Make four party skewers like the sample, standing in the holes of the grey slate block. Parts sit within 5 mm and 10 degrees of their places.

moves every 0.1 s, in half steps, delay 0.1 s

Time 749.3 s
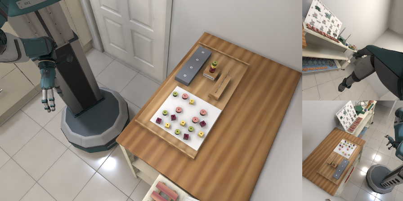C559 R399682356508588453506453412096t515488623i521606624m504606625e396586344

hold
B505500500
B518500500
B533500500
B542500500
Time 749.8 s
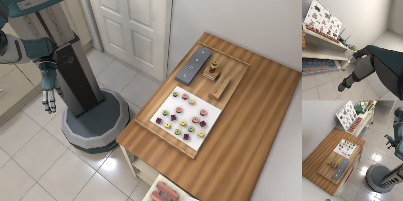C559 R402682353508588453506452412096t515488623i521606624m504606625e398586341

B541500500
B530500500
B513500500
hold
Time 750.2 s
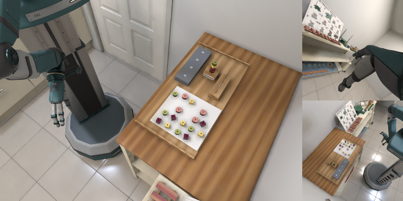C559 R412682340507588453506453412096t515488623i521606624m504606625e409586329

hold
hold
hold
hold
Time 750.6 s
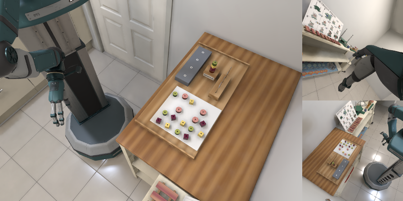C559 R412682341508588453506453412096t515488623i521606624m504606625e409586328

hold
hold
Ri499500500m500493500
Ri497500500m500467494
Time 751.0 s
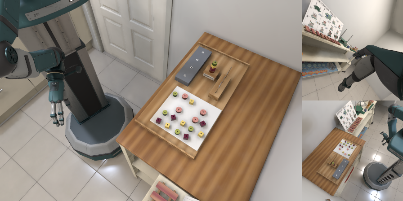C559 R412682341508588453506453412096t515488623i521606624m504606625e409586328

Ri495500500m501444473
Ri495500500m502448456
Rm502470460
Rm501491477
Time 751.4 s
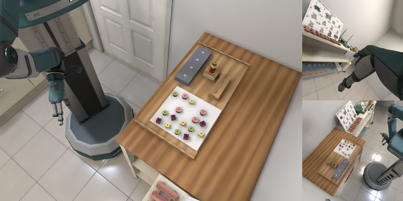C559 R412682341508588453506453412076t515488623i517605624m505553601e409586328

Rm500497491
Rm500500494
hold
R500498500t500505502i500490502
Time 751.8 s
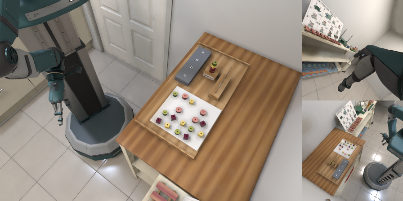C559 R412682341508588453506453412072t515488623i515605624m506543576e409586328

R502484500t500512501i500483498
R506470501502498500500t500511501i500484497
R521456507504490501500t500511499i500487489
R540450514504482501500t500510494i501488484
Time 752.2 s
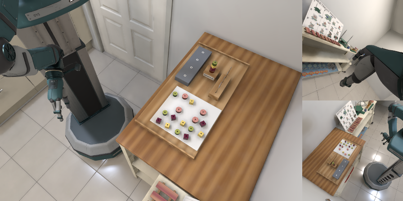C559 R413677341508588454507454412052t515499624i515588622m506544574e410583328

R557464520504476501500t500512488i501489487
R567484522506472499500t500512484i501490493
R570496525506470499500t501511487i501491498
R572500526504468501500t501512493i500495500
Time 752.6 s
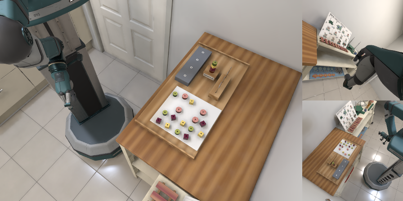C559 R423671345515590459522457412032t516512614i516575608m506544574e424574329

R572500526504468501500t501510497i501495500
R574496526504468501500i500499500
R576494527506468501500t500501499i501496499m500500499
R578492527505468503500t500499500i500497500m500499500
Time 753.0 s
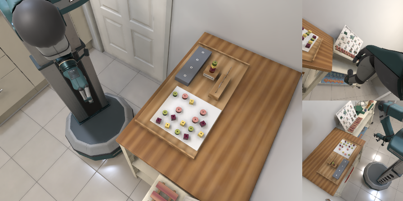C559 R441671352523592467545460420016t517525606i517568608m506544574e442570337

R580488528505468503500t500502500
R581484530505470503500m500500501
R585480531506470501500t500503500
R590476534505470503500t501505498i501494497m500501498
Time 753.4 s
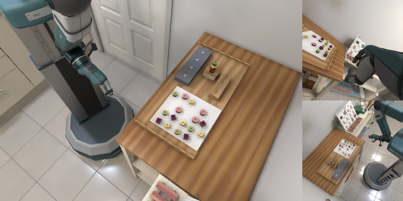C559 R459668358527593477563464431013t517526606i517566608m506543574e458559349

R596470536505470503500t501502500i500499500m500501500
R598466536505472505500t501503499i501497499m500500499
R600466539505472505500t500499501i499503501m500500501
R602466539505474505500
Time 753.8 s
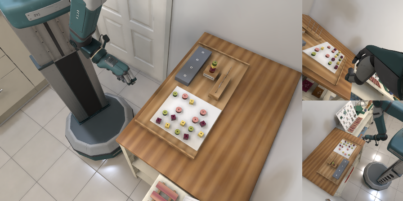C559 R479662366528595486578469446009t518529606i518563607m506544573e468541365

R602464539505476505500m500500501
R604464540504478507500
R602464539504480507500
R602464539505482505500
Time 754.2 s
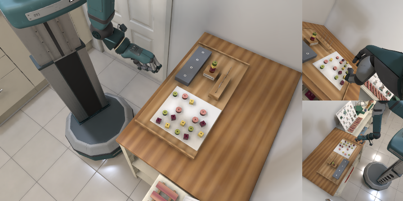C559 R501655374525597493588475459011t517528606i517566607m506544574e469525381

R602464539503484505500
R602464539502484507500
R602464539502486507500
R600464539502488507500
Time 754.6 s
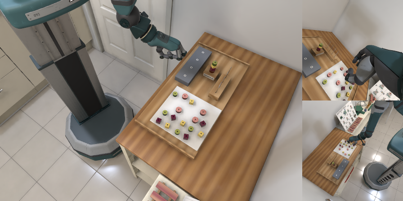C559 R523647382520598498593480470012t517528606i517566607m506544574e467516392

R600466539502488507500
R599464541502488507500
R601464541502490507500
R600464539503492505500
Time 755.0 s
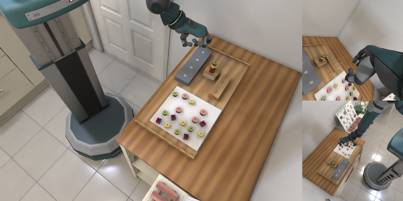C559 R542641390515599501596485477012t517528606i517566607m506544574e467514399

R596468536501492504500
R587470533501492504500
R566476526501494504500
R539486518
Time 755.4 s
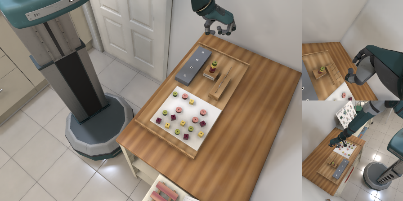C559 R564633398510599504598491484012t517528606i517566607m506544574e471518403

R519492507
hold
hold
hold
R500502500
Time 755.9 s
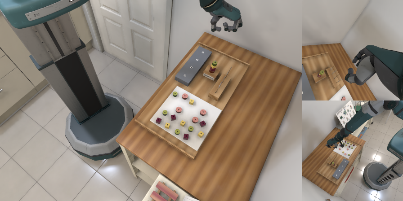C559 R568632400509599504598491485012t517528606i517566607m506544574e472520404

R500512500e500512500
R498524500e500524500
R498536500e500536500
R500544500e502544500
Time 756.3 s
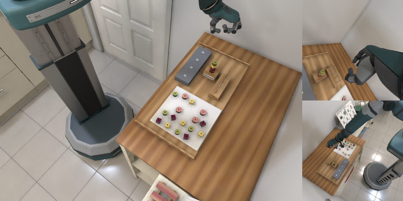C559 R568634400510599504598491485012t517528606i517566607m506544574e472522404

R500552500e504550499
R500546500e502546500
R500544500e500544500
R500542500e500542500
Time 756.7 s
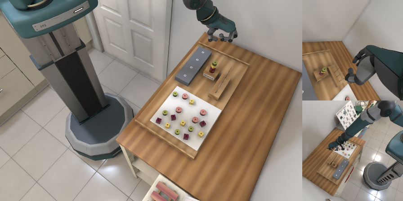C559 R568644400510599504598491485012t517528606i517566607m506544574e473532404

R500542500e500542500
R500540500e500540500
R498538500e498538500
R498540500e500540500
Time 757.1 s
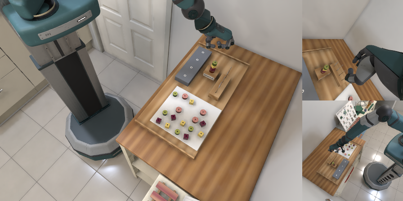C559 R568653400510599504598491485012t517528606i517566607m506544574e473542404

R500540500e500540500
R500540500e500540500
R500538500e500540500
R500538500e500540500
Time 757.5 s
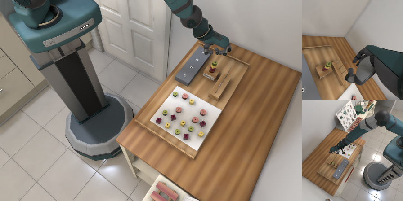C559 R568663400510599504598491485012t517528606i517566607m506544574e473550404

R500536500e498538500
R500530500e496534501
R500516500e496522501
hold
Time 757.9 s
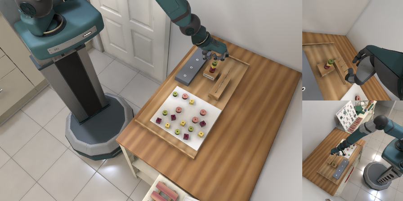C559 R568671400510599504598491485012t517528606i517566607m506544574e472559404

R498500500
hold
hold
hold
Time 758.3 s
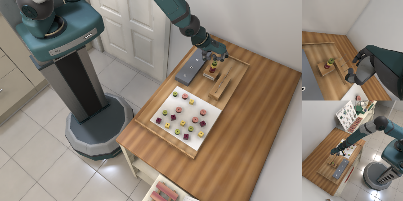C559 R568671400510599504598491485012t517528606i517566607m506544574e472559404

R509506496
R522512493500500502500
R542520488
R558526481499500504500
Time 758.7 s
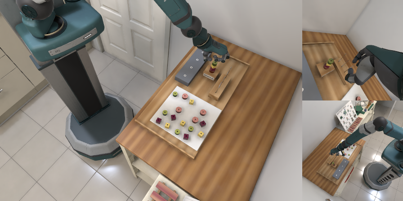C559 R570673399509600504598492485012t517528606i517566607m506544574e473562404

R565530477499500504500
R563528476500500502500
R547520483500500502500
R529512491
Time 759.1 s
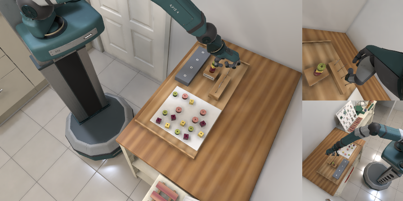C559 R584679395506600503599495484012t517528606i517566607m506544574e480576402

R514506495
hold
hold
hold
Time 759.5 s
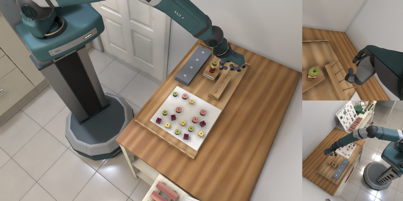C559 R588680394505600503599495484012t517528606i517566607m506544574e482582401

R506504510t500501500i500499500
R516510520500496500500t500502499i500498499m500500498
R526516535500494500500t500501500i500499500m501500500
R532524545500492502500t500502500i500498500m500500498
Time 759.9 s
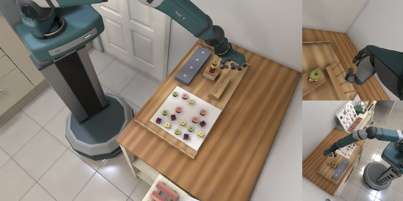C559 R590682397505600503599495486010t517529606i518565607m506544573e482584402

R524536535i500499500m500500497
R512546517500496500500t500503500i500497500m500500501
R505542505t500501500i500499500m500500501
R500532502t500502500i500498500m500500503
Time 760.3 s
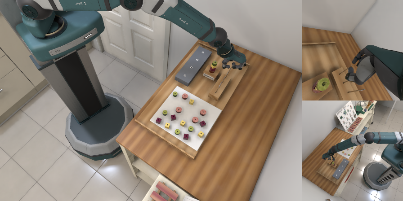C559 R594690403504600503599497490007t517531606i518563607m506543572e485596405

R500518502500500500500t500501499m500500501
R500506500t500499500i500500501
Rt500501500i500498500m500500499
Rt500499500i500500501m500500501
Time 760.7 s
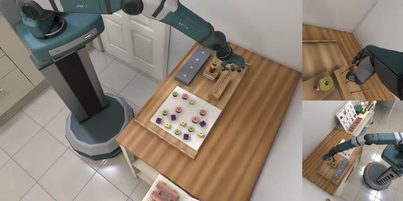C559 R594693403504600503599497490006t517532606i518562608m507543574e485601406

Rt500501501
hold
Ri500500499
Ri500500499
hold
Rt500500499
hold
hold
Rt500504500i500495500
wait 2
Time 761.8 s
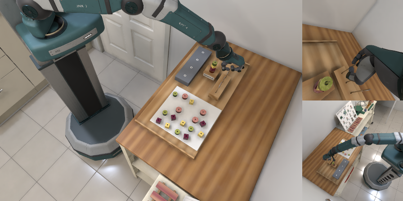C559 R594693403504600503599496490004t517533606i518561608m507543575e485601405

Rt500502500i500495500
Ri500495500
Rt500496500i501495500
Rt500498500i500499500
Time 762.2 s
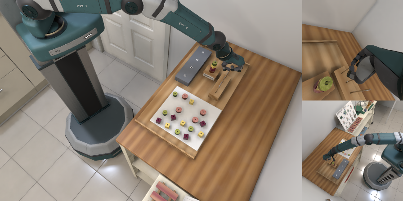C559 R594693403504600503599496490000t517537606i519555608m507543575e485601405

Rt500501499i500498499m500500498
Ri500499499m500500497
Rt500504500i500498500m499500500
Rt500500501i500500501
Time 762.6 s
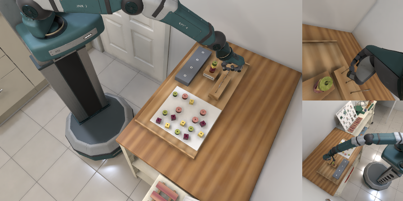C559 R594693403504600503599496490000t517536606i519553607m507543573e485601405

Rt500501499i500498499m499500500
Rm500500497
R500494500t501502499i501497498
R500482500m501500497
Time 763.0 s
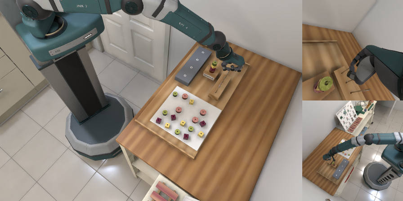C559 R594693403504600503599497490000t517537606i519552607m506543572e485601405

R500466502m500500497
R501450504
R498446516500498498500
R487460536501496496500
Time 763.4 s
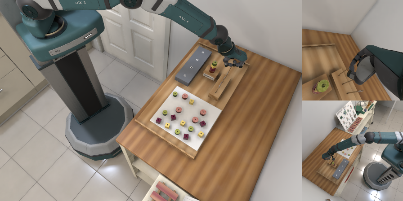C559 R594686403504600503599496490000t518537606i520552607m506543569e485595406

R478478558501492496500
R468492579501490496500
R464500590501488496500
R463502594503488497500
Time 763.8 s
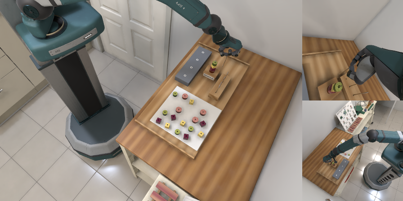C559 R590681415507600504600493495000t518537606i520552607m506543568e483584411

R464502590503488497500
R467502585501488496500
R473502570501490496500
R482500547502494499500
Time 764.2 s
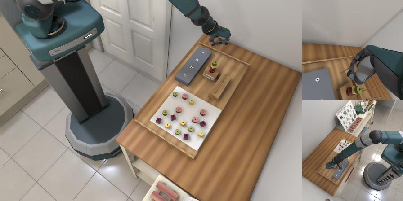C559 R582681436510599506599489505000t518537606i520552607m506543568e480577419

R489502526
R495502511
hold
hold
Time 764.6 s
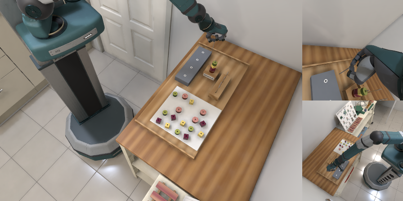C559 R580682441510599507599489507000t518537606i520552607m506543568e479576422

R500498500500500498500
hold
hold
R485502511498496501500
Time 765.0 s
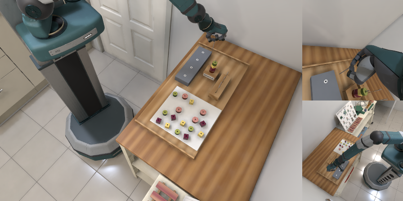C559 R580682441511599507599488507000t518537606i520552607m506543568e479576422

R470504523497492505500
R464502528497492505500
R467502525497492503500
R480502516497494503500
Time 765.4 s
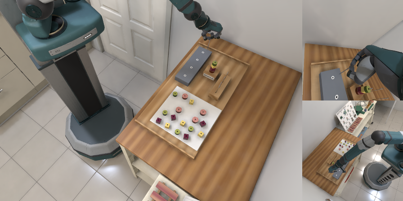C559 R574682445508600505599491512000t518537606i520552607m506543568e478573424

hold
hold
Rt500503499i499499500
R500502500
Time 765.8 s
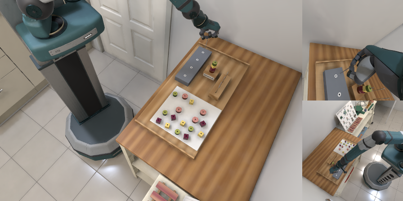C559 R572682447507600504599492514000t518537606i520552607m506543568e477572425

R496510501
R493520504
R495520503
R498516501
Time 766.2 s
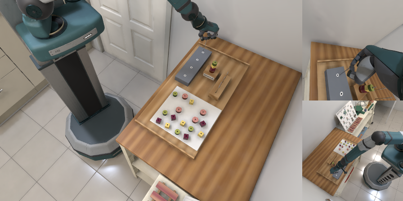C559 R571685447507600505599493514000t518538606i519552608m506543568e478573425

R498514500
R500516500
R500520500
R500526500
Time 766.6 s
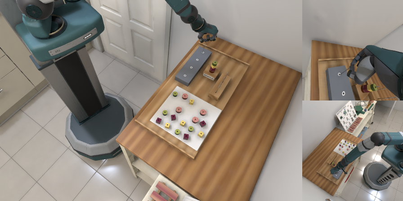C559 R571689447507600505599493514000t518538606i519552608m506543568e479575426

R500524500
R498518500
R498510500
hold
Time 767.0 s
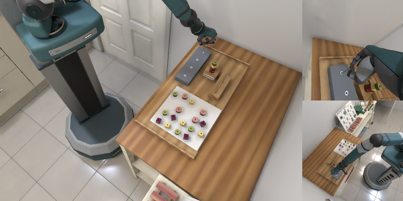C559 R571693447507600505599493514000t518538606i519552608m506543568e480579426

hold
Rt500501500i500497499
R500498498
R502492499500500498500
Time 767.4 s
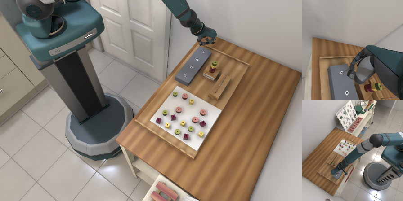C559 R571693447507600505599493514000t518538606i519552608m506543568e480579426

R502484499501500494500
R500482498503502488500
R499486496504502483500
R501492496503502486500
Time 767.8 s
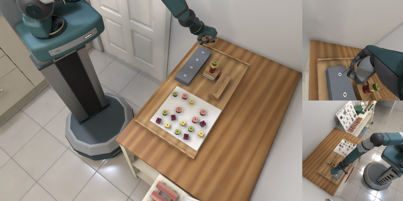C559 R572690447513599506598486513000t517537606i519552608m506543568e479577425

hold
R500500500
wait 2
R495506503
R491512504
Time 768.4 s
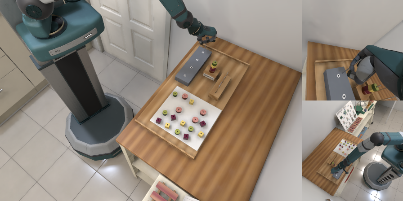C559 R572690447517598507598482513000t517537606i519552608m506543568e479576425

R493514502
R498514501500500500500
R500514500
R500514500
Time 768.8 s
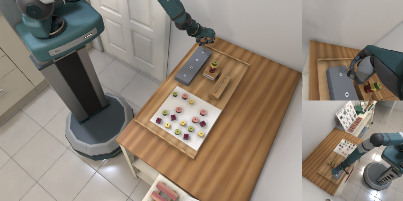C559 R571693447517598507598482513000t517537606i519552608m506543568e480578426

R500520500
R498526500
R500522500
R500516500
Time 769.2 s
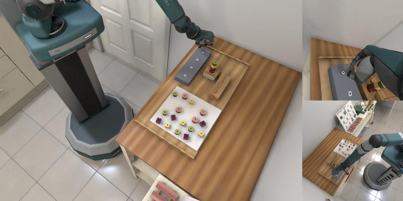C559 R571696447517598507598482513000t517537606i519552608m506543568e481581426

R500508500
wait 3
Rt500501500i500499500
Rt500499500i500501500
Rt500496500i500503500
Rt500494500i499505500
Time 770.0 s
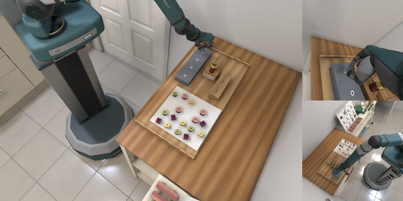C559 R571699447517598507598482513000t517537606i519552609m506543568e481583426

Rt499488500i498515499m500500502
Rt500492501i498512499
Rt500497500i499508499m500500502
Rm500500504
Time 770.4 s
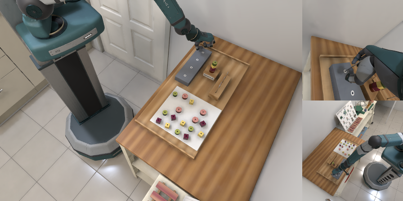C559 R571699447517598507598482513008t517529606i518562608m506543569e481583426

hold
hold
R500486500m500501502
R500468500500500502500
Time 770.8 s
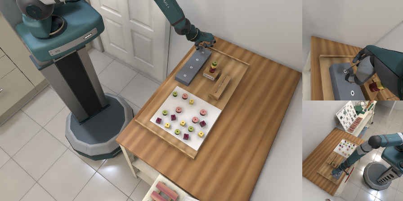C559 R571699447517598507598482513011t517528606i517566608m506543573e481583426

R500442500
R499424498499500504500
R501424488499502504500
R505438472499504504500i500499500
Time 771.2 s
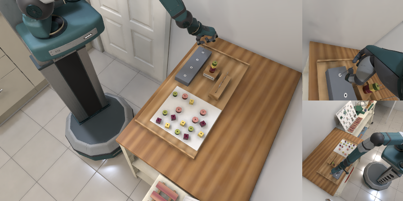C559 R571688447516599507598484513012t517528606i517566608m506544574e478574425

R512466443499508504500
R516488417499514506500
R520500402499516506500
R519500396499516504500
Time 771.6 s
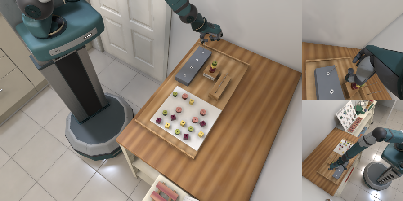C559 R573679436513599505599487507011t517528606i517566608m506544574e477568420

R518502393499518504500
R520502392499518504500
R520502392499516506500
R520502392499516506500
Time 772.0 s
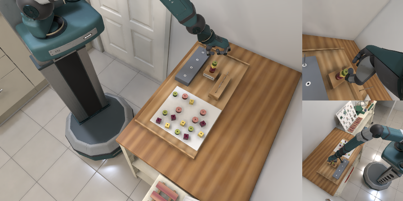C559 R577680414510599504599490494011t517528606i517566608m506544574e478571410

R517500397501516504500
R517500405500514502500
R511500431500510502500
R507500456500506502500
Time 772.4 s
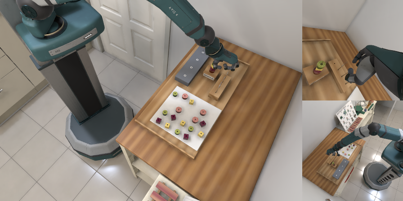C559 R581680392507600503598494483011t517528606i517566608m506544574e480576401

R503500478
hold
hold
hold
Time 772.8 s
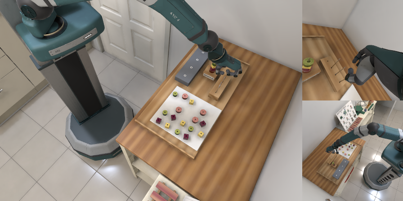C559 R582680386506600502598495480011t517528606i517566608m506544574e480578398

hold
R506504508t500504500i500496500
R514508520500498500500t500502499i500498499m500500499
R524518535500494500500t500503500i500497500m500499500
R532526545500492500500t500501499i500499499m500500499
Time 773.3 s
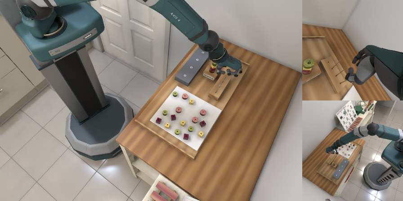C559 R583681387506600503598495480009t517530606i518564608m506544574e481579399

R524538535t500501501i500498501m500500501
R512546517502498500500t501500500i500499500m500500499
R502542507t500501501m500500501
R500532502500500500500t500501499i500498499m500500499
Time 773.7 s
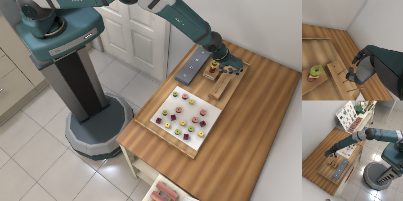C559 R589689395505600503599496484006t517532606i518562608m506543574e484590402

R500516500t500499500i500499500m500500501
Rt500501500
Rt500500501
hold
hold
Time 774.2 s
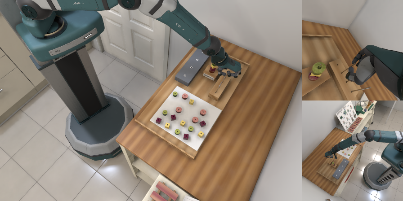C559 R589693395505600503599496485005t518532607i518562608m506543574e484593402

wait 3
Rt500505499i501495500
hold
Ri501495500
Rt500502500i500495500
Ri500495500
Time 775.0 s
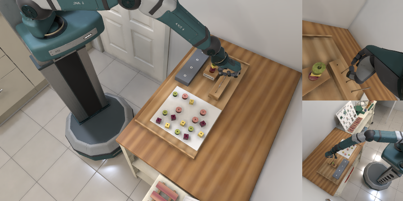C559 R589693395505600503599496485000t518537606i519557608m506543574e484593402

Rt500496500i500495500
Rt500499499i500498499m500500499
Rt500500499m500500497
Rt500503499i500499499
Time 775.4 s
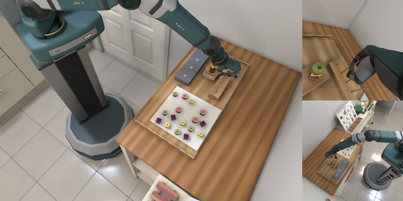C559 R589693395505600503599496485000t518535606i519552608m506543574e484593402

Rm500500497
Rm500500497
R500500502i500498499
Rm500501498
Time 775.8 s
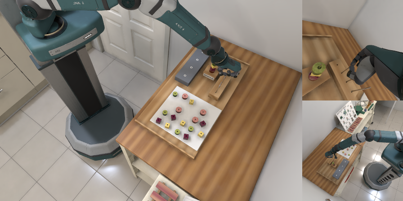C559 R589693395505600503599496485000t518537606i519552607m506543571e484593402

hold
Rm500500499
Rt500501500i500499500m500499500
Rt500499500i500501500m500499501
Rt500496500i500504500
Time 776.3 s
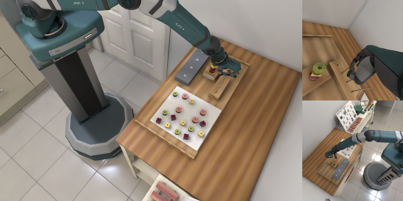C559 R589693395505600503599496485000t518537606i519552608m507543569e484593402

Rt500494500i499506500
Rt499490501i498513500m500500502
Rt500494500
Rt500497500m500500502
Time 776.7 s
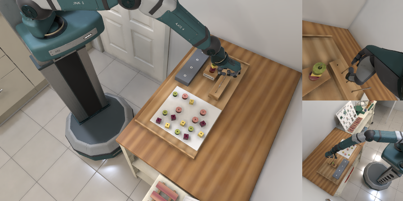C559 R589693395505600503599496485008t517529606i518561608m507543570e484593402

R500498500m500500503
R500484500
R499468498
R497448497m500501501
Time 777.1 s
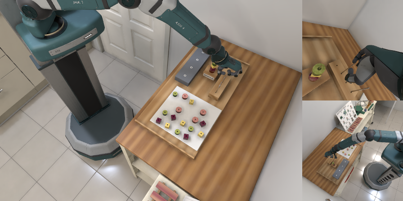C559 R589692396505600503599496485011t517528606i517566608m507543573e484592402

R494438492
R479452474500504500500
R467478459500508500500
R467492459500508500500
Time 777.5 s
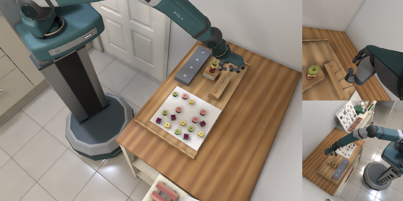C559 R586681392506600503598495482012t517528606i517566608m507544574e482582401

R475498467500506502500
R486500482
hold
R499500498500500500500
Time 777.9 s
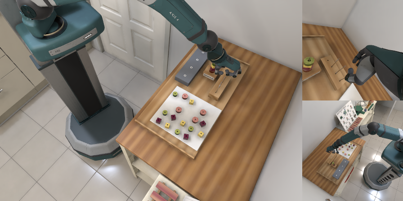C559 R581680386505600503598496479012t517528606i517566608m507544574e480577398

hold
R502500500t500504500i500496500
R508504508500498500500t500502500i500498500m500500499
R518510521500496502500t500504500i500496500m499500500
R530516536500492502500t500501500i500499500
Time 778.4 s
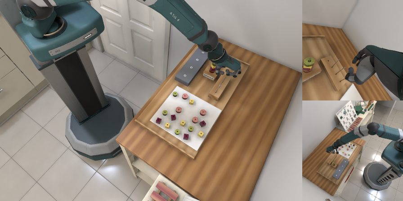C559 R582681387505600503598496480008t517530606i518564608m507544574e480578398

R538524546500490502500t500502500i500498500m500500501
R530536536500494502500t500499500i500498499m501500500
R516546518500496502500t500501500i500499500m500500501
R504544507500498502500i500498499m500500499
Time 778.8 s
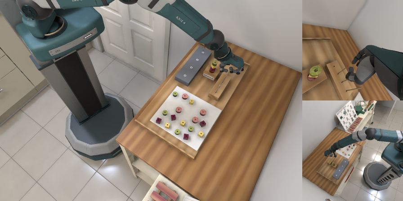C559 R589686394503600503599498485006t517532606i518562608m506544574e483588402

R499532504t500500501i500500501m500500501
R500516502
R500506500m500500501
hold
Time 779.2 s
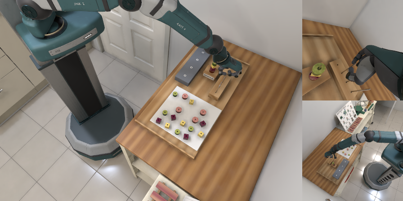C559 R589693396502600503599499486006t517532607i518562608m507543574e484595402

hold
Rt500505500i500494500
R500498500
Rt500505499i501494499
Ri501494499
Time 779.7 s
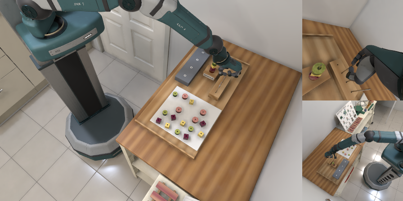C559 R589693396502600503599499486001t517535607i518558609m506543575e484595402

Ri501494499
Rt500501500
Rt500498499i500499499m500500499
Rt500499499m500500497
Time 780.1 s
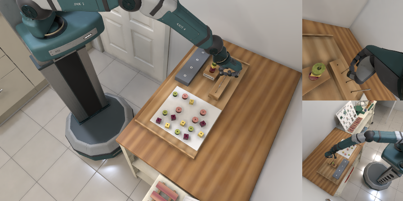C559 R589693396502600503599499486000t517537606i519552608m506543575e484595402

Rt500502499i500498499
Rm500500497
Rm500500497
Rm500500497
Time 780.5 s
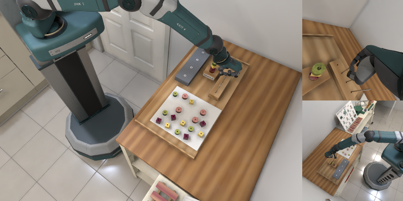C559 R589693396502600503599499486000t517537606i519552607m507544572e484595402

Ri501498499
R500498500
R500486500
R502472500
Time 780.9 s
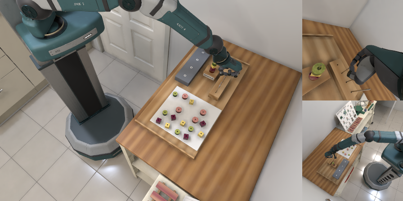C559 R589693396502600503599499486000t517537606i519552608m507544569e484595402

R500454502
R494442507500500498500
R474452521501498496500
R450472535501496494500
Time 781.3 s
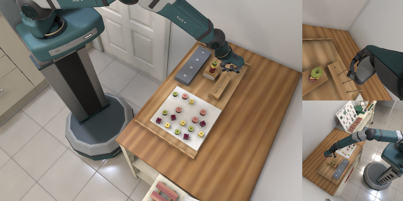C559 R589684396503600503599498486000t517537606i520551608m507544569e483587402

R427490548501496494500
R413498555501494494500
R412502557502494492500
R422504551501494494500
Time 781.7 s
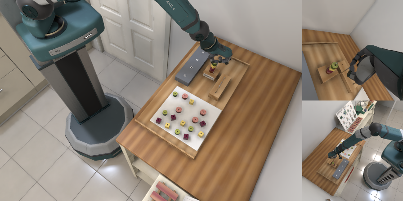C559 R575681406508600504599493489000t517537606i520551608m507544569e478570406

R443504540501494496500
R465502526500496498500
R483502512
hold
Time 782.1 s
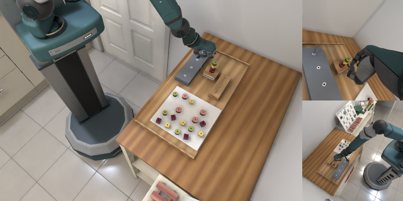C559 R562681414512599505599488493000t517537606i520551608m507544569e474562410

R500500502
hold
R501500502
R503502515500496500500
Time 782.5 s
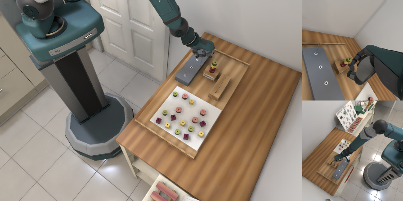C559 R561681414512599505599489493000t517537606i520551608m507544569e474562410

R502502533500494502500
R506502561499488504500
R507504582499484504500
R507504572499486504500t502502499
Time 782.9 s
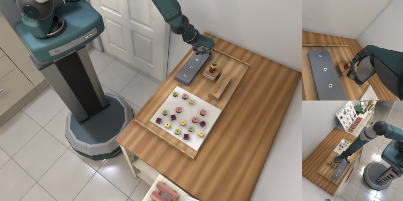C559 R562682422510599505600490498000t517537606i520551608m507544569e474563414

R505502548500490502500
R500500525
hold
hold
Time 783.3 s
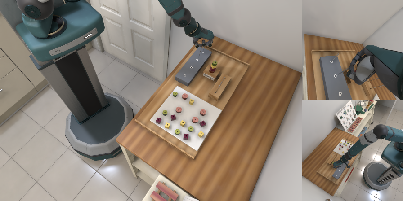C559 R563682433508600505600492506000t519537606i520551608m507544569e475564419

hold
R498510501
R498518501
R498520501
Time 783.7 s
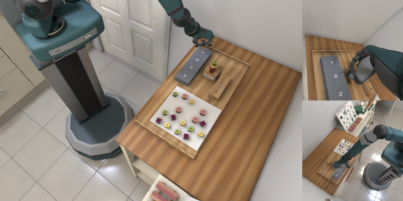C559 R562683433508600505600492506000t519537606i520551608m507544569e475565419

R500516500
R500514500
R500514500
R500520500
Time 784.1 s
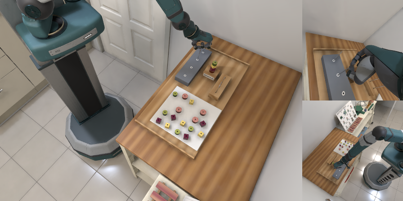C559 R562687433508600505600492506000t519537606i520551608m507544569e476567419

R498524500
R498522500
R500516500
R500510500
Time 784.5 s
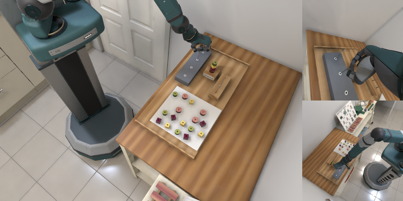C559 R562692433508600505600492506000t519537606i520551608m507544569e478571419

hold
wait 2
Rt500501500
Rt500501500i500499500
Rt500498500i500502500
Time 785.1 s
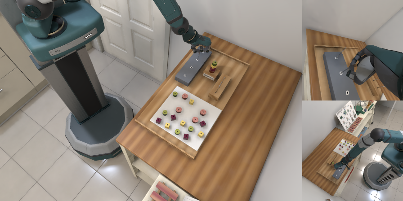C559 R562693433508600505600492506000t519537606i520551608m507544569e478572419

Rt500495500i500505500
Rt499489500i499514500m500500501
Ri498513500m500500503
Rt499496500i498509500m500500504
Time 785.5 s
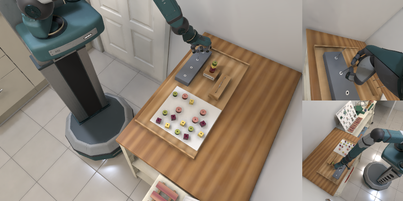C559 R562693433508600505600492506007t518530606i520560608m507543569e478572419

Rm500500504
hold
hold
R500484500m500500501
R500466498
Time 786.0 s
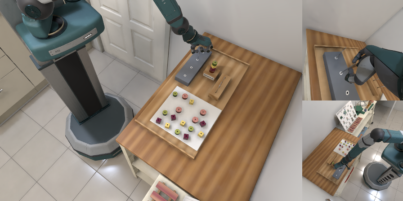C559 R562693433508600505600492506012t517528606i518566608m507543574e478572419

R501446494500500502500
R505436487500502502500
R518450461500506502500
R531476433500510502500
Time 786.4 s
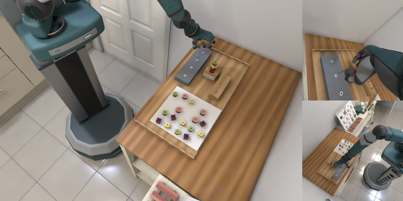C559 R563683432507600505600492505012t517528606i518566608m507543574e475565418

R540494411500514502500
R545500400500516502500
R548500396500516502500
R546502396500516502500
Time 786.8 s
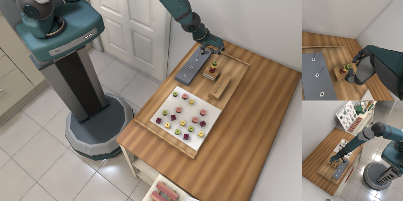C559 R571680415506600503600494495012t517528606i518566608m507543574e476567411

R545502400500514500500
R541502407498512500500
R530500429500510500500
R519500455500506500500
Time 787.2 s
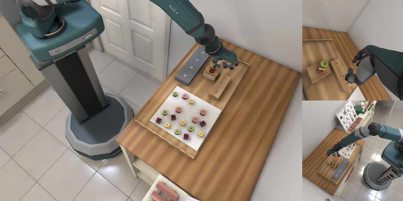C559 R580680396505600503599495486012t517528606i518566608m507543574e480576401

R510500478
hold
hold
hold
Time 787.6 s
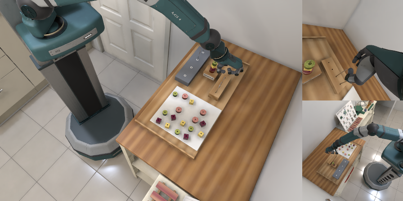C559 R584680388505600502598496482012t517528606i518566608m507543574e480579399

R498512500t500504500i500496500
R498526500t500502499i500498499m500500499
R498542500t500504500i500496500m499500500
R500552500t500501500i500499500m500500499
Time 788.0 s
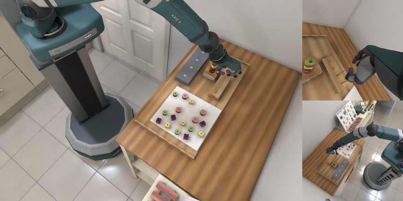C559 R584683388505600502598496482008t517530606i518564608m507543574e481581399

R500548500t500502501i500498501m500500501
R498534500t500500499i500498499m500501500
R498516500t500501500i500499500m500500501
Rt500501499i500498499m500500499
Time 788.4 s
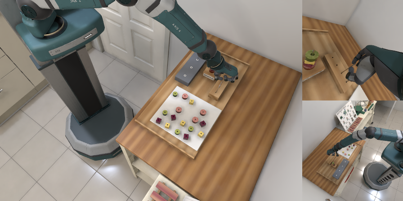C559 R583693388505600502598496482006t517532606i518562608m506544574e483588399

Rt500500501i500500501m500500501
hold
Ri500501500m500500501
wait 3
R500500500t500505500i500495500
hold
hold
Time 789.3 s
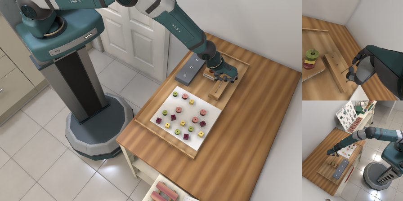C559 R584693388505600502598495482003t517534607i518560608m506543574e483588399

Ri500495500
Ri500495500
Rt500496500i501495500
Rt500498499i500499499
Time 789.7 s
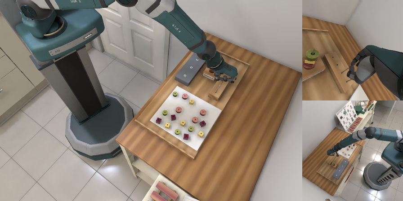C559 R584693388505600502598495482000t517537607i519554608m506543574e483588399

Rt500501499i500498499m500500498
Ri500499499m500500497
Rt500504500i500498500m500501500
Rt500500501i500501500m500500502
Rt500501499i500499499m500500501
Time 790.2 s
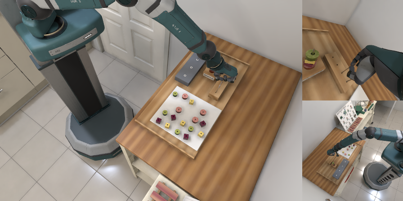C559 R584693388505600502598495482000t517537606i519553608m506544573e483588399

Rm500500498
Rt500501500i500499500m500500498
Rt500500501i500500501m500500501
Rt500498501i500503501m500500501
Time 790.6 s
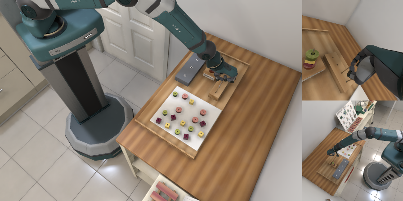C559 R584693388505600502598496482000t517537606i519553607m507544572e483588399

Rt500495501i499505500m500500501
Rt500493500i499509500
Rt500497500i499507500m500500501
hold
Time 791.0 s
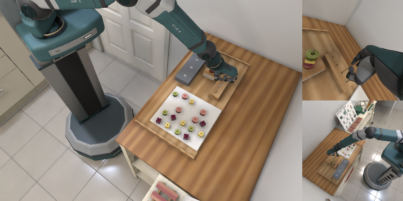C559 R584693388505600502598496482002t517533607i518558608m507544573e483588399

Ri500501500
hold
R500500502
hold
R500500502
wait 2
R500498502
hold
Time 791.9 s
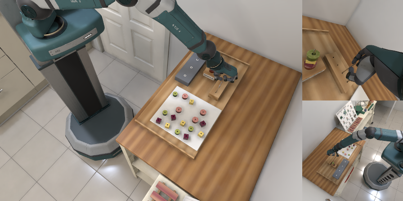C559 R583693389505600502598496482005t517532607i518562608m507543574e483588399

R501500502
hold
R500500500
hold
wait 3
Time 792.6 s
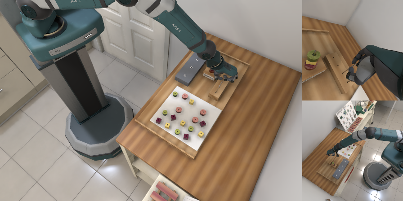C559 R584693389505600502598496482005t517532607i518562608m507543574e483588399

R499500498
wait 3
Rt500505500i500495500
hold
Ri500495500
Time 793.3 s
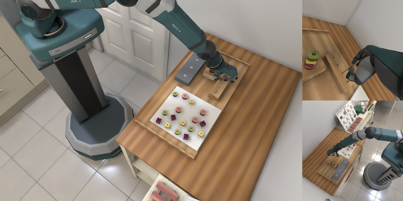C559 R584693389505600502598496482004t517533607i518561608m507543574e483588399

Ri501495500
Ri501495500
Rt501496500i501495500
Rt500500499i500498499m500500499
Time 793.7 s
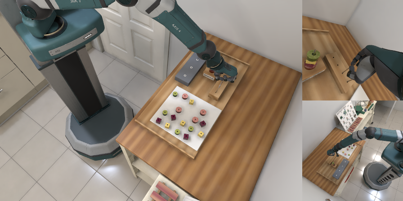C559 R584693389505600502598496482000t517537607i519554608m507543574e483588399

Rm500500497
Rt500503499i500499499
Rm500500497
Ri500498499m500500497
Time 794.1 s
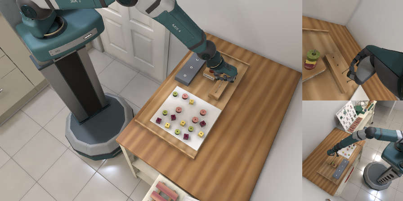C559 R584693389505600502598496482000t517537606i519553608m507544572e483588399

hold
Rt500502499m500500498
R500492500
R501478502
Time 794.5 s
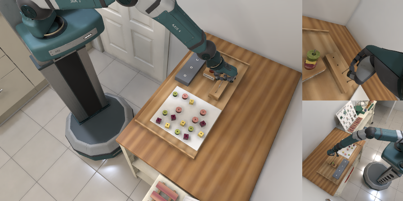C559 R584693389505600502598496482000t517537606i519552607m507544569e483588399

R501462504
R499446506
R486446517500500498500
R468464538501498496500
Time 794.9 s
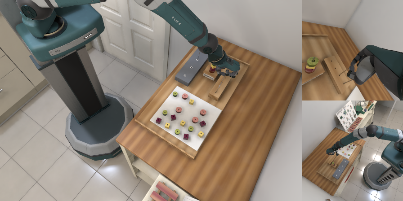C559 R583684390506600502598495482000t517537606i519552607m507544569e482582399

R449482558501494496500
R436496569503492497500
R431502574503492497500
R433504572503492497500
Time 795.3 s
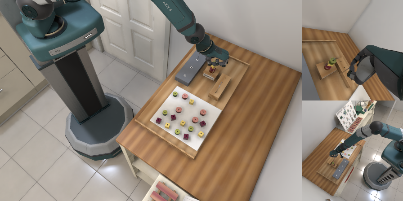C559 R572681402509600504599492486000t517537606i519552607m507544569e477569404

R446504561503492497500
R465502543
R480502524502498499500
hold
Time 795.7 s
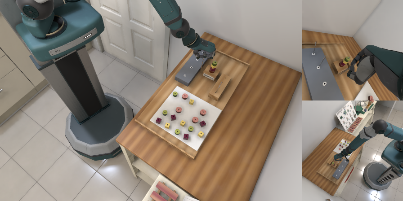C559 R562681413511599506599489491000t517537606i519552607m507544569e474562409

hold
R501500502
hold
hold
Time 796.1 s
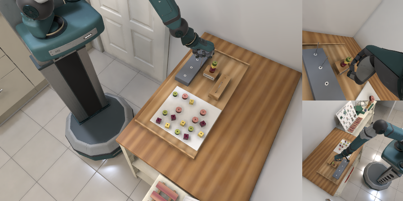C559 R561682414512599506599489491000t517537606i519552607m507544569e474562410

R493500504500498502500
R485502511
R473504516501498502500
R466504523501498504500
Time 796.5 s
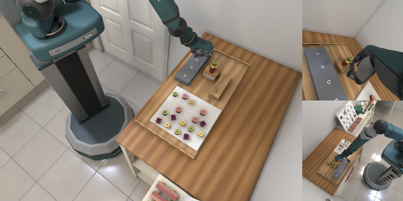C559 R559682416511599507599490492000t517537606i519552607m507544569e473561411

R472502520501498504500
R482502514
R490502508
hold
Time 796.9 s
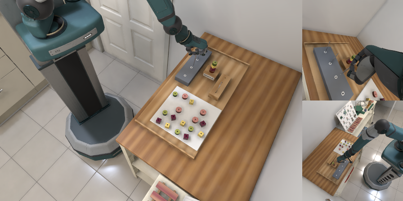C559 R553683419508599507599492493000t517537606i519552607m507544569e472559412

hold
R500500500500500500500
R500502502
R497510505
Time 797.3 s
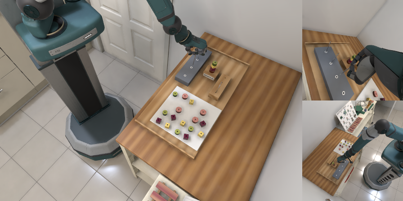C559 R553683420508599508599492493000t517537606i519552607m507544569e472559413

R492518506500498500500
R493520504
R498516501
R500512500
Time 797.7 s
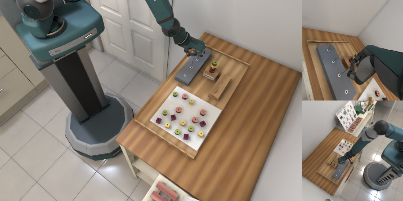C559 R552686421508599507600492494000t517537606i519552607m507544569e473561413

R500514500
R500520500
R500526500
R500522500
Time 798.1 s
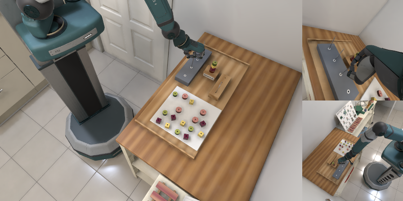C559 R552690421508599508600492494000t517537606i519552607m507544569e475564413

R500516500
R500508500
hold
hold
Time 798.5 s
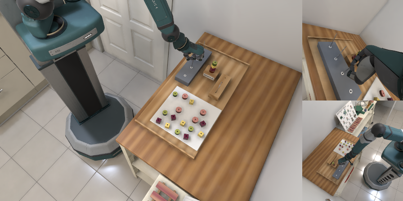C559 R552693421508599508600492494000t517537606i519552607m507544569e476566413

hold
Rt500501500i500499500
Rt500499500i500501500
Rt500496500i500503500
Rt500494500i499506500
Rt500490500i498514500m500500502
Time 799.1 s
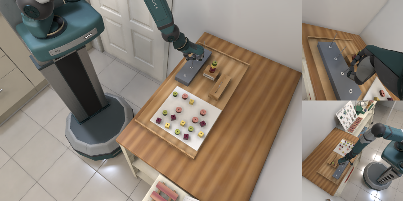C559 R552693421508599508600492494000t517535606i519554608m507544569e476566413

Rt500494501i498511500
Rt500497500i499507500
Rm499500504
hold
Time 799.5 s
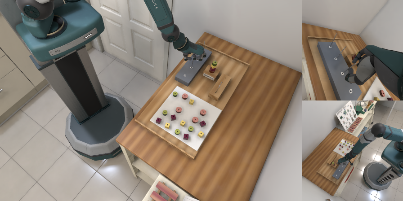C559 R552693421508599508600492494011t517528607i517565608m507544570e476566413

hold
R498488500
R498472500
R500450498
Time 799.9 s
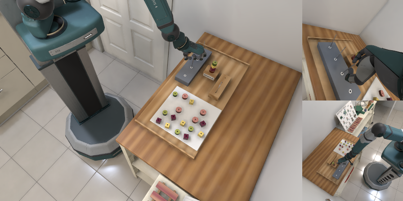C559 R552691421508599508600492494011t517528606i517566608m506543574e476566413

R502436492
R509448473498504500500
R518468451498508500500
R528486429498512501500
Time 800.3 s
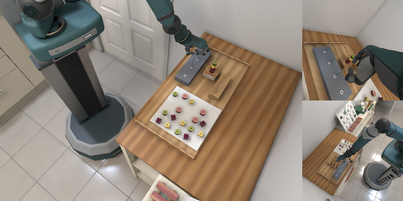C559 R554680417509599507599492492011t517528606i517566608m506543574e471558412

R533496413498514500500
R533502405498514500500
R534502401498516500500
R534502401498514500500
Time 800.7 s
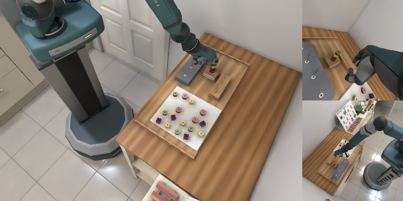C559 R561680398509599505598492482011t517528606i517566608m506543574e472560404

R532502401498514500500
R531500407498512500500
R528500418498512500500
R519500439
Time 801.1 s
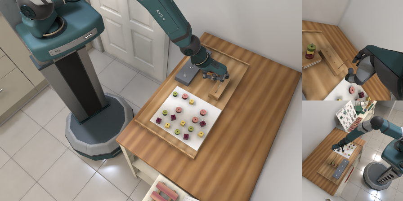C559 R568680378509600503596492472011t517528606i517566608m506543574e474566395

R512500460499506498500
R505500481
hold
hold
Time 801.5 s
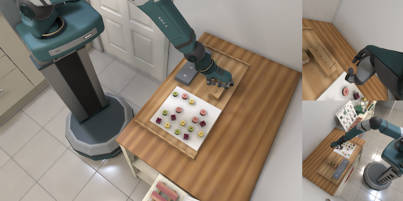C559 R571680371510599502595491469011t517528606i517566608m506543574e475570391

hold
hold
R508504508500498502500t500504500i500496500
R518508521500494502500t500502499i500498499
R530516538499492504500t500503500i500496500
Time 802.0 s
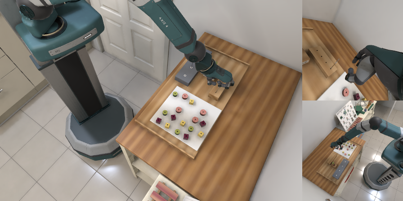C559 R572681372509600502595492470009t517530606i518564608m506543574e476570392

R536524548499490504500t500500499i500498499
R528536536499490504500t500501500i500498500
R516546520
R506544510500498502500t500501501
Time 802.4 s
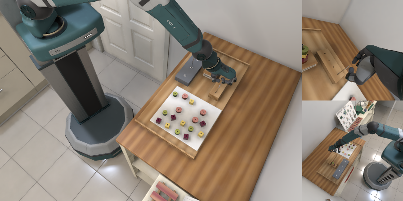C559 R578687380506600502597495477007t517531606i518562607m506543574e479578395

R501532502t500501500i500498499
R498518500t500499500i500500501
R498506500t500501499i500498499m500500499
Rt500500501i500500501m500500501
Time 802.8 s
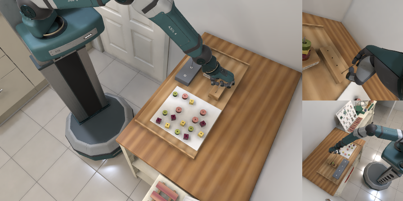C559 R578693381505600502597495477006t517532606i518562608m506543574e481584395

hold
Rt500504501i500495501
Ri501495500
Ri501494499
Rt501502499i501494499
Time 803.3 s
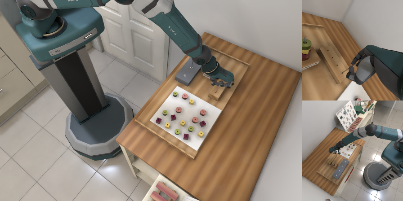C559 R578693381505600502597495477001t517535607i518559609m506543574e481584395

Rt500502500i500494500
Ri500495500
Rt500499499i500498499
Rt500500499m500500497
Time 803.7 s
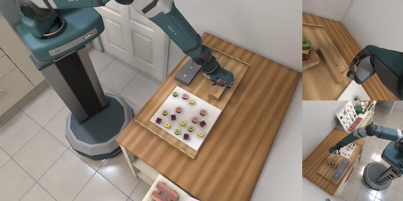C559 R578693381505600502597495477000t517537607i519553609m506543574e481584395

Rt501502498i501497498
Rm500500497
Rm500500497
Rt500502500
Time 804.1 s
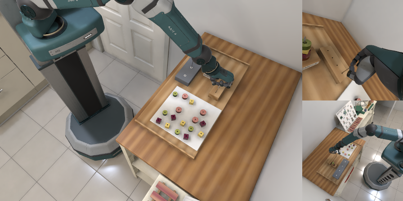C559 R578693381505600502597495477000t518537606i520552607m506543571e481584395

Rm500500498
hold
R500498500
R500488500
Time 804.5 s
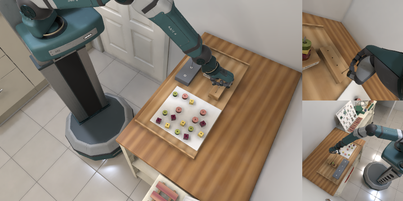C559 R578693381505600502597495477000t518537606i520551608m506543569e481584395

R502474500
R499456504
R494442507500498498500
R475450519
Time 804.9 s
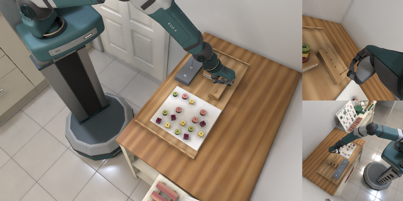C559 R578688381506600502597495477000t518537606i520552608m506543569e480580395

R455470534500498498500
R434488550501496496500
R422500559501494496500
R417504560501494496500
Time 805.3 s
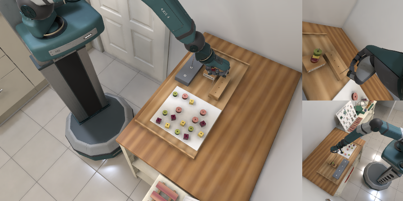C559 R569681388508600503598492479000t518537606i520551608m506543569e476567399

R425504556503494497500
R444504542502496499500
R467502527
R484502515500498500500
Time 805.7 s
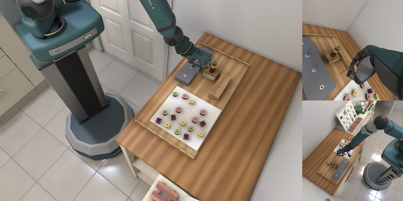C559 R555681398511599504598490483000t518537606i520551608m506543569e471558403

R494500507
Rt501502499i500499500m500500499
R500500500
hold
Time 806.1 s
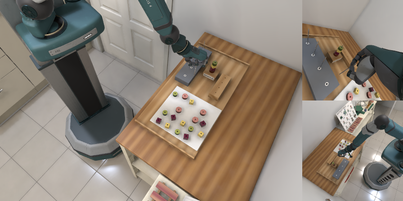C559 R552681401511599504598489484000t518537606i520552608m506543569e471557404

R495500505
R487502509500498502500
R475504517499496504500
R467504525499494504500
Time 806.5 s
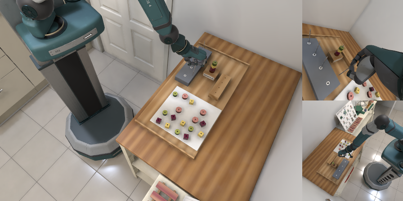C559 R551681402511599504598490484000t518537606i519552608m506543568e470557404

R470502523499494504500
R480502516
R490502508
hold
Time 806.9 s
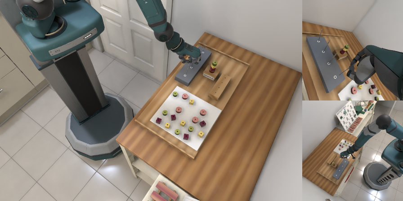C559 R544682406508600504599492488000t518537606i519552608m506543568e469555406

hold
R498504501500498498500
R495510503499498496500
R493514504499500494500
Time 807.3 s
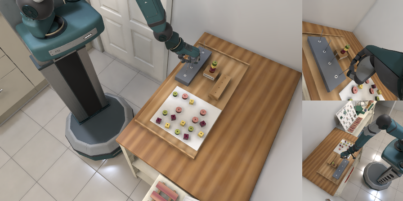C559 R544683407509600504599492488000t518537606i519552608m506543568e469555407

R493512504500500492500
R495512503
R498514500
R500514500
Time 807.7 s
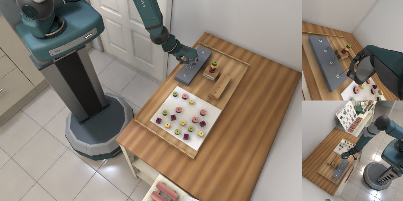C559 R543685407513599504599487489000t518537606i519552608m506543568e470557407

R500516500
R500520500
R500524500
R500522500
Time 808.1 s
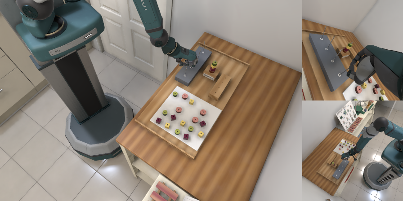C559 R543689407513599504599487489000t518537606i519552608m506543568e472560407

R500516500
R500508500
R500502500
hold
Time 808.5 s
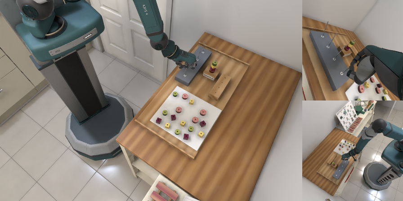C559 R543693407513599504599487489000t518537606i519552608m506543568e474563407

hold
Rt500502500i499500501
Rt501497506i497510511m500500501
Rt499476518i496531518m500500502
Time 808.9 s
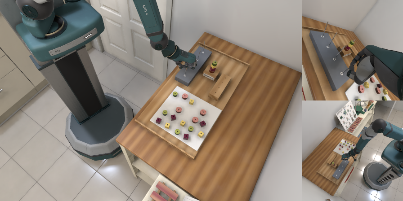C559 R543693407513599504599487489000t518537606i519552609m506543568e474563407

Rt497459518i495546514
Rt499459510i498541504m500500502
Rt499474501i500524498m500500505
Rt499487498i502510498
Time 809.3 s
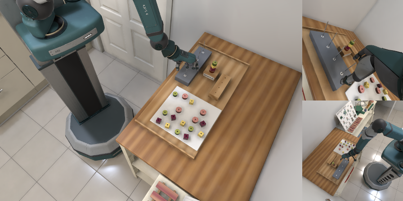C559 R543693407513599504599487489059t517498625i514600625m506543570e474563407

Rt498493498
hold
Ri500501500
hold
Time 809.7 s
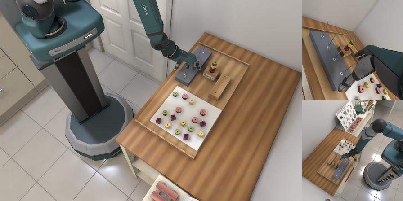C559 R543693407513599504599487489072t515488623i516605624m506543574e474563407

hold
hold
R500486500t500515502i499489502
R500470500501500502500i499488501
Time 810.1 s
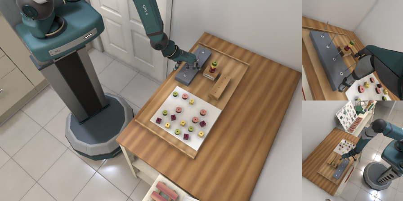C559 R543693407513599504599487489071t515488623i516604624m506543574e474563407

R500446498501502504500t500514501i500488500
R499432494503504505500
R497444477503508505500i500492499
R494470455503512505500t500501498i500487500
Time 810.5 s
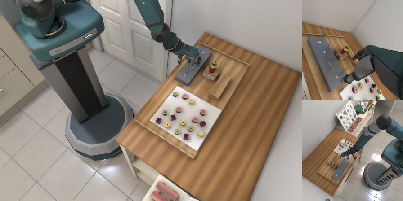C559 R543683407511599505599490487047t515505626i515590625m506543574e469555407

R492502430503516505500t500509499i500487500
R491528418505520505500t500512500i500489500
R492558424505520505500t500511500i500495500
R493580436505516505500t500501500i500499500
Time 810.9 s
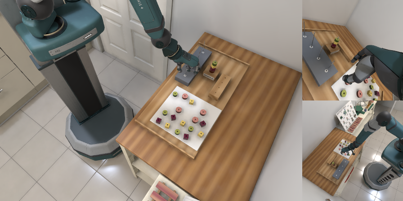C559 R541683392508599507596495473031t515513624i515575625m506543574e467554400

R493584443505514505500t500501500i500496500m500500498
R494572447503514505500t500502500i500498500m500501500
R493550459503510503500t500504500
R494530472502508500500t500505500m500500501
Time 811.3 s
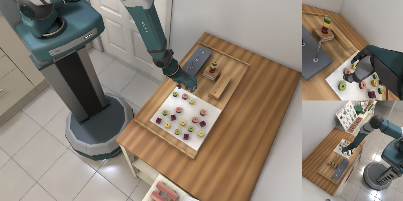C559 R540700381504599509593500463027t515516624i515573625m506544574e474567393

R498514483t500502500i500498500
Rt500503500i500496500m500500498
Ri500498500m500500499
Ri500501500m500500501
R498500500t500504500i500499500
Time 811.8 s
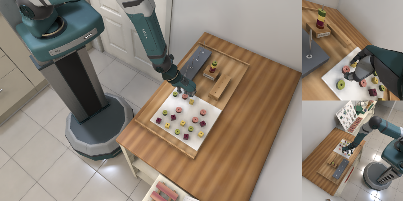C559 R540703378504599510592500461022t515520624i515570625m506544573e475570390

R500512500498496501500i500496499m499500500
R500524502498494501500i500499500m500501500
R500528502498496501500t500504499i500497499m500500499
R500526500t500501500i500501501m500500501
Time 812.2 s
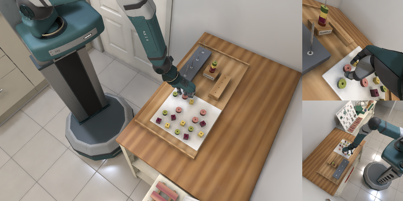C559 R539706378503600508593500463018t515523624i515569625m506544574e476572390

R500516500
hold
Rt500499500
hold
Rt500505500i500493499
Rt500505500
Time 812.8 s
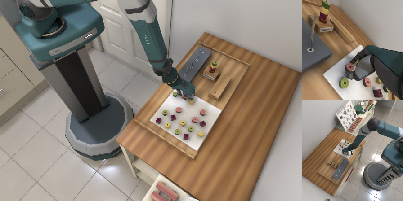C559 R540709378503600508593500463018t515524624i516570626m506543574e477575390

Ri500494500
Rt500501500i500499500
Rt500504499i500496499m500500498
Rm500500497
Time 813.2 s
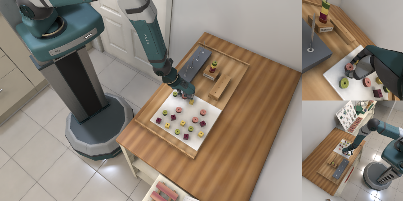C559 R540709378503600508593500463013t515526625i515566626m506543574e477575390

R498498500t500506499i500494499
R500488500t500506499m500500497
R500472500i501494499m500500497
R502446507m500500497
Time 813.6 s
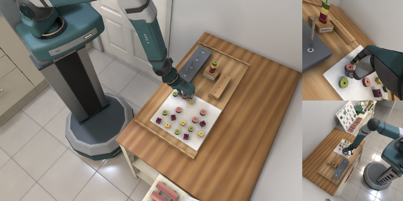C559 R539709378503600508593500463012t515527624i515565626m506544572e477574390

R504426515500496500500m500500497
R515418532500492500500m500500497
R523418551500490500500
R528424564501488502500
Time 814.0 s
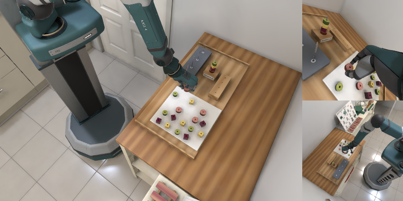C559 R541694382503600508594499466012t515527624i515565626m506544568e472563393

R530434571500486502500
R535454583500482500500
R539476592500482500500
R540492598500482500500
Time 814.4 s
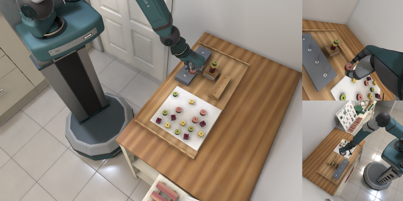C559 R548680397502600508597500476012t515527624i515565626m506544567e468555402

R540500598500482500500
R540500598500482500500
R542500599500484500500
R540502598500484498500
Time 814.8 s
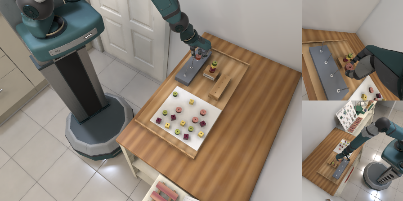C559 R556679417500600508600500490012t515527624i515565626m506544567e471558411

R540502598500484498500
R537500593500486500500
R533500582500488500500
R525500560500492498500
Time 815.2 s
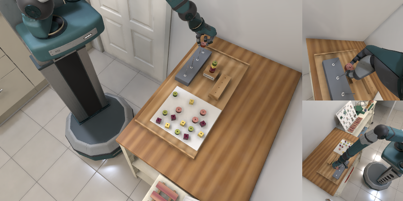C559 R564679436499600508600500501012t515527624i515565626m506544567e475565421

R513500538500494498500
R505500520
hold
hold
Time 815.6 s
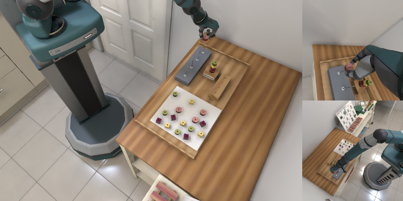C559 R569679447499600508600500507012t515527624i515565626m506544567e476568425

hold
R500506500
R500514498
R500520498
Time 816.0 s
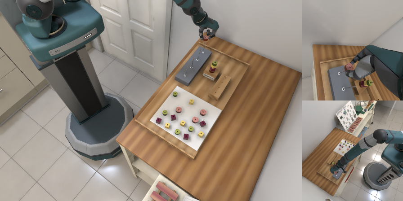C559 R569680447499600508600500507012t515527624i515565626m506544567e476569425

R500526498
R502542500
R504562499
R506572499
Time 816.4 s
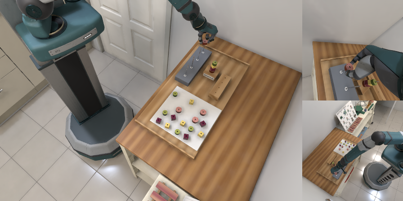C559 R569688447499600508600500507012t515527624i515565626m506544567e478573425

R506572499
R504556501
R502536500
R502516499
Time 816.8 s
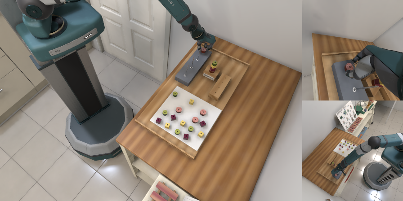C559 R570702447499600508600500507012t515527624i515565626m506544567e482585426

hold
R500500500
hold
Rt500505499i500496499
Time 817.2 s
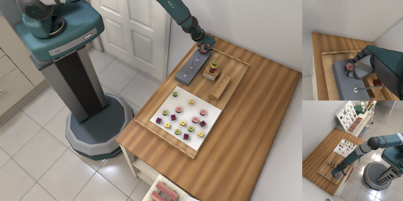C559 R571703447499600508600500507012t515527624i515565626m506544567e482588426

Rt500502500i500499500
Rt500499500i500501500
Rt500497500i500503500
Rt500495500i500505500
Rt500492500i500508500m500500502
Rt500496500
Ri500505499m500500506
Ri500500499m500500506
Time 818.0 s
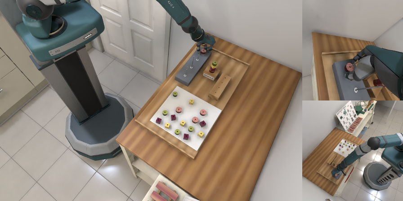C559 R571703447499600508600500507022t515521625i515572626m506544567e482588426

hold
hold
hold
R498486500
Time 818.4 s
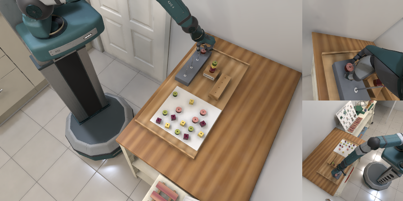C559 R571703447499600508600500507023t515520625i515574625m506544574e482588426

R498468500500502500500
R500442500502502500500
R500422498
R500412498
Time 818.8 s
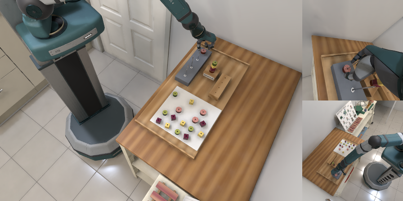C559 R570699447499600509600500507023t515520625i515573625m506544574e481582426

R499416496502502500500
R495442476502506500500
R493468453501508502500
R491486426500512502500
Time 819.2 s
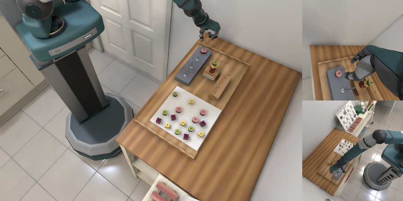C559 R570681446500600510600499505023t515520625i515573625m506544574e477569424

R488498406502516500500
R486500398502520500500
R485500393502520500500
R485502393500518500500
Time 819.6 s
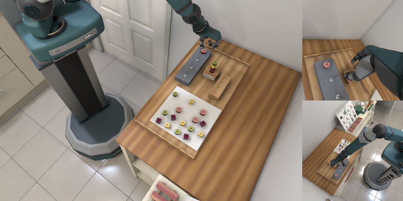C559 R568678430501599511600500494023t515520625i515573625m506544574e475565415

R485506393500518500500
R484516395500520500500
R486524396502520500500
R486534398500520500500
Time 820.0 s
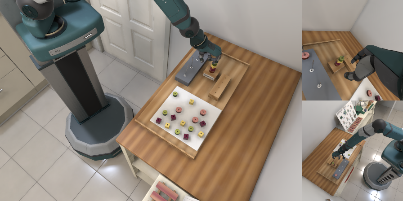C559 R565680404503599511597500478023t515520625i515573625m506544574e474564405

R485540400500518498500
R485540402500518500500
R485540402500518500500
R487540400500518498500
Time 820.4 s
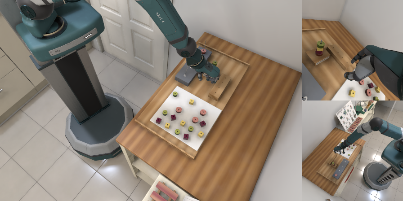C559 R562687386504599512594500466023t515520625i515573625m506544574e476569395

R487542402500518498500
R486542412500516500500
R487542425500514500500
R490536446500510498500
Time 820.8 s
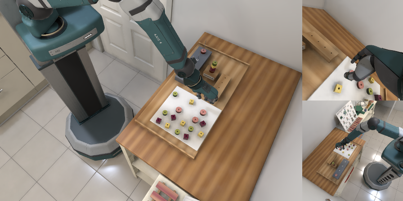C559 R560697363506599512588500452023t515520625i515573625m506544574e477577385

R493524468500506498500
R496512483
hold
hold
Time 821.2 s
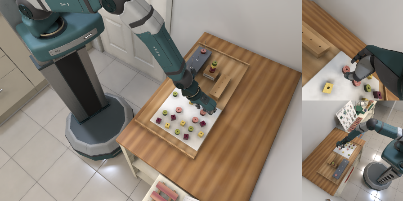C559 R558703356507599512585500447023t515520625i515573625m506544574e477582381

hold
hold
R502510500t500502500i499497501
R501522502t500505499i500497500
R501530502t500502500
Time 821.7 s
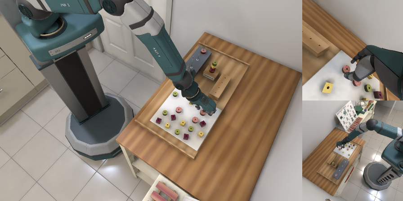C559 R559704355507599512585500447023t515521625i515573625m506544574e477583381

R500528500
R500516500
hold
hold
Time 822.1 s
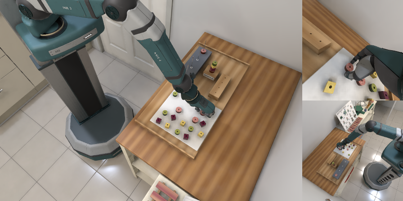C559 R559709356507599512585500448019t515523625i515571625m506544574e478588381

Rt500505500i499497500
hold
Rt500505500i500496501
Rt500505500i500496500
Rt500505500i500495500
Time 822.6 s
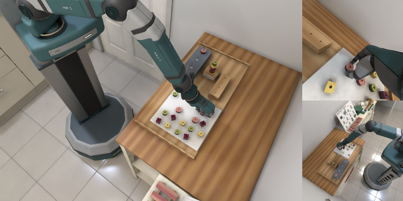C559 R559709356507599512585500448014t515527625i515568625m506544574e478588381

Rt500505500
Rt501503499i501495499
Rt500505498i501493498m500500497
R500498500
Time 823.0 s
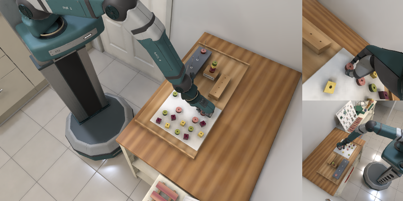C559 R559709356507599512585500448011t515529625i515566626m506544574e478588381

R500488500t501507498i501493498m500500497
R500472500i501494499m500500497
R500452508500498500500
R499438522500496500500t500507499m500500497
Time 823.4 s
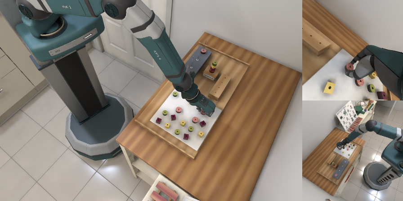C559 R559706356508599512585500448011t515529624i515565625m506544570e478585381

R500442549500492502500
R504454575500488502500
R505462590500484500500
R505464596500484500500
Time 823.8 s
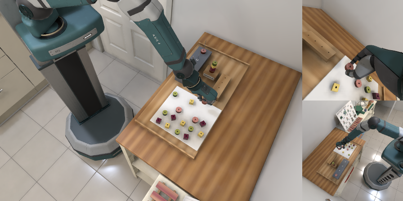C559 R559694366507599512588500453010t515529625i515565626m506544567e476574386

R505464598502484500500
R504464600502484500500
R505466598500482500500
R506466600500482502500
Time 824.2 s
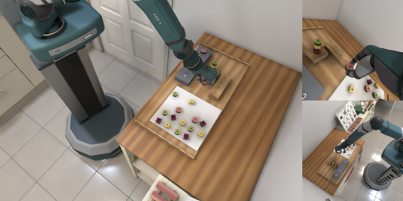C559 R560687383506599513593500462010t515529625i515565626m506544567e475566396

R506468602501482502500
R506474602500482500500
R505484604500482500500
R504492604502482500500
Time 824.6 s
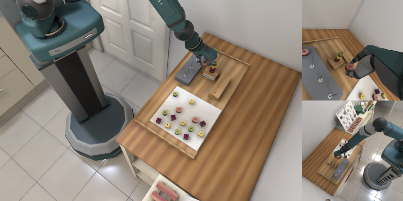C559 R561680407503599513597500477010t515529625i515565626m506544567e473561407

R505498598502484500500
R505500590500486500500
R502502566500488500500
R500502543
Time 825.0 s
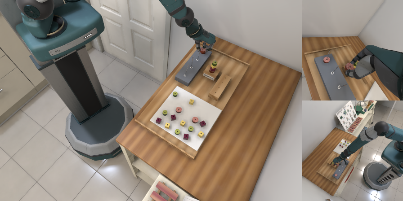C559 R562679428501599514599500489010t515529625i515565626m506544567e473562416

R499500520500498498500
hold
R500500502500500500500t502507498m500500499
hold
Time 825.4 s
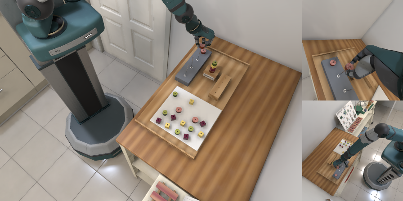C559 R562679433501599514600500492010t515529625i515565626m506544567e473562418

hold
R498506501
R498514501
R498520501
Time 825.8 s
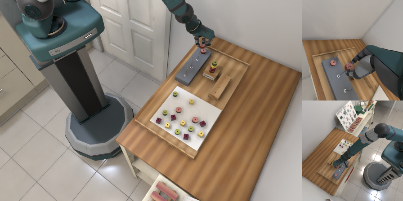C559 R562679433501599514600500492010t516530624i515565626m506544567e474562418

R500526500
R498544500
R498562500
R498572501
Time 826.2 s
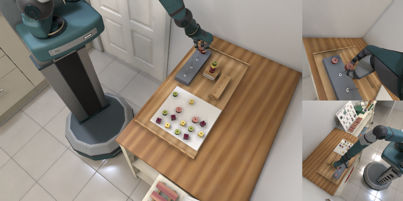C559 R561686434501599514600500492010t516530624i515565626m506544567e476567419

R496572501
R496556501
R496536499
R498516500
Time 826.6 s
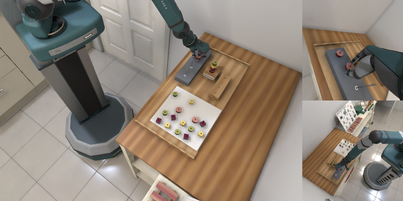C559 R561701434501599514600500493010t516530624i515565626m506544567e480577419

R500506500t500506499i501493499
R500500500
hold
hold
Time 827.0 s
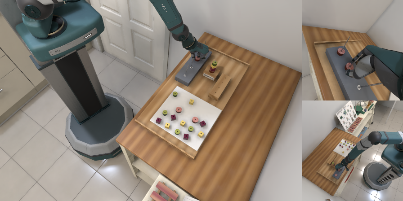C559 R561703434501599514600500492010t516529625i516565626m506544566e481579420

Rt500505499i500495499
Rt500502500i500498500
Rt500499500i500501500
Rt500497500i500503500
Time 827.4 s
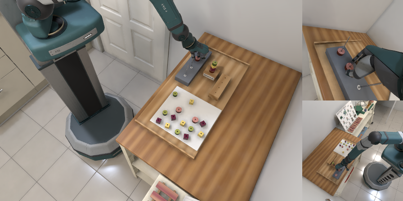C559 R561703434501599514600500492011t515529625i515566626m506544566e481579420

Rt500495500i500505500
Rt500491499i500509499m500500502
Rt500494499i500506499m500501504
Ri500503499m500500506
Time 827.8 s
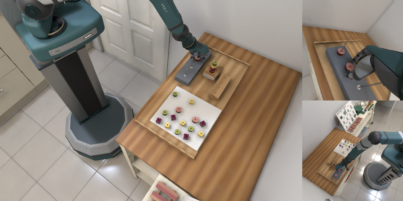C559 R561703434501599514600500492021t515522625i515572626m506544567e481579420

Rm500500505
Ri500499500m500499504
Rm500500502
hold
Rt500500501
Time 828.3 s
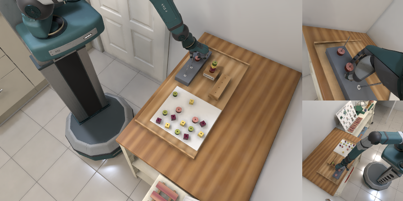C559 R561703434501599514600500492023t515520624i516573625m506543573e481579420

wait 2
R500486500t500501500
R500470500
R500444500
R500420500
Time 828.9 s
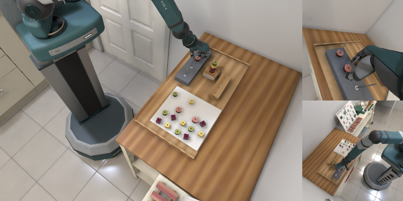C559 R561699434501599514600500492023t515521625i516573625m506544574e480577419

R498410500
R497416495
R489442477500504502500
R482468455500508502500
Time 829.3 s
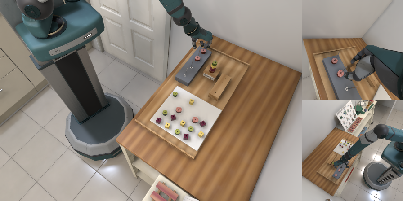C559 R560681433502599514600499492022t515521625i516573625m506544574e474563419

R472488429500512500500
R464496411500516500500
R460500404500518500500
R459502399500518500500
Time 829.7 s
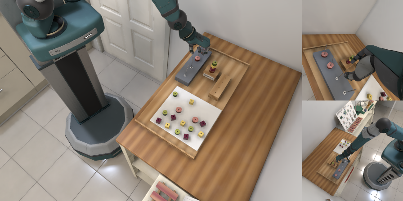C559 R554678417503599514598500482022t515521625i516573625m506544574e470557412

R461502400500518502500
R461506400500520502500
R460518402500520500500
R462532404500518500500
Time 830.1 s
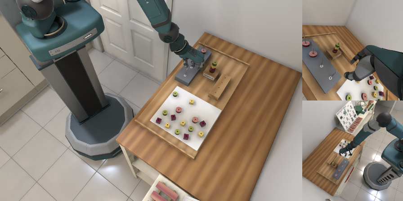C559 R545679396505599514595500468022t515521625i516573625m506544574e468553403

R463544407500518500500
R464552411500518500500
R464556413500518500500
R464556413500518500500
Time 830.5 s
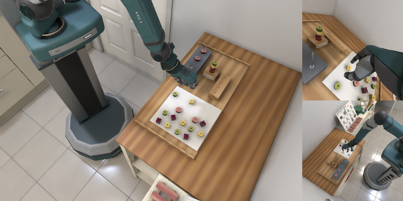C559 R539688379506599513590500456022t515521625i516573625m506544574e469558392

R468552422498516500500
R471548433498512500500
R479538450500510500500
R487526468500506500500
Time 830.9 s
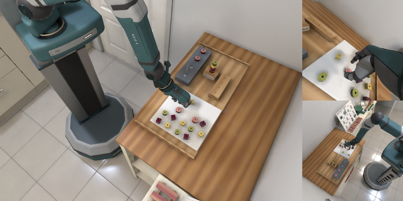C559 R531700362508599512584500445022t515521625i516573625m506544574e470566382

R494512484
hold
R499500498500500500500
hold
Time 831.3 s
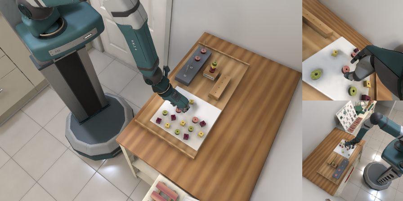C559 R530703359508599511583500444022t515521625i516573625m506544574e471569379

R500502500t500501500
R500512500t500505499i500496499m500500499
R501522502t500502500i500498500m500500501
R501526502t500504500i500497500m500500499
R500526500t500499500i500502500m500500501
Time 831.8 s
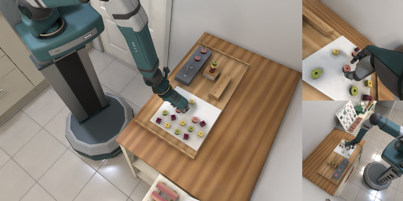C559 R530705359508599512583500444019t515523624i516571625m506544574e472571379

R500516500i499500500
hold
Ri500499500
hold
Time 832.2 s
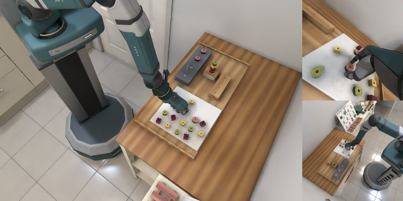C559 R531709359508599512583500444019t515523624i515572625m506543574e473575379

Rt500504500i500496500
hold
Rt500504500i500496500
Rt500504500i500496500
Ri500496500
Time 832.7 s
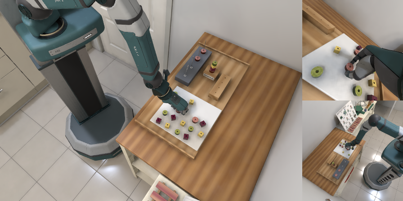C559 R531709359508599512583500444014t515527624i515567625m506543574e473575379

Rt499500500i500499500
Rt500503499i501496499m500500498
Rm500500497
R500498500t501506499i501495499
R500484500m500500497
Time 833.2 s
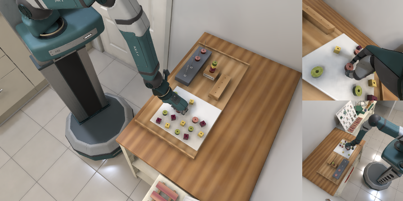C559 R531709359508599512583500444012t515527624i516566625m507544572e473574379

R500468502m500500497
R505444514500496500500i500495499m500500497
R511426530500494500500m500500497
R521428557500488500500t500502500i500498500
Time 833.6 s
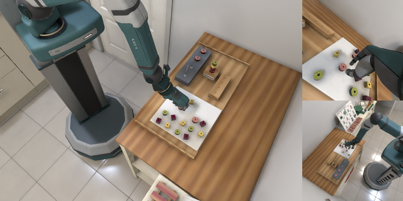C559 R531700361508599512584500445006t516532624i516562625m507544569e471569380

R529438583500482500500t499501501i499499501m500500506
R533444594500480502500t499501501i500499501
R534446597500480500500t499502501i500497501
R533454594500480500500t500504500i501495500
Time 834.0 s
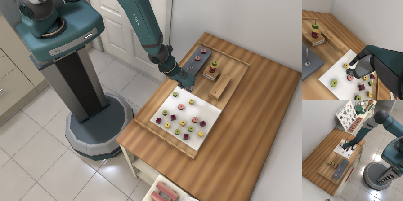C559 R537686378506599512590500457004t515533624i516561625m507543573e468557390

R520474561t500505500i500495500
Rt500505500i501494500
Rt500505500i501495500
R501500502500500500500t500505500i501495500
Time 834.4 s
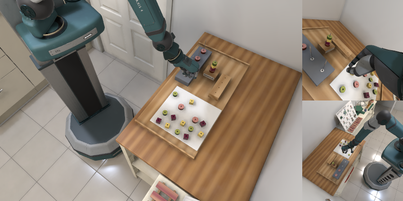C559 R541682388505599513593500463000t515538625i516555626m507544574e467553397

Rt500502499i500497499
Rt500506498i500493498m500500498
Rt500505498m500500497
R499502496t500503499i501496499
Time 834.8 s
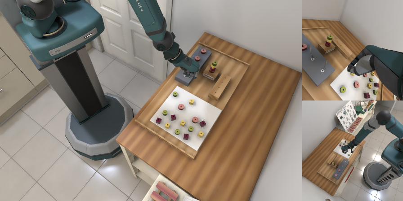C559 R541682389505599513593500463000t515540624i516552626m507544574e467554398

R497508489500502500500t500495500i500504500m500500499
R492520475500506500500t500485500i499516501m500500502
R486534455500510500500t500482500i498521501m500500503
R482546438500512500500i498518499
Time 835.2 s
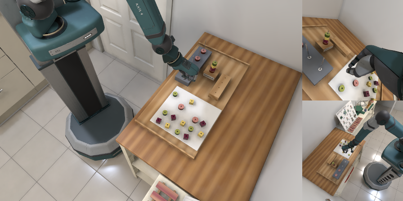C559 R540685385505599513592500461003t515532624i516558627m507544573e468555396

R480554429500514500500
R479558427500516500500i500504499
R479554433500514500500
R483546444500512500500
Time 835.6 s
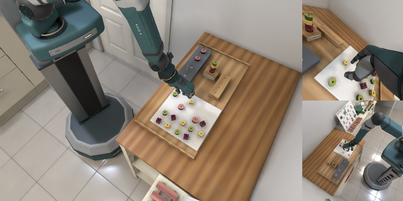C559 R536697370506599513587501451021t515521624i515572625m507544574e471563388

R487532462
R492520475498504500500
hold
hold
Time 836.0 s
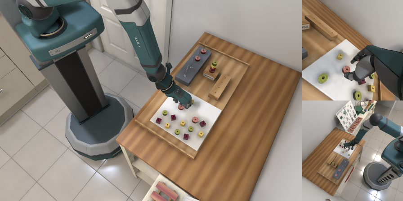C559 R534703363507599512585500447022t515521624i515573625m507544574e472569382

hold
hold
R500512500t500503500i500498500
R502524500t501507499i501495499m500500498
R502528500t500504500i500498500m499500500
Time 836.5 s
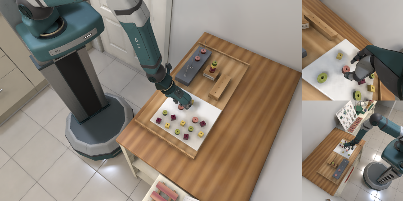C559 R533704363507599512585500447022t515521624i515572625m507544574e472571382

R500526500t500499500
R498516500m500500501
R500506500
Rt500499500
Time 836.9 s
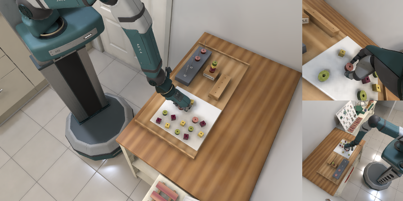C559 R534709363507599512585500447018t515524624i516570625m506544574e474575381

hold
Rt500505500i500495500
hold
Rt500505500i500495500
Rt500504500i500495500
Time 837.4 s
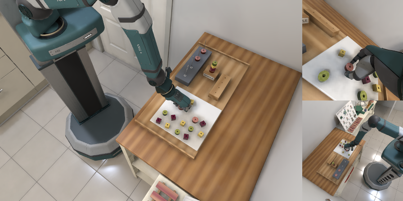C559 R534709363507599512585500447015t515526624i515567626m507544574e474575381

Rt500502499i500497499
Rt500503499i500496499m500500498
R500498500t500505499i500495499m500500497
R500486500
R500468502m500500497
R502446511500498500500
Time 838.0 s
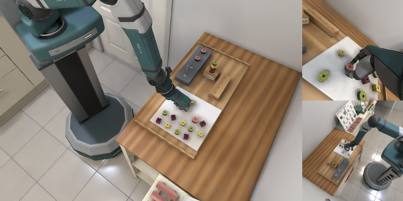C559 R534708363507599512585500447012t515527624i515565626m507544572e474574381

R506428526500494500500
R516426551500490500500i501495499m500500498
R525434574500484500500
R529442585500482500500
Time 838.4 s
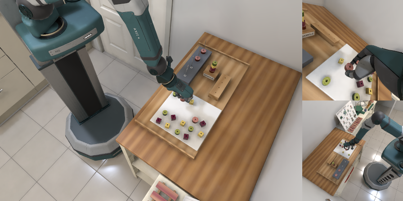C559 R535696367507599512586500449012t515527624i515565626m507544570e470563386

R528444589502482500500
R529450593502482500500t501506499
R532460598500480500500i501494499m500500499
R534476605500478500500
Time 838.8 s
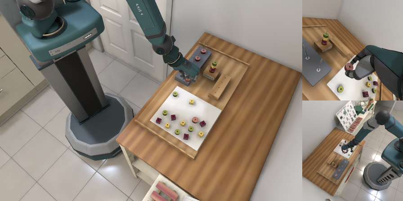C559 R541682388506599513593500463012t515527624i515565626m507544568e467554397

R534490607500480500500t500506499i501494498m500500498
R531500602502480500500
R529502593500482500500
R522502571500488500500
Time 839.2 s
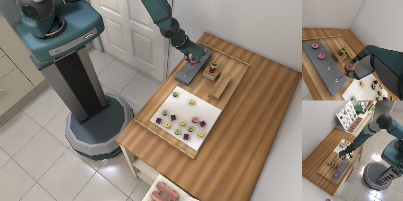C559 R548679409503599513597500478012t515528625i516564625m507544567e468554407

R511502546502492500500
R505500522
R502498509
hold
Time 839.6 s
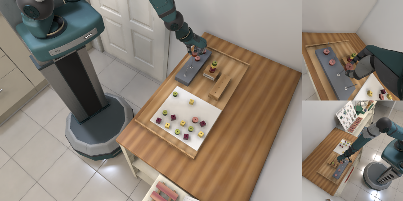C559 R551679420502599514599500484011t515528625i516565625m507544566e470556412

hold
R497502505
R496504509500498498500
R496508507
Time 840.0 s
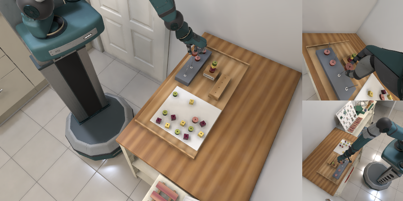C559 R551679420502599514599500484011t515528625i516565625m507544566e470556413

R498512501
R498518500
R500524500
R500544498
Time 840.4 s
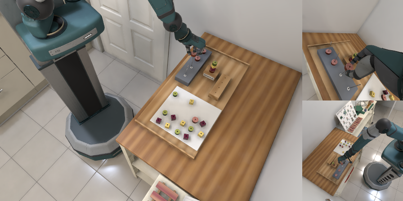C559 R551682422503599514599500485011t515528625i516565625m507544566e471558413

R503562497
R501574494
R503570495500502500500
R501554494
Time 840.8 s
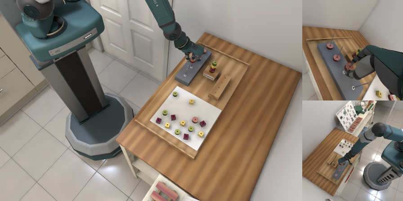C559 R551692421502599514599500485011t515528625i516565625m507544566e476567413

R499536496
R499518498
hold
hold
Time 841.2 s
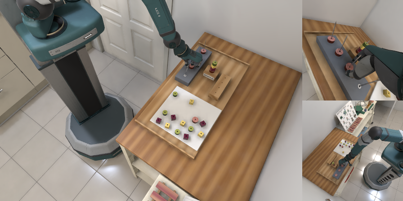C559 R551703420502599514599500484011t515528625i516565625m507544566e479574413

hold
R500500500t501503499i500497499
Rt499500500i500499500
Rt500498500i500502500
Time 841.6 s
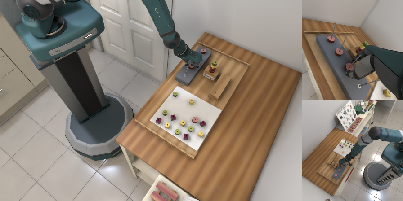C559 R551703420502599514599500484012t515528625i516565625m507544566e480574413

Rt500496500i500504500
Rt500493500i500507500m500500502
Rm500499503
Rm500500506
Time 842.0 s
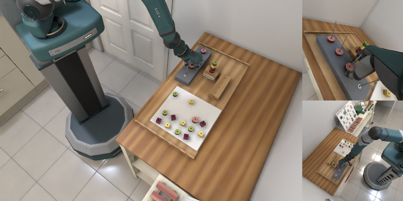C559 R551703420502599514599500484017t515524625i515569625m507544567e480574413

Rt501499500m499500505
Rm499500504
hold
Rm500500502
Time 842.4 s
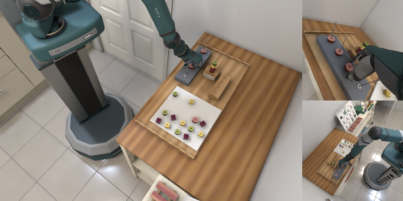C559 R551703420502599514599500484023t515520625i515573626m506543572e480574413

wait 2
R500486500t500504499i500497499
R500470500502502500500t500506499i500494499m500500497
R499444498504506499500t500506499
R500422498504506499500t500500501i500500501m500500501
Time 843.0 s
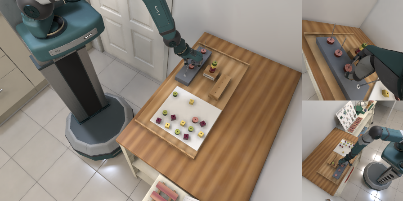C559 R551700420502599514599500484019t515523624i516571625m506543574e478571413

R499414498504506499500t500501500i500499500m500500501
R499416496506508499500t500498501i500502501m500500502
R499440477506512499500
R501466455504514499500t500498500
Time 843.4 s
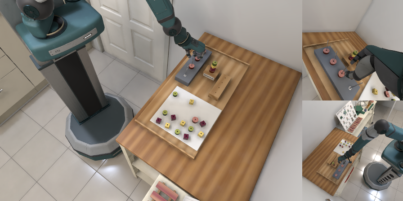C559 R551683420505598518598499478016t515525624i516569625m506543573e471558412

R503488429504518499500
R504498406506524499500
R503508396507528498500
R501516393505528497500
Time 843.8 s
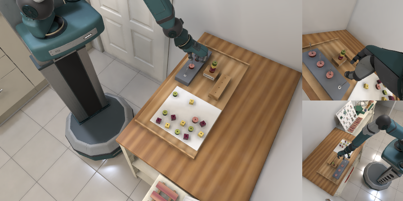C559 R552678406508597521593500464018t515523624i516571626m506543574e469556405

R501524395505526497500
R500532397505526497500
R502536400505526495500
R500536397505524495500
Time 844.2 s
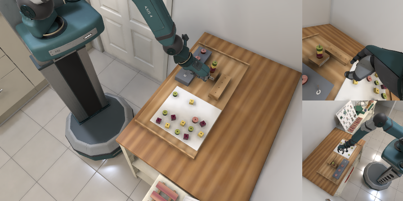C559 R553682387514596523586500448019t515523624i516571626m506543574e471560395

R500536397505524495500
R500536399503524495500
R500536399503522495500
R499538401503522495500
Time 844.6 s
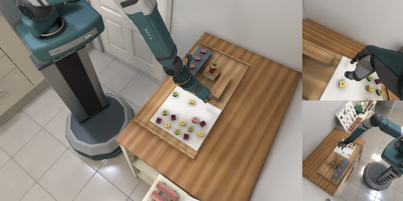C559 R554691363522595524573500432019t515523624i516571626m506543574e473569384

R499540411503520495500
R498540425503516497500
R498534448503512497500
R498524467501508496500
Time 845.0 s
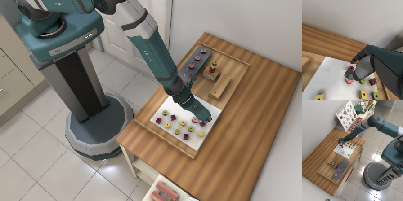C559 R555699346528593523563500422019t515523624i516571626m506543574e473580375

R498512483
hold
hold
hold
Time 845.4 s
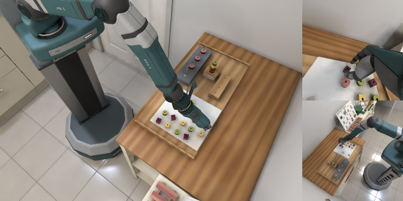C559 R555703340531593522559500419019t515523624i516571626m506543574e474584373

Rt500501500i500498499
Rt500504500i500494499m500501499
Ri500497500m500501501
Ri500497499m500501500
R500502500t500499500i500501500m500500501
R504510501t499500500i499500500
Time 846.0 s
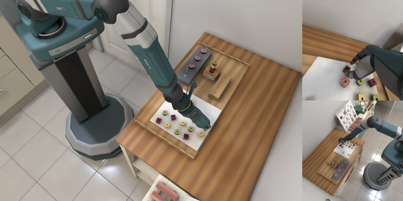C559 R555703340531593522559500419014t515527624i516567625m506544574e474584373

R507520504t499500500
R505526503t500501500
R502524500
R500516500
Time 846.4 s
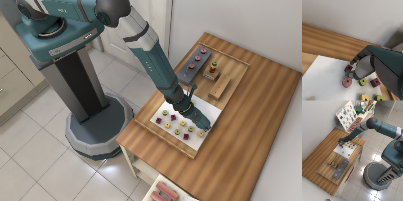C559 R556707340531593522559500420014t515526624i515567625m506544574e475587373

hold
hold
hold
Rt500504500i500495500
hold
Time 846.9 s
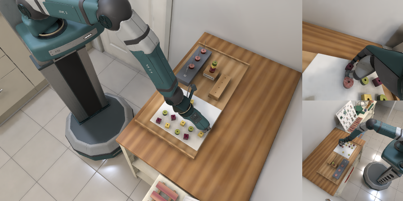C559 R556709341531593522559500420013t515527624i515567625m506544574e475589373

Rt500504500i500495500
Rt500504500i501494500
Rt500502499i500497499
Rt501504499i501495498m500500497
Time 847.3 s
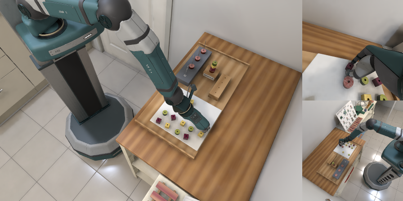C559 R556709340531593522559500420008t515530624i515563626m506544574e475589373

R500492500
R500478500t501507499i501494499m500500497
R501460504500498502500m500500497
R503442515500496502500m500500497
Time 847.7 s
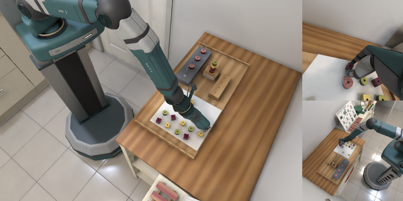C559 R556707340531593522559500420007t515530624i516562625m506544571e475587373

R505440540500494500500
R509450572500488500500m500500497
R514464594500484500500
R517470601500484500500
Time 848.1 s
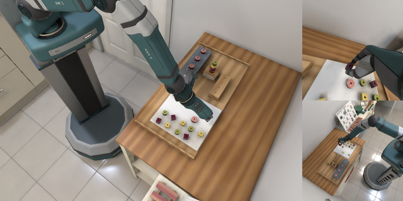C559 R557695349529593523564499423007t515531625i516562626m506544568e473576378

R516470603502484500500
R516470605502482500500
R515470607500482500500
R515470607500482500500
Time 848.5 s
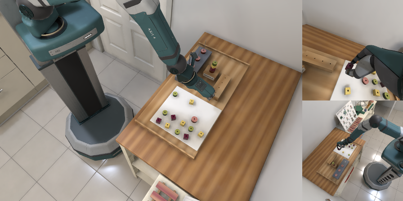C559 R559689368527593527572500430007t515531625i516562626m507544567e474569388

R515470607500482500500
R515470607500482502500
R515472607500482502500
R515478609500482500500
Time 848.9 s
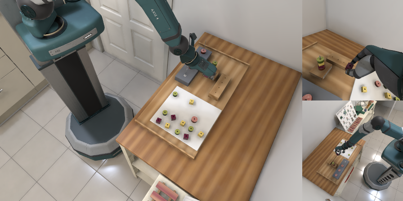C559 R563682393522593530582500442007t515531625i516562626m507544567e474564399

R515484609500482500500
R516492611500482500500
R516500611500482500500
R514502611500482500500
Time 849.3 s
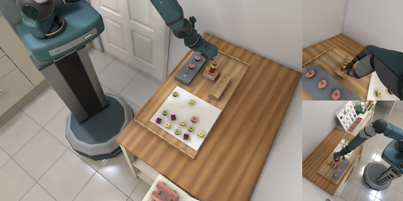C559 R566678416517593533589500455007t515531625i516562626m507544567e474562410

R513500606500482500500
R512502602500484500500
R510502585502488500500
R509500558500492498500
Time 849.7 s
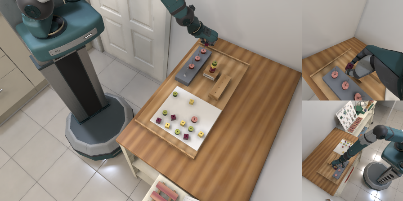C559 R568679439512593535594500467007t515531625i516562626m507544567e475566420

R502500533500494498500
R501498515
hold
hold
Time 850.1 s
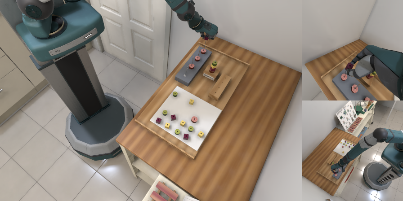C559 R569679447511593536596500471007t515531625i516562626m507544567e476567423

hold
R498508500
R499514498
R499520498
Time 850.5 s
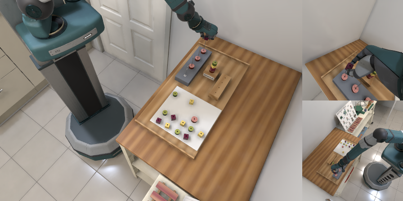C559 R569680447511593536596500471007t515531625i516562626m507544567e476568423

R498526500
R500540498
R503552497
R503560497
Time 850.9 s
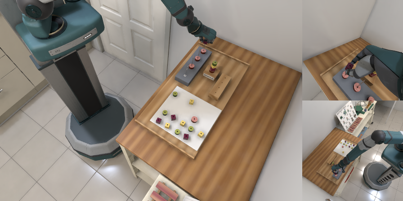C559 R569687447511593536596500471007t515531625i516562626m507544567e478572424

R501560496
R500546498500502500500
R500530498
R499514498
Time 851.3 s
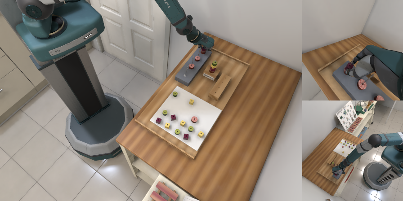C559 R570699447511593536596500471007t515531625i516562626m507544567e481582424

hold
hold
hold
R500500500500500500500t500504499i500496499
Rt500501500i500499500
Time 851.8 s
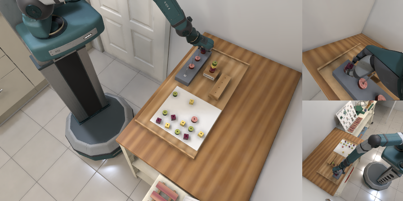C559 R570700446511593536596500471007t515531625i515562626m507544567e481583424

Rt500499500i500501500
Rt500497500i500503500
Rt500495500i500505500
Rt500492499i500509499m500500502
Rt500495500i500506500m500501504
hold
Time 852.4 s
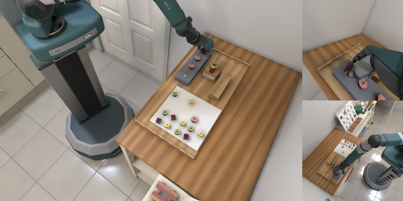C559 R570700446511593536596500471015t515526625i515567626m507544567e481583424

Rm500500505
Rt500501500i500499500m500500502
Rm500500502
Rm500500502
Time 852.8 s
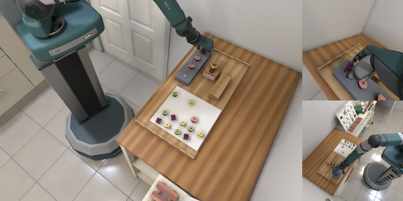C559 R570700446511593536596500471019t515523625i515571626m507544572e481583424

hold
R500498500t500497500i500503500
R500486500
R500468500498498500500
R500440500496496501500
R500418500495496503500
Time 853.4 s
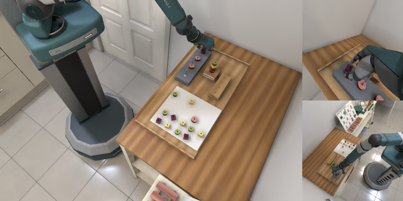C559 R570696447511593535596500471022t515521625i516573626m507544574e481580424

R498418493496496501500
R496434483496498501500
R490460456495502503500
R483484428495506503500
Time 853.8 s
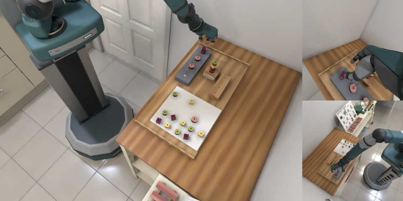C559 R569682445510594533596499474023t515521625i516573626m507544574e476568422

R479498410496510501500
R477500400496510501500
R475500393493512502500
R475502391493512502500
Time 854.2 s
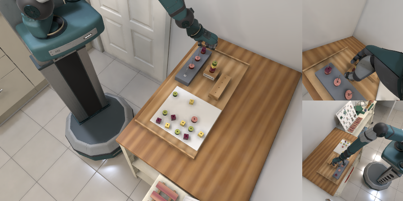C559 R566678429510595529595499468023t515521625i516573626m507544574e474563414

R477510393495512503500
R476520395495512505500
R476526395493510504500
R476530395493510502500
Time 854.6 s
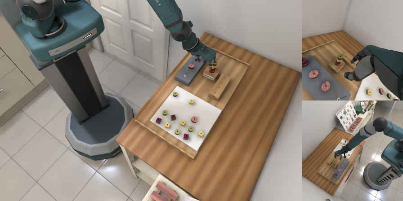C559 R561680406511596525592500460023t515521625i516573626m507544574e473561404

R476534397495512503500
R476534397495512503500
R476532395493512502500
R474532395493510502500
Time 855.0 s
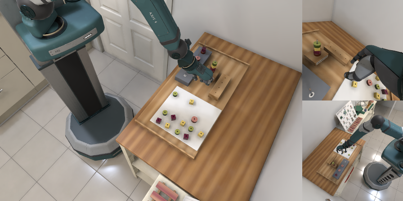C559 R556687385510598520588500453023t515521625i516573626m507544574e474565394

R474532395493510502500
R476534397495510503500
R479538408495510503500
R482540422495508503500
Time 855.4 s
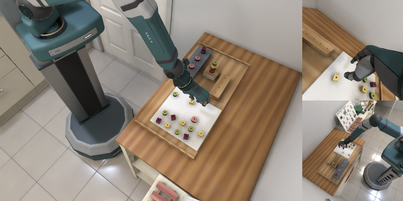C559 R551694362509598515584500446023t515521625i516573626m507544574e473571383

R485532443
R490524465498504501500
R494512482
hold
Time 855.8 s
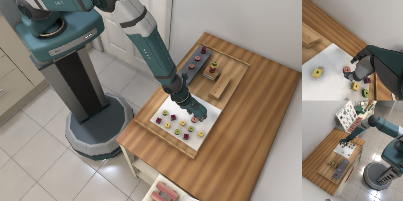C559 R548702348508599512581500442023t515521625i516573626m507544574e473578376

R499500498
hold
R500502500t500502500i500497500
R500512500
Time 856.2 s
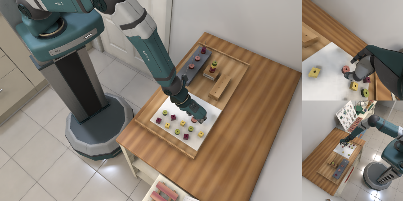C559 R547703346508599511581500441023t515521625i516573626m507544574e473578376

R502522500
R502528500
R500526500
R498516501
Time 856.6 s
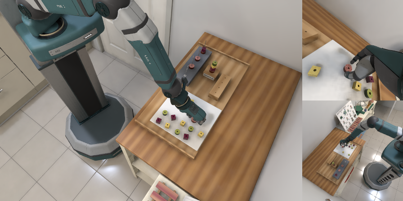C559 R548708346508599512581500441020t515523625i516570626m507544574e474582375

hold
R500500500
hold
Rt500505500i500493500
hold
Rt500505500i500493500
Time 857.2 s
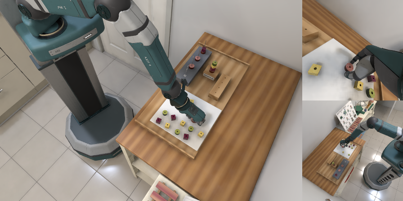C559 R548709346508599511581500441018t515523625i516569626m507544574e475583375

Rt500505500i500493500
Rt500504499i500494498m500499499
Rt500505498i500493497m500500497
R500498500t500506498
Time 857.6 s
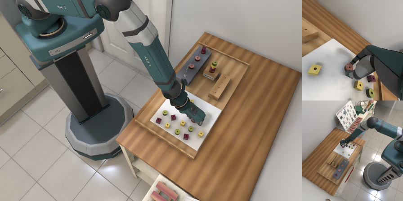C559 R548709346508599511581500441012t515527625i515564627m507544574e475583375

R500486500i501495499m500500497
R500470502t500505499m500500497
R499448512500498500500
R498434526500496500500t501506499m500500497
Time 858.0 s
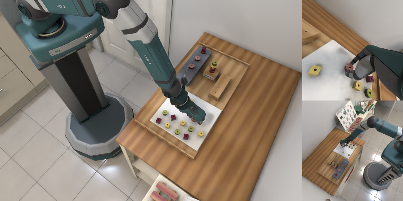C559 R548707347508599511581500441012t515527624i515563625m507544571e474581375

R497438555500490500500
R494448583500486500500
R495456598500484500500t500505499m500500498
R496458602500482500500
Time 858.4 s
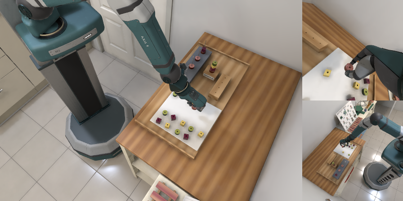C559 R547693358508599511584499446012t516527624i515563626m507544568e471568382

R494458601500482502500
R493458603501482502500
R495462606502482500500
R497468606500480500500
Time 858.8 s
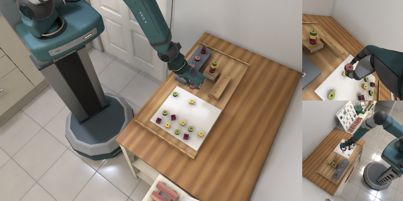C559 R545684379506599512591500458012t515527624i515563626m507544566e469557393

R497480604500480500500
R495492598502482500500
R497498573502488500500
R499500547502492500500
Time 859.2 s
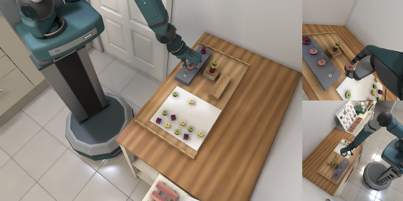C559 R543679400504599513596499472012t515527624i515563626m507544566e467552403

R498500524
R500500510500498500500
hold
hold
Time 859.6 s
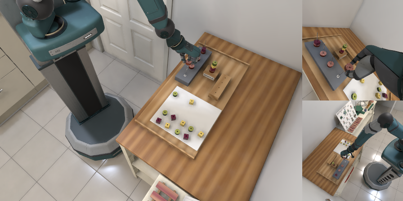C559 R543679406504599513597500475012t515527624i515563626m507544566e467552406

R500508502
R500516502
R500520502
R500526500
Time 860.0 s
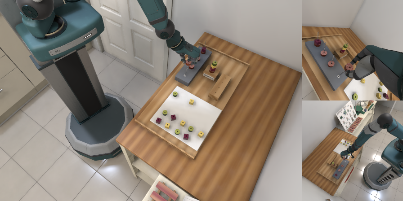C559 R543680407504599513597500475012t515527624i515563626m507544566e468553406

R498544500500500500500
R496562499
R496572499
R496572499
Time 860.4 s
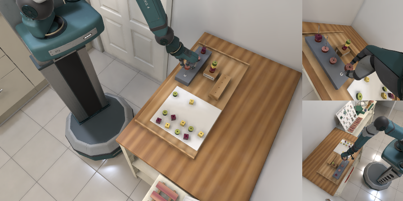C559 R543688407503599513597500476012t515527624i515563626m507544566e472560406

R496556501
R498534500
R496518499
hold
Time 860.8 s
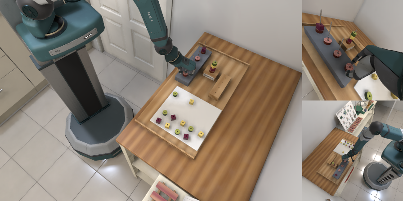C559 R542702407503599514597500476012t515527624i515563626m507544566e477569406

hold
hold
hold
hold
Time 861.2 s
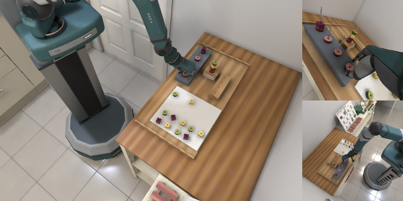C559 R542703407504599513597500476012t515527624i515563626m507544566e478570406

Rt499503499i500497499
Rt500501500i500499500
Rt500498500i500502500
Rt500496500i500504500
Rt500492500i500510500m500500502
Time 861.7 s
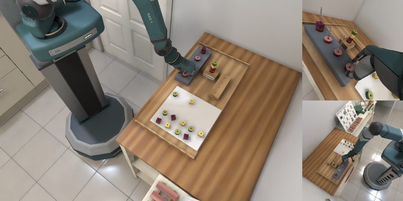C559 R542703407504599513597500476013t515526624i515564626m507544566e478570406

Rm500499505
Rt500498500i500506499
Ri500501499m499500505
hold
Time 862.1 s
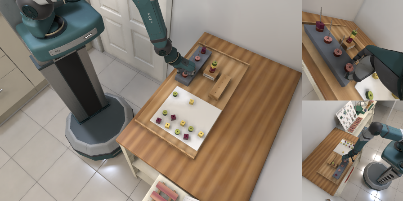C559 R542703407504599513597500476024t515519624i515573626m507543570e478570406

Rm500500503
hold
Rm500500501
hold
R500494500t500502500
R500480500t500505499i500496499m500500498
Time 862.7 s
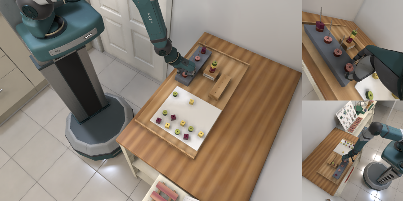C559 R542703407504599513597500476023t515520624i515573625m506543574e478570406

R500460500498498500500t500501500i500499500m500500501
R500434500t500504500i500496500m500500499
R500414500498498501500t500500501i500499501m500500501
R498412500498496501500t500502500i500499500
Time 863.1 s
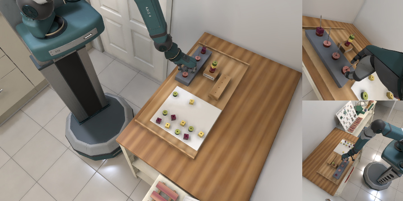C559 R542694407504599513597499476019t515523624i515571625m506543574e474563406

R492426490498500501500t500499500
R482454471500504502500
R472482448498508501500
R460500427498512501500
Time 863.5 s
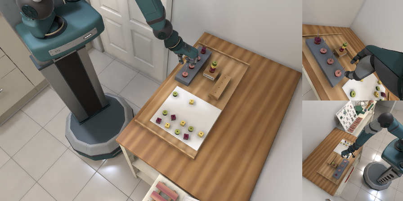C559 R540679404503599511597500476018t515524624i515570625m506543574e466551405

R451514414498516501500
R448526411498518501500
R448534411498518501500
R450536412498518501500
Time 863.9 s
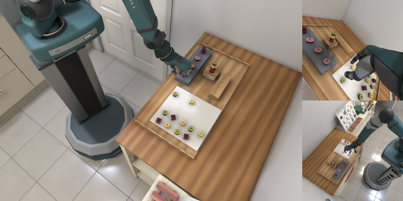C559 R531682387504599509594500466018t515523624i515571625m506543574e464550397

R450538410498518501500
R450538410496518501500
R448538409496518501500
R448536411498518501500
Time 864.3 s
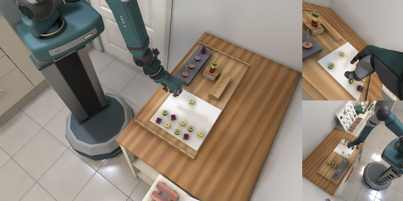C559 R521689371504600508589500455018t515523624i515571625m506543574e464554385

R450538416498518501500
R457540424498516501500
R465538440498512501500
R477530459498508501500
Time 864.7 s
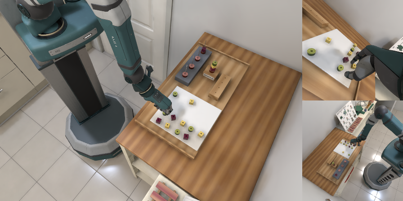C559 R510698351504600505581500442018t515523624i515571625m506543574e463561374

R485520476
hold
hold
hold
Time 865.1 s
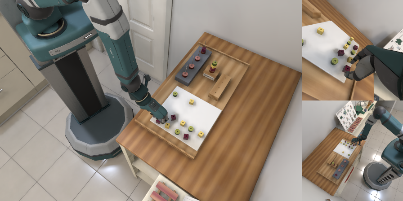C559 R507703345503600504579500439018t515523624i515571625m506543574e463565369

hold
R500510498t500502500i500497500
R499522498t500504500i500498500
R498526500t500502500i500498500
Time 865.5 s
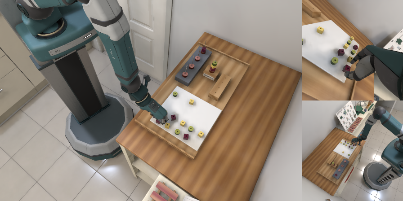C559 R507704345503600504579500439017t515524624i516569625m506543574e463566369

R500524500t500503500i500498500
R500516500t500499500i500499500
Rt500503500i500498500m500500499
Rt500499500i499500500m500500501
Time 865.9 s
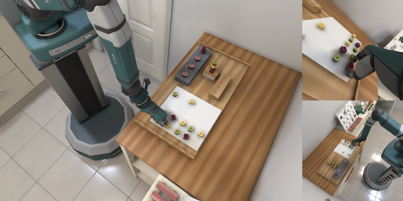C559 R507709345503600504579500439014t515527624i516568625m506543574e465570368

R500498500
Rm500500501
hold
Rt500505500i500496500
hold
Rt500505500i500496500
Rt500504500i500496500
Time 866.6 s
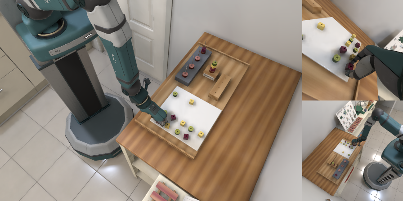C559 R507709345503600504579500439012t515528624i515567625m506543574e465570368

Rt500504500i501496500
Rt500501500i500499500
Rt500504498i501496498m500500498
Rm500500497
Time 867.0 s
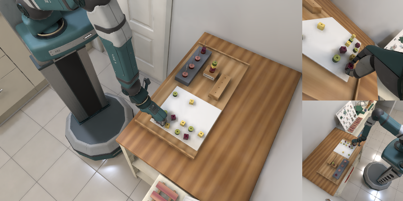C559 R507708345503600504579500439007t515531625i515564626m506543574e465570368

R500494500t500506499i500494499m500500497
R500480500t500506499m500500497
R503460505m500500497
R507442514500496500500m500500497
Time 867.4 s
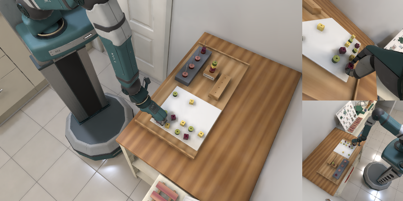C559 R507707345503600504579500439006t515532624i515563625m506543571e464568368

R519438531500490500500
R535450558500484500500m500500497
R549460578500480500500
R553466585502478500500
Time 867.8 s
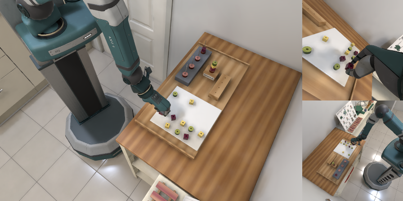C559 R511695352503600504583499445006t515532624i515563626m507543568e462558375

R553466587502478500500
R554466589500478500500
R554466589500478500500
R554466591500478500500
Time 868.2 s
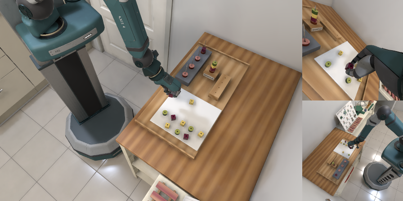C559 R522687370502600504591500459006t515532624i515563626m507543566e463553387

R554466591500480500500
R554470591502480500500
R555476594500480500500
R555486594500480498500
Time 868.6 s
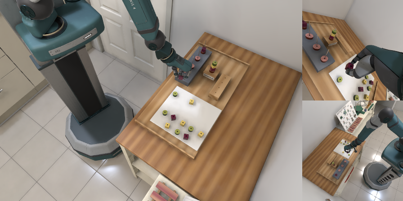C559 R534680389501600505597500475006t515532624i515563626m507543566e464550398

R555494594500480498500
R555500594500482500500
R557502596502482500500
R555502596500484500500
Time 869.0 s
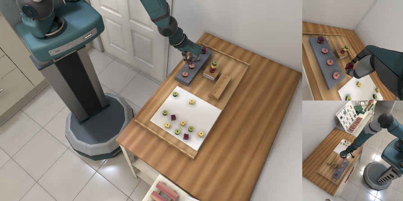C559 R546678409500600505599500489006t515532624i515563626m507543566e467553408

R553500593500484498500
R551500587500486498500
R540500572500488498500
R527500550500492500500
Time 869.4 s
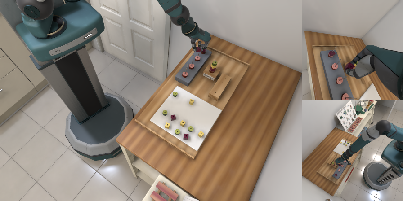C559 R556679426500600505600500500006t515532624i515563626m507543566e472559417

R514500526
R505500512
R499500504500500498500
hold
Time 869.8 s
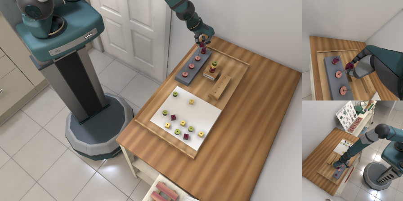C559 R561679435499600505600501505006t515532624i515563626m507543566e473562420

hold
R500506498
R499514498
R498520500
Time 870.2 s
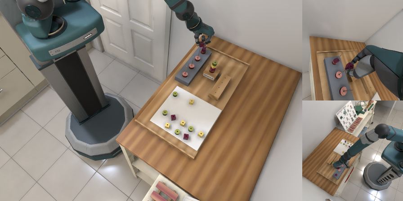C559 R561679435500600505600500505006t515532624i515563626m507543566e473562420

R500524500
R500538498
R499554496
R498562493
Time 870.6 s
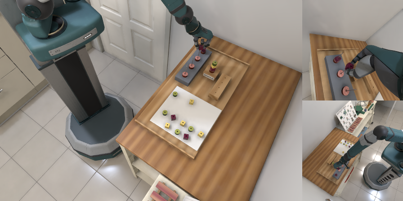C559 R561684435500600505600500505006t515532624i515563626m507543566e476566420

R498560493
R499544496
R499528498
R499514498
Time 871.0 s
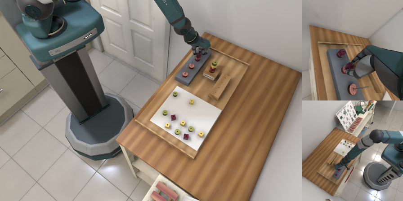C559 R561697434500600505600500505006t515532624i515563626m507543566e479575420

hold
R500500500
hold
Rt501504499i501496499m500501500
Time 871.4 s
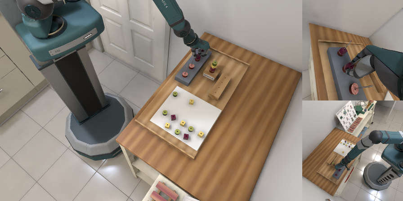C559 R561699434500600505600500505006t515532624i515563626m507543566e480576420

Rt500501500i500499500m500501500
Rt500499500i500501500m500499500
Rt500497500i500503500m500499500
Rt500495500i500505500
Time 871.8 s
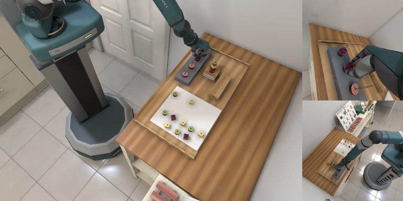C559 R561699434500600505600500505008t515531625i515564626m507544566e480576420

Rt500492500i500507500m500500502
Rt500494500i500504500m500500505
Rt500497500
Rm500501505
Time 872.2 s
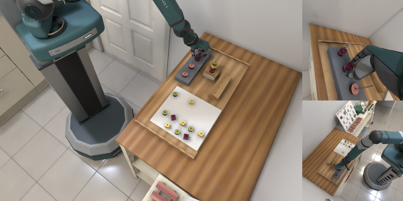C559 R561699434500600505600500505017t515524625i515570626m507543568e480576420

Rm500500502
Rm499500502
Rm499500502
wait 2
R500486500t500498500i500501500
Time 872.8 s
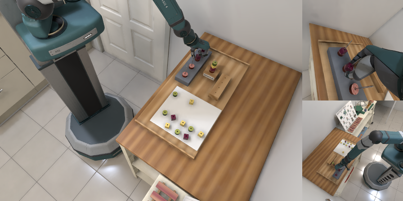C559 R561699434500600505600500505018t515524625i515570626m506543574e480576420

R500468500
R500442500
R499422498500502500500
R498420493
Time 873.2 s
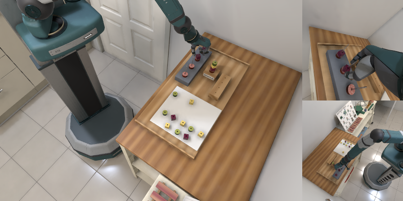C559 R561693434500600505600500505020t515522625i516571626m506543574e478571420

R496432485500502502500
R491458461500508502500
R484482432500512500500
R479496410500516500500
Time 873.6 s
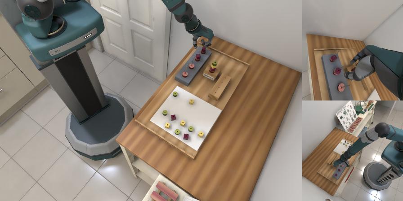C559 R560679430500600505600500502020t515522625i516571626m506543574e473561417

R477500400500518500500
R476502395500518500500
R476502395500520500500
R476508395500520500500
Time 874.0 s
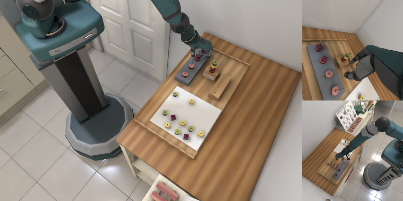C559 R555678409501600505599500489020t515522625i516571626m506543574e471557408

R475514393500518502500
R475522393500518502500
R476526395500520500500
R476528397500520500500
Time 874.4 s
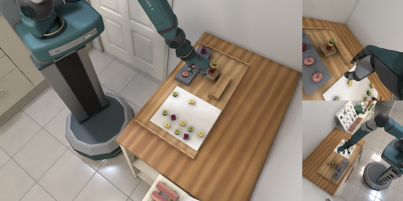C559 R551680390501600505597500476020t515522625i516571626m506543574e470557398

R476528395498518500500
R476528395498518500500
R474528395500520500500
R474530397500520500500
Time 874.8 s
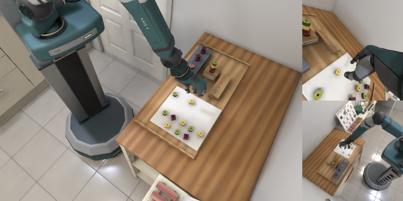C559 R545687365502600505592500461020t515522625i516571626m506543574e470562387

R474528397500518500500
R474528397498518500500
R475530399498518500500
R477534410500516500500
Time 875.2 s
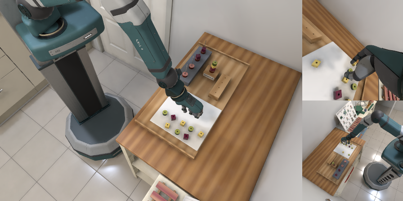C559 R540694344503600505585500448020t515522625i516571626m506543574e469568375

R480536423500514500500
R487532445498508500500
R492522467498504500500
R494512484
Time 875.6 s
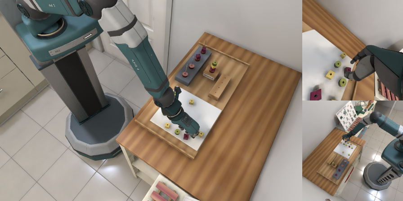C559 R537701329503600505580501440020t515522625i516571626m506543574e468576367

hold
R499500498
hold
hold
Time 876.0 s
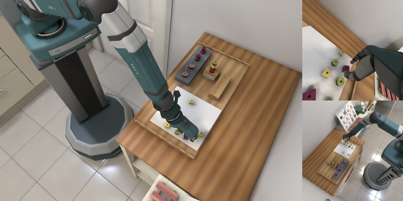C559 R536703326503600504579500439020t515522625i516571626m506543574e467578366

hold
R502510500t500504499i500496499
R502522500t500506499i500493499m500500497
R502526500t500503499i500497499m501500500
R500524500t500504499i500496499m500500498
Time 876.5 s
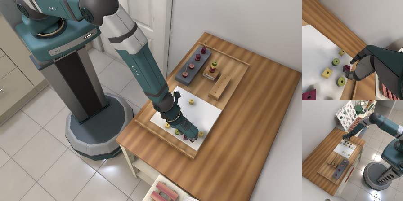C559 R536705326503600504579500439016t515525624i516568625m506543574e468580365

R500514502t500499501i500502501m500500502
R500504500
hold
Rt500499500i499501500
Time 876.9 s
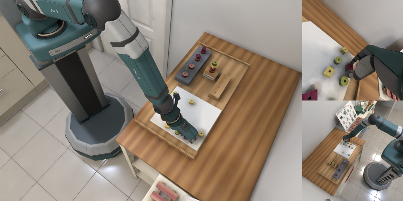C559 R536708326503600504579500439015t515526624i516568626m506543574e469583365

Rt500506500i500493500
hold
Ri500493500
Rt500505500i500492499
Rt500503499i500494498m500500499
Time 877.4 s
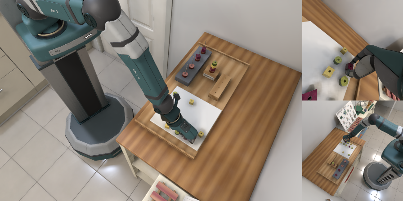C559 R536708326503600504579500439009t515529625i516564626m506543574e469583365

Rt500505498i501493498m500500497
R500498500
R500486500t500508498i501493498m500500497
R500470502m500500497
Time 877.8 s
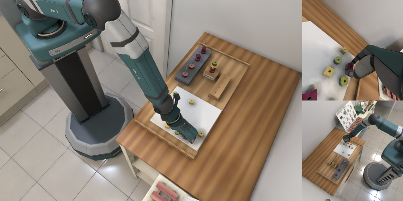C559 R536708326503600504579500439008t515529624i515561626m506543572e469583365

R501450513500498500500
R504438528500496500500t500507499m500500497
R509444558500490500500
R514460586500486500500
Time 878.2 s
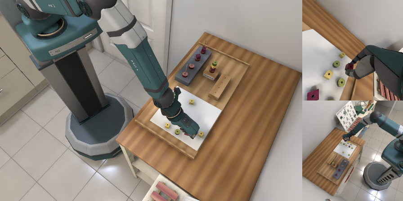C559 R537700327503600504580500440007t515530624i515561626m506544570e467574368

R517468601502482500500m500501498
R518470605502482500500
R518470605500482500500
R519470608500480500500
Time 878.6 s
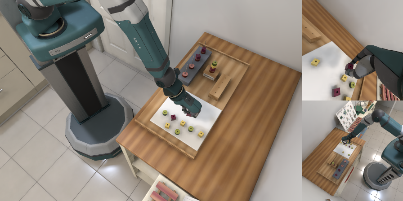C559 R540691348503600504587500450008t515530625i515561626m506544567e468565378

R519470610501480502500
R519470610501480502500
R519470608500480500500
R519470608500480500500
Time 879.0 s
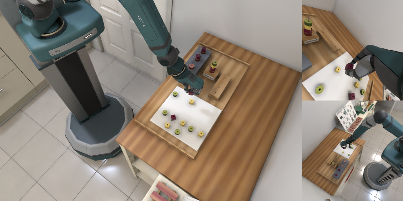C559 R543684371502600505593500464008t515530625i515561626m506545567e468558390

R519476610502480500500
R518480613502480500500
R518490613500478500500
R518496611500478500500
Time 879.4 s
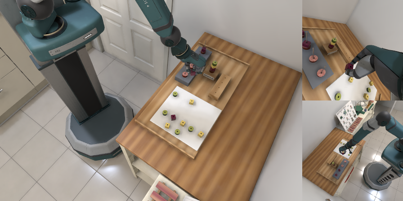C559 R547679394501600505598500479008t515530625i515561626m506545567e468554401

R517502607500480500500
R515502598502482500500
R510502577502488500500
R507500549500492498500
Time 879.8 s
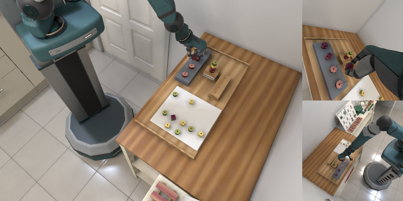C559 R550679416500600505600501494008t515530625i515561626m506545567e469555411

R503500523500496498500
hold
hold
hold
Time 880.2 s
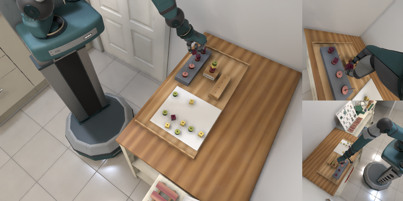C559 R551679422500600505600500498008t515530625i515561626m506545567e470556414

R502506500
R502514500
R502520500
R500526500
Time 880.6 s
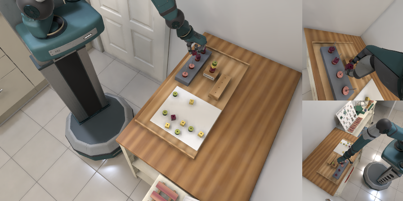C559 R552681423500600505600500498008t515530625i515561626m506545567e470557414

R499540496
R502552492
R502560492500502500500
R500558492
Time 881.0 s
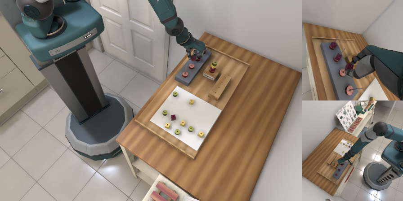C559 R552690422500600505600500498008t515530625i515561626m506545567e474563414

R499546494
R499530496
R499514498
hold
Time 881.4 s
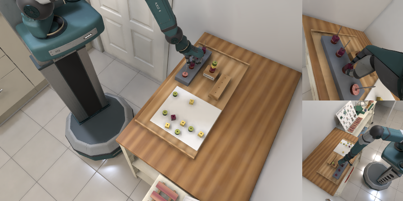C559 R552699421500600505600500497008t515530625i515561626m506545567e478571414

hold
Rt500505499i501495499
Rt500502500i500498500
Rt500499500i500501500
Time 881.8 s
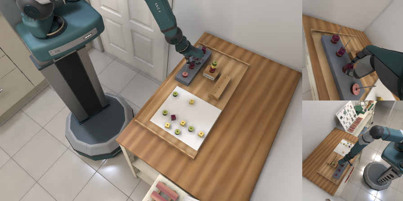C559 R552699421500600505600500497008t515530625i515561626m506545567e478571414

Rt500497500i500503500
Rt500495499i500505499
Rt500492499i500509499m500500502
Rt500496500i499506500m500501503
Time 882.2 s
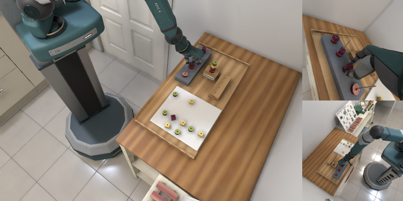C559 R552699421500600505600500497012t515527625i516564626m506545567e478571414

Rm500499506
Rt500501500
Ri500499500m500499504
hold
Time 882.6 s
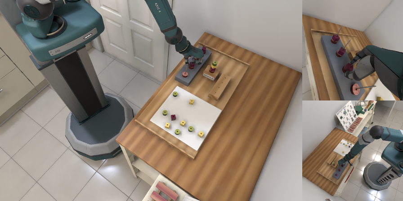C559 R552699421500600505600500497019t515523624i515570626m506544573e478571414

Rm500500502
hold
R500498500t500498500i500501500
R500486498502502500500
R500468498504504501500
R500440498504508499500
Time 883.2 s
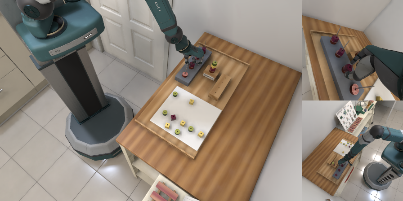C559 R552698421500600506600500496020t515522624i515571626m506543574e478570413

R499420498506510499500
R496420493506512499500
R492434482506512499500
R482462455506518499500
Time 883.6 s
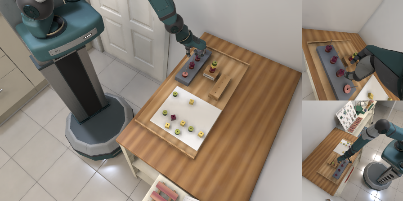C559 R551681420502599511599500488021t515522624i515571626m506543574e472559413

R472486429508524500500
R462498410509528498500
R459502399509532498500
R457510397509532498500
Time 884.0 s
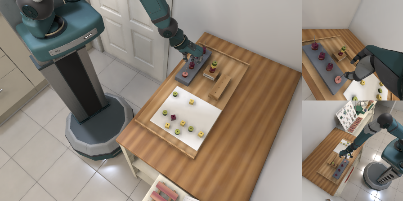C559 R545678404505599516595500470021t515522624i515571626m506543574e467553406

R457518397507532496500
R459530399507532496500
R458540401507532496500
R460546402507532496500
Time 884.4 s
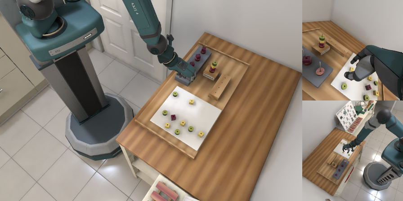C559 R537683383513597520585500447021t515522624i515571626m506543574e466553395

R458546401507532496500
R458546403508532494500
R457546405506532493500
R461546414504528493500
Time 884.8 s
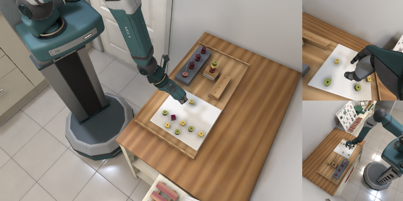C559 R529692365521595522572500430021t515522624i515571626m506543574e467560383

R467546426503524495500
R476538447503518497500
R486526466501510496500
R492514482500506498500
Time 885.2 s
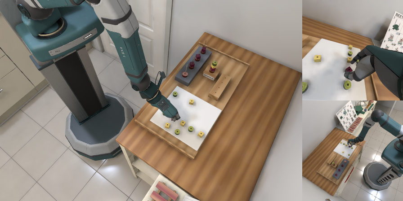C559 R523702350529593521557500418021t515522624i515571626m506543574e467568373

R496504493
hold
hold
hold
hold
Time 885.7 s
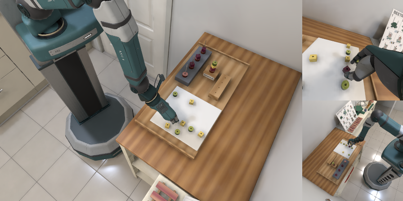C559 R522703348530593520556500417021t515522624i515571626m506543574e467570371

R503510503500498500500t500502500i500498500
R506520508
R505526505500498500500
R501526502
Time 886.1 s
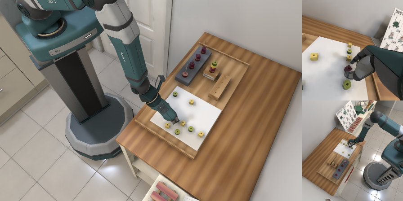C559 R523706349529593521557500418018t515523624i515570626m506543574e468572371

R500516500
hold
R498500500
hold
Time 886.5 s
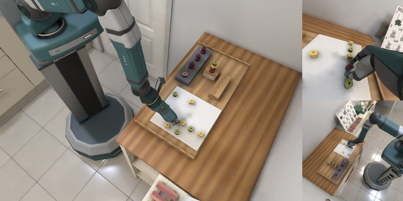C559 R523709349529593521557500418018t515524624i515570626m506543574e469575371

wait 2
Rt500505500i500493500
hold
Ri500493500
Rt500504500i501493500
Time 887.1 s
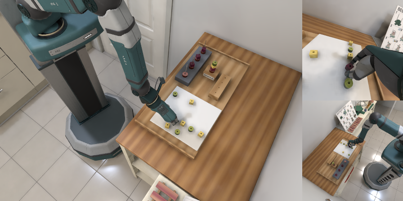C559 R523709349529593520557500418012t515527624i515565626m506543574e469575371

Rt500504500i501493500
Rt500502500i501496499
Rt501505498i501494497m500500497
hold
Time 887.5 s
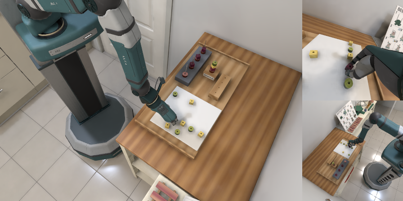C559 R523709349529593520557500418009t515528625i516561627m506543574e469575371

R500492500t501509498i501492498m500500497
R500478500m500500497
R502458507500498500500
R506438518500496500500t501507499m500500497
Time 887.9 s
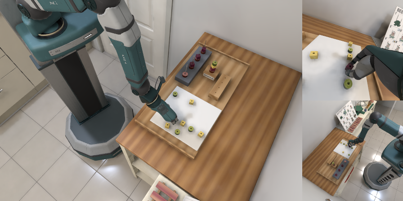C559 R523706349530593520557500418008t515529624i516560626m507544571e469573371

R513434540500492500500
R522444569500484500500m500500497
R532454590500480500500
R534456597500480500500
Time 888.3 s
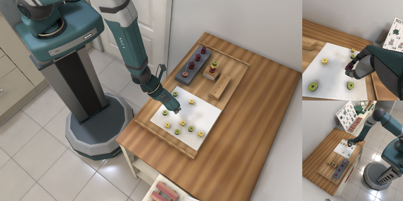C559 R526694358528593522562500422008t515529625i516560626m507544568e466562378

R534456599502478500500
R534458599500478500500
R533460601500478500500
R535464603502478500500
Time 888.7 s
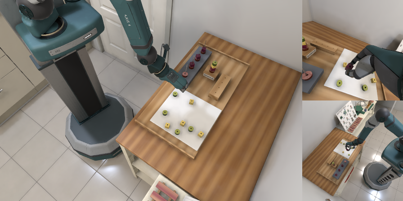C559 R532684378524593526574500433008t515529625i516560626m507544567e466554390

R535474603502478500500
R534488599500480500500
R527496583500484500500
R519500558500488500500
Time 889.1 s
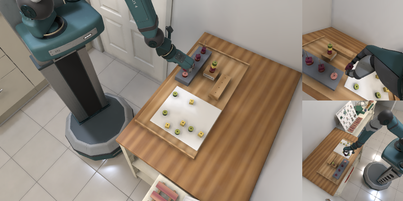C559 R539679399519594530584500446008t515529625i516560626m507544567e466551402

R510500535
R504500515502498499500
hold
hold
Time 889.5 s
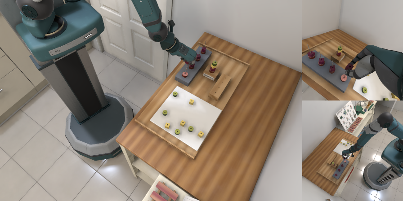C559 R542679407518593531587500450008t515529625i516560626m507544567e467552405

hold
R500506500
R500514498500500500500
R500520498
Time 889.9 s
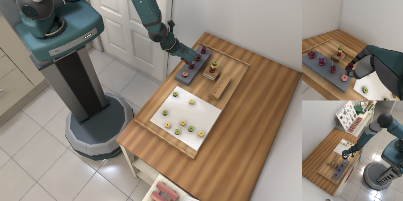C559 R542679408518593531587500450008t515529625i516560626m507544567e467553406

R500526498t502507498
R500538498
R499552498
R499560496
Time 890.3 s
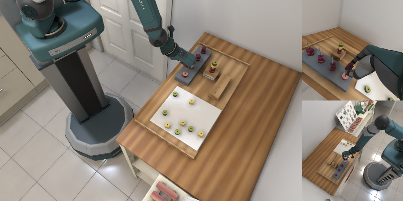C559 R542687407518593531587500450008t516529624i516560626m507544567e471557405

R499560496
R499546498
R499530498
R499514498
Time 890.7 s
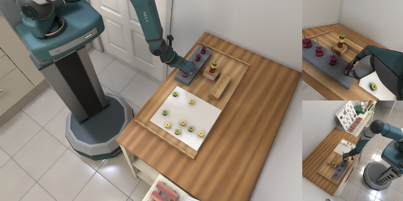C559 R542698407518593531587500450008t516529624i516560626m507544567e476567404

hold
R498500500
hold
Rt501506499i500495499
Rt500502500i500498500
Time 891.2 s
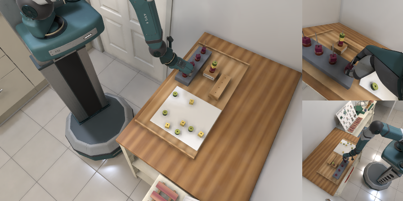C559 R542700407518593531587500450008t516529624i516560626m507544567e477568404

Rt500499500i500501500
Rt500497500i500503500
Rt500495499i500505499
Rt500492500i500511499m500500502
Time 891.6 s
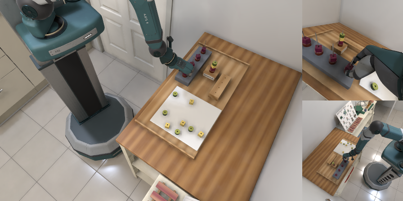C559 R542700407518593531587500450011t515527625i516562626m507544566e477568404

Rt500496500i500508499m500501504
Rt500499500i500505500
Rt500502500m500500505
Ri500499500m500499504
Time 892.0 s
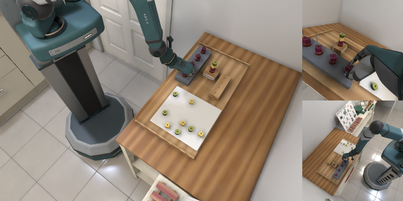C559 R542700407518593531587500450020t515522624i516571625m507544570e477568404

hold
hold
R500486500500498502500m500500501
R500468500498496501500
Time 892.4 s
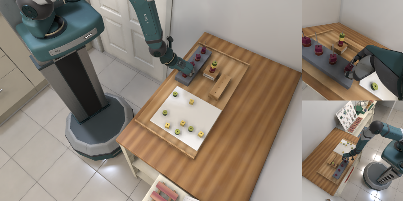C559 R542699407518593531587500450018t516523624i516570625m507543573e477568404

R502440500493492502500
R502418500490488506500
R501418496490488506500
R503434486491492504500
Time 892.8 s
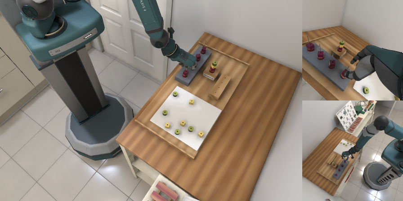C559 R542688407514595527589500455018t516524624i516570625m507543574e471558405

R506464458490496506500
R510492433490500506500
R512520418488500505500
R511544414486498505500
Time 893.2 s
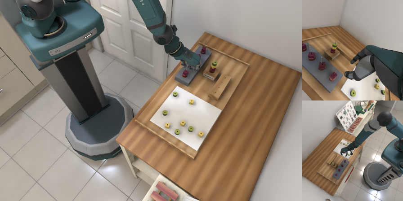C559 R544680396509598520591500458018t516524624i516570625m507543574e467552402

R510562418486496505500
R508572424486496505500
R509572430488494505500
R507564438488494505500
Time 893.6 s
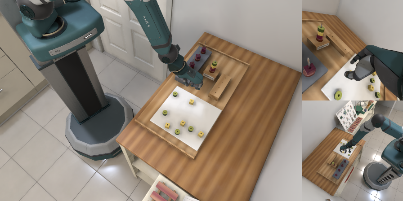C559 R546694379504599511592500461018t516524624i516570625m507543574e472563393

R504546451491496502500
R501530469494498501500
R500514484
hold
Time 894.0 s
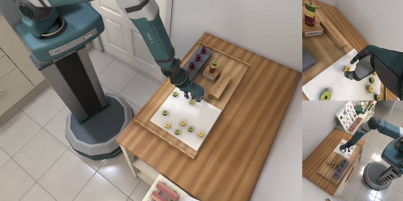C559 R547702371502600506593500464018t516524624i516570625m507543574e476573387

hold
hold
R500512500t500502500i500498500
R500522500t500505499i500495499m500500498
R500526500t500502500i500498500m499500500
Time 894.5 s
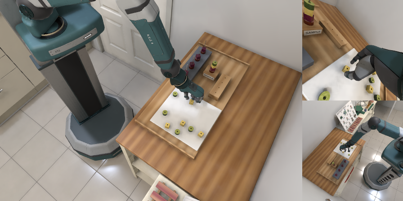C559 R547703370502600505593500464018t516524624i516570625m507543574e476575387

R500524500t500505499i500495499m500500498
R500516500t499500500i499500500m500500501
Rt500504499i500496499m500500498
Rt500498501i500502501m500500502
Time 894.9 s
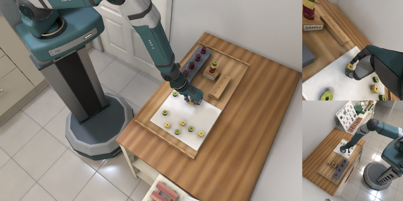C559 R547709370502600505593500464011t516528624i516565625m506543573e478579387

hold
Rt500502501i500498501
Rt500505500i500495500
Rt500506500i500494500
Rt499505500i500494500
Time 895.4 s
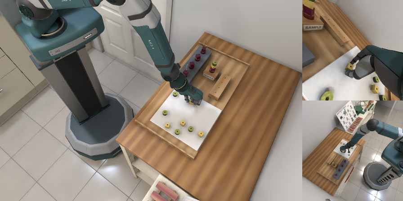C559 R547709370502600505593500464009t515529625i516564626m507543574e478579387

Rt500501499i500497499
Rt500505498i500494498m500500498
R500498500i501495498m500500497
R500486500t501507499i501494499
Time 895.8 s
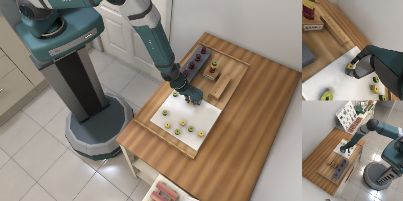C559 R547709370502600505593500464007t515531624i515561626m506543574e478579387

R500470502m500500497
R502448509500498500500m500500497
R507432522500494500500i501494498m500500497
R517434549500490500500
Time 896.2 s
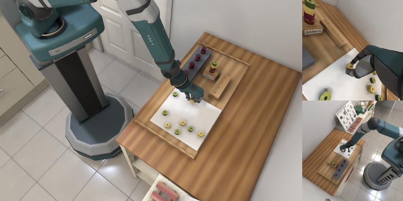C559 R547702371502600505593500464006t515532625i516561626m507544570e476573388

R523444576500486500500m500500497
R528450589500482500500
R529454593500482502500
R529454593501482502500
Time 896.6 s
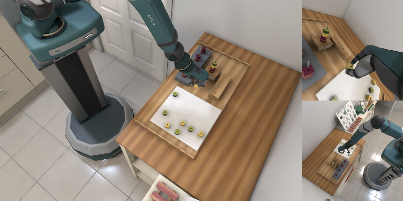C559 R551689385502600505596499474006t515531625i516561626m507544567e473564396

R529454593502484500500
R530462598500482500500
R531474602500482500500
R530488604500482500500
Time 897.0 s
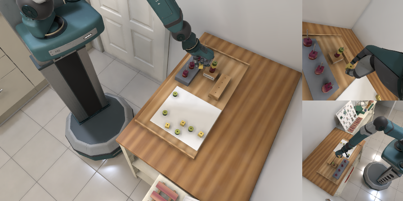C559 R557681402501600505599500485006t515531625i516561626m507544567e472560406

R530496604500482500500
R532500605500484498500
R530502604502484499500
R527502599500484500500
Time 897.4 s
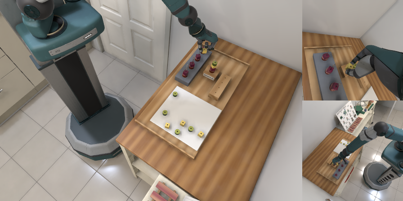C559 R564678427500600505600500500006t515531625i516561626m507544567e474563416

R525502591500486500500
R519500566500490498500
R510500542500494498500
R505500522
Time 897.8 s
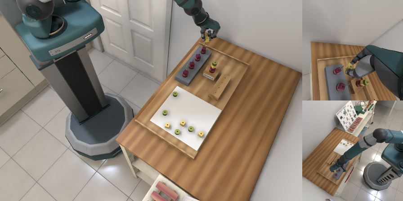C559 R570679445499600505599500511006t515531625i516561626m507544567e476569424

hold
hold
hold
R498506500
R500514500
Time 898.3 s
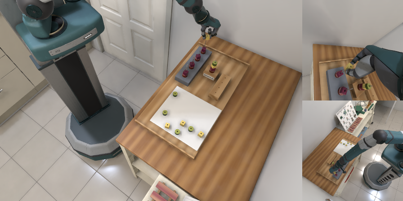C559 R570679448500600505599500512006t515531625i516561626m507544567e476570425

R500520500
R500524500
R499540498
R500554498
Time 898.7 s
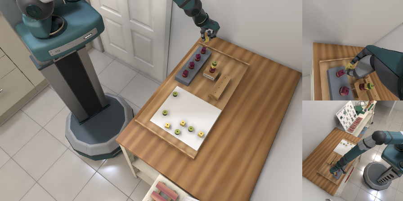C559 R570683448500600505599500512006t515531625i516561626m507544567e477572425

R500554498
R500540498
R499520498
R499506498
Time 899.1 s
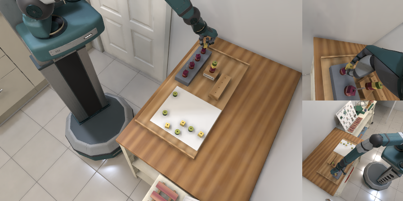C559 R570694448499600505599500512006t515531625i516561626m507544567e480580426

hold
hold
Rt500505499i500496499
Rt500502500i500499500
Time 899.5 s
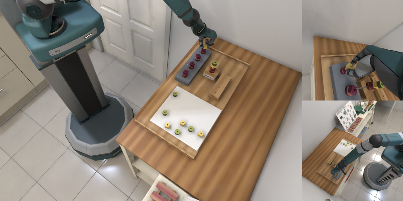C559 R570695447500600505599500512006t515531625i516561626m507544567e480581426

Rt500499500i500501500
Rt500497500i500503500
Rt500495500i500505500
Rt500492499i500508499m500500502
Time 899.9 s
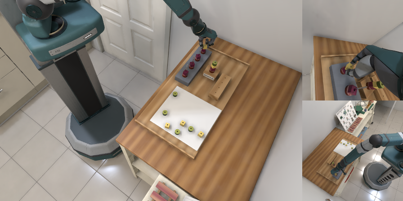C559 R570695447500600505599500512008t515530625i516563626m507544567e480581426

Rt500495500i500505500m500500505
hold
Rm500500505
Rt500501500m500500502
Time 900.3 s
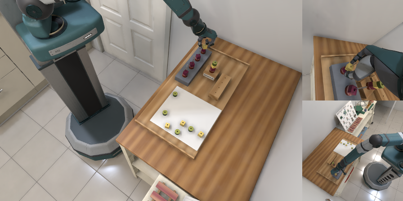C559 R570695447500600505599500512018t515524625i516569625m507543570e480581426

Rm499500502
hold
hold
R500484500m500500501
R500466500
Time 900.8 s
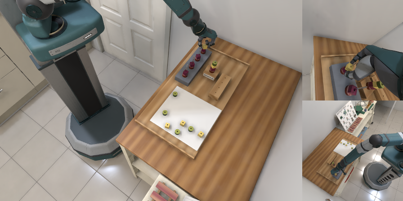C559 R570694447500600505599500512017t515524625i516569626m506543573e480581426

R498442500
R497426495
R493438480500504502500
R484462457500508502500
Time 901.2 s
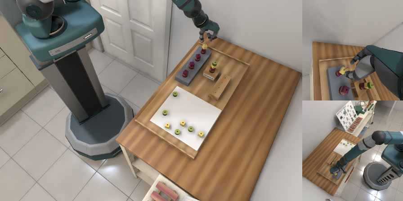C559 R570681446500600505599499511017t515524625i516569626m506543574e477572425

R474484428500512500500
R467496406500514500500
R463500396500516502500
R462500394500518502500
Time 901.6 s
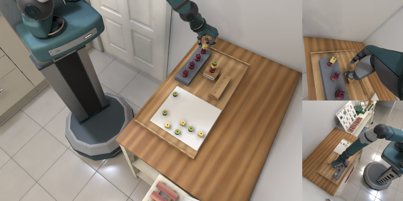C559 R564678430500600505600500502017t515524625i516569626m506543574e474564418

R462500392500520500500
R463500390500520500500
R463504390500520500500
R462510392500518502500
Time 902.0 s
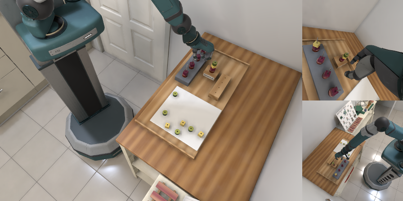C559 R556678407501600506599500487017t515524625i516569626m506543574e471558408

R462520392500518502500
R464528393500520500500
R464534394500520500500
R463536396500520500500
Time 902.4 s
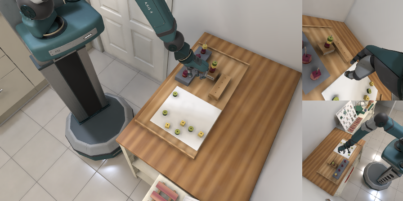C559 R550682388501600506597500474017t515524625i516569626m506543574e470558398

R463538396500520500500
R462538396498520500500
R462536394498520500500
R463538396500520500500
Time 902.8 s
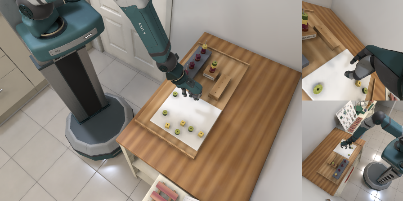C559 R541691363502600505591500458017t515524625i516569626m506543574e470563386

R467542408500518500500
R472542419500514500500
R477536441498510500500
R484526463498506500500
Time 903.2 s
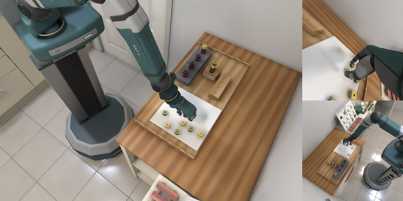C559 R535700345503600505585500447017t515524625i516569626m506543574e469570375

R492514482
R498504493500502500500
hold
hold
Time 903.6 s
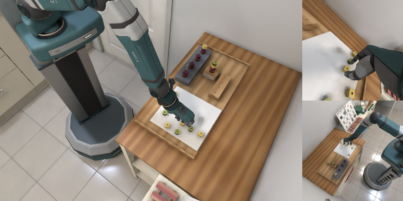C559 R534703342503600505584500445017t515524625i516569626m506543574e469573372

R500510500t500505499i500496499
R500520502t500507499i500493499m500500497
R500526502t500504499i500497499m500501500
R500524500t500499500i500501500m500500501
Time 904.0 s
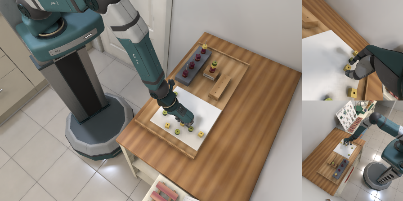C559 R534706342503600505584500445010t515529624i516565625m506543573e470575372

R500516500
Ri499501501m500500501
hold
hold
Rt500505500i500494499
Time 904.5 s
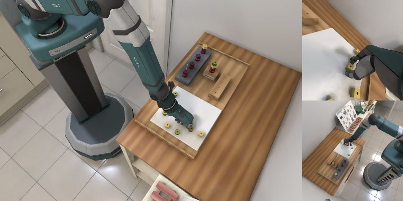C559 R534709342503600505584500445013t515527624i515567626m506543574e471578371

Ri501493499
Ri501494500
Rt500504500i500496500
Rt500502499i500498499m500500499
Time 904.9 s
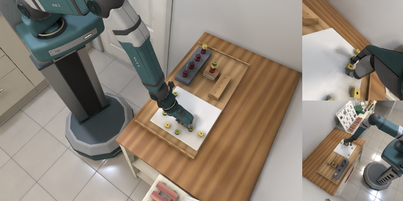C559 R534709342503600505584500445007t515530624i516562626m506543574e471578371

Rt500504498i500496498m500500497
R500498500
R500486500t501506499i501495499m500500497
R500470502m500500497
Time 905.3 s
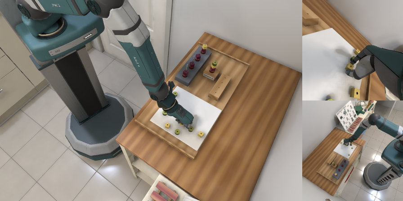C559 R534708342503600505584500445007t515531624i515561625m506544572e471578371

R503448511500498500500m500500497
R508434527500494500500t500506499m500500497
R517442556500488502500
R525456582500484502500i500494499m500500498
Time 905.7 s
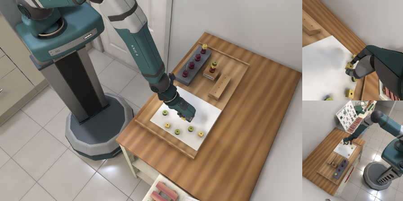C559 R535697346503600504585500448006t515532624i516562625m506544568e468569374

R531462594500482500500
R532464598500480500500
R531466602500480500500
R533464603502480500500
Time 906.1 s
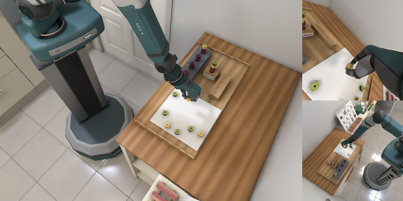C559 R541688366502600504592500461006t515532624i515562626m506544567e469561385

R533464603502480500500
R530466604500480500500
R530470604500480500500
R532476607502480500500
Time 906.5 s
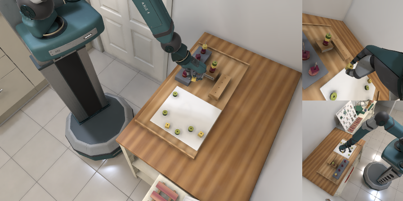C559 R548681387501600505597500475006t515532624i515562626m506544567e469556396

R534486607502480500500
R534494607500480500500
R531500608500480500500
R531502608500482498500
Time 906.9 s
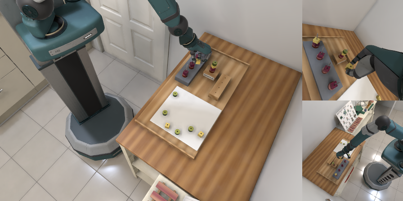C559 R555678410500600505600500490006t515532624i515562626m506544567e470556407

R530502604500482498500
R526500595500484500500
R518500570502488500500
R511500546
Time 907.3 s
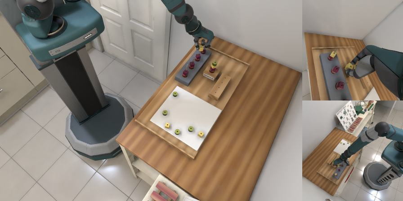C559 R560679431499600505600501503006t515532624i515562626m506544567e473561417

R505500522
R502500509500498500500
hold
hold
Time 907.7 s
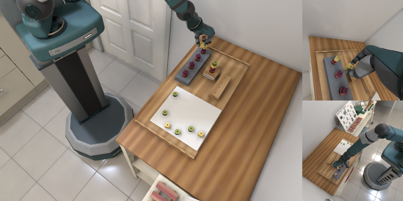C559 R562679435499600505600501505006t515532624i515562626m506544567e473562419

R498506500
R498514500
R500520500
R500526498
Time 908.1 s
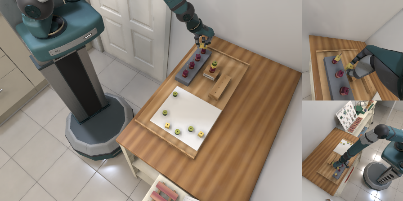C559 R562681435499600505600500505006t515532624i515562626m506544567e474563420

R497542497
R495554495
R495552495
R497540497500502498500
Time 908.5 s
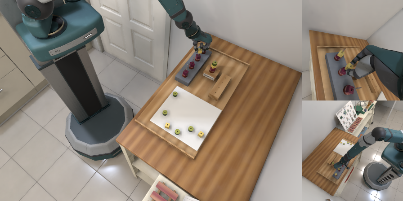C559 R561691434499600505600501505006t515532624i515562626m506544567e477569420

R499522498
hold
hold
hold
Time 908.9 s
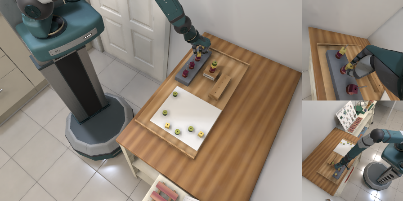C559 R561694434500600505600500504006t515532624i515561626m506544567e478573420

Rt501504499i501495498
Rt500501500i500498500
Rt500499500i500501500
Rt500497500i500504500
Rt500495500i500505500
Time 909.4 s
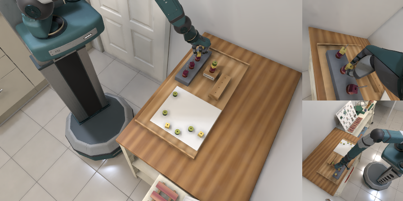C559 R561694434500600505600500504007t515531625i515562626m506544567e478573420

Rt500492500i500509500m500500502
Rt500495500i499506500m500500505
Rt500498500i500503500m500500505
Rm500500505
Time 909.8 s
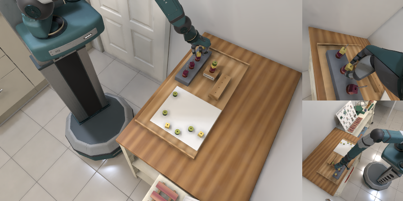C559 R561695434500600505600500504018t515524625i515570626m506544569e478573420

Rm500500502
Rm500500502
hold
hold
R498486500
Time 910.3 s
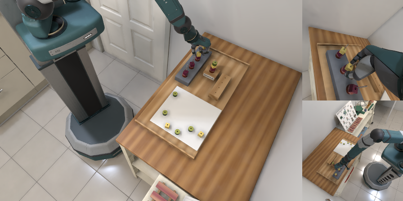C559 R561695434500600505600500504018t515524625i515570626m507543574e478573420

R498468500
R500444500
R500430498500502500500
R498438483502504500500
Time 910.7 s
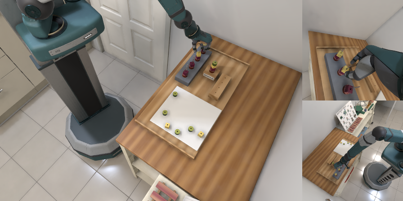C559 R561686434500600506600500504018t515524625i515570626m507543574e476568419

R497458462502508500500
R494482433501512502500
R492496407501518502500
R491502395502520500500
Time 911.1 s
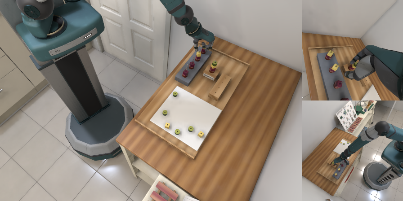C559 R560678423500600506600500496018t515524625i515570626m507543574e473560415

R491506393500520498500
R491514393500520500500
R492522391500520500500
R490526390500522500500
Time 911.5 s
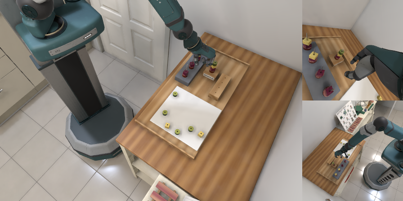C559 R558681401501600507598500481018t515524625i515570626m507543574e472560405

R489526392502522500500
R489526392500520500500
R489524392500520498500
R489526392500520498500
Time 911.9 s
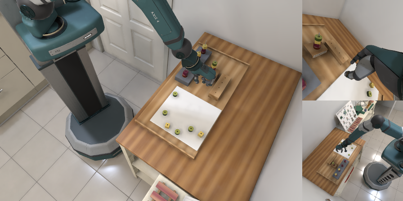C559 R557686381502600508595501468018t515524625i515570626m507543574e473564394

R489524392500520500500
R489526392500520500500
R490526390500520498500
R489526392500518498500
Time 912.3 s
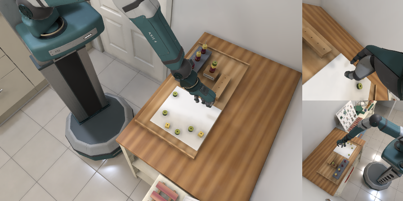C559 R555692355504600509588500452018t515524625i515570626m507543574e473571383

R489526394500518500500
R490532407500516500500
R490536421500512498500
R493532443499510498500
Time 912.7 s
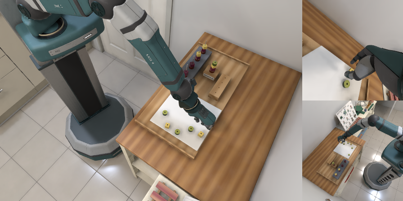C559 R553699335505599509581501441018t515524625i515570626m507543574e472580373

R494524464
R496512483
hold
R498500500500500500500
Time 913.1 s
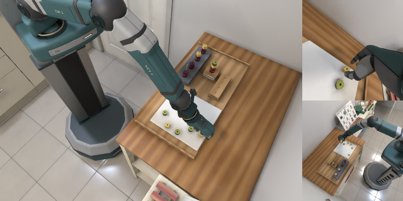C559 R553703328506599508579500439018t515524625i515570626m507543574e472586369

hold
R500502500t500502500i500497500
R500512502t500506499i500493499m500500499
R499522504t500501500i500498500m500500501
R500526502t500501500
R500522500t500499500
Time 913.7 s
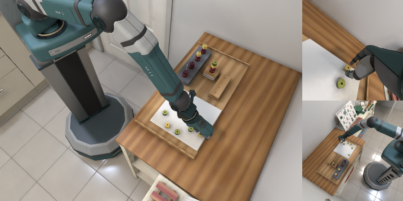C559 R552705328506599508579500439012t515527624i516566625m507543573e472588369

R500514500
hold
R500500500
hold
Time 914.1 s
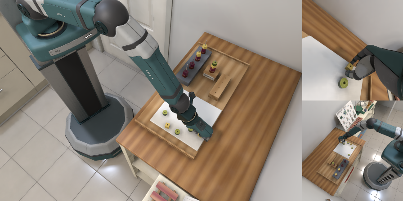C559 R552708328506599508579500439014t515527624i516567626m507543575e473591368

Rt500504500i500493499
hold
Rt500504500
Rt500504500i500496500
Rt500502500i500498500m500500499
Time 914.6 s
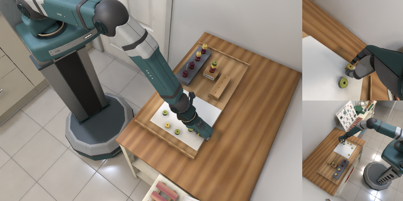C559 R552709328506599508579500439008t515530624i516562625m507543575e473591368

Rt501504499i501496499m500500497
R500498500
R500488500t501506498i501494498m500500497
R500472502t500506499m500500497
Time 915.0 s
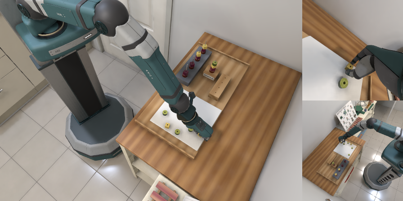C559 R552708328506599508579500439007t515530624i516561625m507543572e473591368

R500450510m500500497
R500438525500496500500m500500497
R499446553500492500500
R501460581500488500500m500500497
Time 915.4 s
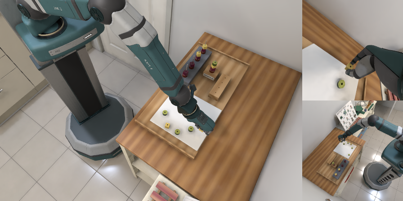C559 R552699331507599508580500439007t515531625i516561625m507544569e472582370

R502468595500486502500
R502470601501484502500
R500470603502484500500
R502470603500484500500
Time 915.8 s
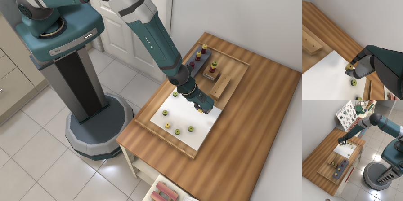C559 R552691350505599509585500448007t515531625i516561625m507544566e472571379

R503472606500482500500
R503472606500482500500
R501472605501482502500
R501472605501482502500
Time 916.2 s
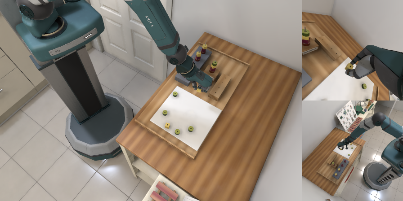C559 R552684375505599509592499461006t515531625i516561625m507544566e471562390

R501474605500482500500
R501476607500482500500
R501486607502480500500
R503494608502480500500
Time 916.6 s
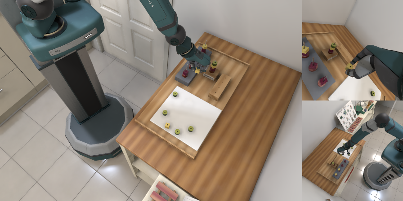C559 R552679394503599510596500473006t515531625i516561625m507544566e469556401

R502500603500482500500
R500502595500484500500
R499502572500488500500
R501500546500492500500
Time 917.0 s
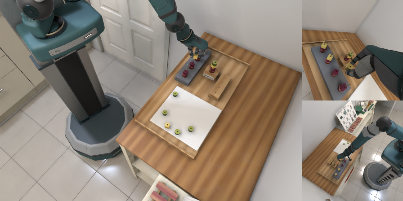C559 R552679417501599510599500488006t515531625i516561625m507544566e470556410

R501500523
hold
hold
Rt501506498i500495499
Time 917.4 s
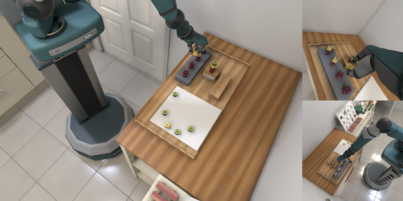C559 R552679421501599510600500490006t515531625i516561625m507544566e470556413

R500500502500500500500
R500506502
R500514500
R500520500
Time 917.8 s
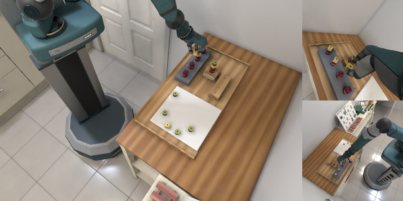C559 R552680422501599510600500490006t515531624i515561626m507544566e470556413

R500526500
R499540498
R498554493
R496554493500502500500
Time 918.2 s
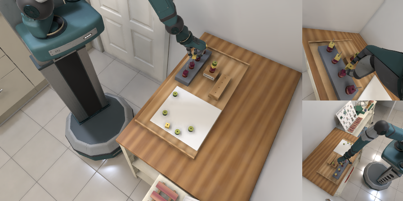C559 R552687421501599510600500490006t515531624i515561626m507544566e473561413

R497540495
R499520498
hold
hold
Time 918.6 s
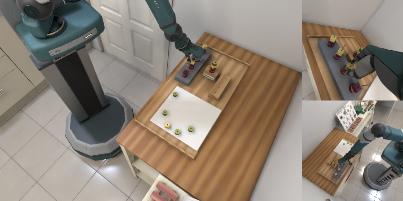C559 R551694421501599510599500489006t515531624i515561626m507544566e476567413

hold
Rt501502499i501497499
Rt500499500i500499500
Rt500498500i500502500
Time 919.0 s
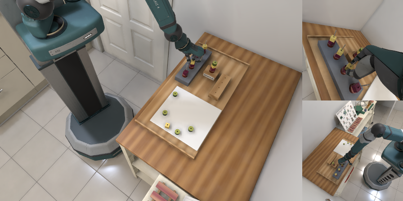C559 R551694421501599510599500489007t515531624i516561626m507544566e476567413

Rt500496500i499505500
Rt500494500i500509500m500500502
Ri500507500m500500505
Rt500497500i500504500
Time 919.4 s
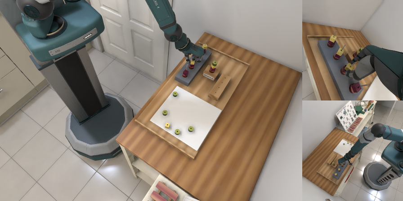C559 R551694421501599510599500489015t515526624i515568626m507544567e476567413

Rm499500505
Rm499500502
Ri500499500m500500502
Rm500500502
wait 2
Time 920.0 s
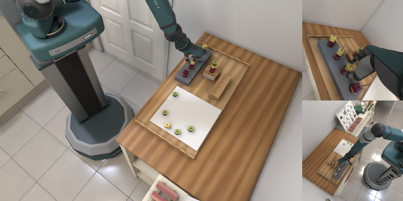C559 R551694421501599510599500489017t515524624i515569626m506543573e476567413

R500486500
R500466500498498500500
R498442500496496501500
R497426495496496501500
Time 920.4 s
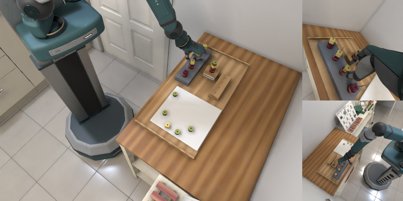C559 R552689421501600510600500490017t515524624i515569626m506543574e475564413

R491440479
R481464458496502501500
R470484431496506501500
R461496408496512501500
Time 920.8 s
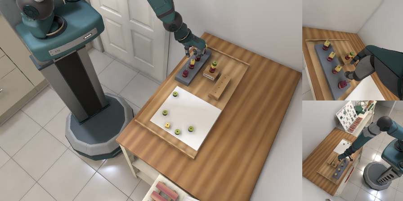C559 R549678414501600506600500491017t515524624i515569626m506543574e469555411

R455502398496512501500
R455508396493512502500
R455518396493514502500
R457528399494514501500
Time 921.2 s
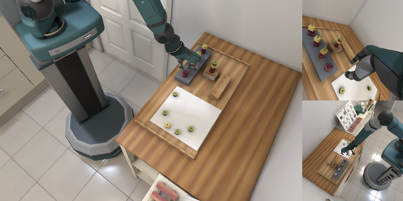C559 R539679393501600502598500481017t515524624i515569626m506543574e466551401

R457536399493514502500
R457538399493514502500
R457538399493514502500
R457538399493514502500
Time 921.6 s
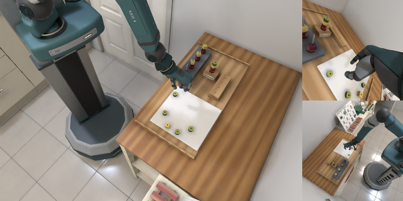C559 R530687371499600498596500471017t515524624i515569626m506543574e466554390

R457538399493514502500
R456538401493514502500
R461540408496514501500
R466542422496510501500
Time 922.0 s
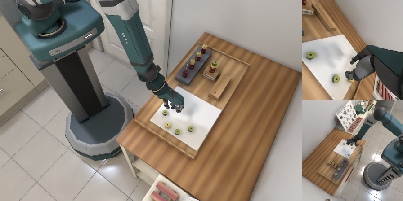C559 R522695353498600495593500462017t515524624i515569626m506543574e465560378

R474536444496506501500
R484526465498504501500
R490514481
hold
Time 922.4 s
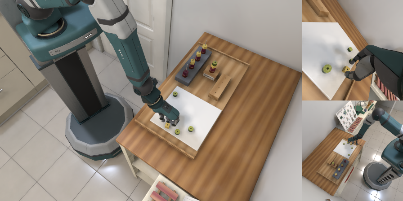C559 R517703340496600493590501456017t515524624i515569626m506543574e465567370

hold
hold
hold
R500510498i500499500
R501522496t500503500i500495499m500500499
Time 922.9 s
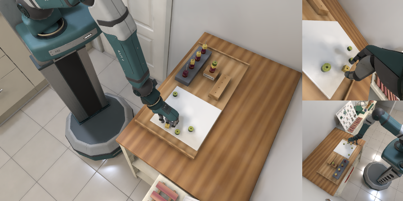C559 R517703340496600492590500456017t515524624i515569626m506543574e465568370

R499528496i500498500m500500501
R498524500i500496499m500501500
R500514500t500499500i500501500m500500501
Rt500500501
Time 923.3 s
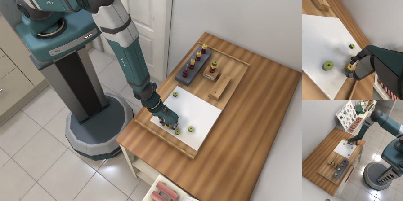C559 R517708339496600492590501456013t515527624i515567625m506543574e466572368

hold
hold
Rt500506500i499496500
Rt500507499i500496500
Ri500496500
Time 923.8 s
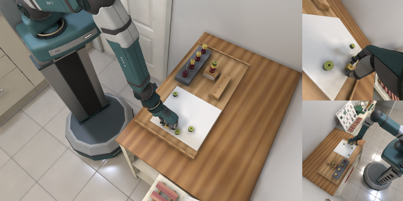C559 R517709339496600492590500456013t515527625i515567625m506543574e467573368

Rt500505500i500495500
Rt500500499i500499500
Rt501504499i501496499m500500498
R500498500i501496498m500500497
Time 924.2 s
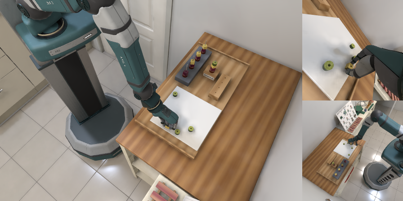C559 R517708339496600492590500456006t515532625i515563626m506543574e467573368

R500486500t500506499i500495499m500500497
R500470502i500495499m500500497
R503450511500498500500m500500497
R508436525500494500500m500500497
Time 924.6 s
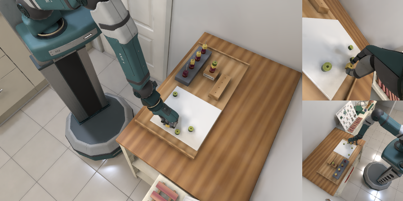C559 R517704340496600492590500456005t515533624i515563625m506543571e466570369

R520442554500488500500m500500497
R532456582500482500500
R537464593500480500500
R538466598500478500500
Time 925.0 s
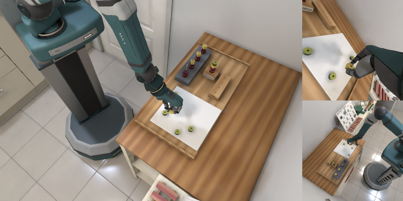C559 R522692353497600492594500466006t515533624i515563625m506543568e464559377

R537466600500478500500
R537466602502478500500
R537466602502478500500
R538466604500478500500
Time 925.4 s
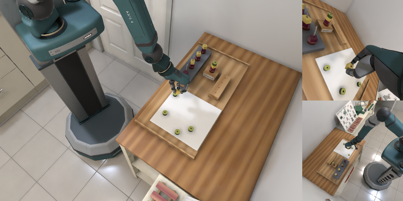C559 R530685373498600491598500482005t515533624i515563625m506543567e465554389

R539470602500478500500
R539474602500478500500
R535486601502480500500
R535494595502482500500
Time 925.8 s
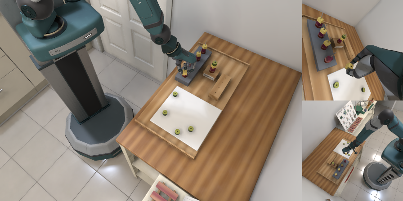C559 R538679395500600491600500499005t515533624i515563625m506543567e465550401

R524500570500486500500
R516500545500492498500
R506500524
R502500511500498500500
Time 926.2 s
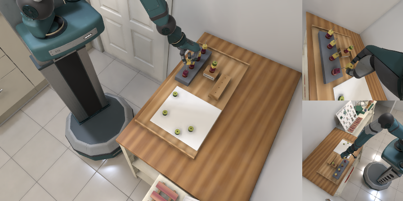C559 R542679407500600491600500507005t515533624i515563625m506543567e466551408

hold
hold
R498506500
R496514499
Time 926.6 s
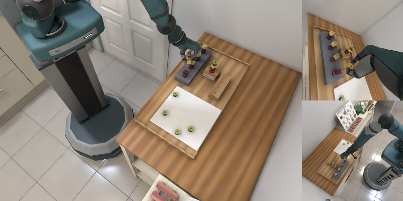C559 R542679408501600491600500508005t515533624i515563625m506543567e467552408

R499520498
R499526498
R499542498
R497554497
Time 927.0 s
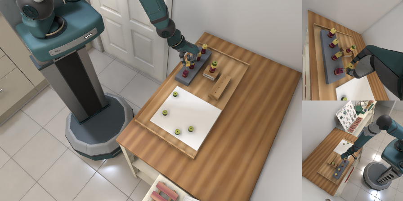C559 R542684408501600491600500508005t515533624i515563625m506543567e469554408

R497552497500502498500
R499540498
R498520500500500500500
R498506500
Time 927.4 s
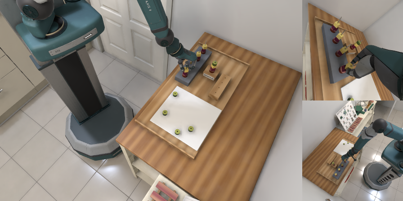C559 R542694407501600491600500507005t515533624i515563625m506543567e474562408

hold
R500500500
Rt500503499i500496499m500501499
Rt500501500i500499500m500500499
Rt500499500i500501500m500499500
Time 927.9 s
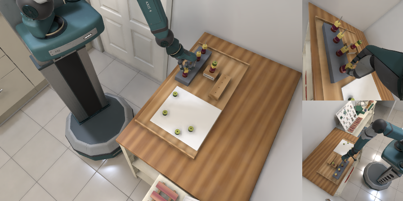C559 R542695407501600491600500508006t515532624i515563625m507544567e474563408

Rt500497500i500503500m500499501
Rt500495500i500505500
Rt500493500i500507500m500500502
Ri500504500m500499503
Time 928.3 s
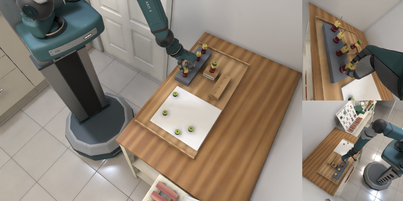C559 R542695408501600491600500508010t515530624i515566626m507543567e474563408

Rm500499503
Rm500500502
Rm500500502
Rm500500502
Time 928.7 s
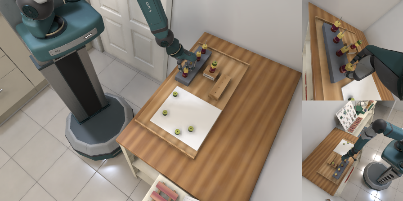C559 R542695408501600491600500508017t515524624i515570626m507542571e474563408

Rm500500502
hold
Rm500501501
Rm500501501
R500496500i500501500
R500486500502502500500m500501501
R500470500502504500500
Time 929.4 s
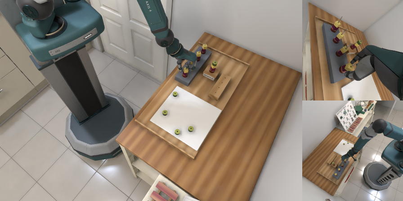C559 R542694408501600491600500508017t515524624i515570626m507543573e474562408

R498446500504506501500
R497428495506508499500
R490438481504510499500
R480464462504514501500
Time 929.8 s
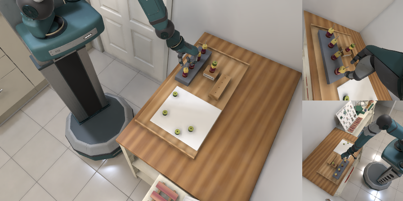C559 R541682407501600495600499502018t515524624i515571626m507544574e469554408

R470496439506522501500
R463524425508526500500
R464556429506526499500
R469582441506524499500
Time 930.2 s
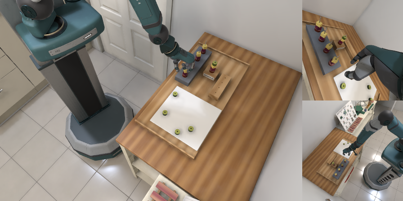C559 R536681396500600499599500488018t515524624i515571626m507544574e465551402

R475586449506522499500
R477576451505520497500
R479552460503514497500
R484530471502510499500
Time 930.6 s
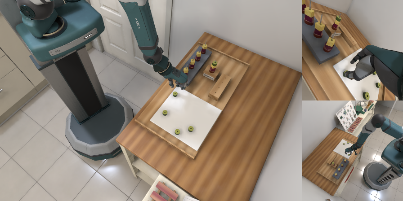C559 R529700384501600504596500471018t515524624i515571626m507544574e472563394

R493514486
hold
R499500498
hold
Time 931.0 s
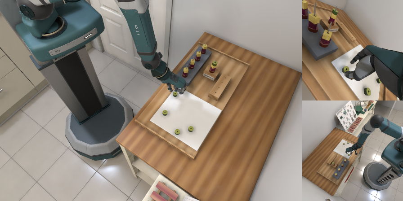C559 R528703382502600505595500468018t515524624i515571626m507544574e474566391

hold
hold
R500512500t501503499i500496499
R500524500t501506499i501494499m500500497
R500530500t500502500i500497500m499500500
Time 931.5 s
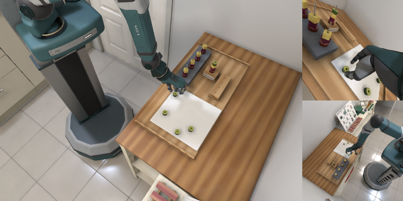C559 R528704381502600505595500468017t515525624i515570625m507544574e474567391

R500526500t500504499i500497499m500500498
R500516500t500497501i499502501m500500502
hold
hold
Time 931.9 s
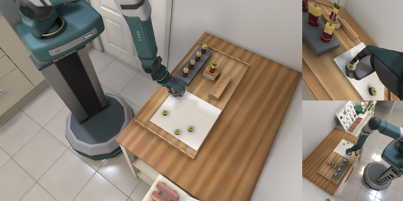C559 R528709381502600505595500468011t515528624i516566625m506543572e476572390

Ri500501500
Rt500506500i500494500
hold
Rt500506500i500494500
Rt500505500i501493500
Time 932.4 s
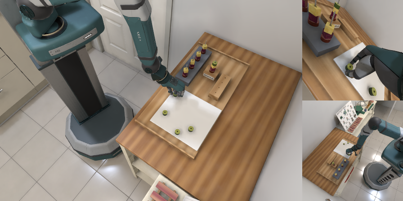C559 R528709381502600505595500468010t515529625i515565626m507543574e476572390

Rt500504499i501494499
Rt500505498i501493498m500500497
R498500500
R500488500t500509498i501491498m500500497
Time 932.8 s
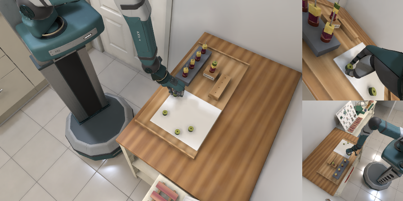C559 R528709381502600505595500468007t515530625i515562626m507544574e476572390

R502468500i501492498m500500497
R504442507500498500500
R510420517500496500500t501508498m500500497
R519412531500492500500
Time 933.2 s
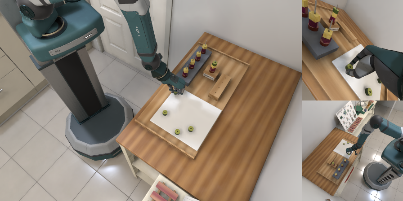C559 R529702382502600505595500468005t515532625i515561626m507544570e473566392

R530414546500488500500m500500497
R541422561500486502500
R547436571501484502500
R552462581500482500500
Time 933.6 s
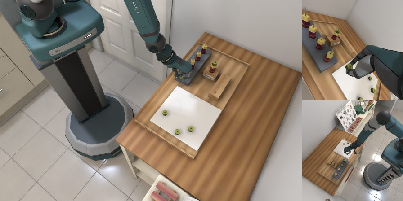C559 R534684391501600505597500476005t515532624i515561626m507544567e466553399

R559484588500482500500
R560498593502482500500
R560500593500482500500
R557500594500482498500
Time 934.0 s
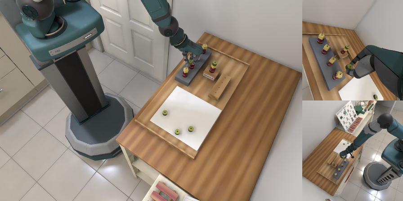C559 R546679409500600505599500489005t515532624i515561626m507544566e468553408

R557500594500484498500
R559500595500484498500
R558502592500486500500
R554502589500486500500
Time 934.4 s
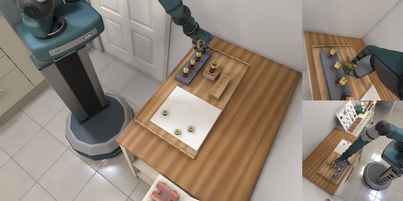C559 R559679429500600505600500502005t515532624i515561626m507544566e472560417

R549500580500488498500t502507498
R537500560500492498500
R524500539
R510500519500498498500
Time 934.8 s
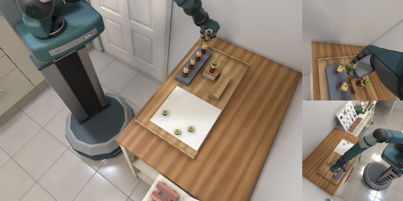C559 R570679445499600505599501511005t516532624i515561626m507544566e476569424

hold
hold
hold
R499506498
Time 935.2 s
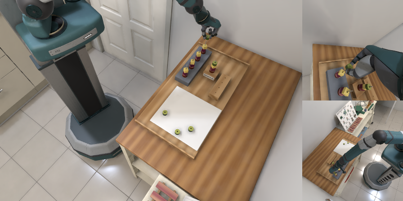C559 R571679448499600505599500512005t516532624i515561626m507544566e477570425

R497514497
R499520498
R499524498
R497538497
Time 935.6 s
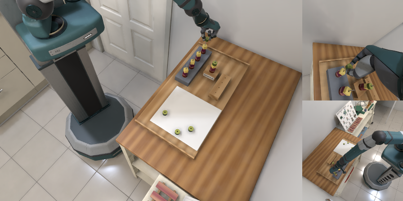C559 R571683448500600505599500512005t516532624i515561626m507544566e477572425

R497548497
R497534497
hold
R498500500
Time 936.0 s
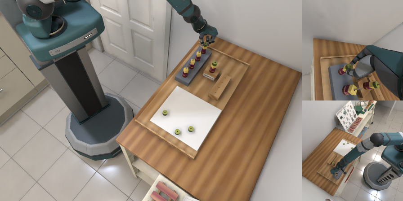C559 R570690447499600505599500512005t516532624i515561626m507544566e479577425

hold
Rt501505499i501495499
Rt500502500i500498500
Rt500499500i500501500
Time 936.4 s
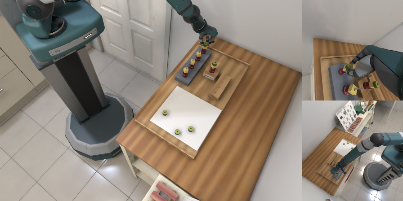C559 R570690447500600505599500512005t516532624i516561626m507544566e479577425

Rt500497500i500503500
Rt500495499i500505499
Rt500490499i500510499m500500502
Rt500493500i500508499m500501504
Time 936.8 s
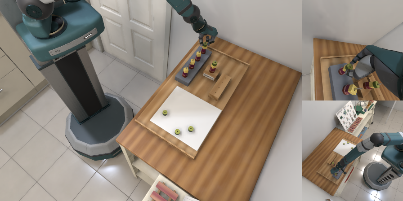C559 R570690447500600505599500512011t516528624i516565626m507544566e479577425

Rt500496500i500505500m500500504
Ri500501500m499500506
hold
Ri500499500
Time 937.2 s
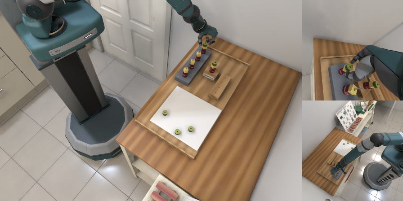C559 R570690447500600505599500512020t516523624i516571625m506544572e479577425

hold
hold
R500486500
R500470500
R497452497500502500500
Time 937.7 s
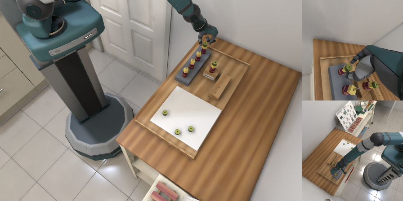C559 R570688447500600505599500512020t516523624i516571625m506544574e479576425

R494444490
R482458471500504500500
R467478449500508502500
R456492428500512502500
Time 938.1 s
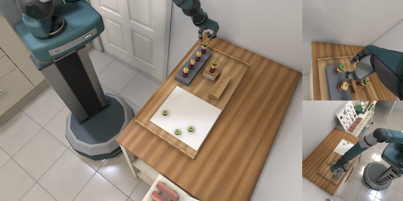C559 R567679443500600505600500509020t516523624i516571625m506544574e476568424

R449498413500514500500
R444500410500516500500
R444500410500516502500
R444500408500516502500
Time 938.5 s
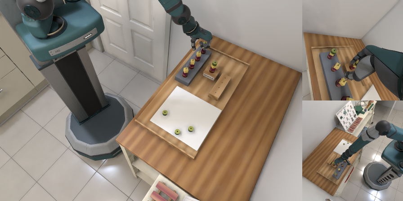C559 R556678425501600506600499498020t516523624i516571625m506544574e472559416

R445502406500516500500
R445500406500518500500
R445502406500518502500
R445508406500518502500
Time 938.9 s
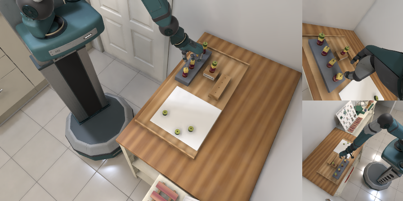C559 R544678405501600506599499485020t516523624i516571625m506544574e467553407

R447518407500518502500
R448530409500520500500
R449540413500520500500
R447544413500520502500
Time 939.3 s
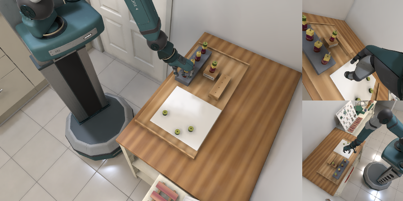C559 R533683386502600506596500471020t516523624i516571625m506544574e465551398

R449544413498520500500
R449546415498520500500
R449546415500520500500
R453546423500518500500
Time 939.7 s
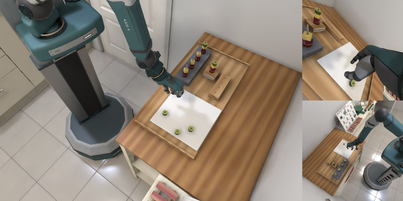C559 R524692371503600505591500459020t516523624i516571625m506544574e466557387

R460546435500516500500
R471536452500510500500
R483524469498506500500
R491512486
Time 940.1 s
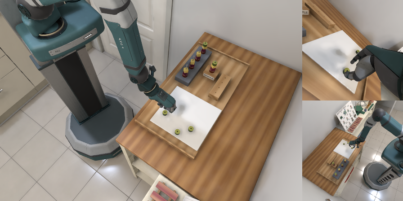C559 R515702356503600505585500448020t516523624i516571625m506544574e467564377

R495504495
hold
hold
R500512500t499503500i499497500
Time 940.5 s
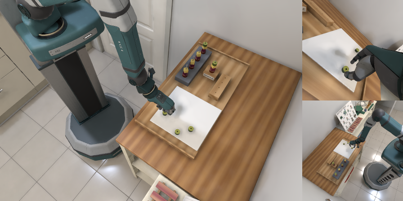C559 R514703355503600504585499447020t516523624i516571625m506544574e467565375

R500524502t500503500i500497500
R500528502
R500526500t500503500i500496499
R500516500t500499500i499500500
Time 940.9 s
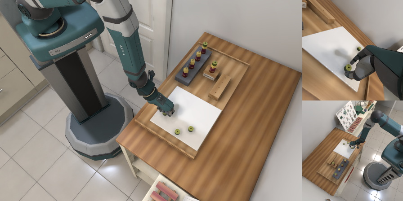C559 R514708356503600504585500447016t515525624i516568625m506544574e468569375

Rt500502499i500496499m500500499
Rt500499500i500501500m500500501
hold
Rt500502501i500498501
hold
Rt500504500i500496500
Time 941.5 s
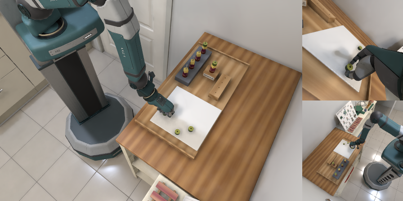C559 R514709356503600504585499447015t515526624i515568625m506544574e469571374

Rt500505500i500494500
Ri500494500
Rt499500500i500499500
Rt500503499i500496498m500500499
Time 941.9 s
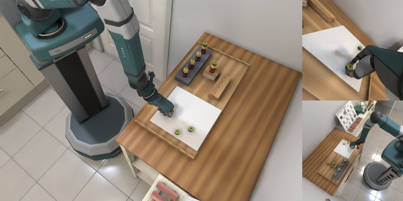C559 R514709356503600504585499447009t516530625i515563626m506544575e469571374

Rt500505498i500495498m500500497
R500498500t501507498i501494498
R500488500i501495499m500500497
R502472500t500506499m500500497
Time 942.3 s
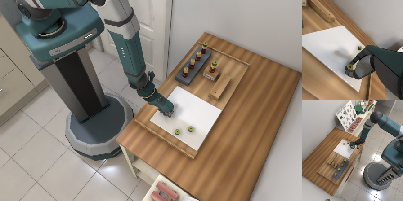C559 R514709356503600504585500447008t515530624i515562625m506544572e469571374

R504450507500498500500m500500497
R512436519500494502500m500500497
R526438543501488502500
R540448565500484500500m500500497
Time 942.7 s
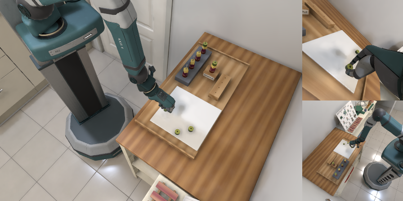C559 R516699358503600504586500449007t515531624i516561625m506544569e466562378

R547456579500480500500
R551458585500480500500
R551458585502480500500
R551460587500480500500
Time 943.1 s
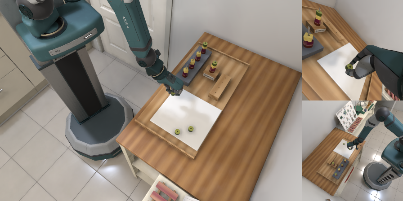C559 R525689373502600505592500462006t515531624i516561625m506544566e465554389

R553460587500480500500
R552466589500480500500
R552476591500480500500
R553486593502482500500
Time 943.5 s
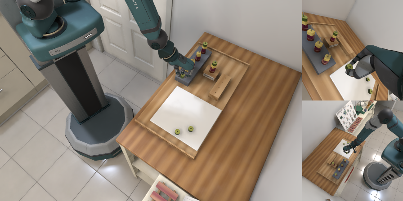C559 R535681389501600505597500474006t515531624i516561625m506544566e465551399

R553494593502482500500
R553500593500482498500
R555502594500482498500
R553502593500484500500
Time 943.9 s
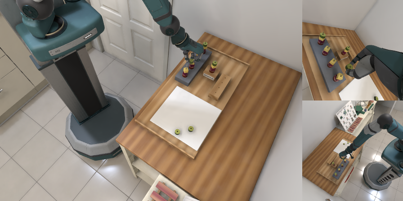C559 R547679410500600505600500490006t515531624i516561625m506544566e468554408

R549502588500484500500
R545500579500486498500
R533500559500490498500
R520500538
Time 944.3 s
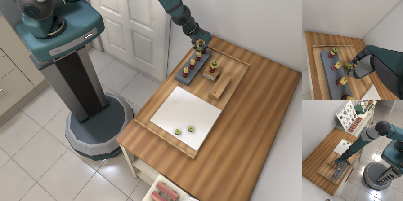C559 R558679429499600505600500502006t515531624i516561625m506544566e472560417

R510498517
hold
R498500501500500500500
R498500501
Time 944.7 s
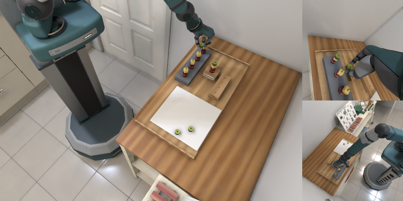C559 R561679434500600505600500504006t515531624i516561625m506544566e473562419

hold
R500508500
R498514501
R498520501
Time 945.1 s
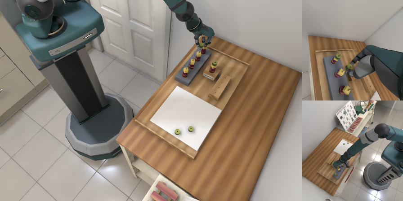C559 R561680434499600505600500504006t515531624i516561625m506544566e473562419

R500524500t501504499
R500538498
R498548500
R498534500
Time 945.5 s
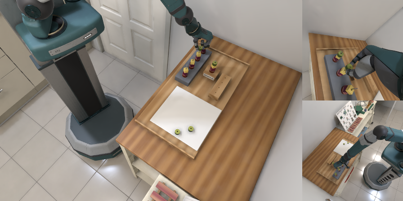C559 R561686434499600505600500504006t515531624i516561625m506544566e476566419

hold
hold
hold
Rt501503499i500496499
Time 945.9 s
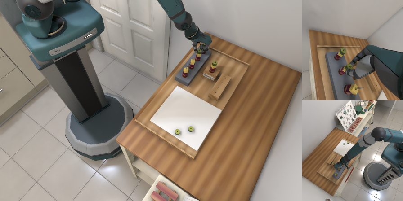C559 R561690434500600505600500504006t516531624i516561625m506544566e477569420

Rt500501500i500499500
Rt500499500i500501500
Rt500497500i500503500
Rt500495500i500505500
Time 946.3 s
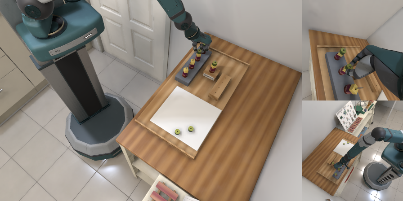C559 R561690434500600505600500504007t516530624i516562626m506544566e477569420

Rt500492500i500509500m500499503
Rt500495500i500507500m500498504
Rm500499504
Ri499501500m500499503
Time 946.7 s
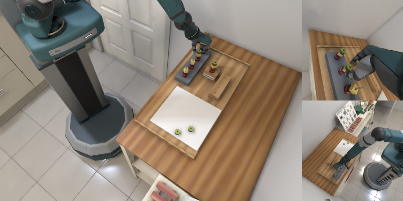C559 R561690434500600505600500504016t516525624i516568626m506543568e477569420

Rm500500502
Rm500500502
Rm500501502
Ri500499500
Rm500501502
hold
R500498500
R500486500
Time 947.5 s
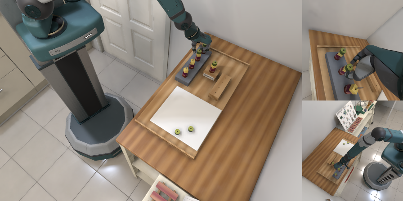C559 R561690434499600505600500504019t515523624i515571626m506543574e477569420

R498470500
R497452495
R497442487500502500500
R493458463500506500500
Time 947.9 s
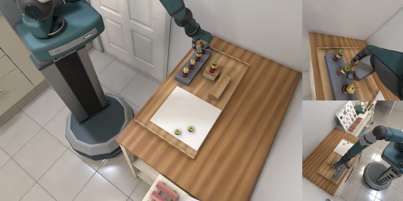C559 R561684434500600505600500504019t515523624i515571626m506543574e475565419

R487482435500512500500
R484494412500516500500
R481498399500518500500
R479502392500518500500
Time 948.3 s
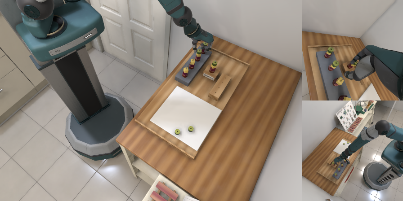C559 R559678424500600506600500498019t516523624i515571626m506543574e472559413

R479504390500520500500
R479510390500520500500
R479520392500518502500
R479528392500518502500
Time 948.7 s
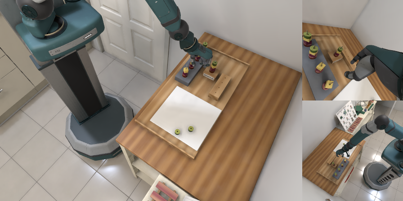C559 R554679398501600506598500481019t516523624i515571626m506543574e470557403

R480530394500520500500
R480532394500520500500
R478532394498518500500
R478534394498518500500
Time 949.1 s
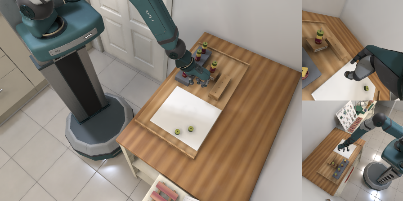C559 R550686376501600506594501467019t516523624i515571626m506543574e471562392

R479532392500520500500
R478534394500520500500
R478534396498518500500
R480536407498516500500
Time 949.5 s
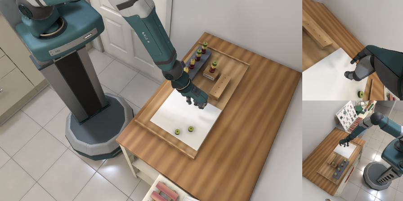C559 R546693354502600505589501454019t516523624i515571626m506543574e471568381

R482538422498514500500
R487534443498510500500
R492526465
R496514483500502500500
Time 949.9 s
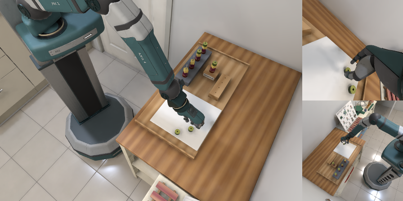C559 R543701337503600505584500446019t516523624i515571626m506543574e471577372

R498502493
hold
hold
R500512500i500499500
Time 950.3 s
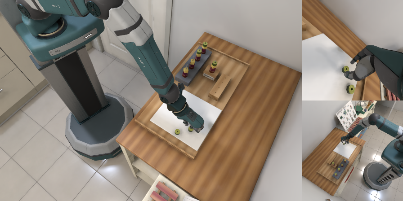C559 R542703335503600505583500445019t516523624i515571626m506543574e471578371

R500524500t500504499i501495499m500500499
R498530500t500502500i500498500m500500501
R499526498t500503500i500496499m500500499
R500516500t500503500i500496499m500500497
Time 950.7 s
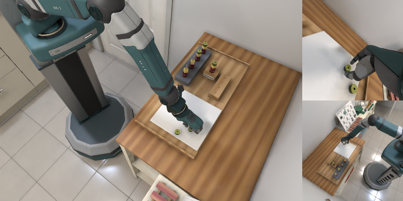C559 R542707335502600505583500445015t516525624i516568625m506543573e471582370

Rt500501500i500498500m500501500
Rt500499501i500502501m500500502
R498500500m500500502
Rm500500501
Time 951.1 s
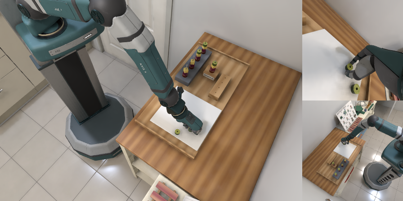C559 R542709335503600505583500445013t516527624i516566625m506543573e472583370

hold
R500500500500500500500t500507500i500494500
hold
Rt500507500i500494500
Rt500502499
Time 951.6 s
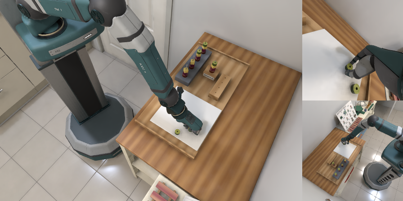C559 R542709335503600504583500445009t516530625i516565626m506543574e472583370

Rt500505498i501494498m500500499
Rt500506498i501493498m500500497
R500492500t500507498i501493498
R500478500m500500497
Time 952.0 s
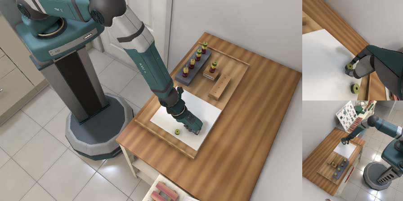C559 R542709335503600504583500445007t516531624i516562626m506543573e472583370

R501458506m500500497
R502438517500498500500m500500497
R504438542500492500500
R509450574500486500500m500500497
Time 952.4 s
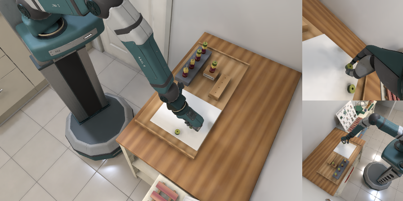C559 R542700337503600505584500445006t516532624i516562625m506544569e470576372

R512462595500484500500
R514466602500482500500
R513466606502482500500
R513466608502482500500
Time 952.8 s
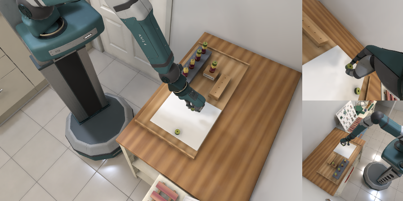C559 R544691355503600504589499455006t516532624i516562625m507544566e470566381

R513466608500480500500
R515466609500480500500
R515468609502480500500
R513472608501480502500
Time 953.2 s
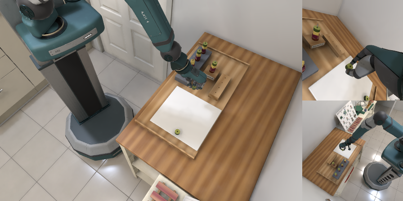C559 R547684378502600505595499469005t516532624i516562625m507544566e469558393

R512478610500480500500
R514486612500480500500
R514496612500480500500
R513502606500480500500
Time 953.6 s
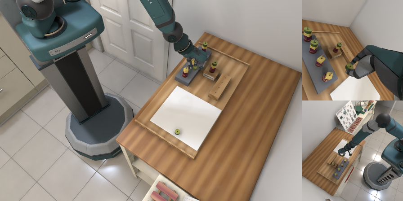C559 R549679401501600505599500484005t516532624i516562625m507544566e469555404

R509502589500484500500
R506500561502490500500
R504500536502494500500
hold
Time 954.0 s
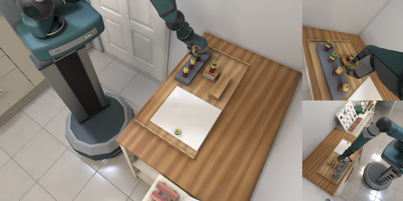C559 R551679418500600505600500495005t516532624i516562625m507544566e470556412

hold
hold
hold
R498506500
R496514499
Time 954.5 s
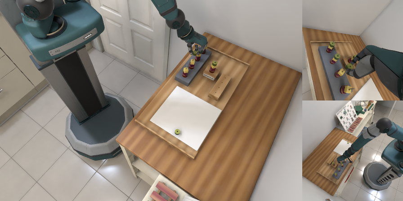C559 R552679421500600505600500497005t516532624i516562625m507544566e470556413

R496520499
R498526500
R498540500500500500500
R499546498
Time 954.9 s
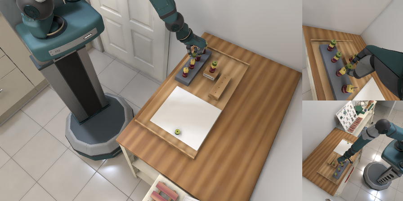C559 R551683421500600505600500497005t516532624i516562625m507544566e472559413

R499532498
hold
R500500500
hold
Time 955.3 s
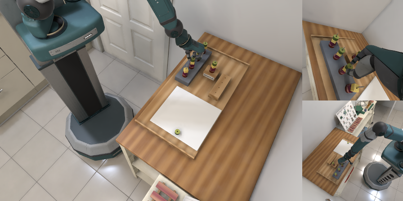C559 R551690421500600505600500497005t516532624i516562625m507544566e474563413

Rt501504499i500496499
Rt500501500i500499500
R498500500t500499500i500501500
Rt500497500i500503500
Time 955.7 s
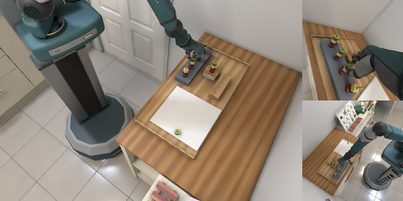C559 R551690421500600505600500497006t516532624i516562626m507544566e475563413

Rt500495500i500505500
Rt500492500i500508500m500500502
Rt500494500i500506500m500501504
hold
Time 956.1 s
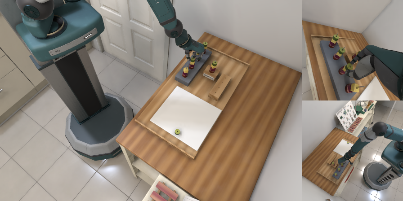C559 R551690421500600505600500497013t516527624i516567626m507544567e475563413

Rm500500506
hold
hold
hold
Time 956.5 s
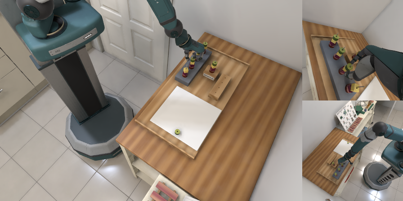C559 R551690421500600505600500497019t515524624i516571626m507544572e475563413

R500484500
R500468498
R499450496
R495442486500502500500
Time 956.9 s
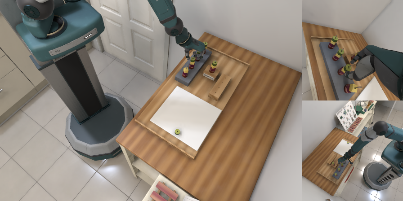C559 R551688421500600505600500497019t515523624i516571626m507544574e473561413

R488458458500508500500
R480482429500514500500
R477496410500518500500
R474500397500520500500
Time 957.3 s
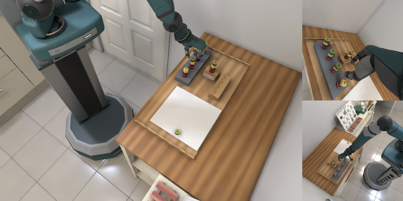C559 R548678412501600505600500491019t515523624i516571626m507544574e468554409

R471508392500522500500
R469516390500522500500
R469526392500522502500
R471532392500520502500
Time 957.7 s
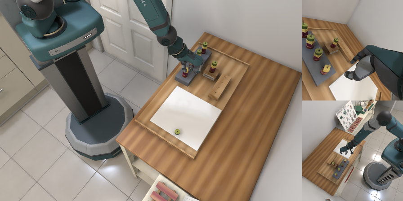C559 R543680390502600505597499475019t515523624i516571626m507544574e467553399

R471534392498520500500
R471534392498522500500
R470534394500522500500
R470534394500520500500
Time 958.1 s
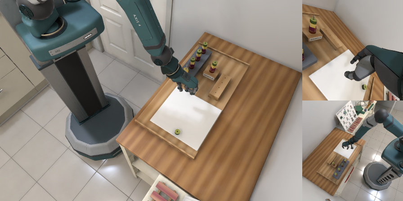C559 R537687367502600505592500460019t515523624i516571626m507544574e467558387

R468534393498520500500
R468534393498520500500
R472538405500518500500
R475540418500516500500
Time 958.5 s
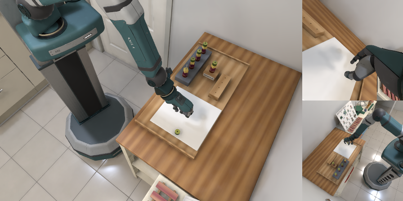C559 R531695345503600505584500446019t515523624i516571626m507544574e466565375

R481536442500510500500
R488526464498506500500
R494512482
R498504493
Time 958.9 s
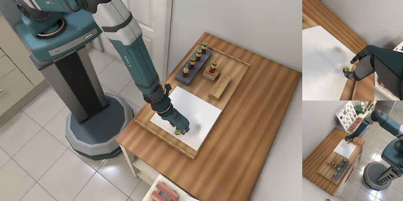C559 R527702332503600504579500439019t515523624i516571626m507544574e466572367

hold
hold
R500510500t500501500i500499500
R500524500t500505499i500495499m500500499
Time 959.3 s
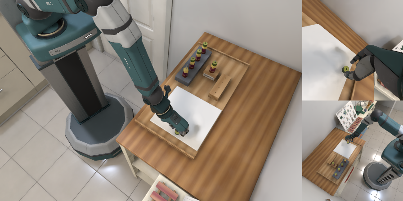C559 R527703332503600504579500439019t515523624i516571626m507544574e466573367

R500530500t499500500i500499500m499500500
R500526500t500503499i500496499m500500499
R500516500t500498500i500501500m500500501
Rt500502500i500497500m500500499
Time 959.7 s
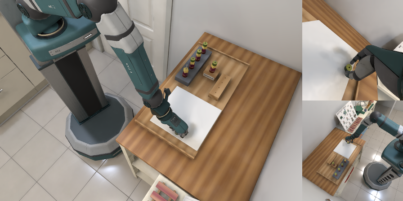C559 R527708332503600504579500439015t515525624i516568625m506544573e467577366

Rt500503500i500497500m500500497
Ri500496499
Rt500503500i500496500m500500502
Rt500502501
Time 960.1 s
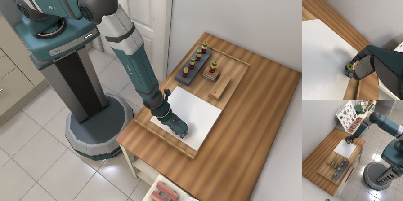C559 R527709331503600504579500439011t515528624i516565625m506544571e467578366

Rt500502501
Rt499500500i499500500
Rt500503499i500497499m500500498
Rm500500497
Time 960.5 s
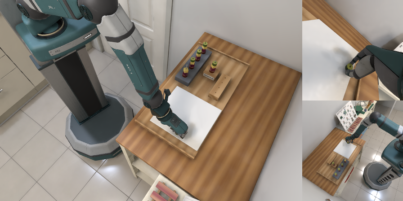C559 R527709331503600504579500439010t515529625i516564625m506544574e467578366

R500498500t501506499i501494499m500500497
R500484500m500500497
R500468502m500500497
R503448515500498500500m500500497
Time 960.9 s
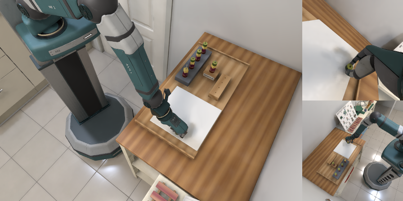C559 R527709332503600504579500439008t515530624i516563625m506544571e467577366

R505436532500494500500m500500497
R512442561500488500500t500504499m500500497
R519456589502484500500
R522466604502480500500t500505499i500495499
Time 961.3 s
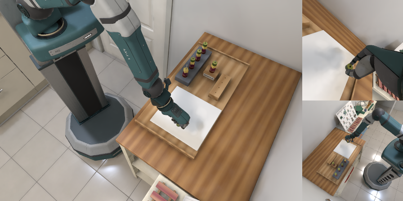C559 R528697336504600504581499442007t515531624i516562625m507544568e465566372

R522468606500480500500
R523466609500478500500
R523468609502478500500
R522468610502478500500
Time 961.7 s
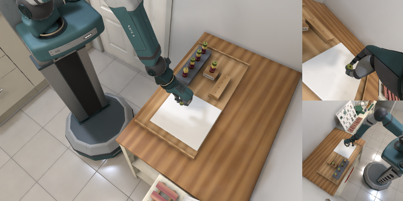C559 R532689358503600504589499454007t515531624i515561625m507544566e466558384

R524468611502478500500
R522470612502478500500
R522472612502478500500
R523482609500478500500
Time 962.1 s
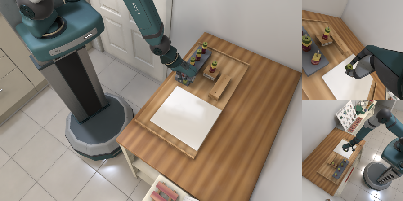C559 R537681384502600505596500471006t515531624i515561625m507544566e465552396

R521492602500480500500
R514500578502486500500
R510502550500490500500
R504500526
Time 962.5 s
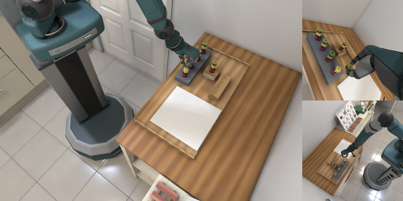C559 R541679404501600505599500485006t515531624i515561625m507544566e466551405

hold
hold
hold
R500508502
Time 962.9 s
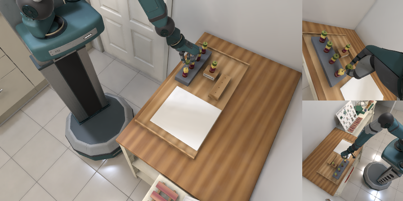C559 R542679407501600505599500488006t515531624i515561625m507544566e466552407

R500516502
R500520500
R500524500
R500538498
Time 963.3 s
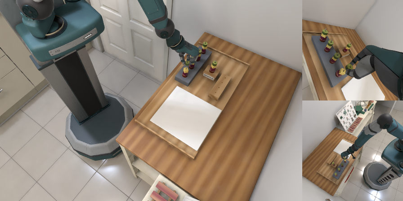C559 R542682408501600505599500488006t515531624i515561625m507544566e468553407

R500548498
R500534498
hold
hold
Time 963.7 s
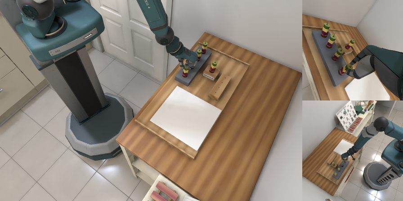C559 R542690407500600505599500488006t515531624i515561625m507544566e472559407

hold
Rt501504499i501497499
Rt500501500i500499500
Rt500499500i500501500
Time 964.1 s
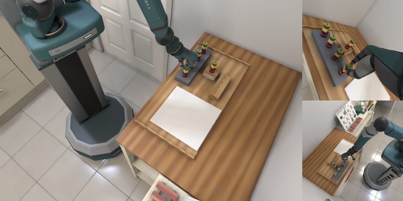C559 R542690407501600505599500488006t515531624i515561625m507544566e472559407

Rt500497500i499503500
Rt500495500i500505500
Rt500492500i499509500m500499503
Rt500495500i500506500m500498504
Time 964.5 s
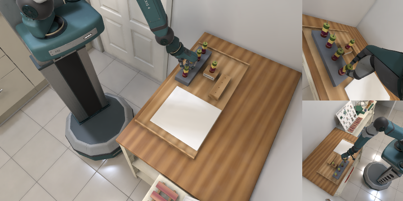C559 R542690407501600505599500488011t515528624i515564625m507544566e472559407

Rm500498504
Rm500500502
Rm500500502
Rm500500502
Rm500500502
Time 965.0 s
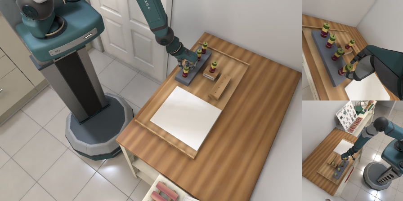C559 R542690407501600505599500488018t515523624i515570626m507542571e472559407

Rm500501502
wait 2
R500488500m500501501
R500472500
R500448502
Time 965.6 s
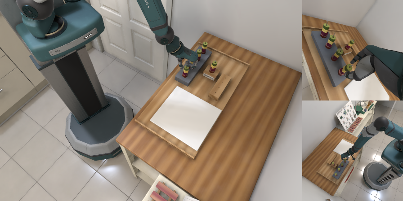C559 R542688407501600505599500488018t515523624i515570626m507543573e472559407

R498428501
R498418500
R500420500
R500440500
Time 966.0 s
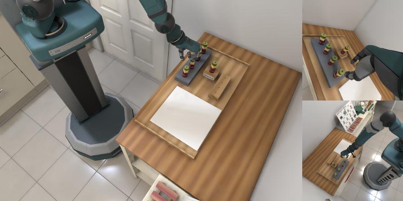C559 R542673407501600505599500488019t515523624i515570626m507543574e464549407

R500464500
R500482500
hold
hold
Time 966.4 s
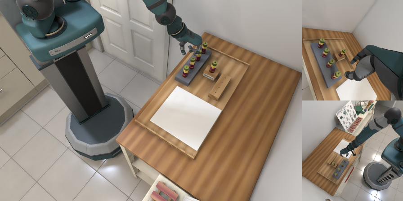C559 R542666407501600505599500488019t515523624i515570626m507543574e459543407

hold
hold
hold
hold
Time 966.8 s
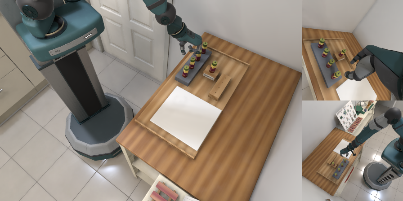C559 R542666407501600505599500488019t515523624i515570626m507543574e459543407

hold
hold
hold
hold
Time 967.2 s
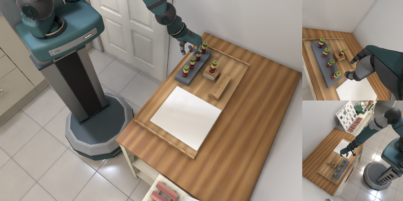C559 R542666407501600505599500488019t515523624i515570626m507543574e459543407

done
